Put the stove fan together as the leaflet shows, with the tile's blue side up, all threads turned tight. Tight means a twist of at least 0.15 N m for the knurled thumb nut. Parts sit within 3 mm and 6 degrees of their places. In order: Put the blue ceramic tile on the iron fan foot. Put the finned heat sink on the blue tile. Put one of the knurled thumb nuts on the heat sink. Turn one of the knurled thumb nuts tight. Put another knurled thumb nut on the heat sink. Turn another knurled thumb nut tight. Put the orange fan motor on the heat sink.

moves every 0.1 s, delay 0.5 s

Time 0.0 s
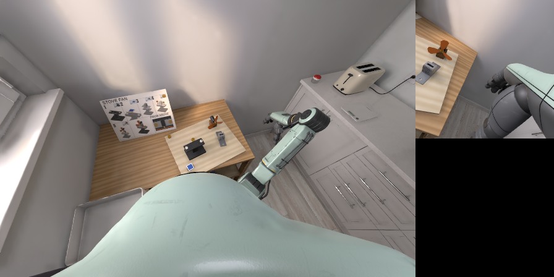C557 R586653360500600500485500599115t519487648i527625649m505626650r484626645e544647285

hold
Rm500498500
Ri497500500m500477498r500488501
Ri495500500m501448482r500451492
Ri493500499m502435455r502430465
Rm502453450r503440438
Rm502479464r504472444
Rm501495485r501494469
Rm501498492
Rm500500494
B495500500
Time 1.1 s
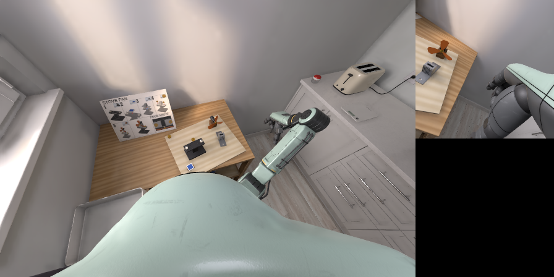C557 R586653360500600500486500599087t519487648i521622649m506563619r484563625e544647285

B485500500
B476500501
B476500501
B485500501
hold
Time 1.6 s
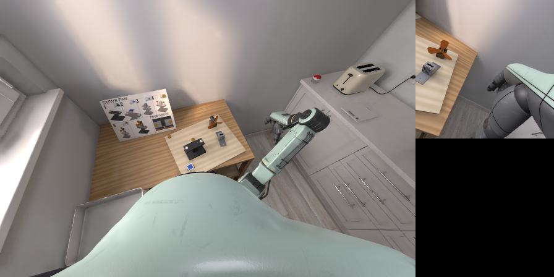C557 R586654360500600500486500599080t520487647i520621650m508552591r486548580e544647285

hold
hold
hold
hold
hold
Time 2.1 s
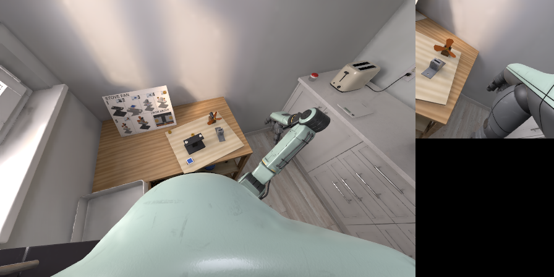C557 R586653361500600501486499599081t520487647i520621650m508552590r486548580e543647288

hold
hold
hold
R489499497502499499500t500501500i499500500
R476498494505498499500t500504501i500497500
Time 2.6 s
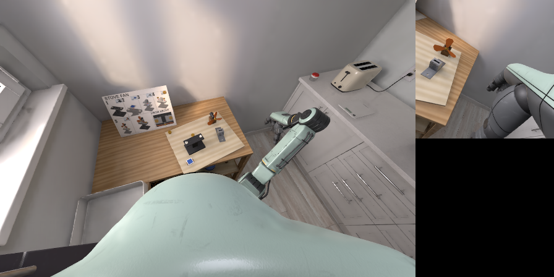C557 R586653360500600500486500599081t520487647i520621650m508553590r486548580e543647286

R463498492507497498500t500507501i500494500
R454499492507497498500t500509501i500491500
R448501492508496498500t500511501i500490500
R446502491508496498500t500511500i500490500
R446503490508496498500t500511500i500489497
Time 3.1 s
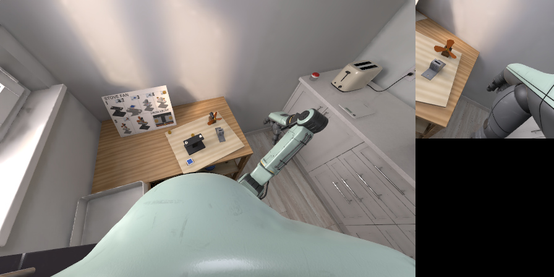C557 R582653360501600502485498599080t520488648i519620650m508553590r486548580e542648284

R446504490507495498500t500510499i500489491
R446506491506495498500t500508496i501490486
R446507492505496498500t500510489i502491483
R446509491504496498500t501511483i501497492
R447511491502495499500t502509484i501497495
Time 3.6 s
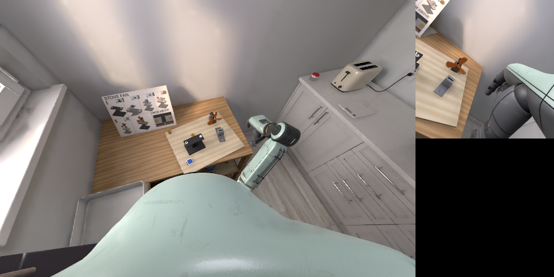C557 R556653356505598517478484596057t520503649i520605650m508553590r486548580e525659273

R448512492501495500500t501504490
R448514493500496500500t500501500r500500499
R449517493499496500500t500506501i501493498m500500497r500500497
R450520493498496500500t500501499i500500499m501500500r500500499
R452524493497495501500t500504498i500496498m500500499r500500499
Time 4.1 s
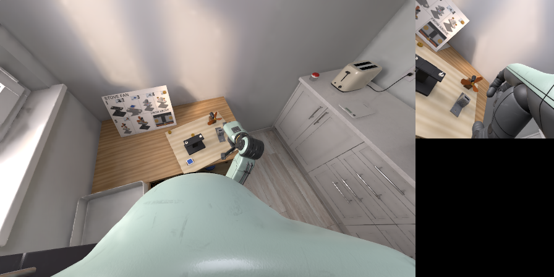C557 R527657351509596527469477592033t521520635i521591632m508553590r486548580e506666256

R454527494495495501500t500498498i499504501m500500502r500500502
R457532495494496502500
R460536496493496502500m500500501r500500501
R466541496492495502500i500501500
R472545497492495503500
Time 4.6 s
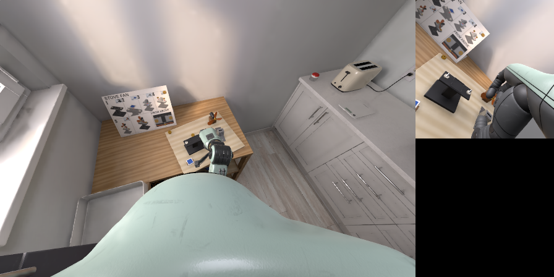C557 R499666347508596525462479590025t522525630i522586630m508552588r486548578e498666240

R480546499492496503500
R487545500492497503500
R493538501493497503500
R497529502494498502500
R500516501
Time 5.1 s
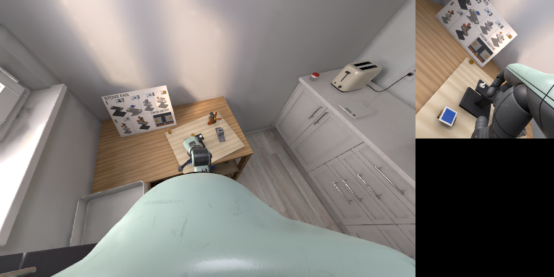C557 R477686344505599513455490589028t522524629i522589630m508552590r486548580e500666233

hold
hold
hold
R500507501500498501500
R500514501500496501500
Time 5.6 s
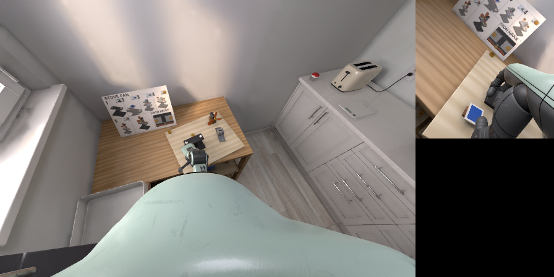C557 R471706343501600500451500587028t522524629i522589630m508552590r486548580e500666236

R500518501500497500500
R501518501500498500500
R501515500
R500511500
hold
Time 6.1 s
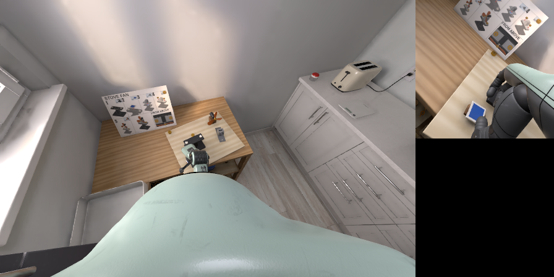C557 R471708343500600500449500586028t522524629i522589630m508552590r486548580e500666236

hold
R500500500
hold
Rt501502500i500498500
Rt501505500i501495500
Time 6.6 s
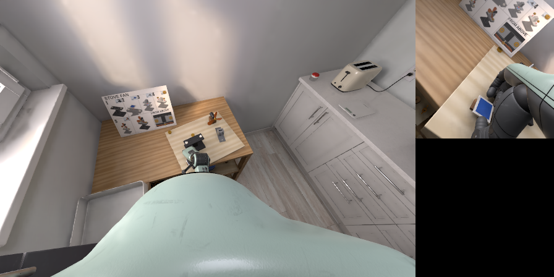C557 R472716344500600500447500584028t522524629i522589630m508552590r486548580e500666235

hold
Rt500504500i500495500
Ri500495500
Rt500502500i501495500
Rt500498500i500499500
Rt500501499i500498499m500500498r500500498
Rt500504498i500496498m500499496r500500496
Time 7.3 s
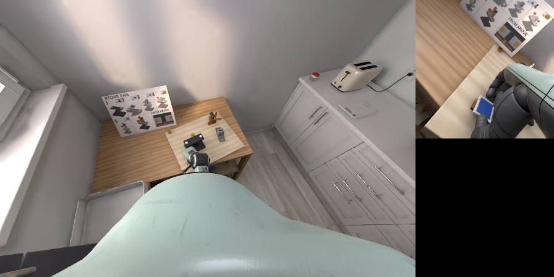C557 R472716344500600500447500585022t522528629i523585630m508552590r486548580e500666235

hold
R500498500t501505498i501494498m500500496r500500496
R500491500m500500496r500500497
R500482501m500500496r500500497
R501472502t500504499m500500496r500501497
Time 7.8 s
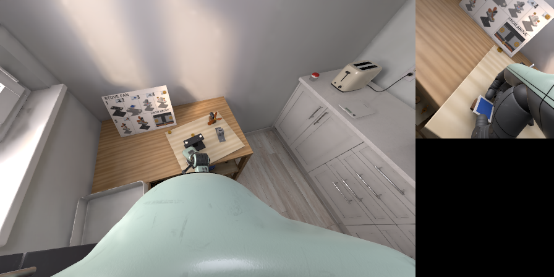C557 R472716344500600500447500585020t522528629i523582630m508553589r486548579e500666235

R501464503500501500500
R501457506500502500500m500500496r500501497
R502453512
R504454521499501500500t499505498m500501497r500501497
R506460529499502500500
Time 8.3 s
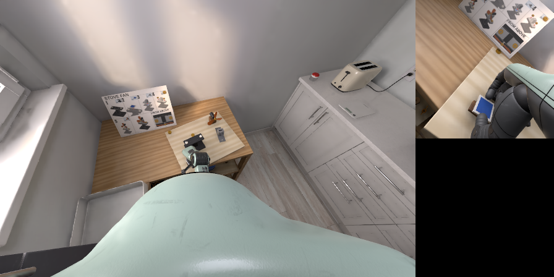C557 R472712344500600500447500585019t523529629i523582631m508552583r486548573e500666236

R507474539
R509490545500502500500m500501499r500501499
R509505543500502500500
R507516535500502500500
R505520523
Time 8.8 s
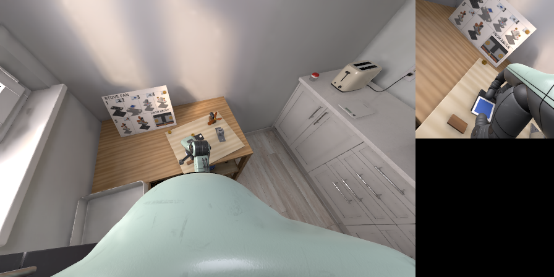C557 R473689349500600501449499586019t523529629i523582630m508552578r486550569e499667247

R503519513
R501511505
R500504501
hold
hold
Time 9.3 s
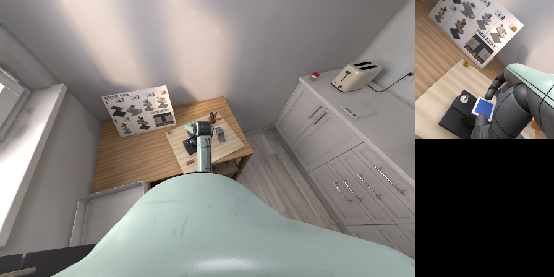C557 R477686370500600499452501588020t522529629i523582631m508554576r486551568e498664268

R499503498500500499500
R499507496499499499500
R500507497
R500504499
R500503500
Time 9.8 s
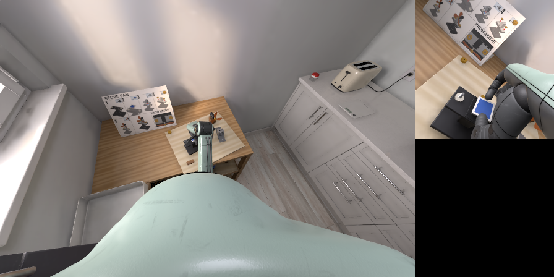C557 R478691374500600500452500588020t522529629i523582631m508554576r486551568e499664269

R500503500
R500502500
hold
hold
Rt500502499i501497499
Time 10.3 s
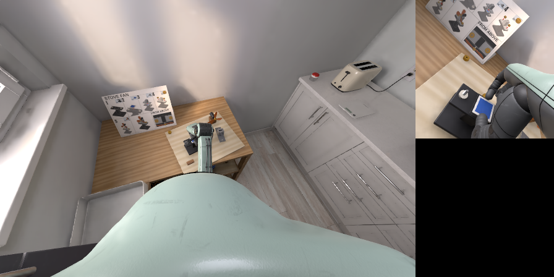C557 R478694373501600499451501587020t522529629i523582631m508554576r486551568e498664268

Rt501500500i500499500
Rt500499500i500501500
hold
Rt500498500i500502500
Rt500498500i500502500
Rt500495500i499507500m500500501r500500501
Ri499508500m500499506r500498506
Ri499508500m500498509r500499506
Rt499500499i499502500m500498509r500499506
R500497500i500499500m500500507r500499506
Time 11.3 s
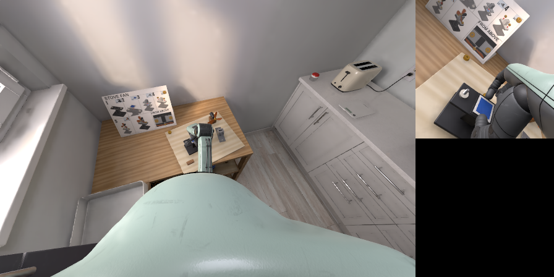C557 R478695373501600499451501587022t522527629i523583630m508554576r486551568e498664268

R500491500r500499505
R500485500i500498500m500501503r500499504
R500480500i500499500
R500483500
hold
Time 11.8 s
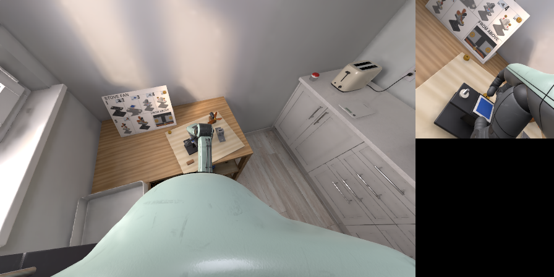C557 R478695373501600499451501587029t522523629i522591630m508552586r486550574e498664268

R500499500
Rt501500500
hold
Rt501499502i500501503m500500501
Rt501495510i500509512m499501514
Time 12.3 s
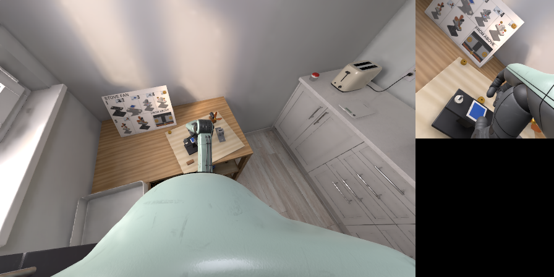C557 R478687373501600499451501587028t521524628i522589630m508553589r486548579e498664270

Rt501482518i502522518m498515539
Rt500471517i506530515m499551555
Rt498472509i508524506m501567544
Ri507512501m502551520
Rt497493499i504504499m502529502
Rt498496499m501511499
hold
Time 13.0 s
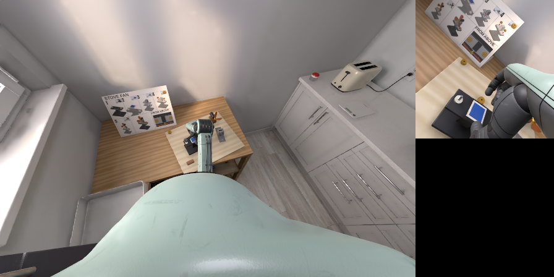C557 R478687373501600499451501587051t523512643i522606647m507558618r486548579e498663271

hold
R507496503504494499500t500504501i500498501m500498500
R514493507508488499500t500509501i500492501m500495500
R519495509510485499500t500512501i500489501m500491500
R521499510510484498500t500512500i500488500m500490500
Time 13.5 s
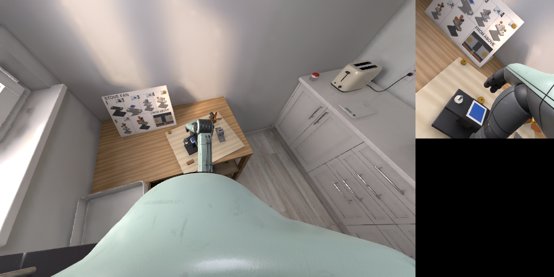C557 R478687373501600499451501587115t519488648i531625649m508624650r486548579e498663271

R522501510509484497500t500511500i500490500m500489500
R521501510509485498500t500506500i500490500m500489500
R521502510509485498500t500506500i500495500m500495500
R522502511508484497500i500496500m500495500
R523503511507483496500t500505500i500499500m500499500
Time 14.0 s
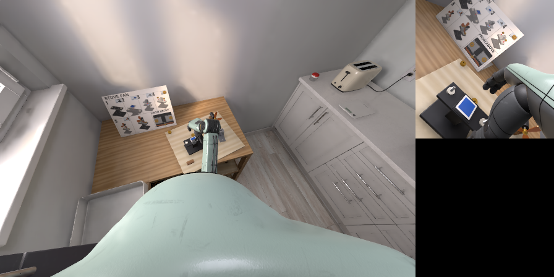C557 R484685376501599511436492577100t519498649i531615650m508618649r486548579e500663271

R523503512507483496500t500513500i500495500m500494500r500500498
R524504512505483496500t500499500i500499500m500498500r500500501
R524505512504483496500t500497500r500500501
R524505513503483496500i500502500
R525505513502483496500
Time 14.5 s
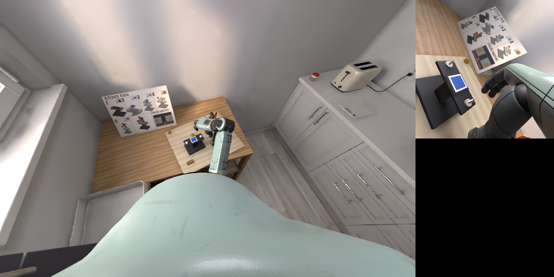C557 R496686383500596528416485552078t519508649i531604650m508606649r486548579e505662275

R525506513501482497500t500499500
R525508513500482497500
R523508513500483497500
R522508512499484497500
R518510510499485497500
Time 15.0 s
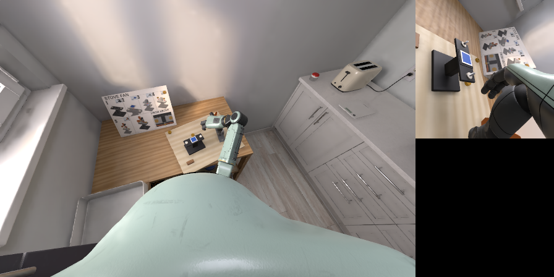C557 R509688390496593536403489520075t519509649i531603650m508604649r486548580e513656287

R514512508499486498500
R509510505499490499500
hold
hold
hold
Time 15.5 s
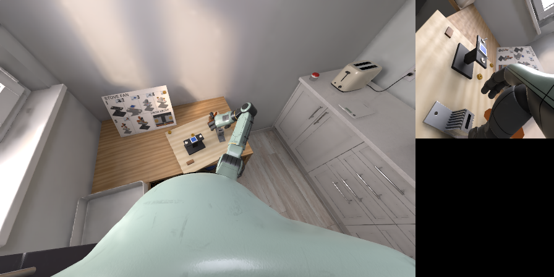C557 R522693397489593534401493487076t519509649i531603650m508604649r486548580e524643305

hold
hold
R500508501t500502500i500499500m500498500
R500515500t500505500i500496500m500495500
R500518499t500505500
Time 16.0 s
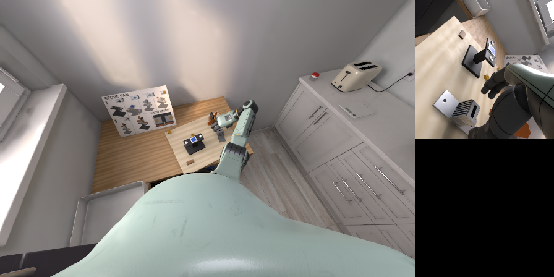C557 R525696398486594531403494475076t519509649i531603650m508604649r486548580e528634314

R500518500t500505500i500495500m500495500
R500516500t500504500i500495500m500495500
R500511500t500504500i500495500m500495500
R500506500t500504500i500495500m500495500
Rt500504500i500495500m500495500
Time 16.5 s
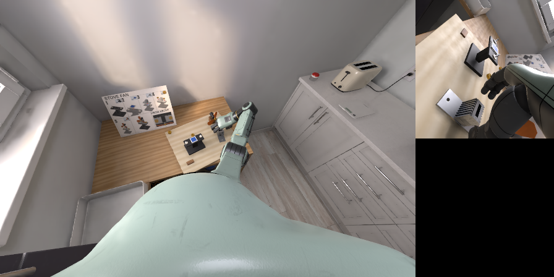C557 R525700398486594531403494475070t519512649i531601650m508601649r486548580e528634314

Rt500504500i500495500m500495500
Rt500504500i500495500m500496500
Rt500504500i500494500m500496500
Rt500504500i500494500m500496500
Rt500504500i500494500m500496500
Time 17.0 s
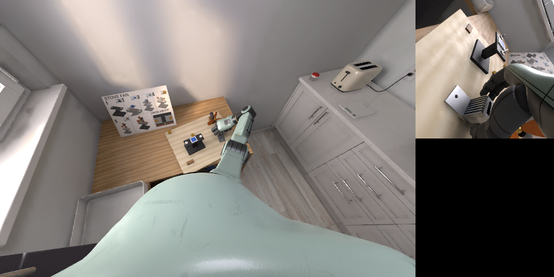C557 R525707398486594531403494475057t520518649i531594650m508593650r486548580e529632316

Rt500504500i500494500m500496500
Rt500504500i500499500m500496500
Rt500499500m500496500
Rt500505499i500495499m500499500
R500498500t501515497i499490498m500495498r500500497
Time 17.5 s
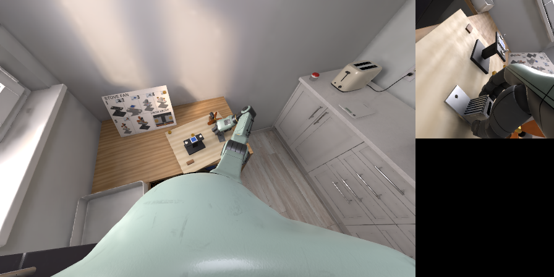C557 R525707398486594531403494475043t520523649i531585650m508586650r486548580e529632316

R500491500500503500500t502525494i499486496m499490496r500500496
R498483499500507500500t502527493i498487496m499489496
R495478497500509500500i498486496m499489496r500500496
R492476495500510500500
R490477495500511500500r500500497
R487478494500513500500r500501497
R484477492500514500500
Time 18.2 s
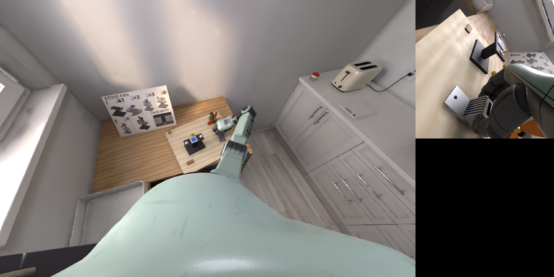C557 R525705398487594531403494477037t520526648i531582650m508583649r486549577e528634314

R481476490500515500500r500501497
R479475488500517501500
R476475487501518501500r500501497
R474476486501518501500
R472477485500518500500
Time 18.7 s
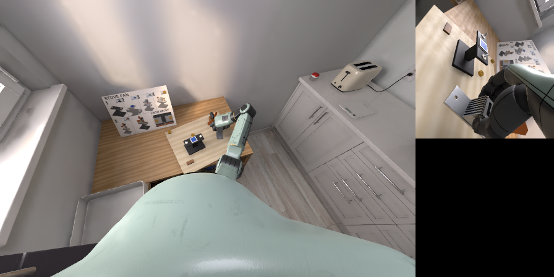C557 R520693396494594533400495498036t519527648i531582650m508582649r486549572e522645303

R471478485500518500500r500501499
R470480485500518500500
R469482484500519501500
R468484483500519501500
R468488483500518500500
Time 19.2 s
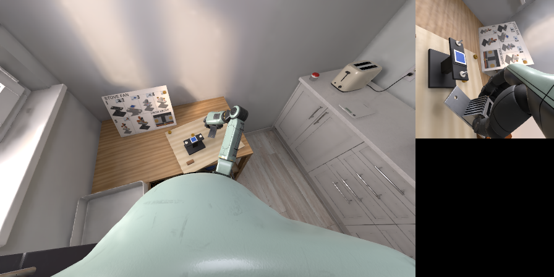C557 R509680389505594534405494530036t519527648i531582650m508582649r486550568e513656289

R467493483500518500500
R467502483500519500500
R472510485500518500500
R482517491501515500500
R491519496501511500500
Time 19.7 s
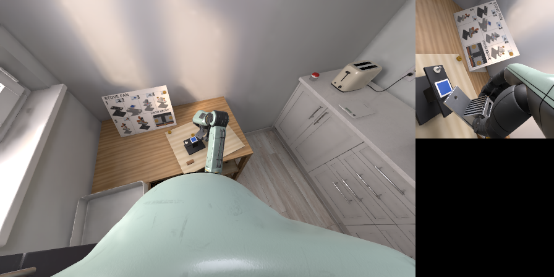C557 R493670381516594530422494562036t519527648i531582650m508582649r486551567e502662276

hold
R500502500
hold
R500500499
R500501499
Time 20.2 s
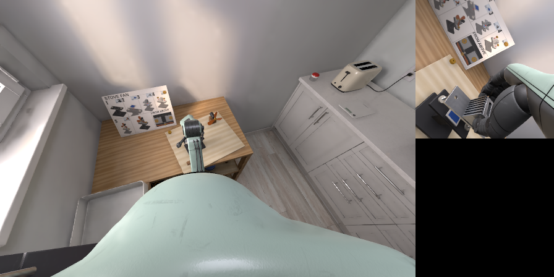C557 R478672373526594523447494584036t519527648i531582650m508582649r486551567e496665265

R500503501499501500500
R501505502498502500500
R500505502
R500504500
R500504499
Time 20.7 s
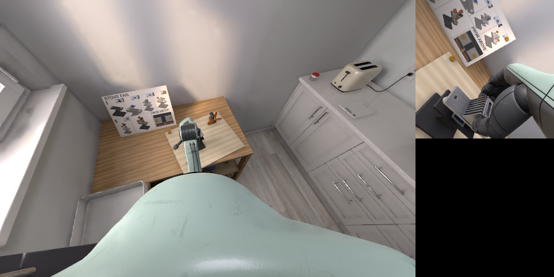C557 R477676372527594522450494587036t519527648i531582650m508582649r486551567e495665263

R500504499
hold
hold
R500504500
R500507500
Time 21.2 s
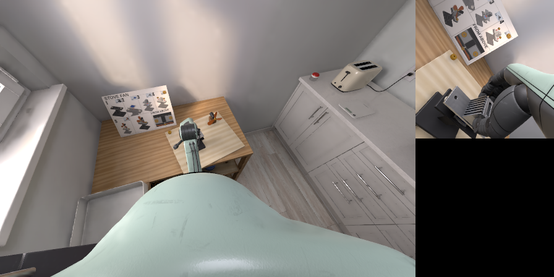C557 R477678373527594520452496588036t519527648i531582650m508582649r486551567e495665263

R500507499
R500504500
R500502500
hold
hold
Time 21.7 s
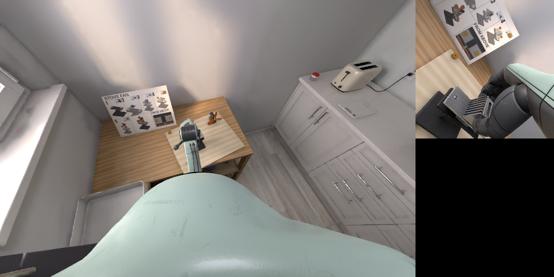C557 R477680373527594520452495588036t519527648i531582650m508582649r486551567e496665262

Rt501513498i499493499m500494499
Rt501500500i500499500m500499500
Rt500499500i500501500m500501500
R500502500
Rt500500499i500501500m500501500
Rt500499500i500501500m500501500
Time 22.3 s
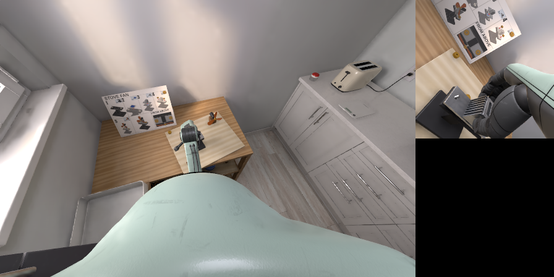C557 R477682373527594520452495588038t519526649i531582650m508583650r486551567e496665261

Rt500496500i500505500m500505500r500500501
Rt500494500i500509500m500507500r500498506
Rt500496500i500507500r500499506
Rt500499500r500499506
Rr500499506
Rr500499505
Rr500499504
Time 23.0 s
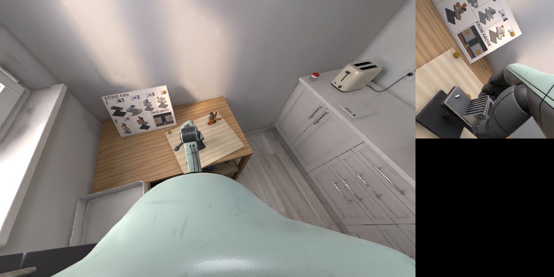C557 R477683373527594520452495588043t519523648i531585650m508586649r486551568e496665261

hold
hold
R500490500t500503500i500496500m500497500r500500501
R500479501500499501500t500505500i500494500m500496500
R499471506501494502500m500496500
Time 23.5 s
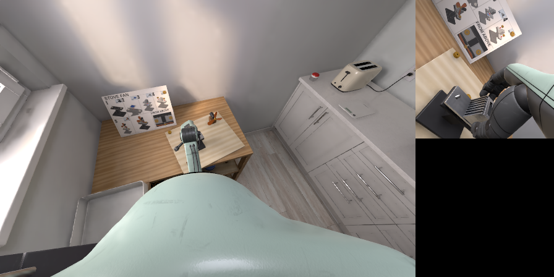C557 R477683373527594520452495588053t519520648i531592650m508591649r486549577e496665261

R499470514501489503500t500504500i500495500m500496500
R497479526501486504500t501500500i500499500m501500500
R495493535500484504500t501509499i499495499m500496499r500500498
R495511536499484504500t500500501i500499500m500499500r500499500
R496526530498484504500t500503500m500498500
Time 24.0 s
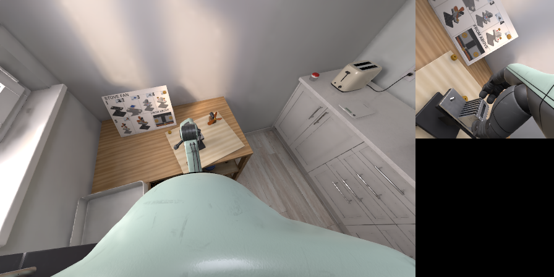C557 R477677373526594521450495587046t519523648i531587650m508588649r486549580e496665263

R498535521496484503500t500509498i500495499m500496499r500500499
R499537515494485502500t500501500i500501500m500500501r500501500
R499537511492486502500i500501500m500500501
R499537508491486502500r500500501
R500535506490487502500
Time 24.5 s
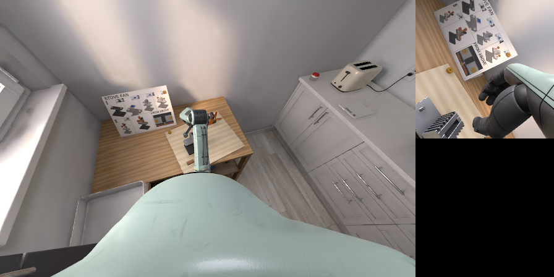C557 R474673389513596526429491569037t520528649i530583650m508585649r487548579e497661279

R501533504489488502500
R500528503491490501500
R500522502493492501500
R500512501496495501500
hold
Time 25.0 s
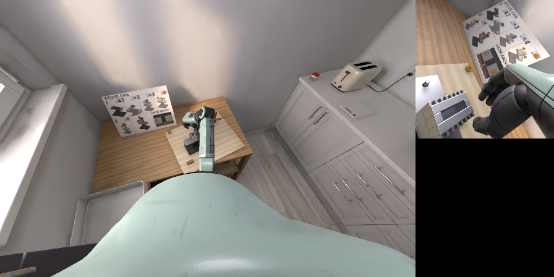C557 R473694395503599514412496548036t520529649i531583650m508584650r486549579e499655292

hold
hold
R501509499
R501518499
R500519499
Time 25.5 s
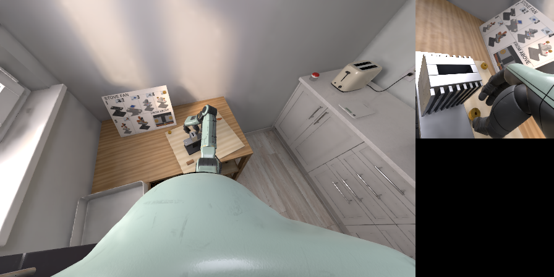C557 R473705396500600500406500534036t520529649i531583650m508584650r486548580e501648304

R500514500
R500507500
hold
hold
hold
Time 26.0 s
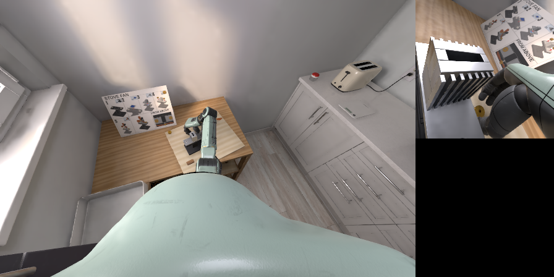C557 R473710396500600500406500534036t520529649i531583650m508584650r486548580e501648304

Rt500503500i500499500m500498500
Rt500506500i500496500m500495500
Rm500495500
Rt500505500i500496500m500495500
Rt500504500i500496500m500495500
Rt500504500i500496500m500495500
Rt500504500i500495500m500495500
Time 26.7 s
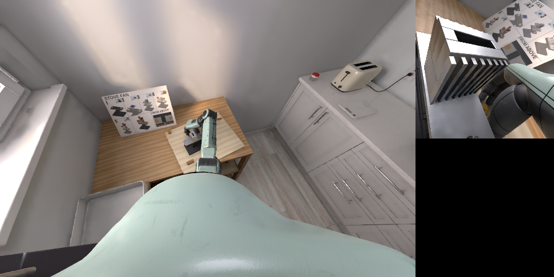C557 R473713396500600500406500534035t520529649i531583650m508583650r486548580e501648304

Rt499500500i500495500m500500499
Ri500495500m500500499
Ri500498500
Rt501508498i500499499m500495499r500500499
Rt502513496i499497498m500493498r500500496
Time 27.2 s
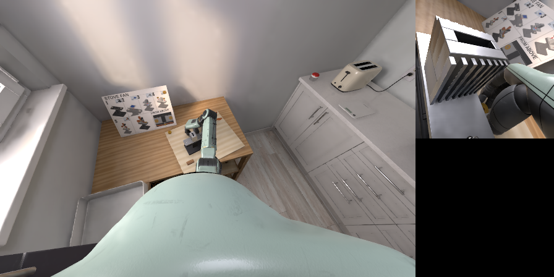C557 R473713396500600501406500534021t520536649i531577650m508576650r486548580e501648304

R500499500499501500500t501510498i499498499m500495499
R500492500499502500500t501509498i499497499r500500496
R500483499500503500500t501510498i499496499m500494498r500500497
R502474497500506500500t501511497i499495498r500500497
R504466496500509500500r500501497
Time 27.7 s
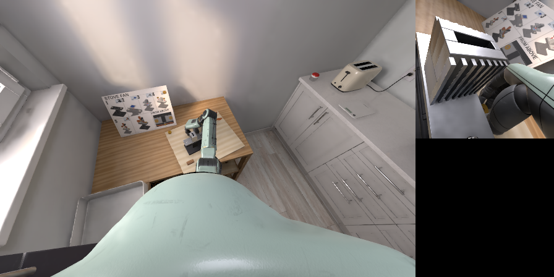C557 R473713396500600501406500534019t519536649i531573650m508575650r486548579e501648304

R507459493500510500500t501512496i499494498m499492497r500501497
R509455490500511500500t501514496r500501497
R512455486499512500500t501515495i499493498m499491496r500501497
R515457483499512500500t501515496r500501497
R519460480499512500500r500501498
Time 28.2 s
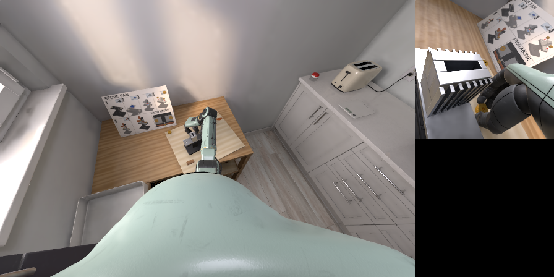C557 R474706395500600500408500540017t520539649i530573650m508575650r487549574e501649302

R522467477499512500500r500501498
R521488478499512500500
R518511481499510499500
R510522488499508499500
R504521496499506500500
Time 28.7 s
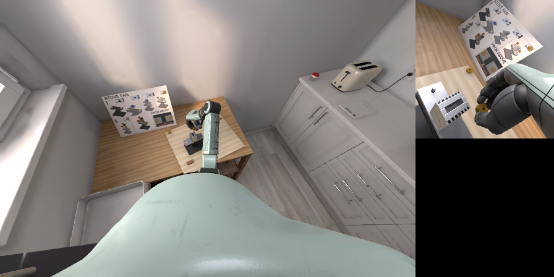C557 R480682389500600501419499559015t520539648i531573649m507574650r486550569e502654294

R501513499
hold
hold
hold
R499501501501500498500
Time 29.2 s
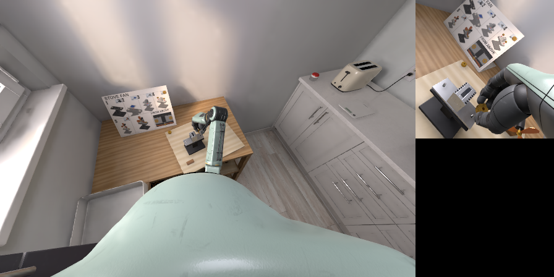C557 R489679379500600500433500574015t520539649i531573649m507574650r486551567e504659283

R499504501502500497500
R499505500
R499504499501500500500
R500503499
R501503500t500514496
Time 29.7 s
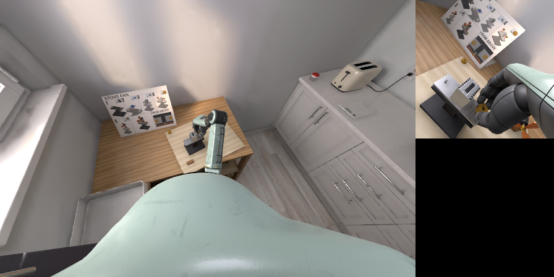C557 R489682378500600500434500575015t520539649i531573649m507574650r486551567e503660281

R500502500
hold
hold
R500500500
hold
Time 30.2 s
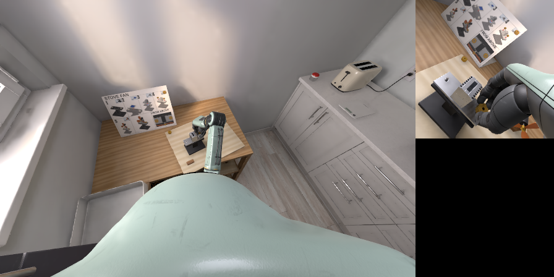C557 R489684379502600502434500576015t520539649i531573649m507574650r486551567e503661279

R500502500
R500503500500502500500
R500502500500508500500
R499500500500515500500
R499500500500519500500
R500500500500518500500
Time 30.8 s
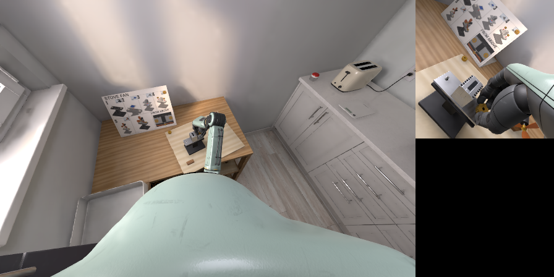C557 R489685379502600502434500576015t520539649i531573649m507574650r486551567e503661279

R500500500500511499500
hold
hold
Rt501511497i499496499m500494498
Rt500504499i500498500m500498499
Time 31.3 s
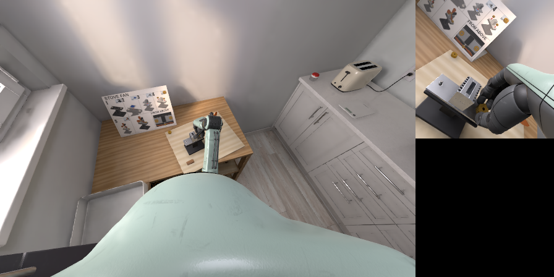C557 R489686379502600501454500589015t519539649i531572649m507574649r486551567e501662275

Rt500499500i500501500m500501500
R500500500
Rt500499500i500501500m500501500
Rt500499500i500501500
Rt500497500i500503500m500503500
Rt500494500i500507500m500506500r500499504
Rt501495500i500507500m500506500r500498506
Rt501497500i500504500m501503500r500499506
R501500501500500501500m501500500r500499507
R507499505500501502500r500499506
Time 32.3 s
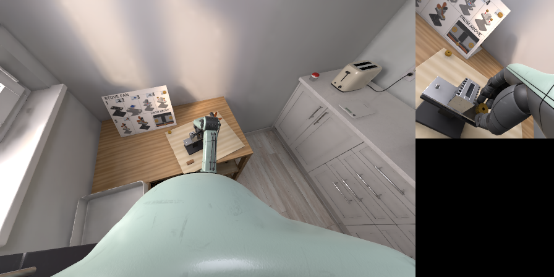C557 R489686379503600501459501591019t519536649i531574650m507576650r486551567e500663274

R513499509500501502500r500499505
R511499508
R504499503500500501500r500500502
R500500500
hold
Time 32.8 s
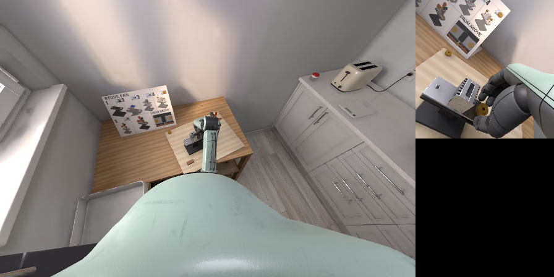C557 R489686379503600501459500591031t519531649i531581650m508581650r486550574e501663274

R499500500
R498501503499500500500
R495501505
R489500502
R484500496
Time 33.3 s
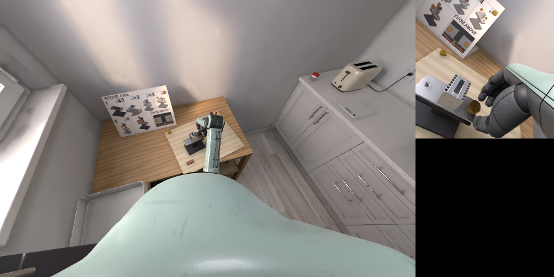C557 R493686381500600501460500592031t519531649i531581650m508581650r487549580e502662276

R481500494500499500500t502502500
R482500494
R495500488t505507499
R511500483t503508499
R519500490t501502499
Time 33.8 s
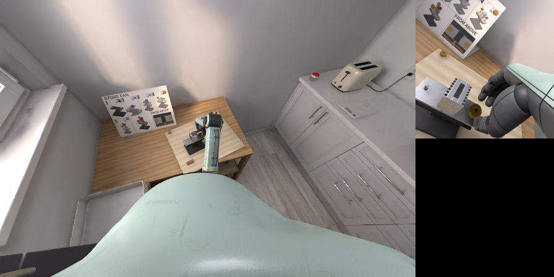C557 R490686382500600500460501592032t518530649i531581650m508581650r487549580e501661278

R520500500t499499500
R519500505
R517500508i499497500m499495499
R504501513i498493499m500499499
R489500516i499493499m500499500
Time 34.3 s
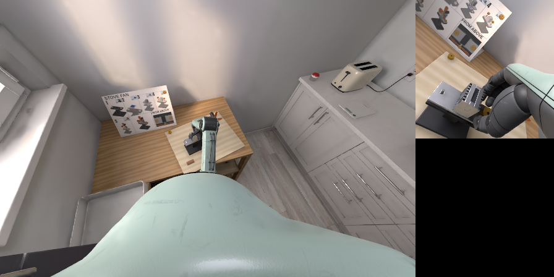C557 R488686377501600500459501591030t520532649i531581650m508581650r486549580e501663272

R482499509m500501500
R481500499i500500501
R480500494i500501500
R482500493t505505500i500501500
R496500488t506507500
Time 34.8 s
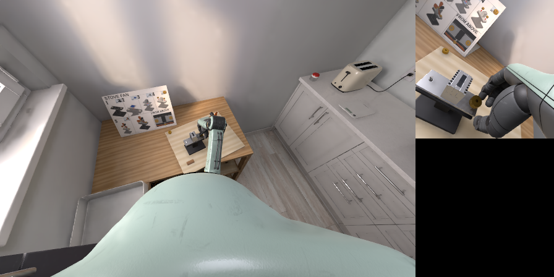C557 R494686380500600499459501591030t520532649i531582650m508580650r487549580e502662276

R511501483t504507499
R519500490t501502499
R520500501t499500500
R519500506t498498500m500495499
R517500507m500495499
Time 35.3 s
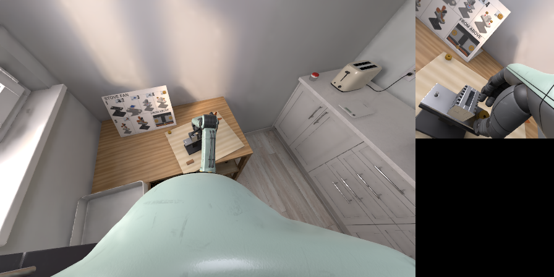C557 R485686381501600500459501591034t518527649i531580650m508581650r486549580e499662276

R504501512i499494499m500499500
R489500516i499493499
R482499509
R481500499i499500500
R481500495i500501500
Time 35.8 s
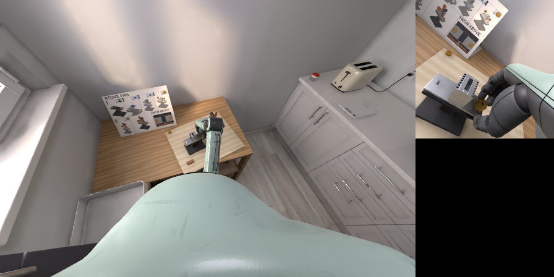C557 R493686378500600500459500591032t520532649i532586651m508582650r487549580e502663274

R483500494t505505500
R496500488t506508500
R511501483t504508499i500501500
R518500490t501502500
R519500500t499499500
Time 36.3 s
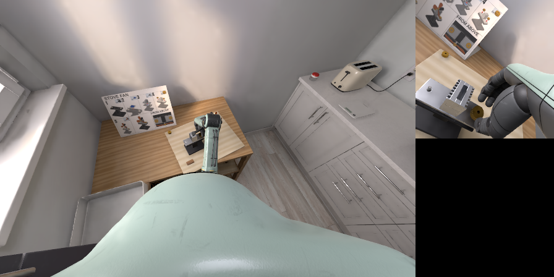C557 R489686382501600499459501591033t515528649i530579650m508580650r486549580e501661277

R519500505
R517501507i500497500m500496499
R504501513i499493499
R489500516i499493499
R482499509m500501500
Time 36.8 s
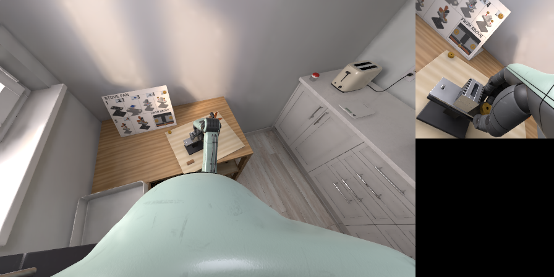C557 R489686376500600500459500591030t521534648i530581650m508584651r487549580e501663272

R482500499i500501500
R481500495
R482500494
R495500488t505507499
R511500483t504508499
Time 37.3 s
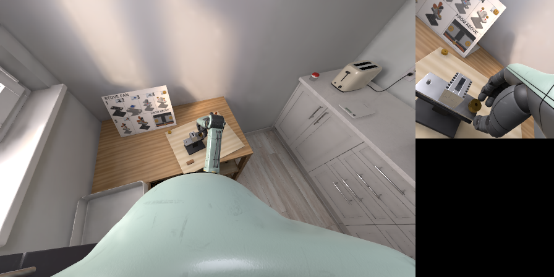C557 R492686382500600499459501591029t520532649i531580650m508580650r486549580e502661278

R519500489t501502500
R519500500t499500500
R519501506t498498500m500495499
R519501506i499497500m500495499
R513500503i499494499
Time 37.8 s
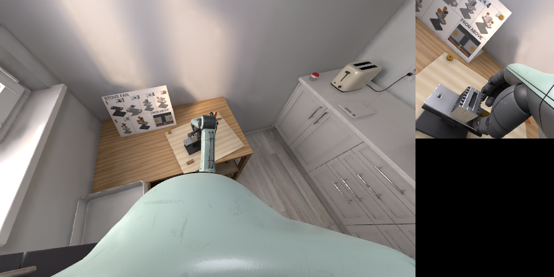C557 R485686379501600500459501591032t519530649i531581650m508581650r486549580e500662275

Ri499492499m499500500
R502500499i499492498m500501500
Ri499491498
hold
Ri499491498
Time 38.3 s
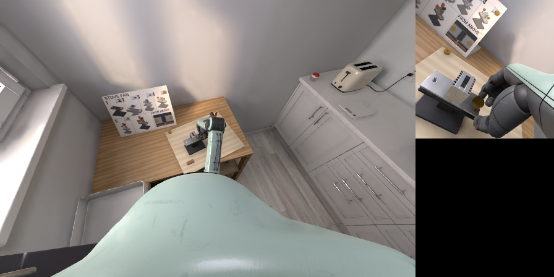C557 R495686378500600500459500591033t519532648i532586651m508581650r486549580e503662274

R500499499500500500500
hold
R497499500i499492499
R489499508
R482499514
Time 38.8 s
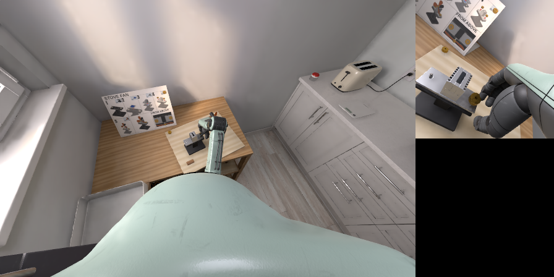C557 R496686378500600500459500591031t519531648i531583650m508581650r486549580e503662274

R480500508
R481500498i501503500
R481500494i501506501
R483500493t505505500i501506501
R497500488t506507500
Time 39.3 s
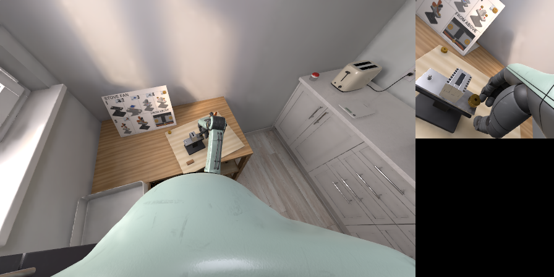C557 R494686380500600500460500592028t519531648i530577649m508581650r486549580e502662276

R512501484t504507499
R519500491t501501500
R519500501t499499500
R519500506m499495499
R516500508m499495499
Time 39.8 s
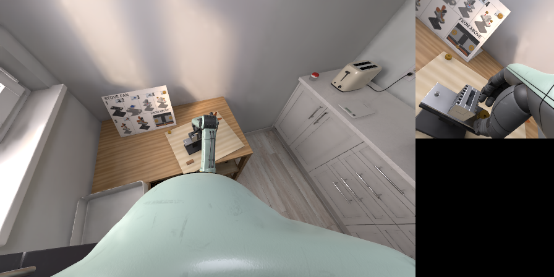C557 R485686380501600500459501591033t518528649i531579650m508581650r487549580e499662276

R503501513i498493499m500499500
R488500516i499493499
R482499508
R481500498i500501500
R480500495
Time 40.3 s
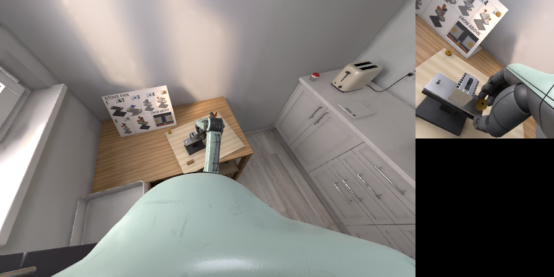C557 R493686377500600500459500591033t520532649i532586651m508582650r486549580e502663273

R483500493
R497500487t505508499
R512501483t503507499
R519500491t500502500
R520500501t499499500
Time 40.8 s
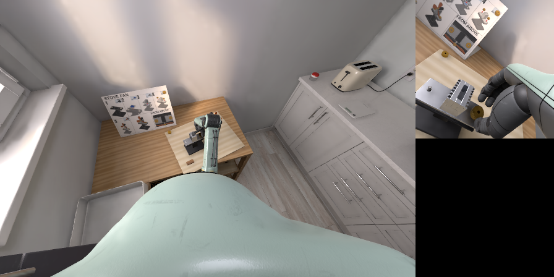C557 R489686382501600499459501591033t516527649i531579650m508580650r486549580e501662277

R520500506
R516500508m500495498
R502501513i499493499m500499499
R488500516i499493499
R482499509i500497499
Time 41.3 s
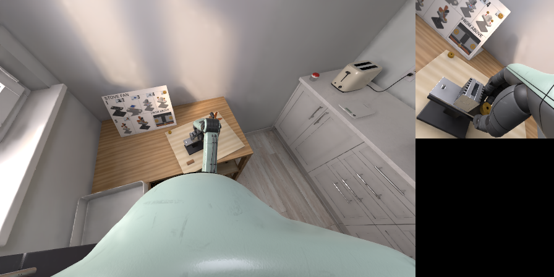C557 R489686376500600500459500591030t521533648i530581650m509585651r486549580e501663272

R482500498i500501500
R480500494
R483500493t505505500
R497500487t505508499
R512501483t503507499
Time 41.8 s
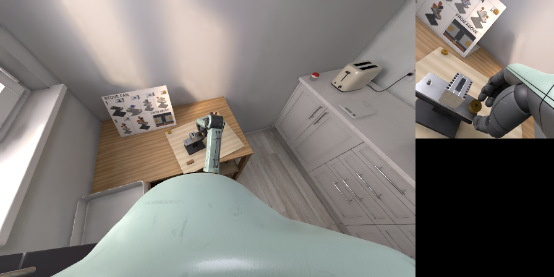C557 R492686382500600499459500591029t520532648i530580650m508580649r487549580e501661278

R519501491t500501500
R520500501m500499500
R519500506
R516500508t499499500m499496499
R503500513i499494499
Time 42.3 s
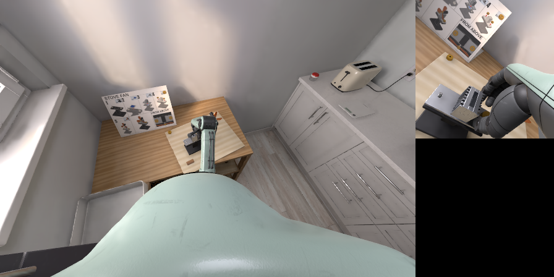C557 R486686379501600500459501591031t520531649i530581650m508580649r486549580e500663274

R488500516i499493499
R481500509i500497499m500501500
R481500498i501500500
R481500494t503502500i500501500
R483500493t506506500
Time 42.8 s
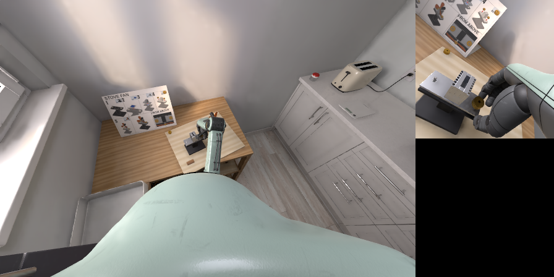C557 R495686378500600500459500591032t520532649i531585651m508581650r486549580e503662274

R497500487t506508499i500501500
R512501484t503507499
R519500491t500501500
R520499501t499499500
R519500506m500496499
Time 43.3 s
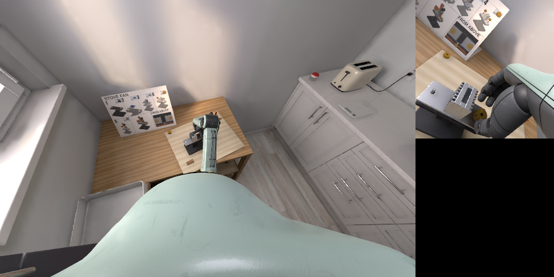C557 R487686381501600499459501591036t515525649i531580650m508581649r486549580e500662277

R518501506t499499500m500496500
R512501503i498494499m500499500
R505500500i498493499
Ri498492499
Ri499492499
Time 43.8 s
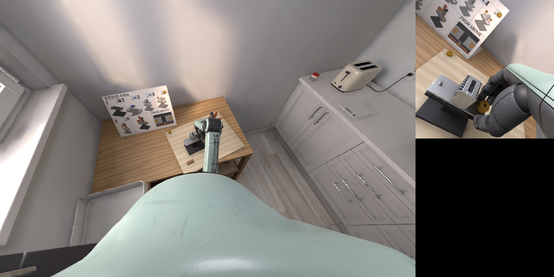C557 R491686377500600500459500591032t520533649i532583650m508584650r487549580e501663273

hold
Ri500492498
R497500502
R489499510500500500500
R482499514i500494499
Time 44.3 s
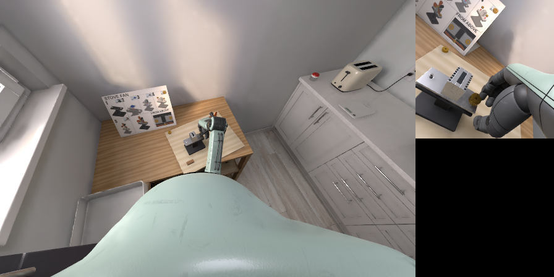C557 R496687378500600500460500591032t520532649i530584650m508581650r486549580e502662274

R480499507i500498500
R481500498i500504501
R480500494i500505501
R485500492t505507500
R500500485t505508499
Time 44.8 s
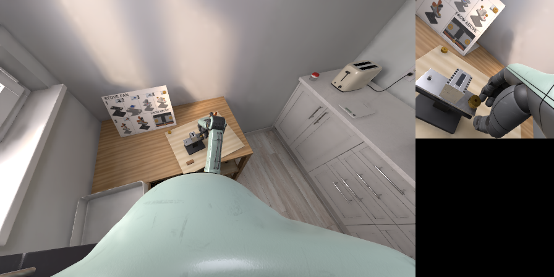C557 R494687381500600500460500592028t520532649i530577649m508581650r486549580e502662276

R514501483t503506499
R520501492t500501500
R520500502t499499500
R520500506t499498500m500494499
R514500510
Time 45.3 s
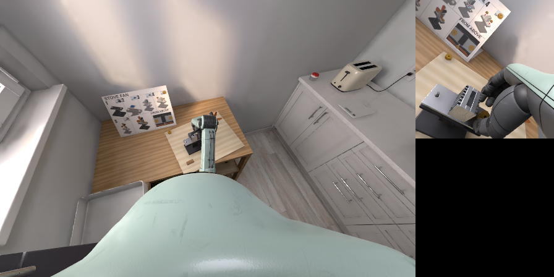C557 R485686380501600500460500592033t518528649i530580650m508581650r486549580e499662276

R498501516m500499500
R485500516i500497499m500501500
R481499507i501500500m500501500
R481500498
R479500495t505507500i500501500
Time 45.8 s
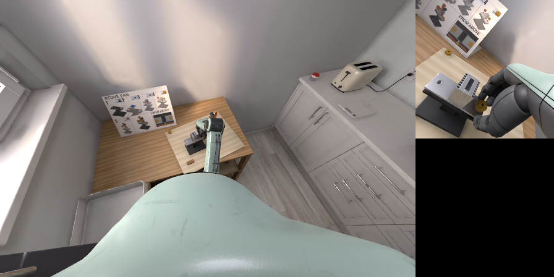C557 R494686377500600500459500591031t520532649i531583651m508581650r486549580e502663273

R485500492t505508500
R501500485t505509499
R515500483t502505499
R520500492t499500500
R520500502t498498500
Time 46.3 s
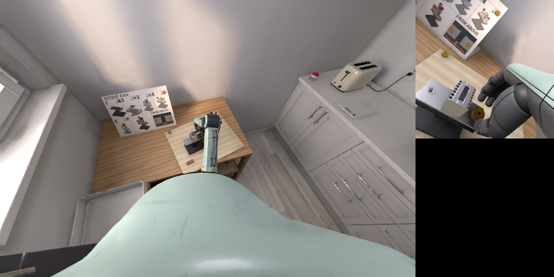C557 R488687382501600499460501591035t516526649i531580650m508581650r486549580e500662277

R519501505t498497500m500494498
R514501509i499497500m500495499
R499501515i499494499m500499500
R486500516i499494499
R481499507i500498500
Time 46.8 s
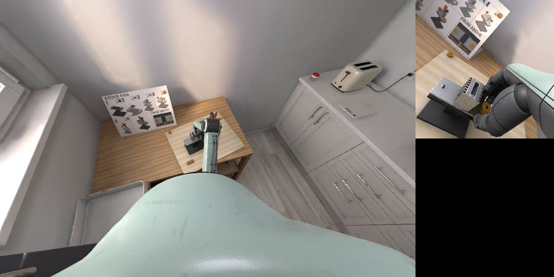C557 R490686376500600500460500591030t521534648i531581650m508586651r487549580e501663272

R481500497i500501500m500501500
R479500495t504505500
R485500493t506508500i500501500
R501500485t505510499
R515501483
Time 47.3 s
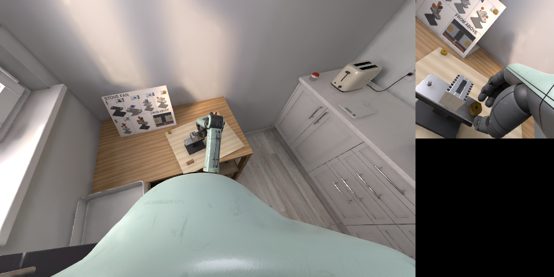C557 R492687382500600500460500591030t519531648i531580650m508580650r486549580e501661277

R520500492t499500500
R520500502
R519501506t499497500m499495499
R514501509m500495499
R499500515t500499500i499494499m500498500
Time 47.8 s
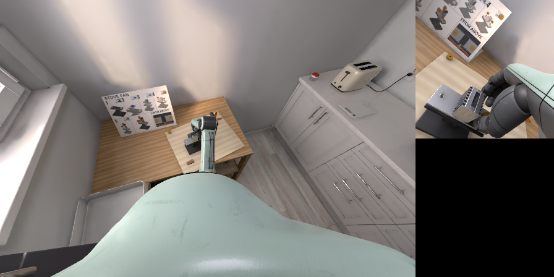C557 R486686378501600500460500592029t520532649i531581650m508581650r487549580e500663273

R486500516i499494499m501500500
R481499507i500498500m500501500
R481500497
R480501495t503505500i500501500
R486501493t505508499
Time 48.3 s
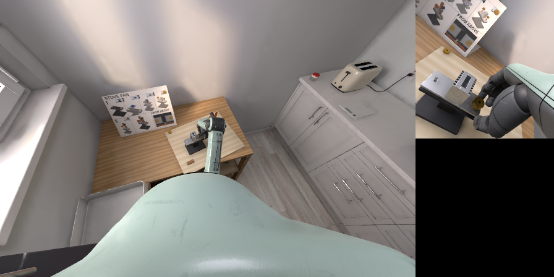C557 R495687378500600500460500591032t520532648i531585651m508581650r487549580e503662274

R501500485t504509499
R514500483t502506499
R519500492t500501500
R520500502t499498500
R520501506
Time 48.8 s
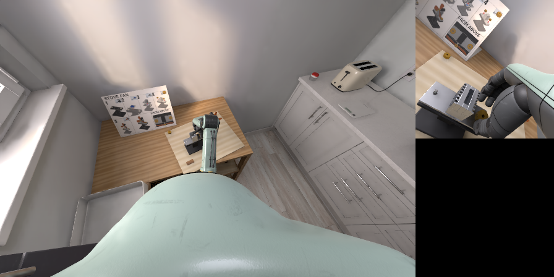C557 R486687381501600499460501591036t517525649i531580650m508581650r487549580e500662277

R518501506m500495499
Ri499495500m500499500
Ri499495499
R501499499i499494499
hold
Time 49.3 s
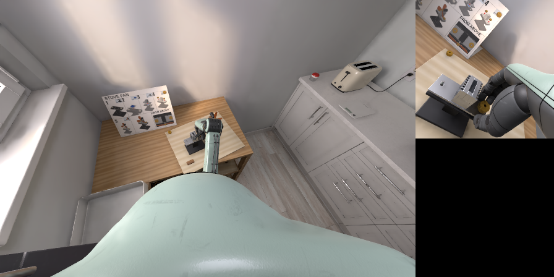C557 R492687377500600500459500591031t520533648i531583650m508584651r487549580e501663272

Ri499493499
Ri499493498
R500500501500502500500i499492498
R498500505500504500500
R492500504500500500500
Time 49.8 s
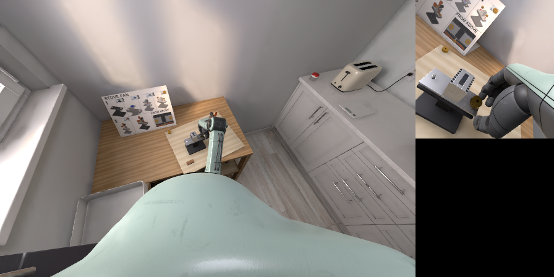C557 R496687378500600500460500592031t520532648i531584651m508580650r487549580e503662274

R485500498500491500500
R485500495500481500500
R492500496500473500500i500499500
R499499499500477500500i500503501
Ri501504501
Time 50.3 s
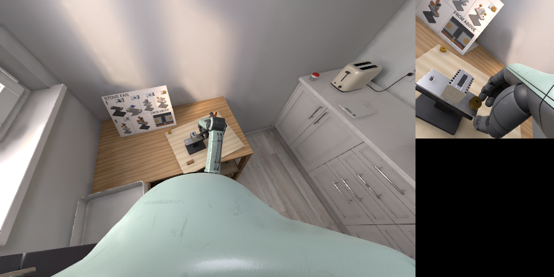C557 R496687379500600500463500593029t520532648i530579649m508580650r486549580e502662274

R501500501i501504501
hold
Ri500501500m500499500
Rt500503500i500496500m500496500
Rt500504500i500495500m500495500
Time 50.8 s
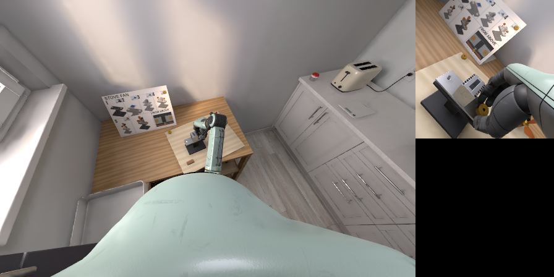C557 R491687378501600500435500576028t520532648i530577649m508580650r487549580e503661279

Ri500495500m500495500
Rt500503500i500495500m500495500
Rt500498500i500495500m500495500
Ri500495500m500495500
Rt500506499i499497499m500497499r500500499
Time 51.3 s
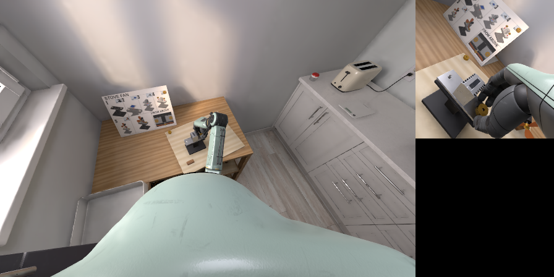C557 R491687378501600500433501575028t520532648i531580650m508579650r487549580e504661280

Rt501518495i498492497m499492496r500500497
Rt503529491i497488495m499488493r500500496
Rt503529490i498486495m499487493
R500500500t503528490i498485494m499486493r500500497
R500502500r500500497
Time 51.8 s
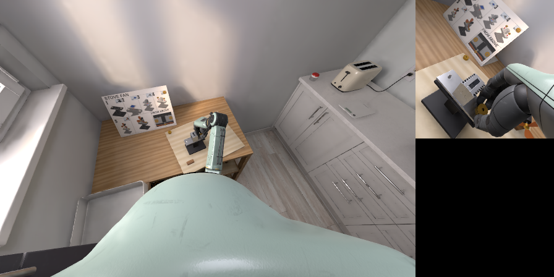C557 R491687378501600500434500575020t520533648i531573650m508573651r487549580e504661280

R500502500500506500500i497486495r500500497
R500502500500516500500m500487494r500501497
R500502500500523500500r500501497
R500502500500525500500
R499502500500525500500r500501497
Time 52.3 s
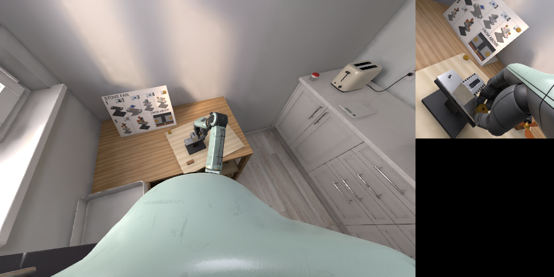C557 R491687378501600500433501575015t520537648i531571650m508571649r487549576e504661280

R499502500500525499500
R500502500500525499500
R500502500500525500500t501527490r500501498
R500502500500525500500
R500502500500525499500
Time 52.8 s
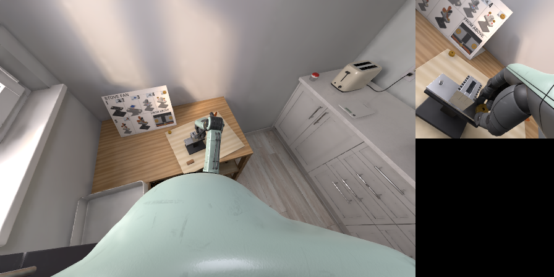C557 R491687379500600500458500591014t520538648i531571650m508571649r487550571e501663274

R500502500500519499500
hold
hold
Rt501526491i497487495m500487495
Rt500513497i499494498m500494498
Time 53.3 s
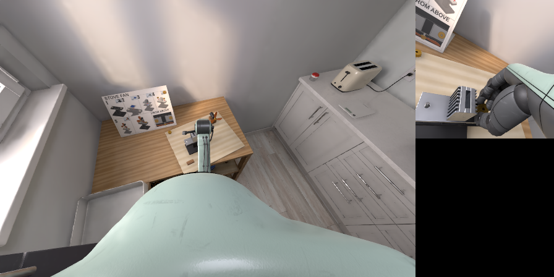C557 R491687379500600500504500600014t520538648i531571650m508571649r486551568e498664270

Rt500499500i501500500m500499500
Ri500501500m500500499
Rm500501500
Rt500500499i499501500
Rt500499500i500501500m500502500
Rt500497500i500503500m500504500
Rt500497500i500504500
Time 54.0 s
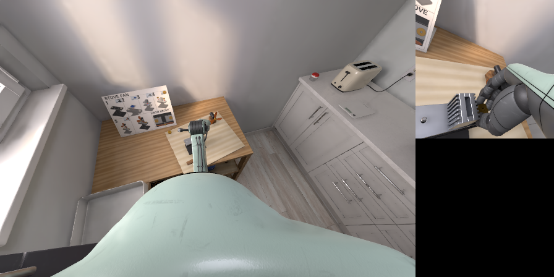C557 R491687379500600500521500598017t520536648i532572650m508572650r486551567e497664270

Rt500498500i500504500m500503500
Rm500500499
R500500500i500503500m500499500
R500498500
R500498500500491500500m500501500r500497512
R500498500500477500500t500506500i499498500m500499500r500497511
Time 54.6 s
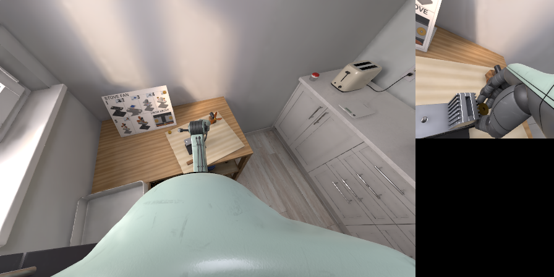C557 R491687378500600500520500598024t520533648i531575649m508577650r486551567e497664269

R500499500500468500500t500499501i500502501m500503501
R501499501500465501500t500499500i500501500m500502500r500500504
R501500500500465501500t499498500i500501500
R500501500500464501500
R499500501500463501500
R500499500500474500500
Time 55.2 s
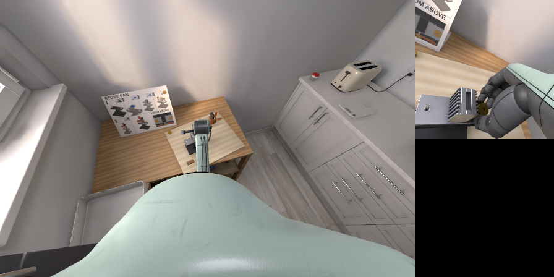C557 R491687378501600499498501600023t520535648i530577649m508576649r487548577e498664269

R501499500499489500500
hold
hold
Ri500501500
Rt500503500i500497500m500497500
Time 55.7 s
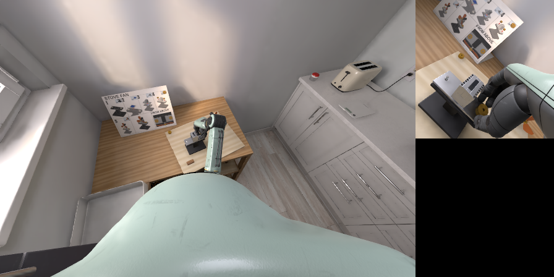C557 R491687378501600500436500577027t519533648i530579650m508579649r487548580e503661278

Rt500504500i500496500m500496500
hold
Rt500503500i500496500m500496500
Rt500498500i500496500m500496500
Ri500496500m500501500
Rt500502500i500500499m501500500
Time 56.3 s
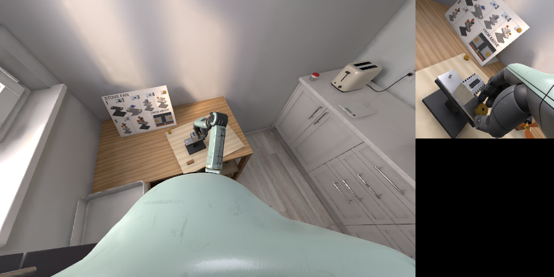C557 R491687378501600499433501574026t519534648i530578650m508578649r487548580e504660280

Rt502515497i499495498m500495498r500500497
Rt502523493i498491497m500490496r500500496
Rt502517495i499492498m499492497
R499501500t502518494i499491497m499491496r500500496
R499503500t502518494
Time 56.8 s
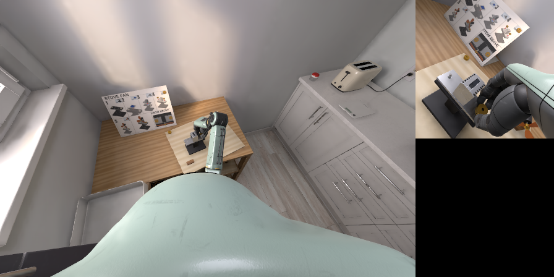C557 R491687378501600500433501574020t519534648i531573650m508574650r487548580e504660280

R499503500500508500500t502519494r500500497
R499502500500518500500t502522492i498490496m500490496r500501497
R500502500500524500500t503525491i498489496m500489495r500501497
R500502500500525500500t504527490i498488496m500488495r500501497
R500502500500525500500r500501497
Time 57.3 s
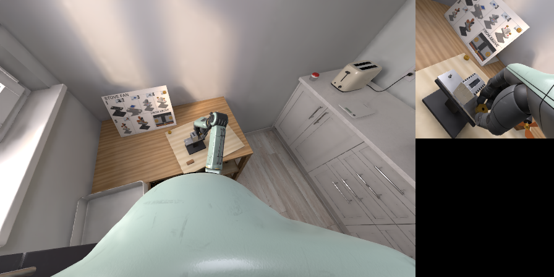C557 R491687378501600500433501574015t519538648i531572649m508573649r487548576e504660280

R500502500500525499500
R499502500500526499500r500501498
R499502500500526499500
R500502500500525500500
R500502500500525500500
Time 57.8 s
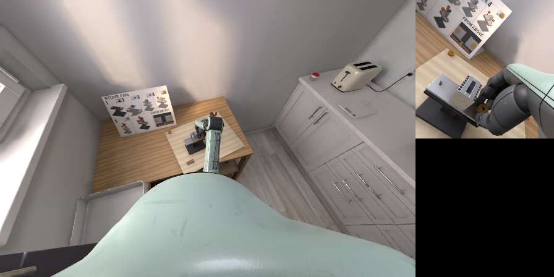C557 R491687378500600499459501591014t518539648i531571649m508572649r487549571e501663274

R500502500500518499500
hold
hold
R500502500500501500500t505524492i497489496m500488495r500501500
Rt502511497i499495498m500495498
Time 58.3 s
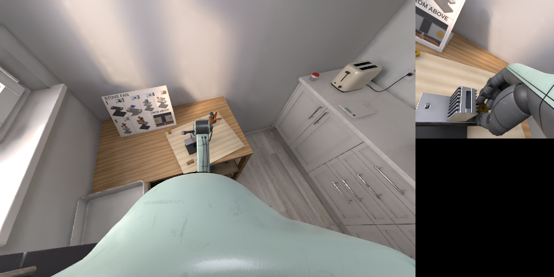C557 R491687378500600500506500600014t518539648i531571649m508573649r487551568e498664270

Rt500500499i501500500m499500500r500499500
Rt500499500i500501500m499500500r500499500
Rm500501500
Rt501500500i499501500
R501501500t500499500i500502500m500502500
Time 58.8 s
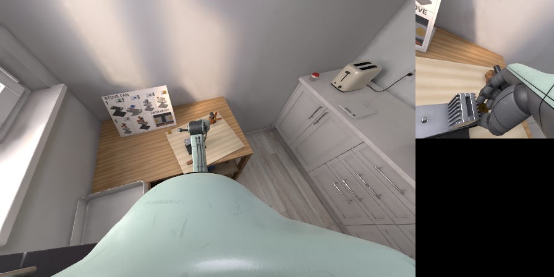C557 R491687378501600500522500598014t518539648i531571649m508573649r487551568e496664269

Rt501495500i500507500m500506500r500500502
Rt502494500i500508500m500507500r500499506
Rt502494501i499507501m501504500r500499506
Rt502495501i499502500r500499507
R500499500t502496501i499500500r500499506
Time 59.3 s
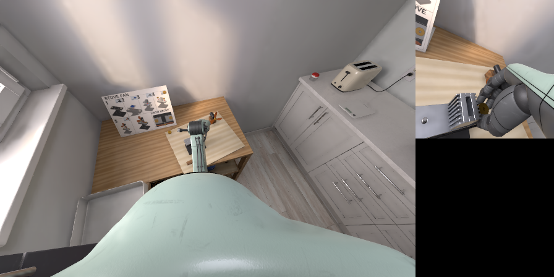C557 R491687378501600500522500598018t517537648i531573649m508575649r487550568e496664269

R499498500i500499500r500499505
Rt501499501
R500499500t499502500
Rt499503500
hold
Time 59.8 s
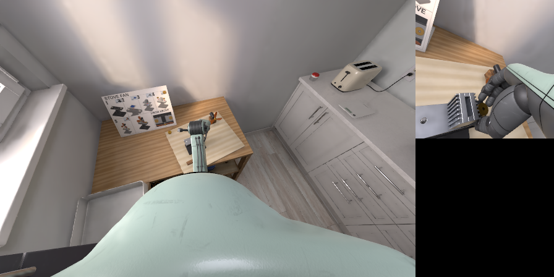C557 R491687378501600500522500598031t519531648i531581650m508581649r487549575e496664269

R500500500500499500500
R500500500500489500500t500502499
R500500500500475500500t501509498i499496499m500496499r500500499
R501500500500468500500t500502500i500498500m500498500r500500501
R501500500500466501500t500506499i500497499m500497499r500500499
R500500500499465501500t501515496i499493498m499494498r500501497
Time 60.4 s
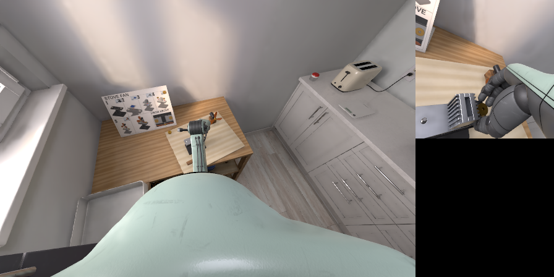C557 R491687378501600500522500598031t520531649i531581650m508581649r487548579e496664269

R500500500499464500500t502521493i499490497m499491496r500500496
R500499501500463501500t499496501i500503501m500502501r500500502
R500499502500473501500t497493502i501505502m501504502
R500499502500488501500t496492502i501506502m501505503
Ri500502501m500502501
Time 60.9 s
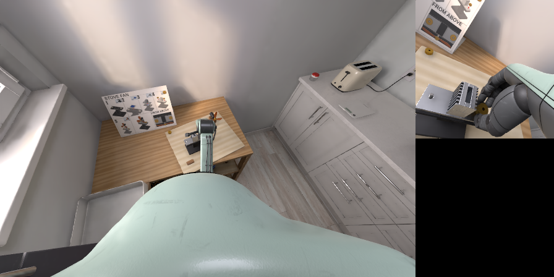C557 R491687378501600500478500598024t520535648i531578649m508578649r487548579e499663271

Rt500499500
Rt501502500i500499500
Rm500499500
R500500500t500504500i500496500m500497500
Rt500507500i500494500m500495500
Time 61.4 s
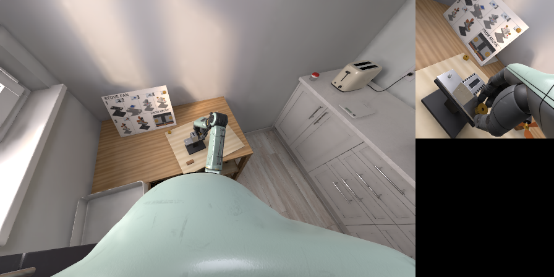C557 R491687378501600500433500574027t519533649i531579650m508579650r487548580e503660280

Ri500494500m500495500
Rt500501500i500493500m500495500
Ri500493499m500499499
Rt501506498i499497499m500498499
Rt502519495i498494498m500493497r500500497
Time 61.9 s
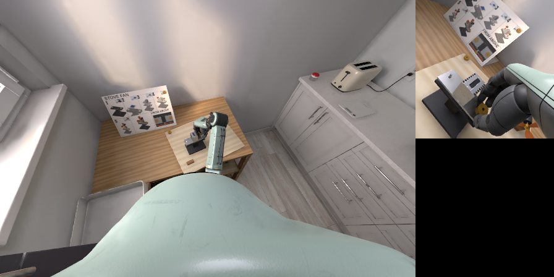C557 R491687378500600500433500574025t520534649i531578650m508578650r487548580e504660280

Rt503527491i498491496m499489495r500500496
R500500500t503525492m499490496
R500502501i498489496m499489496r500500496
R499502501500503500500m500489496
R499502500500513500500t503527490i498488495m500488495r500500497
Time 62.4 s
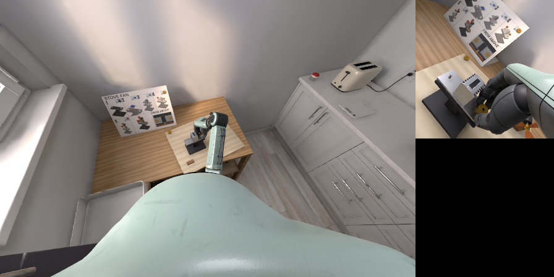C557 R491687378500600500433500574018t519536649i531571650m508575650r487548580e504660280

R500502500500521500500t503530489i498486495m500487495r500501497
R500502501500525499500t505532488i497486495m499486494r500501497
R500502501500526499500r500501497
R500502501500525500500r500501497
R501502501500525500500
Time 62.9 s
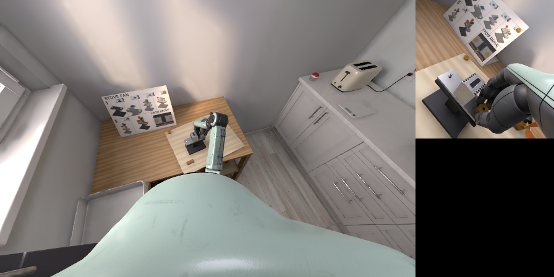C557 R491687378500600500434500575014t519539649i531571650m507573650r487549574e504661280

R501502501500526500500
R501502501500526499500r500501498
R501502500500526499500
R502502500500523499500t510531488
R502501500500513500500
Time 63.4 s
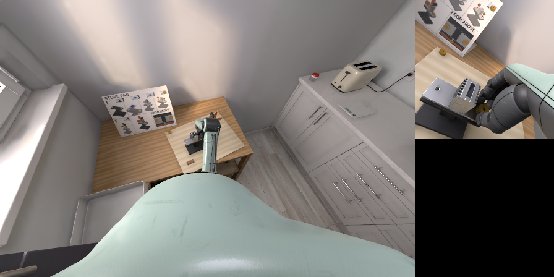C557 R491687379500600500472500596014t517539649i531570650m507574650r487550570e500663272

R502501500500505500500
hold
hold
Rt508521494i498491497m500489496
Rt502505499i500498499m500497499
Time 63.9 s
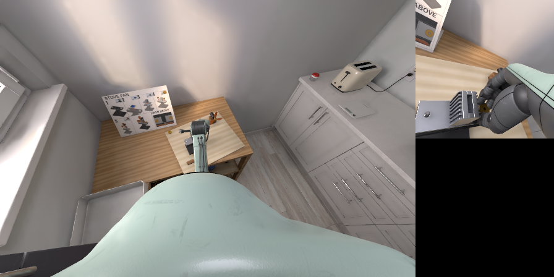C557 R490687378500600500517500599013t514540648i531570650m507574650r487551567e497664269

Rt500499500i500501500m500501500
hold
Rt500499500i499501500m500501500
Ri499501500
R502501500t501497500i499504500m500503500
Rt503492500i500510500m500508500r500498505
Rt505492500i500510500r500498506
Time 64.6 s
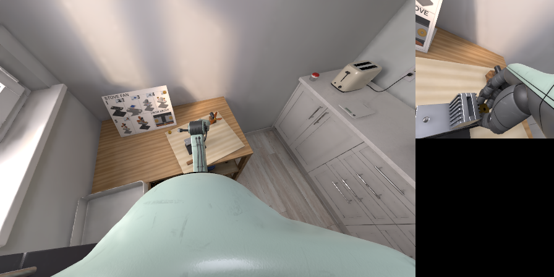C557 R490687378500600500521500598016t514538649i531570650m507575650r487551567e497664269

Rt506492500m501503500r500499506
Rt504497500i500502500m501498499r500499507
Rt501501500i500499500r500499506
Rt500503500r500499505
R500498500m500499500
Rt500501500m500500501
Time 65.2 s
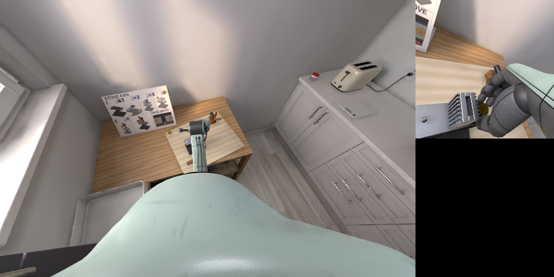C557 R491687378500600500521500598031t516532648i531580650m507583650r487549571e496664269

R500498500t501508498i499497499m500497499r500500499
Rt501514497i499493499m500493498r500500497
Rt500500501i500500501m500501500r500500501
Ri501502501m500503501
R500497501500499500500t499491501i501506500m500506501
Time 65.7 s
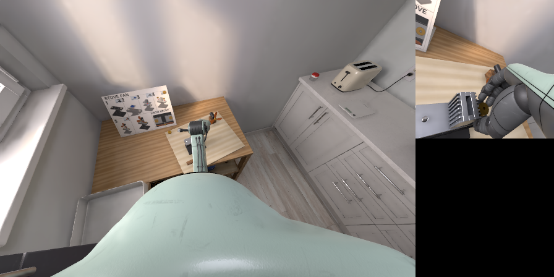C557 R491687378500600500521500598032t519530649i531581650m508581649r487548579e496664269

R500487501502498500500t500491500i500507500m500507500
R498475500504496500500t500490500i500509500m500509500
R494467500508492501500t500490500i500510500m500510500
R488465502512489501500
R478471506513487501500
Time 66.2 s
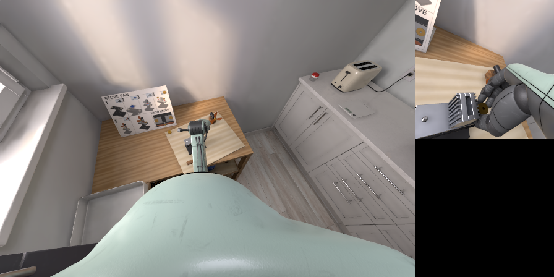C557 R491687378500600500521500598026t520534649i531579650m508580649r487548579e497664269

R467480511513486500500
R459493514512486499500
R454504516511486498500
R452513516509485497500
R453519517506485496500
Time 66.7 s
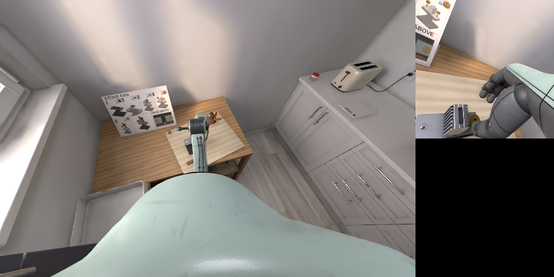C557 R488673379499599512510488599052t519521649i531592650m508592650r487548580e497664269

R455524517503485495500
R456527517500484494500
R457530517497484494500
R460531517494485493500
R464532515491486493500
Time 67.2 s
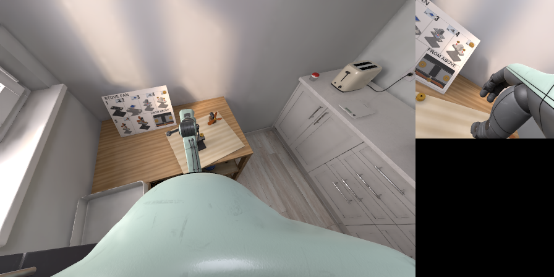C557 R466670388497595531483468593055t519519649i531593650m508593650r487548580e494664268

R468533513490486494500
R473534512489486495500
R479532510489488495500
R487528506490490496500
R493522503493493498500
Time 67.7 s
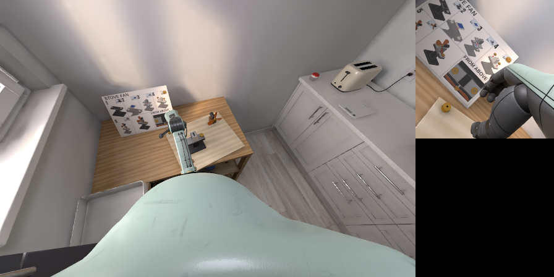C557 R442685397500596528453475585055t519519649i531593650m508593650r487548580e488660279

R498512501496497499500
R500503500499499500500
hold
hold
R500509500t500504500i500498500m500498500
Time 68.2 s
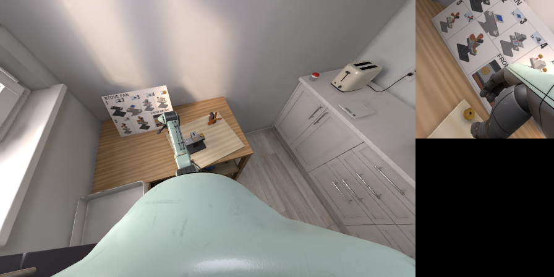C557 R430702402506599509433497574055t519519649i531593650m508593650r487548580e480650297

R500517500t500506500i500495500m500495500
R500518500t500506500
R500514500t500505500i500495500m500495500
R501507500t500504500i500496500m500495500
Rt500504500i500496500m500495500
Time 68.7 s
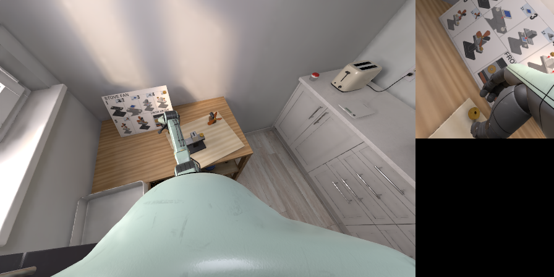C557 R429705402506600506431500572055t519519649i531593650m508593650r487548580e479649300

R500500499t500504500i500496500m500495500
Rt500504500i500496500m500495500
Rt500504500i500496500m500495500
Rt500504500i500496500m500495500
Rt500505500i500496500m500495500
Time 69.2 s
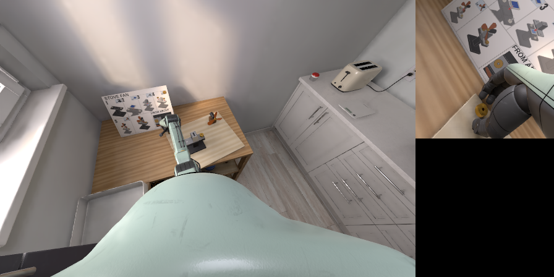C557 R429713402506600506431500572041t519527649i531586650m508586650r487548580e479648300

Rt500505500i500496500m500495500
Rt500504500i500496500m500495500
Rt500502500i500496500m500499500
Rt500499500i500496500m500501500
Ri500495500
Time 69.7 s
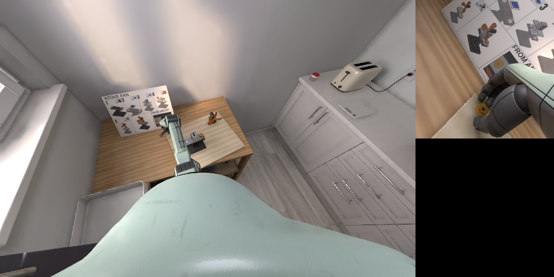C557 R429713402506600506431500572028t520532649i531580650m508578650r487548580e479649300

Ri500495500
R501499500t500507498i499499499m500497499r500500499
R503493498t501512497i499498498m500495498r500500496
R507485494t501509498i499500499
R514477487500499500500t500508498i499497499r500500496
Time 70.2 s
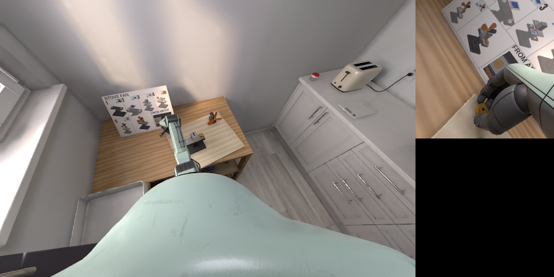C557 R429713402506600506431500572020t520536649i531574650m508575650r487548580e479649300

R521473480t500509498i499496499m499494498r500500497
R527470475500498500500t500510498i499495499r500500497
R531469472t500512497i500495499m500493498r500500497
R533469471499498499500t501514496i499494498m500493497r500501497
R533471470m500492497r500501497
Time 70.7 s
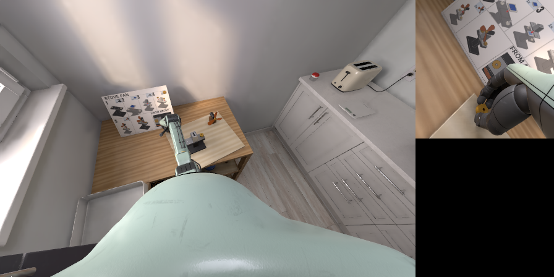C557 R430710401506600506431500572017t520538648i531572649m508575650r487548577e480650298

R534472469498498500500t500515496i499493498m499491497r500501497
R535474469r500501497
R534478470499498499500
R531485472
R524496478i499494498m500491496r500502499
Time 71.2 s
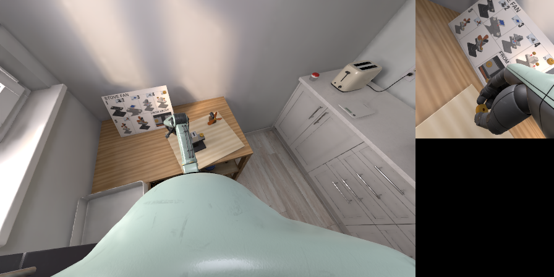C557 R445693388506600508429499570016t520538649i531572650m508575650r487549572e488658285

R515504486498499500500
R507505493
hold
hold
R500500500500500499500
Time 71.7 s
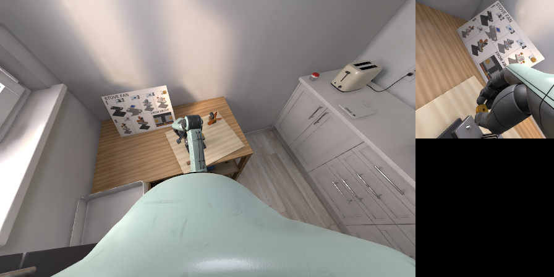C557 R463681371506600508427499568016t519538649i531571649m508574650r487550568e495663274

hold
hold
R500503499
R500505499500500499500
R500505499
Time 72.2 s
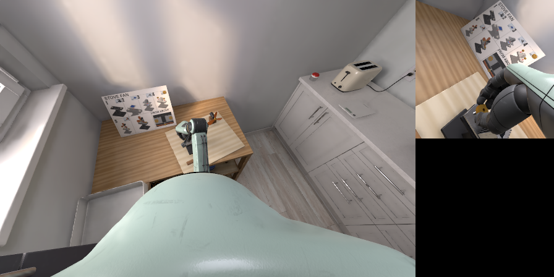C557 R467682367506600506426500567016t519538649i531571649m508574650r487552567e497663270

R499504499
R499504499
R500503500
hold
hold
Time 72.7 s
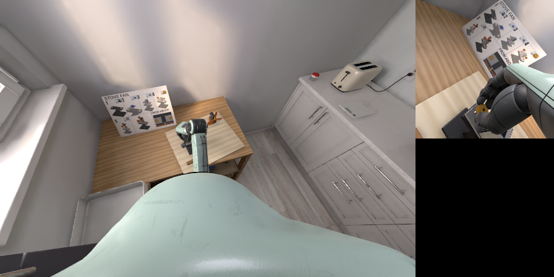C557 R467683367507600506426501567016t519538649i531571649m508574650r487552567e497664270

R500500500
hold
hold
hold
R500501500
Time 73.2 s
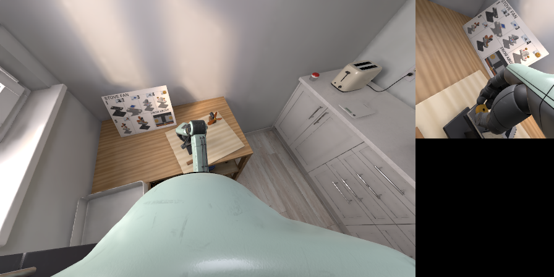C557 R467685367507600506426501567016t519538649i531571649m508574650r487552567e497664269

R500503500500501500500
R500503500500508500500
R500501500500516500500
R500501500500519500500
R500501500500518500500
R500501500500511500500
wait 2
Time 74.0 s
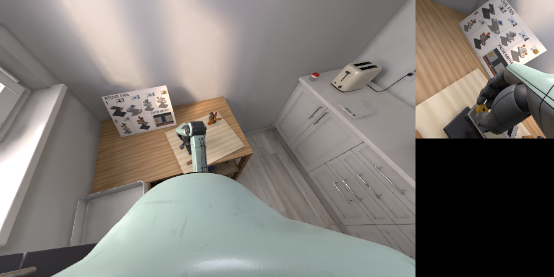C557 R467686367507600506432501573016t519538649i531571649m508574650r487552567e497664268

Rt500511497i499497499m500493497
Rt500504499i500499500m500498499
Rt500499500i500501500m500501500
hold
Rt500499500i500501500
Rt500499500i500501500m500501500
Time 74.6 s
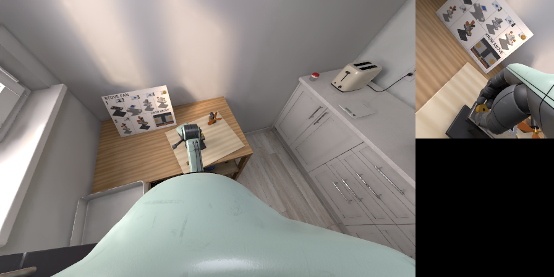C557 R467686367508600504448501586016t519538649i531571650m508575650r487552567e496665264

Rt500497500i500503500m500503500
Rt500494500i500508500m500506500r500498503
Rt500495500i500507500r500497507
Rt500498500m500502500r500497508
R501499501r500498507
R507499506m500499500r500500505
R512499511500501501500r500500504
R509499509
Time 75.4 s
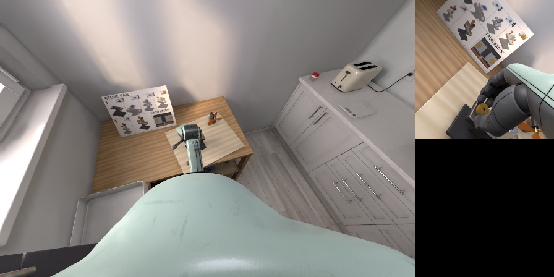C557 R467686367508600504448501586028t519532649i531578650m508581650r487551569e496665264

hold
hold
R500500499
R500500500
R498500503501499500500
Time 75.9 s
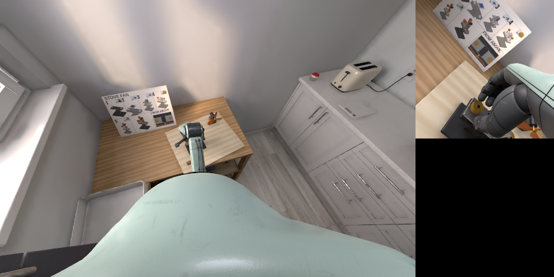C557 R470686370507600504449500586030t519531649i531581650m508581650r487548579e496664266

R494500505
R489500499
R485500493
R481500491t502501500
R481500490t505504499
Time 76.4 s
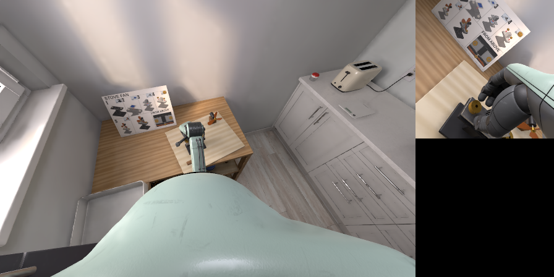C557 R471686370507600504449500586030t519531649i531581650m508581650r487548579e496664267

R492499486t505506499
R506500482
R515500489t500501500
R517500500t499500500
R518501508t499499500
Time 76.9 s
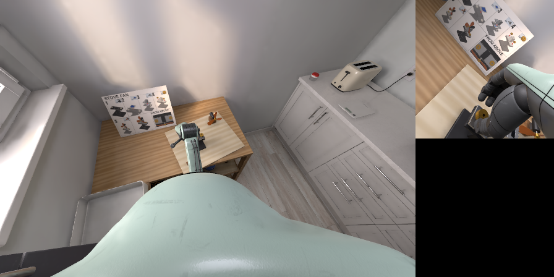C557 R463686368508600505448500586035t517527649i531581650m508581650r487548579e495664266

R516501511m499492498
R507500516m499492498
R497500519m500497499
R489500510i499498500m500501500
R484500498
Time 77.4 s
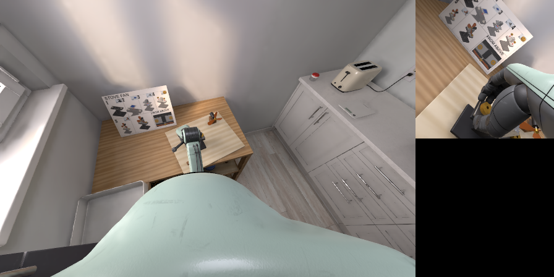C557 R468686364507600505448499585033t520532648i531581650m509587651r487548579e496665261

R481500492t501502500
R481499490t503505500
R493499485t504507500
R506500481
R515501489t500501500
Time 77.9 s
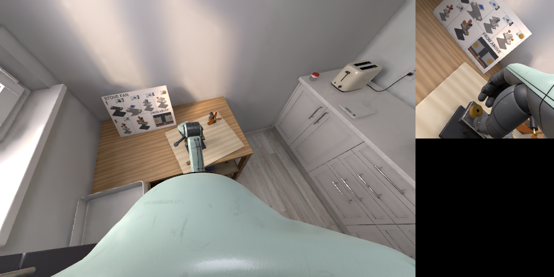C557 R467686370508600504448500586033t517529649i531581650m508580649r487548579e495664267

R517500501500500500500t499499500
R518501508
R517501511m499493498
R508501516i500499500m500493498
R497500519
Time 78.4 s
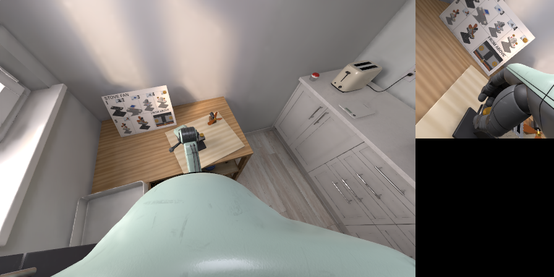C557 R465686363507600505448499586029t520533649i530580650m508582650r487548579e496665261

R489500510m500500501
R484500498m500501501
R481500492
R481499490t504504499m500501500
R492499485t504506499
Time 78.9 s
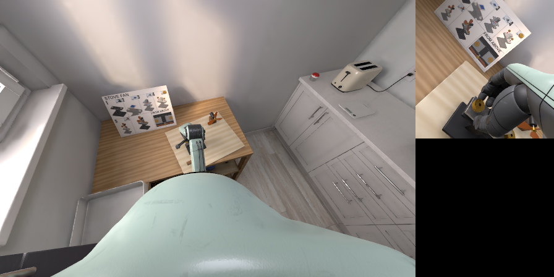C557 R470686369507600505448500586030t519532649i531581650m508580649r487548579e496665264

R506500482t502505499
R515501490t500501500
R517500501
R518501507t499499500
R517501510m499493498
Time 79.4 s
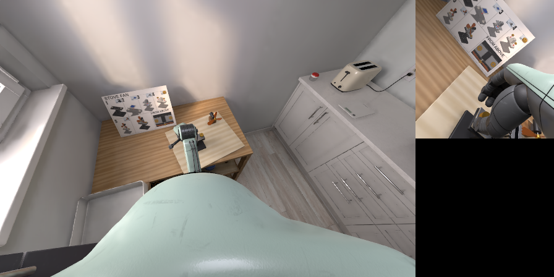C557 R462686367508600505448500586031t519530649i531581650m508581650r487548579e495665265

R507501516m500493498
R497500520i499496499
R489500510m500501500
R484500498
R481500491
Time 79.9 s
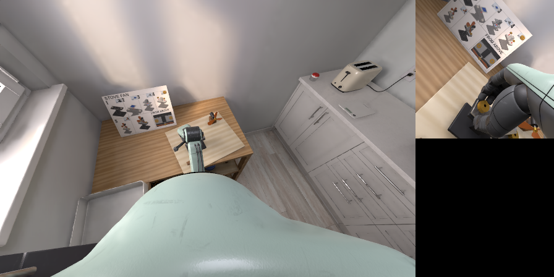C557 R469686365507600505448499585033t520532648i531583651m508584651r487548579e497665261

R481499490t504505500i500501500
R492499486
R506500482t502504500
R515501489t500501500
R518500501t499499500
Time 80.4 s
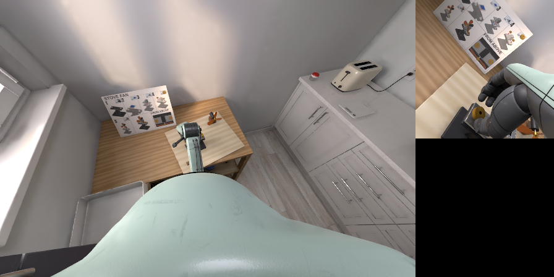C557 R466686369508600505448500586035t516527649i530580650m508581650r487548579e495664266

R518501507m500496499
R517501508m500493499
R511501505m500493499
R506501502i499495500
Ri499493499m499500500
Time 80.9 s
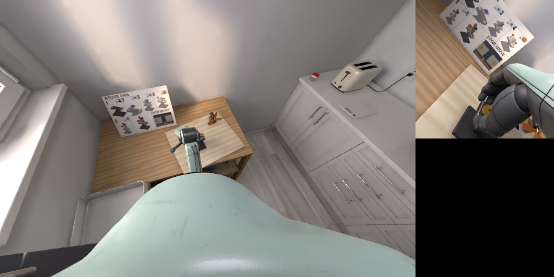C557 R466686363507600506448499585032t520533649i531581650m509586651r487548579e496666261

R502501499i499492499m500502500
Ri499490498
R501501502i498490498
R497501511i498489498
R493501517i498489498
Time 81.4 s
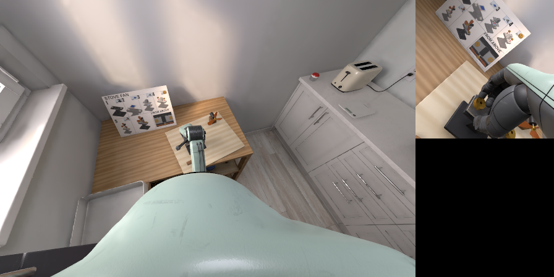C557 R471686366507600505448499586032t519532649i532586651m508579650r487548579e497665262

R488500508
R484500497i500503500
R481500491t502502500i501506501
R482500489t505505499i501506501
R493500485t505507499
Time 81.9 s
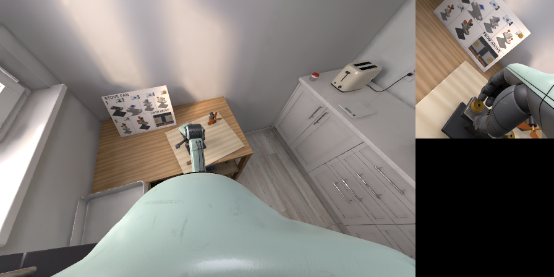C557 R470686369508600505448500586029t519532649i530577649m508581650r487548579e496665265

R507500482t502504499
R516500490t499500500
R517500502
R518501508m499495499
R515501511m499492498
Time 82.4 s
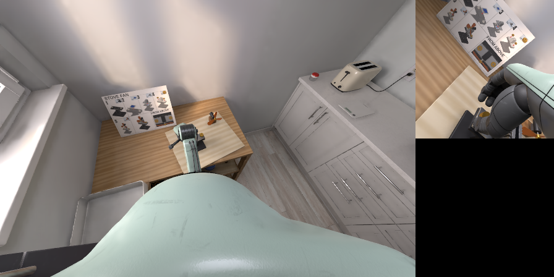C557 R462686367508600505448500586031t519531649i531580650m508581650r487548579e495665265

R506501517m499493498
R496500519
R489500509m500501500
R484500497m500502501
R481500491t502502500
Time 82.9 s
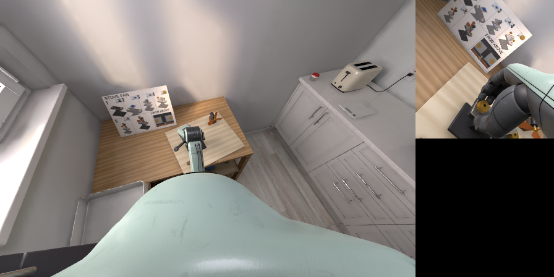C557 R470686365507600505448499585033t519532648i531583650m508584651r487548579e497665261

R481499489
R493499485t505507500
R507500482t502504500
R516501490t500501500
R518500502t499499500
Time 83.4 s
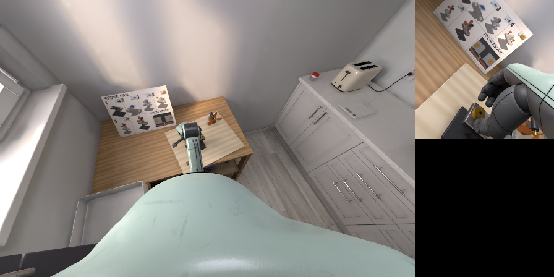C557 R465686369508600505448500586035t516527649i531581650m508580650r487548579e495664266

R518501508m500496499
R515501511m500492498
R506501517m500493498
R497501519m500498499
R489500509m500501500
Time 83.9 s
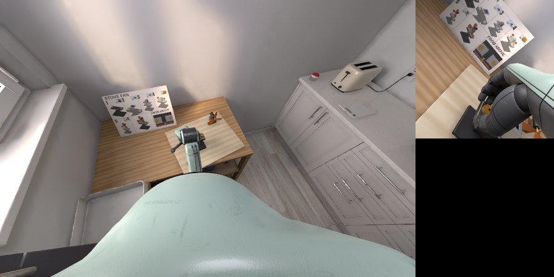C557 R466686363507600506448499585032t520533649i531581650m508586651r487548579e496666260

R484500497
R480500491
R481499489
R494499485t504507499
R508500482t502504499
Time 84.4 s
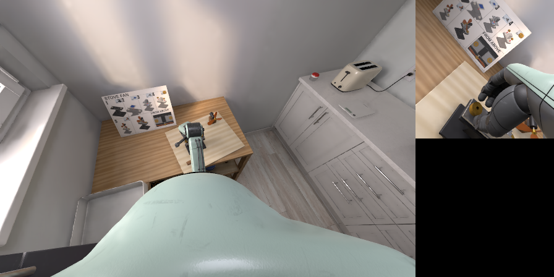C557 R469686371508600505448500586030t520531649i531581650m508579649r487548579e496664266

R516501491t500501500
R517500502t499499500
R518501508
R515502511m499493498
R506501517m499493498
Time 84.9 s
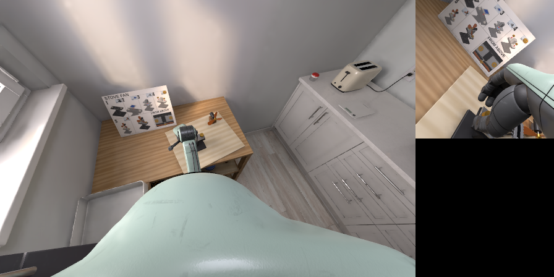C557 R463686364508600505448500586029t520532649i531581650m508580650r487548579e495665263

R496500519m499497500
R488499509m500500501
R484500496m500502501
R481500491t502502500
R482500490t504505500
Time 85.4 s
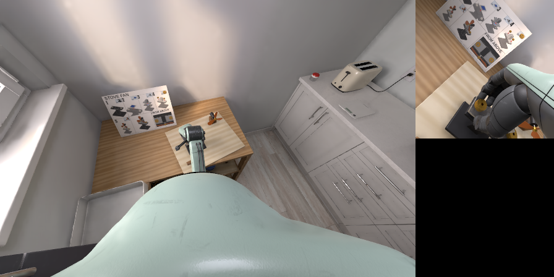C557 R471686367507600505448500586031t519532649i531583650m508581649r487548579e497665262

R494499485t504507499
R507500482
R515501490t500501500
R517500501t499499500
R518501508
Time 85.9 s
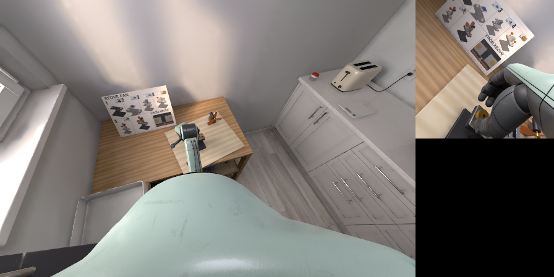C557 R463686368508600505448500586035t518527649i531581650m508581650r487548579e495665266

R517501509t500499500m500492498
R511501505t500499500m500493498
Rm500498499
Ri499494499m500501500
Ri498492499
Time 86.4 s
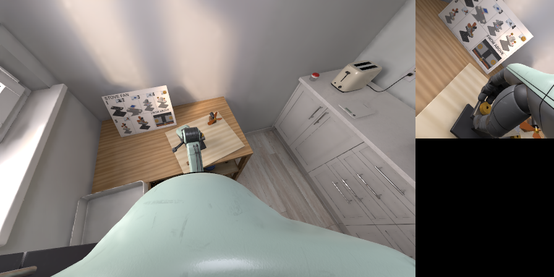C557 R468686364507600506448499585032t520533649i531581650m508587652r487548579e496665261

R501501502i498491499
R498501511i498490498
R493501517i498490498
R488500509i499494499
R484500497i501502501
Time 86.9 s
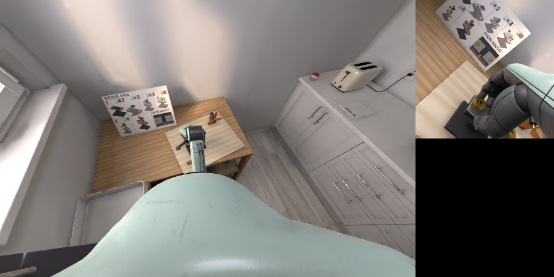C557 R471686366507600505448499586032t519532648i532586651m508580650r487548579e497665262

R481500491i501505501
R481500490t505505500
R493500485t505507499
R507500482t502504500
R516500490t500501500
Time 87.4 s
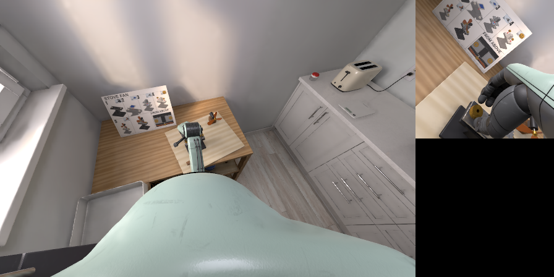C557 R467686370508600505448500586031t516528649i529575649m508580650r487548579e495664266

R518500502t499499500
R518501508
R515501511t499499500m499493498
R506501517m499493498
R497501519m500498499
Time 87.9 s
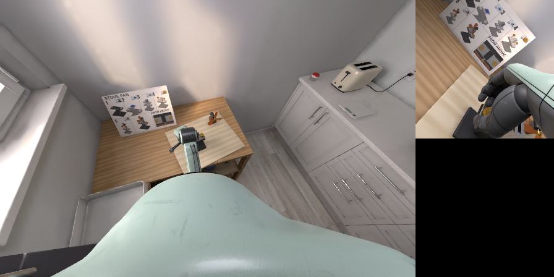C557 R465686363508600505448499586029t521533648i530580650m508582650r487548579e496665261

R489500509m500501500
R484500497
R480499491m500501501
R481499489t504505500
R494500485t504507499
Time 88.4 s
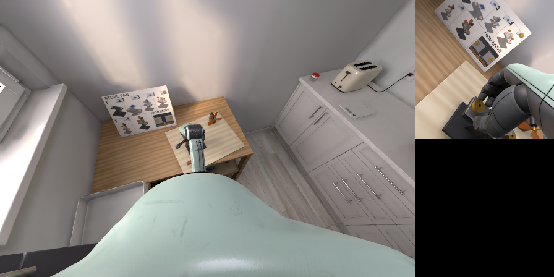C557 R470686369507600505448500586030t520531649i531581650m508579649r487548579e496665264

R508501482
R516500490t500501500
R517499502t499499500
R518501508
R515501511m499492498
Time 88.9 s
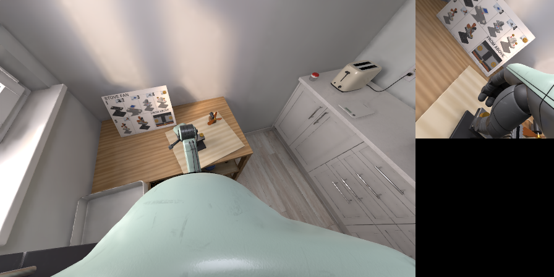C557 R462686367508600505448500586031t519531649i531581650m508581650r487548579e495665265

R506501517t500499500m500493498
R496500519
R489499509i500498500m500501500
R484500497
R480500491
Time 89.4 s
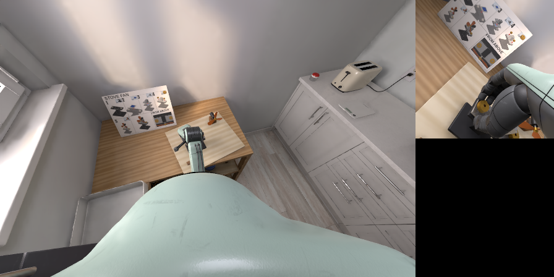C557 R470686365507600505448499585032t519532648i531583650m508584651r487548579e497665261

R482500489t504505500
R494500485t504507500
R507500482t501504500
R516500490t500501500
R518500502t499499500i500501500
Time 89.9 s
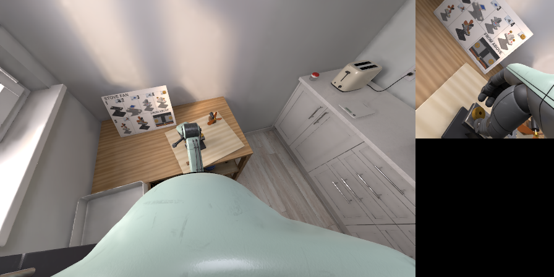C557 R465687369508600505448500586035t516527649i531580650m508580650r487548579e495664266

R518501508
R515501511m499492498
R506501517m500493498
R496501519i499496500m500498500
R488500509i499497500m500501501
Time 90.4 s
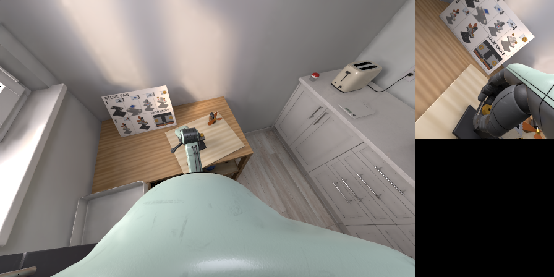C557 R466686363507600506448499585031t520533649i531580650m509586651r487548579e496666260

R484500497i500499500
R481499491m500501500
R482499490t504505499
R494500485t504507499
R507501482t502504499
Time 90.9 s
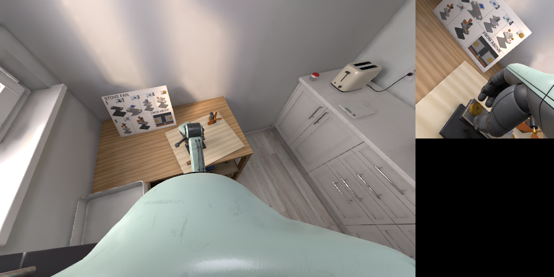C557 R469687370508600505448500586030t519531649i531581650m508579650r487548579e496664266

R515500490t500501500
R517499502t499499500
R518501508
R517501509m499493498
R511501505m500493498
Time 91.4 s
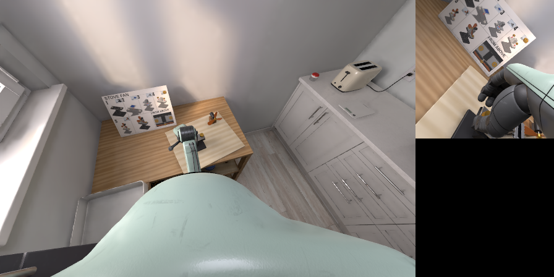C557 R463687364508600505448500586029t520532649i531580650m508581650r487548579e495665263

Rm500497499
Ri498494498m500501500
Ri498493498
R502500500i498491498
Ri498491498
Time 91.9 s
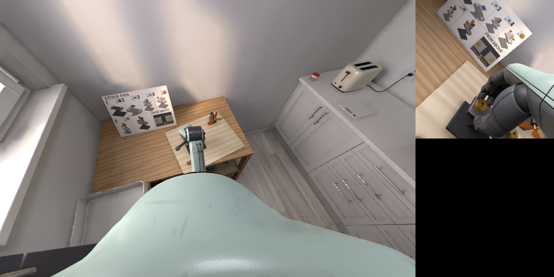C557 R471687366507600505448499585032t519532648i532585651m508581650r487548579e497665262

Ri498490498
R500499504
R496500515i499491498
R491500516i499492498
R486500505500499500500i500500501
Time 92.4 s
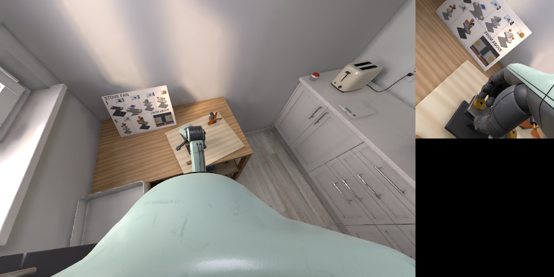C557 R471687366507600505448500586032t519532648i531585650m508581650r487548579e497665262

R483500494t501502500i501505501
R480500491t504505500i501506501
R484500488t506507500i501504501
R497500483t507509499
R510500484t502504499
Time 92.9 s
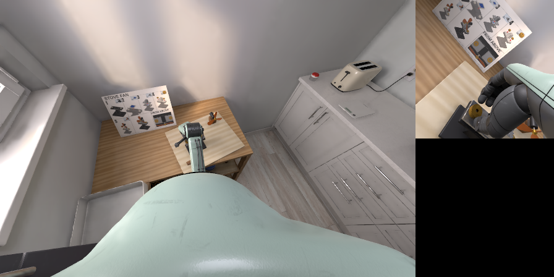C557 R468687370508600505448500586030t517528649i530574648m508581650r487548579e496664266

R516500494t499500500
R517500504t498498500
R517501509m500496499
R512501513m500493499
R503500519m500495499
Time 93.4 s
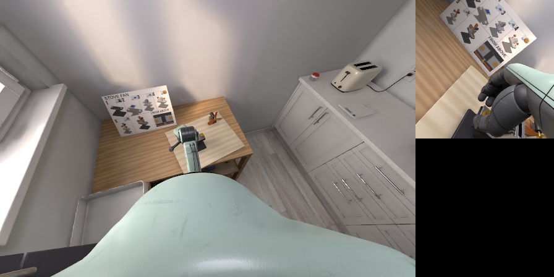C557 R464687363508600505448500585029t521533649i531581650m508581650r487548579e496665262

R493500517i499497499m500499500
R486500505m500501500
R483499494
R480499491i500501500
R483500490t507506500
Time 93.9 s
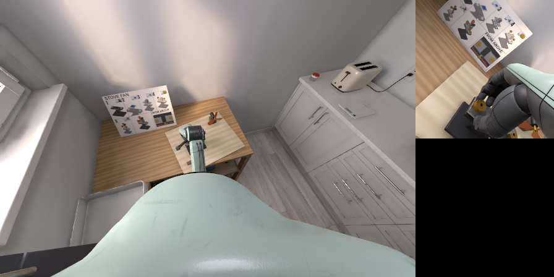C557 R471687367507600505447500585030t519532648i531582650m508580650r487548579e497665263

R495500490t506508499
R508500493500497500500t503505500
R516500501499491500500t500501500
R515500505498482499500t499499500
R507500504497471498500
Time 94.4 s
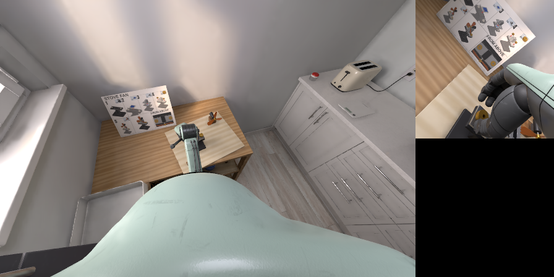C557 R463687368508600505448500585035t517526649i531580650m508581650r487548579e495665266

R501500502497466498500
R499500501498477499500t499499500
R500499500499491500500
hold
hold
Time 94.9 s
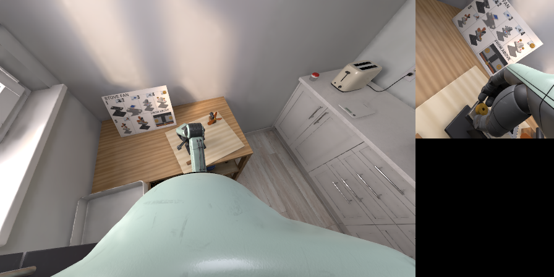C557 R467687367508600505431502573029t520533649i531581650m508581650r487548579e496665266

Rt500501500i500499500m500499500
Rt500504500i500496500m500495500
hold
Rt500504500i500495500m500495500
Rt500504500i500495500m500495500
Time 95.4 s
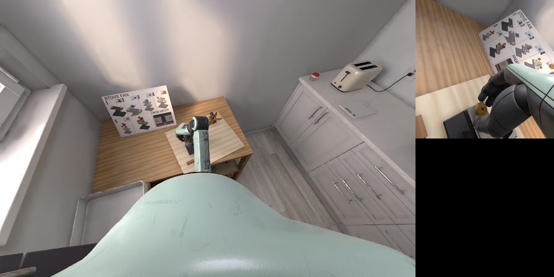C557 R468686367508600505414504550030t519532648i531581650m508581650r487548579e497662275

Rt500501500i500495500m500495500
Ri500499500m500499500
Rt501510497i499496498m499496497r500500499
Rt502522493i498491497m499491496r500500496
Rt503530489i498487495m499487494
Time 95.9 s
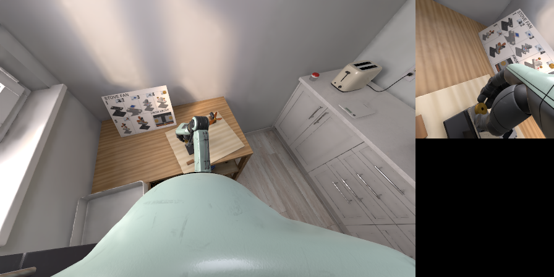C557 R468687367508600505414504551021t520535649i531576650m508575650r487548579e497662274

R500500500i498487495r500500496
R500501500t504528490i498486495m499487494r500500497
R500503500500502500500r500500497
R500503500500511500500r500501497
R500502500501521501500m500488495r500501497
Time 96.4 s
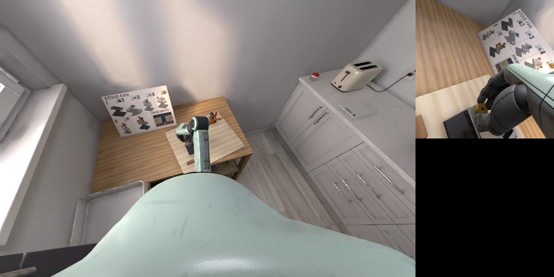C557 R468687367508600505414504551017t519538648i530574650m508573649r487548577e497662274

R500502500502526501500
R499502500503527501500r500501497
R500502500503527501500
R500502500502527501500
R500502501502527501500t508528490m500486494r500501498
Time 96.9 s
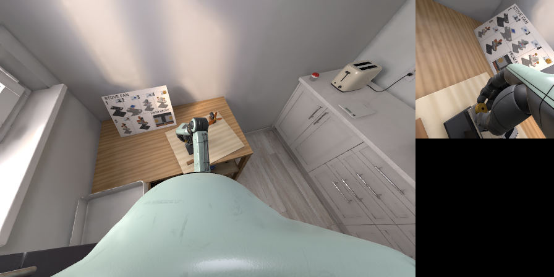C557 R468687367508600505420504560015t518538648i531573649m507572649r487549572e497663273

R500502501503527501500
R500502501503528501500
R501502501502526501500t511528490r500501500
R501501501502517500500
R501501501501507500500t513528490m498485493
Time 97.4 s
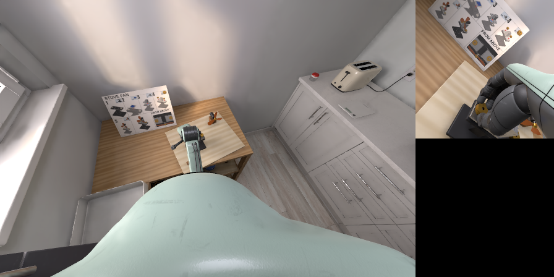C557 R468687367508600504459499591014t515539647i531572649m508573650r487550569e496665263

hold
hold
R502501501t508516495i498494498m500492496
Rt500501500i500499500m501499500
Rt499499500i500501500m501501500
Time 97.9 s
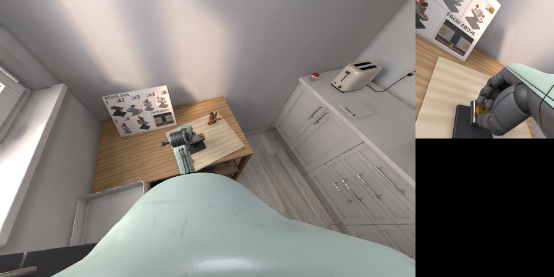C557 R467687367508600505497495600014t514539647i531570649m509573650r487552567e494666259

hold
Rt500500499i500501500m500501500
Rt500499500m500501500
Rt500497500i500503500m500504500
Rt500497500
Ri499503499
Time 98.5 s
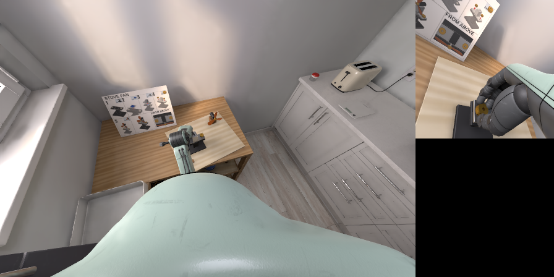C557 R467687367508600505498495600017t514537648i532572649m508574650r487552567e494666259

hold
Rt500501500i499500500
R499498500t500501500i500499500
R500497500499494500500
R500498500498480499500
R500500500498470498500i500499500
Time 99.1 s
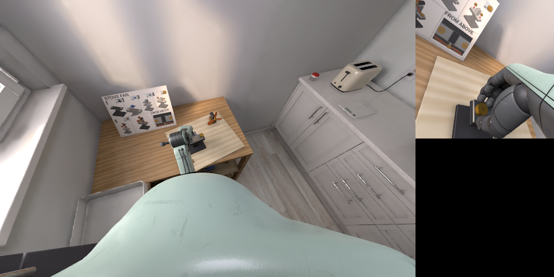C557 R468687367508600505498495600024t514534648i531576649m508578650r487552567e494666259

R501500500498467498500t502500500i500500501r500499503
R501500500497466499500t503499501i500502501r500497507
R500500500497465499500t504499501r500497508
R500500500496463499500
R500500500497471499500t502500500i500501500r500500504
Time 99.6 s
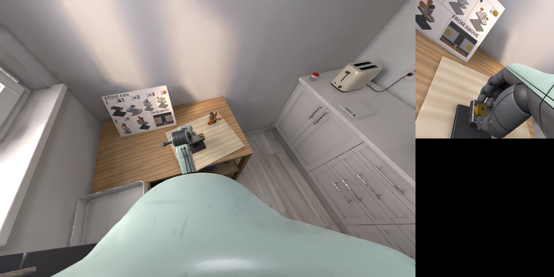C557 R468687367508600505485497599023t514534648i531575648m508578650r487552567e495666260

R500499501499486500500r500500503
R500500500t501500500i500501500r500500503
hold
R500500499499500500500t501500500
R500500500r500500501
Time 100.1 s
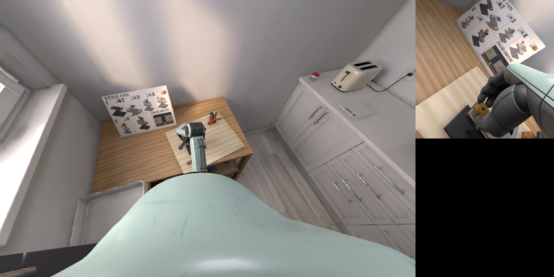C557 R468687367508600505427502568025t518533648i531577649m508578650r487549575e497664269

hold
Rt500503500i500498500m500497500
Rt500504500i500497500m500495500
hold
Rt500504500i500497500m500495500
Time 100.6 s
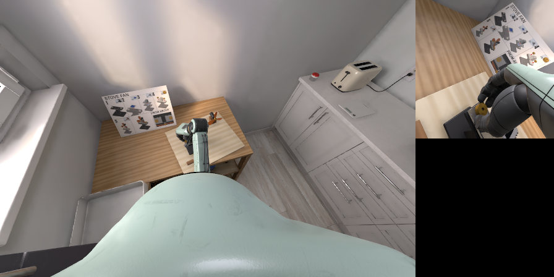C557 R468687367508600505419503559026t519533648i531578649m508578650r487549579e497663272

Rt500499500i500497501m500500499
Ri500497501m500501500
Rt501505499i499499500m500497499
Rt502516495i499495497m499491497r500500497
Rt502518495i499494497m499490497r500500496
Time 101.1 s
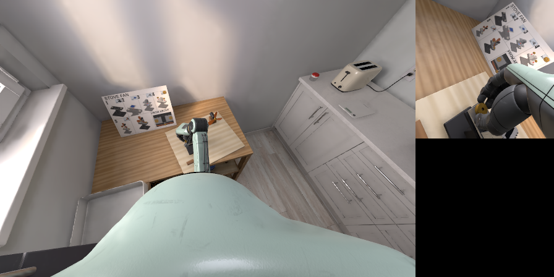C557 R468687367508600505419503559019t519537649i531575649m508575650r487549580e497663272

Rt502520494i499492497m499490496
R500500500t502520494i498491497m500490496r500500497
R499502500r500500497
R499502500501506500500t501519494r500500497
R500502500501515501500t502521493m500490496r500501497
R500502500502522501500t502524492i498490497m499488495r500501497
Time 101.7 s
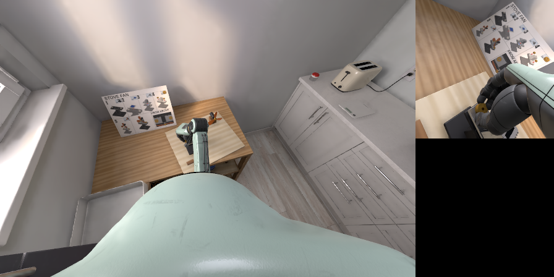C557 R468687367508600505419503559016t520539648i531573649m508573650r487549577e497663272

R500502500502525501500t504527490i498489496m499486494r500501497
R500502501502525501500t506528490i498488496m499485493r500501497
R501502502502525501500t509528490i498489496r500501497
R501502501502525501500t511528490i498490497m499484493r500501498
R502502501502525501500
R502502501502526501500
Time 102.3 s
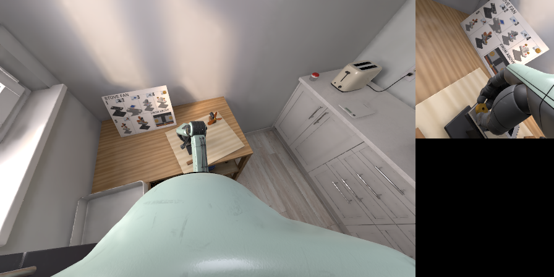C557 R467687367507600505432501573015t517539648i531573649m508573650r487550572e496664268

R502502501502526500500t514528490r500501499
R502501501502520500500
R501501500501510500500
Rt516527490i497488496
hold
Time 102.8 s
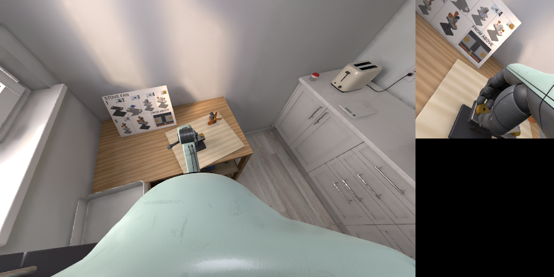C557 R467687367507600505471497596014t512540647i531571649m508574650r487551568e495665261

hold
Rt508514496i498493497m500494497
Rt499500500i500499500m500500501
Rt500499500i500501500m500501500
hold
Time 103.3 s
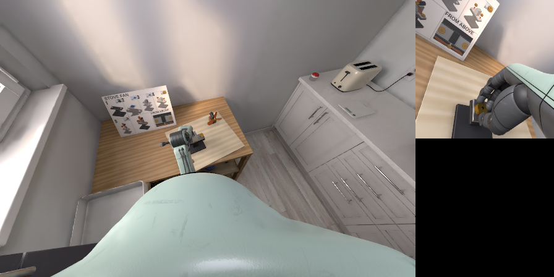C557 R468687367508600505498495600012t513541647i532573650m507571649r487552567e494666259

Rt501500500i500501500m500501500
Rt501499500i500501500m500501500
Rt502495500i500505500m500506500r500500501
Rt505492501i499508500m500510500r500498506
Rt507493501i499508500m501510500
Rt505497501i499503500m501504500
Ri500499500m501500500r500497506
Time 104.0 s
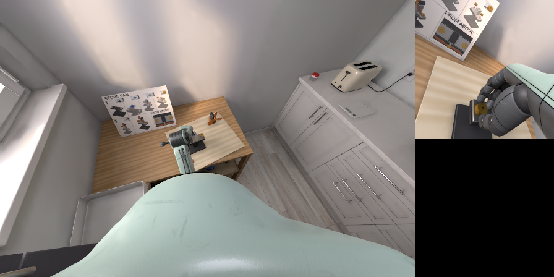C557 R468687367508600505498495600016t512539647i532575650m507572650r487552567e494666259

R500498500i500498500r500497507
Rr500498507
Rt501500500r500501505
R500499500r500501501
hold
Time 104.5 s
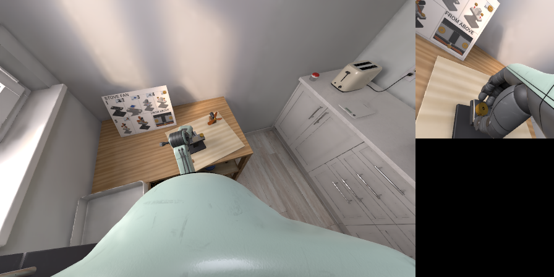C557 R468687367508600505498495600032t518531648i531583650m508582650r487550573e494666259

hold
R500490500501498500500t500496500i500504500m500504500
R501478501503495499500t500492500i500508500m500507500
R503472503506491498500t500490500i500510500m500510500
R504471505509487498500t500489500i500511500m500511500
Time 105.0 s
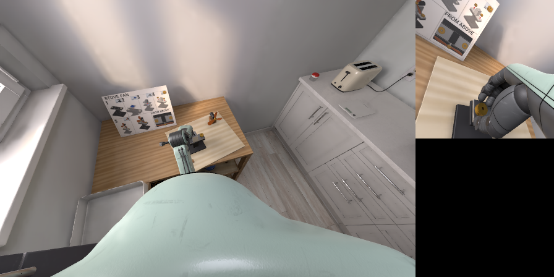C557 R468687367508600505498495600031t519531648i531581650m508581650r487548581e494666259

R507472508510485497500
R509472511509485496500
R510472514508485496500
R511473517507484495500
R513474519506484494500
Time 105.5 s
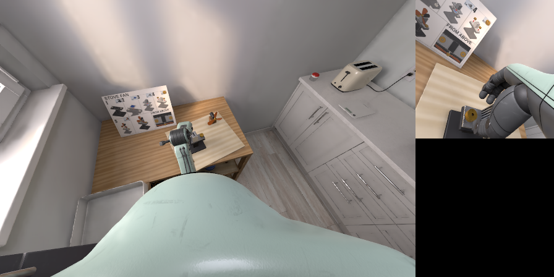C557 R468677368509599513488488599048t519523649i531590650m508590650r487548580e494665260

R514474520504484494500
R514474521502483493500
R514474523500483493500
R514476524497484493500
R515477524496484493500
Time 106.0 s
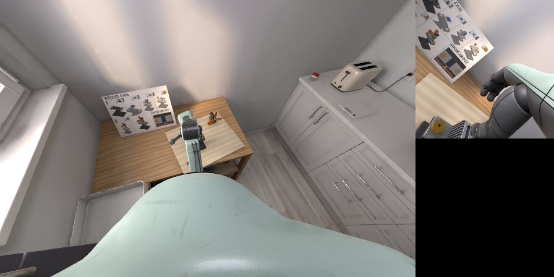C557 R474662376510594531458476587059t519517649i531595650m508596650r487548580e496665264

R515477524495484494500
R514478523493485494500
R513481520493486495500
R510485516495489497500
R506491509497494498500
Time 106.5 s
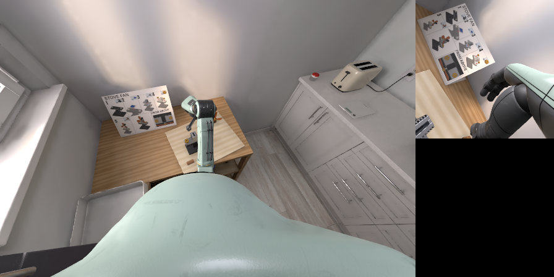C557 R481648388512593535430483569059t519517649i531595650m508596650r487548580e499658286

hold
hold
hold
hold
R500503501
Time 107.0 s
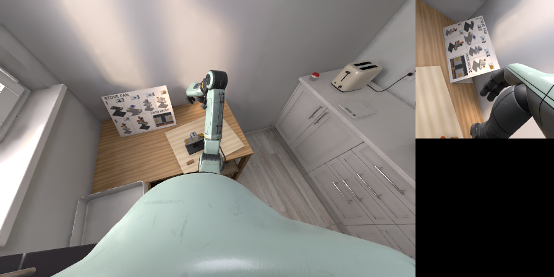C557 R488638399512595528414496550059t519517649i531595650m508596650r487548580e504644309

R500508501e500508500
R500513500e500514500
R500517499e500518500
R500520500e500520499
R500525500e500523497
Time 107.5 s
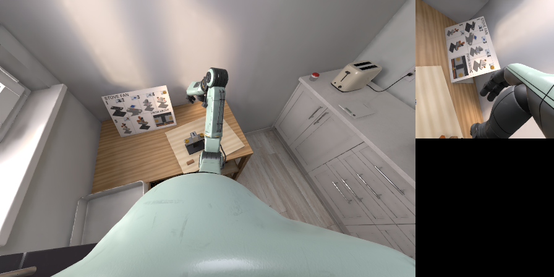C557 R488638399513595528413497550059t519517649i531595650m508596650r487548580e505642311

R500524500e500522498
R500522500e500521498
R500519500e500520500
R500519500e500520500
R500518500e500520500
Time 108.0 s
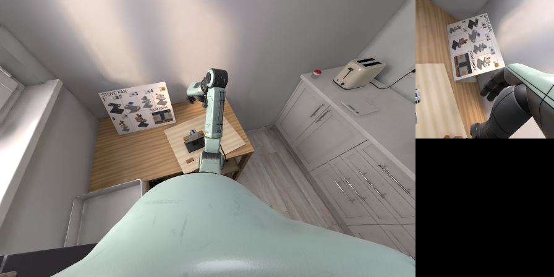C557 R488639399513595528413497550059t519517649i531595650m508596650r487548580e505642311

R500520500e500520500
R500521500e500521499
R500520500e500521499
R500519500e500520500
R500519500e500520500
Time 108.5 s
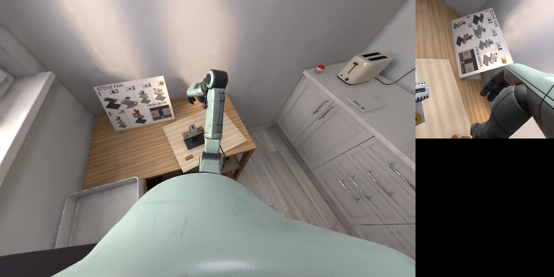C557 R488640399513595528413497550059t519517649i531595650m508596650r487548580e505642310

R500519500e500520500
R500520500e500520500
R500520500e500520500
R500520500e500520500
R500520500e500521499
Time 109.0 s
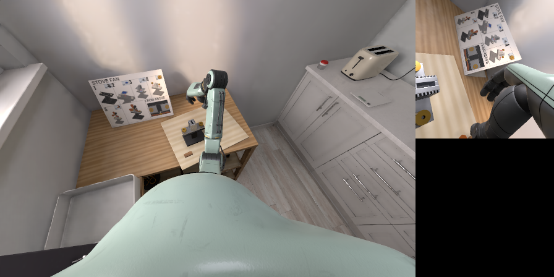C557 R488640399513595528413497550059t519517649i531595650m508596650r487548580e505642310

R500520500e500521499
R500519500e500520500
R500519500e500520500
R500519500e500520500
R500517500e500519501
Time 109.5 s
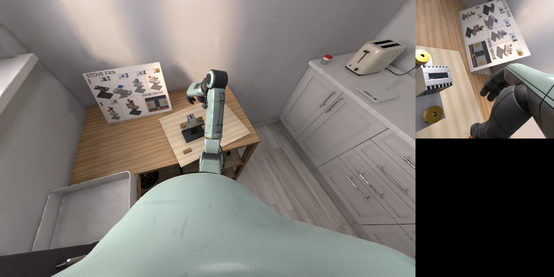C557 R488640399513595528413497550059t519517649i531595650m508596650r487548580e505642310

R500512500e500516503
R500507499e500510502
hold
hold
R500500500
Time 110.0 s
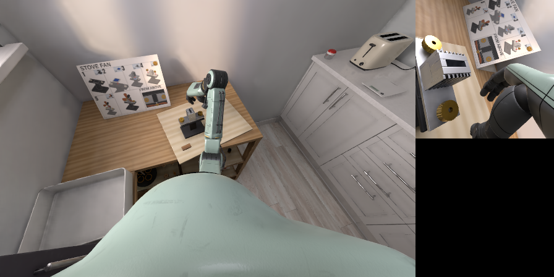C557 R488639399513595528413497550059t519517649i531595650m508596650r487548580e505642310

hold
hold
R504492506501494499500
R508484513502488498500
R512479518502485497500
R514478520501484496500
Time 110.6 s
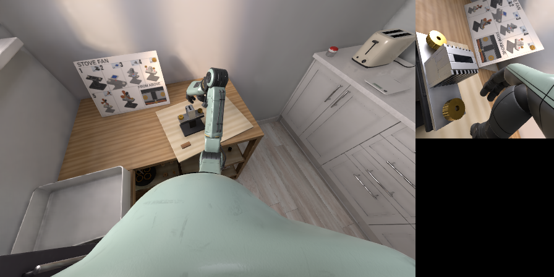C557 R488638399513595528413497550059t519517649i531595650m508596650r487548580e505643311

R515476521502483496500
R515477521502482497500
R515479523502482497500
R517481524502483496500
R517485524502483496500
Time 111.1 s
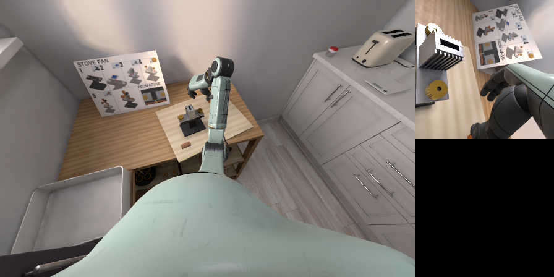C557 R492631405511594532406500533059t519517649i531595650m508596650r487548580e508636318

R516489524502484496500
R515496523502485497500
R514504521502486497500
R512513518503486497500
R509522514503485496500
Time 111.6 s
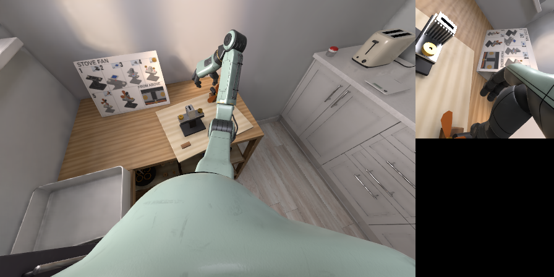C557 R501619418505592538400506500059t519517649i531595650m508596650r487548580e515616332

R507528509502485496500
R503528505502486497500
R502523502502488497500
R500513500501493498500
hold
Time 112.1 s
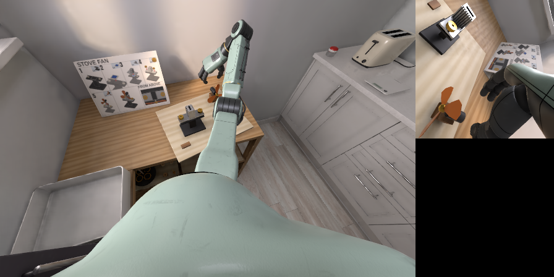C557 R508621430499591542405512471059t519517649i531595650m508596650r487548580e519596340

hold
hold
R501510500t500503500i500498500m500498500
R502520501t500506500i500495500m500495500
R502522501
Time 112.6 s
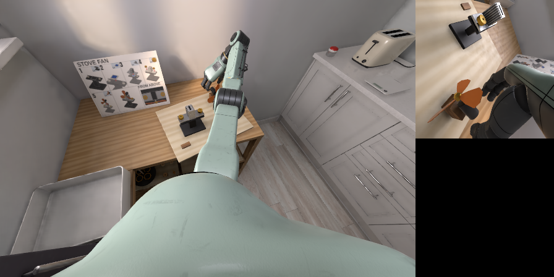C557 R509633431494590543414517452059t519517649i531595650m508596650r487548580e519588342

R501517500t500504500i500495500m500495500
R500509499t500504500i500495500m500495500
Ri500495500m500495500
Rt500503500i500495500m500495500
R500500500t500504500i500495500m500495500
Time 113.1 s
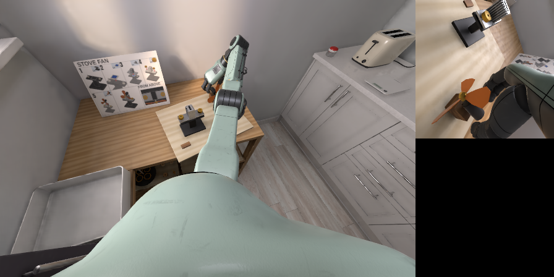C557 R510638432494590543414517453052t519521649i531592650m508592650r487548580e519589342

Ri500495500m500495500
Rt500504500i500495500m500495500
Rt500504500i500495500m500495500
Rt500504500i500495500m500495500
Rt500504500i500495500m500495500
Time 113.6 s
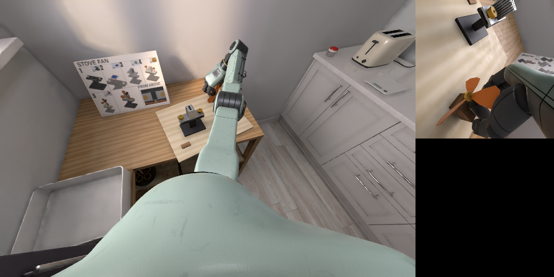C557 R510641432494590543414517453040t519526649i531585650m508585650r487548580e519591342

Rt500504500i500495500m500495500
Rt499500500i499500500m500495500
Ri500501500m500498500
Rt501510497i499495498m500497498r500501498
Rt502521494i499490497m499493496r500500496
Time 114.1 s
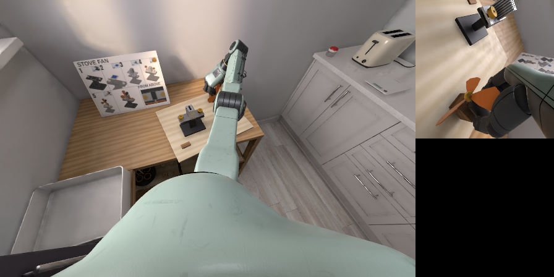C557 R510641432494590543414517453027t520531649i531577650m508577650r487548580e519591342

Rt503527492i498486496m499490495
R500499500m499489495r500500496
R500494500r500500497
R500488500r500500497
R500482500r500500497
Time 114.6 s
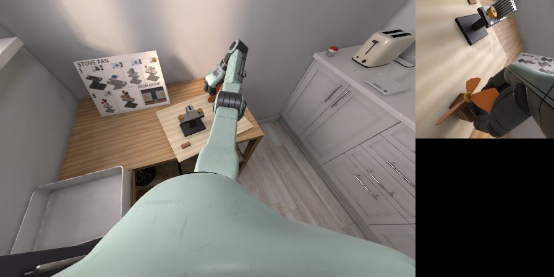C557 R510641432494590543414517453023t519533648i531575650m508574650r487548579e519591342

R499478499
R499479500r500501497
R500483500
R500490500m500490496r500501497
hold
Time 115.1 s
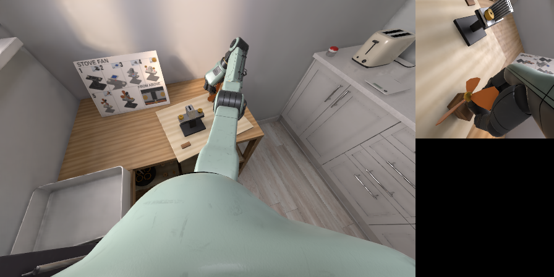C557 R510638432494590543414517453020t519535648i531575650m508573649r487548573e520590342

hold
Rr500502499
R500498500
R500494499e499498499
R500489499e499493498
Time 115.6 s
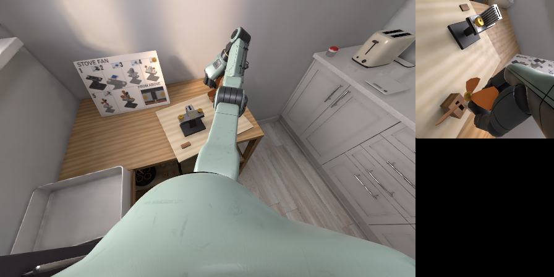C557 R510630432494590543413517453020t519535648i531575650m508573649r487549569e520586343

R500485500e499487499
R500482500e499485499
R500482499e499486499
R500483500e499485499
R500487500e499487499
R500488500e499488499
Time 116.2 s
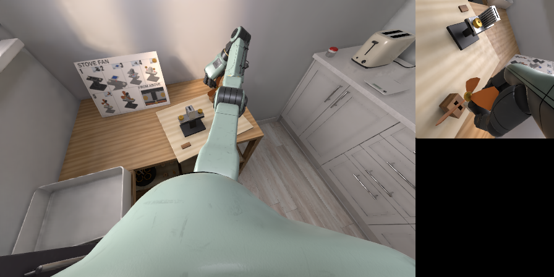C557 R510629432494590543413517453020t519535648i531575650m508573649r487551568e520587343

R500487500e499488499
R500488500e499489499
R500490500e499490499
R500490500e499490499
R500489500e499490498
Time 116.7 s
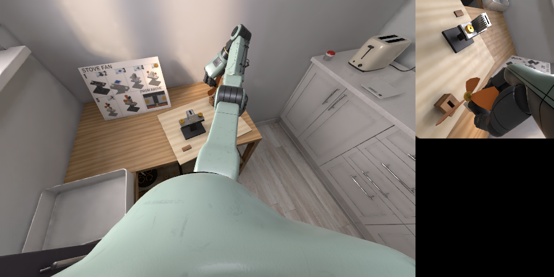C557 R510627432494590543414517453020t519535648i531575650m508573649r487551568e520586343

R500488500e499489498
R500488499e499489498
R500486499e499487499
R500485500e499486499
R500486500e499487499
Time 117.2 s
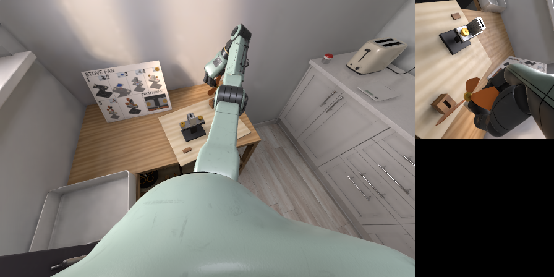C557 R510627432494590543414517453020t519535648i531575650m508573649r487551568e520585343

R500488500e499488499
R500489500e499489499
R500489500e499489499
R500488500e499489499
R500489500e499490498
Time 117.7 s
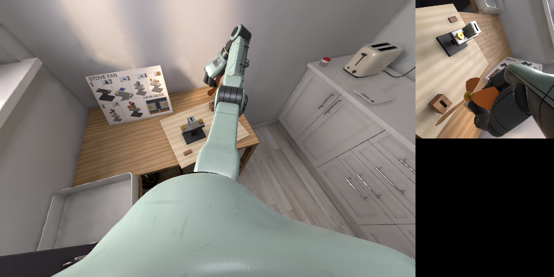C557 R510627432494590543414517453020t519535648i531575650m508573649r487551568e520586343

R500489499e499490498
R500485500e499487499
R500488500e499489499
R500490500e499491499
R500493500i498486495e499493498
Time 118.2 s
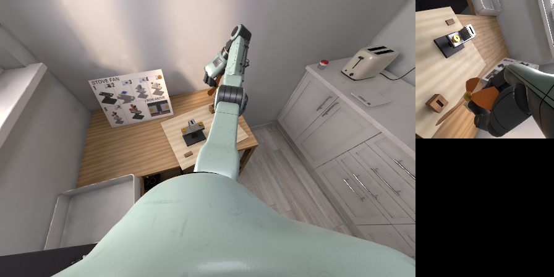C557 R510627432494590543414517453020t519535648i531575650m508573649r487551568e520585343

R500491500e499491498
R500488500e499489498
R500488499e499489499
R500487499e499488498
R500485500e499486499
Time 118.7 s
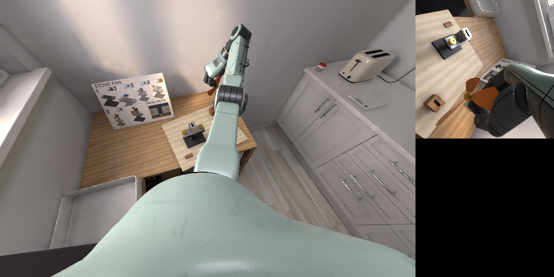C557 R510627432494590543414517453020t519535648i531575650m508573649r487551568e520585343

R500488500e499488499
R500488500e499489499
R500489500e499490499
R500489500e499490499
R500491500e499491498
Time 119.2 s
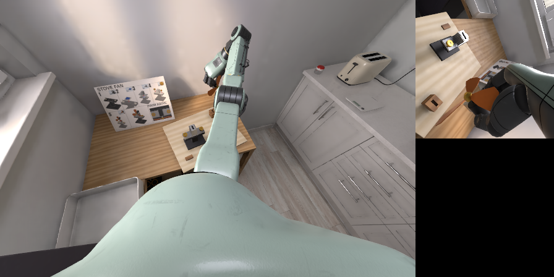C557 R510628432494590543414517453020t519535648i531575650m508573649r487551568e520586343

R500490500e499491498
R500490499e499491498
R500487499e499488498
R500485500e499485499
R500487500e499487499
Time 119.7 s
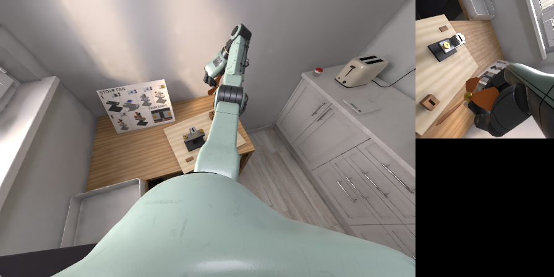C557 R510627432494590543414517453020t519535648i531575650m508573649r487551568e520585343

R500488500e499489499
R500490500e499491499
R500490500e499491498
R500489500e499490498
R500489500e499490499
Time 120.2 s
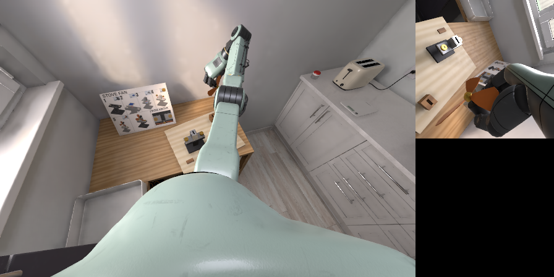C557 R510627432494590543413517453020t519535648i531575650m508573649r487551568e520586343

R500491499e499492498
R500489499e499490498
R500486500e499486499
R500486500e499486499
R500487500e499488499
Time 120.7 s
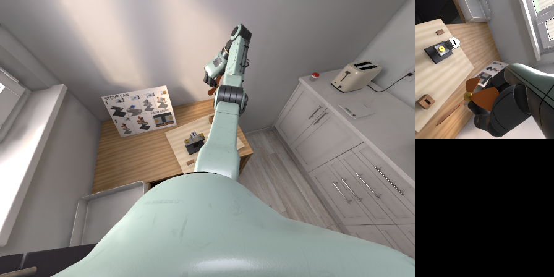C557 R510627432494590543413517453020t519535648i531575650m508573649r487551568e520585343

R500489500e499490499
R500490500e499492498
R500491500e499492498
R500491499e499491498
R500488499e499488498
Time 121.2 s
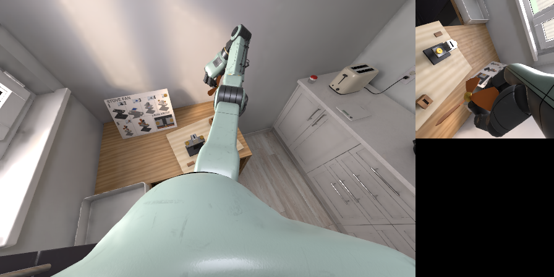C557 R510627432494590543414517453020t519535648i531575650m508573649r487551568e520585343

R500488500t504524493i498485495e499487498
R499492500e499490498
Re500495498
R500499500
hold
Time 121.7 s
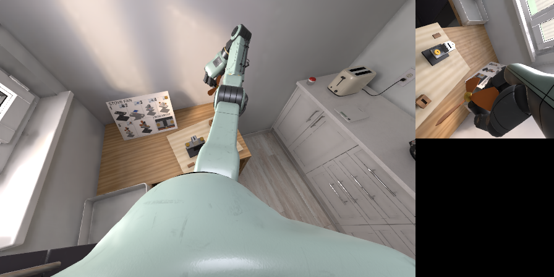C557 R510628432494590543413517453020t519535648i531575650m508573649r487551568e520586343

hold
hold
R496503493
R493508487501500499500
R491512484502501500500
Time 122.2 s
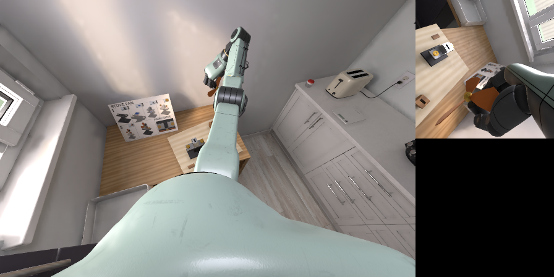C557 R510630432494590543414517453020t520535649i531575650m508573649r487551568e520586343

R490512482503501500500
R490513481504500500500
R490514480505500500500
R490516478506500501500
R489517478508500501500
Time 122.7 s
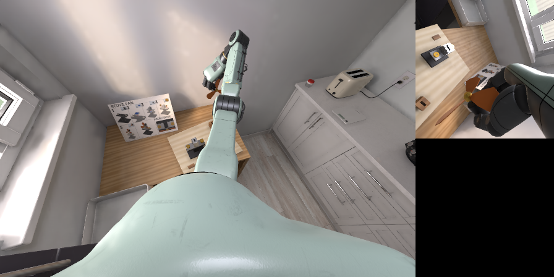C557 R508632428495589544414518453020t520535649i531575650m508573649r487551568e519594341

R488517476508501500500
R485521471508501500500
R482525466507501501500
R480528464505501501500
R480529463
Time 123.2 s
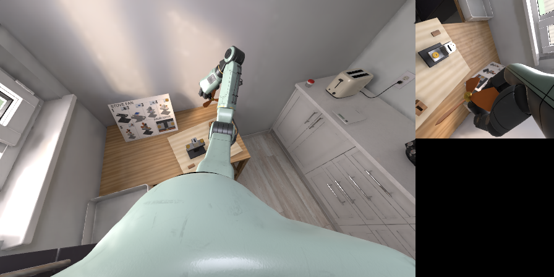C557 R502640418495584553413522456020t520535649i531575650m508573649r487551568e515618331

R480530464497501500500
R481530465493501500500
R481530466489501500500t503524492m499491497
R481531467486501500500
R482530470487501500500
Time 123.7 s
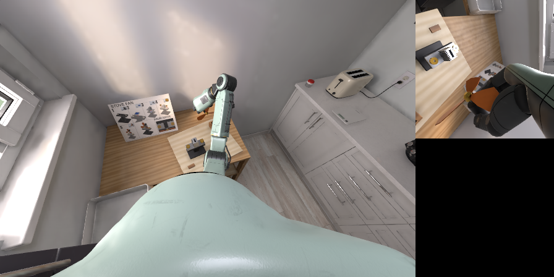C557 R493652401496577564412528462020t520535649i531575650m508573649r487551568e510642311

R485528474490500500500
R490525481494500500500
R494520488
R497512494
hold
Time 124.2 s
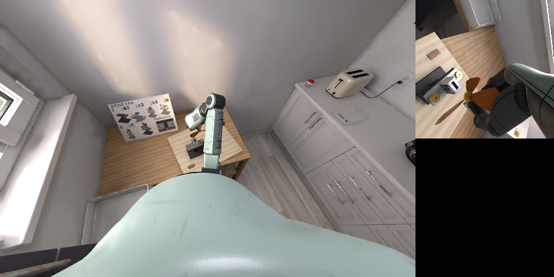C557 R483670381498586551411521460020t520535649i531575650m508573650r487551568e503653295

hold
hold
R499502499501499499500
R498504498
R499505498501499499500
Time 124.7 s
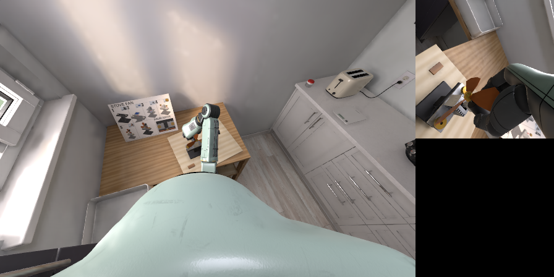C557 R478680374498590544411518459020t520535648i531575650m508573650r487551568e501658287

R500506499
R500509499
R500512500
R500512500
R500511500
R500509500
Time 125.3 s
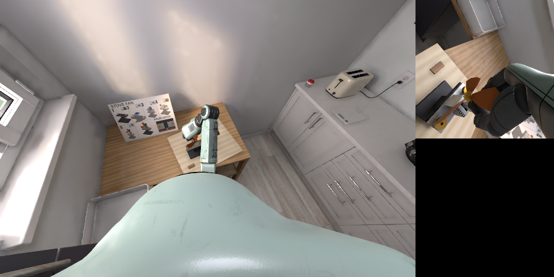C557 R478682373499589545412520458020t520535648i531575650m508573650r487551568e501658286

R500507499
R500504499
R500502500
R500501500
hold
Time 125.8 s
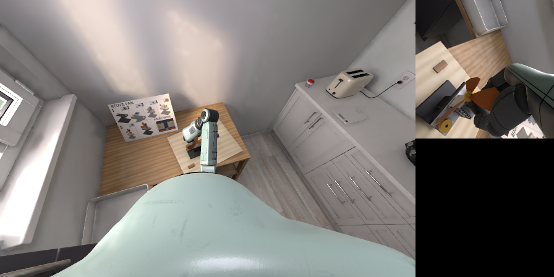C557 R478688373499589545412520458020t520535648i531575650m508573650r487551568e500659284

hold
R500501500t501512497i499492498m500495498
Rt501500500i500499500m500499500
Rt500499500i500501500m500501500
hold
Rt500501500i500501500m500502500
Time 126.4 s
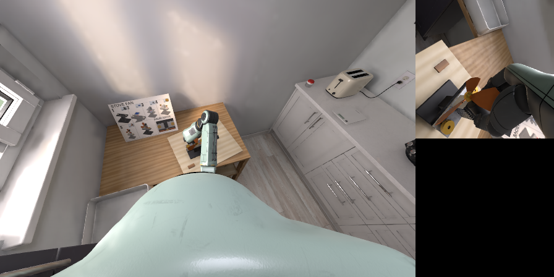C557 R478690373499589546412520458020t520535648i531575650m508573650r487551568e500659283

Rt500500499i500502500m500502500
Rt500496500i500506500m500506500r500500501
Rt500493500i500510500m500512500r500498505
Ri500507500m500509500r500499506
Rt500498500m500504500r500499506
Rt500501500i499500500r500499506
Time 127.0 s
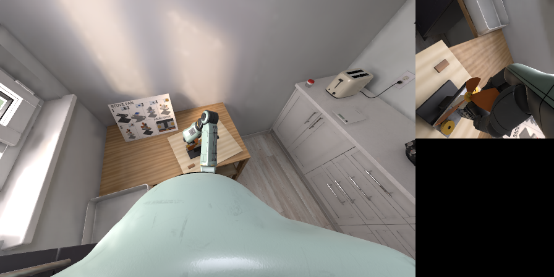C557 R478690373499589545412520458025t519532649i531576650m508575650r487551568e500659283

Rr500498505
R500495500r500499504
R500486500
R503480502499504501500
R509478505497509504500
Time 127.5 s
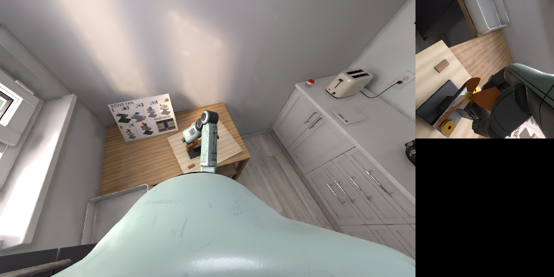C557 R478691373499589545412520458040t519526649i531585650m508585650r487550574e500659283

R513478507496513506500
R515479507496514506500
R516479508496514506500
R516479508496515506500
R515480508496515506500
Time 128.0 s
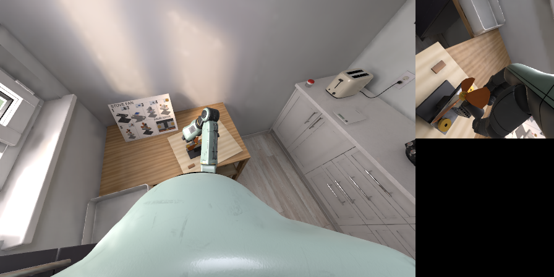C557 R479684374499590545410519461039t520527649i530585650m508585650r487549579e501659285

R515480508496514506500
R515481507497513505500
R513484506497512505500
R509488505498508504500
R504494502
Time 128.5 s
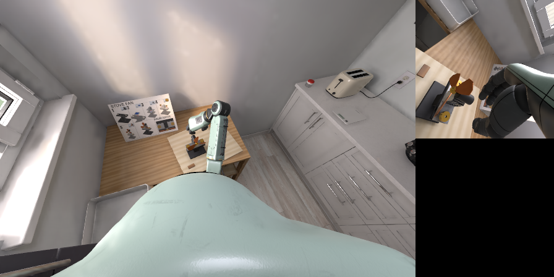C557 R487673377500593537401505487039t520527649i530585650m508585650r487549579e505656289

R501499500500501500500
hold
hold
hold
hold
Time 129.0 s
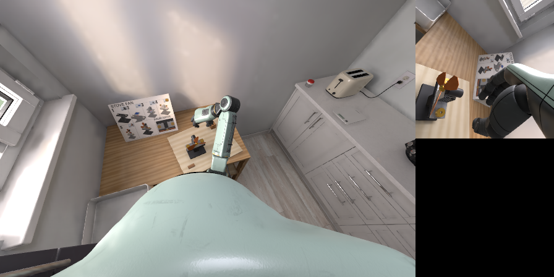C557 R494664381498595532400496507039t520527649i530585650m508585650r487549579e509654293

hold
hold
hold
hold
hold
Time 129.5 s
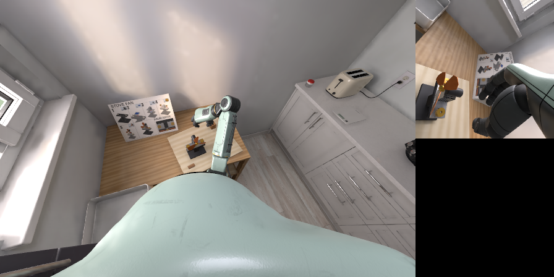C557 R494664380499595533400496507039t520527649i530585650m508585650r487549579e510654293

hold
hold
hold
hold
hold
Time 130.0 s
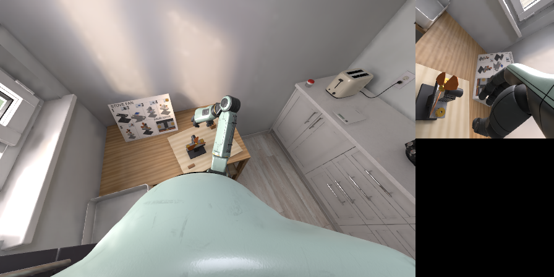C557 R494664380499595533400496507039t520527649i530585650m508585650r487549579e510654293

done
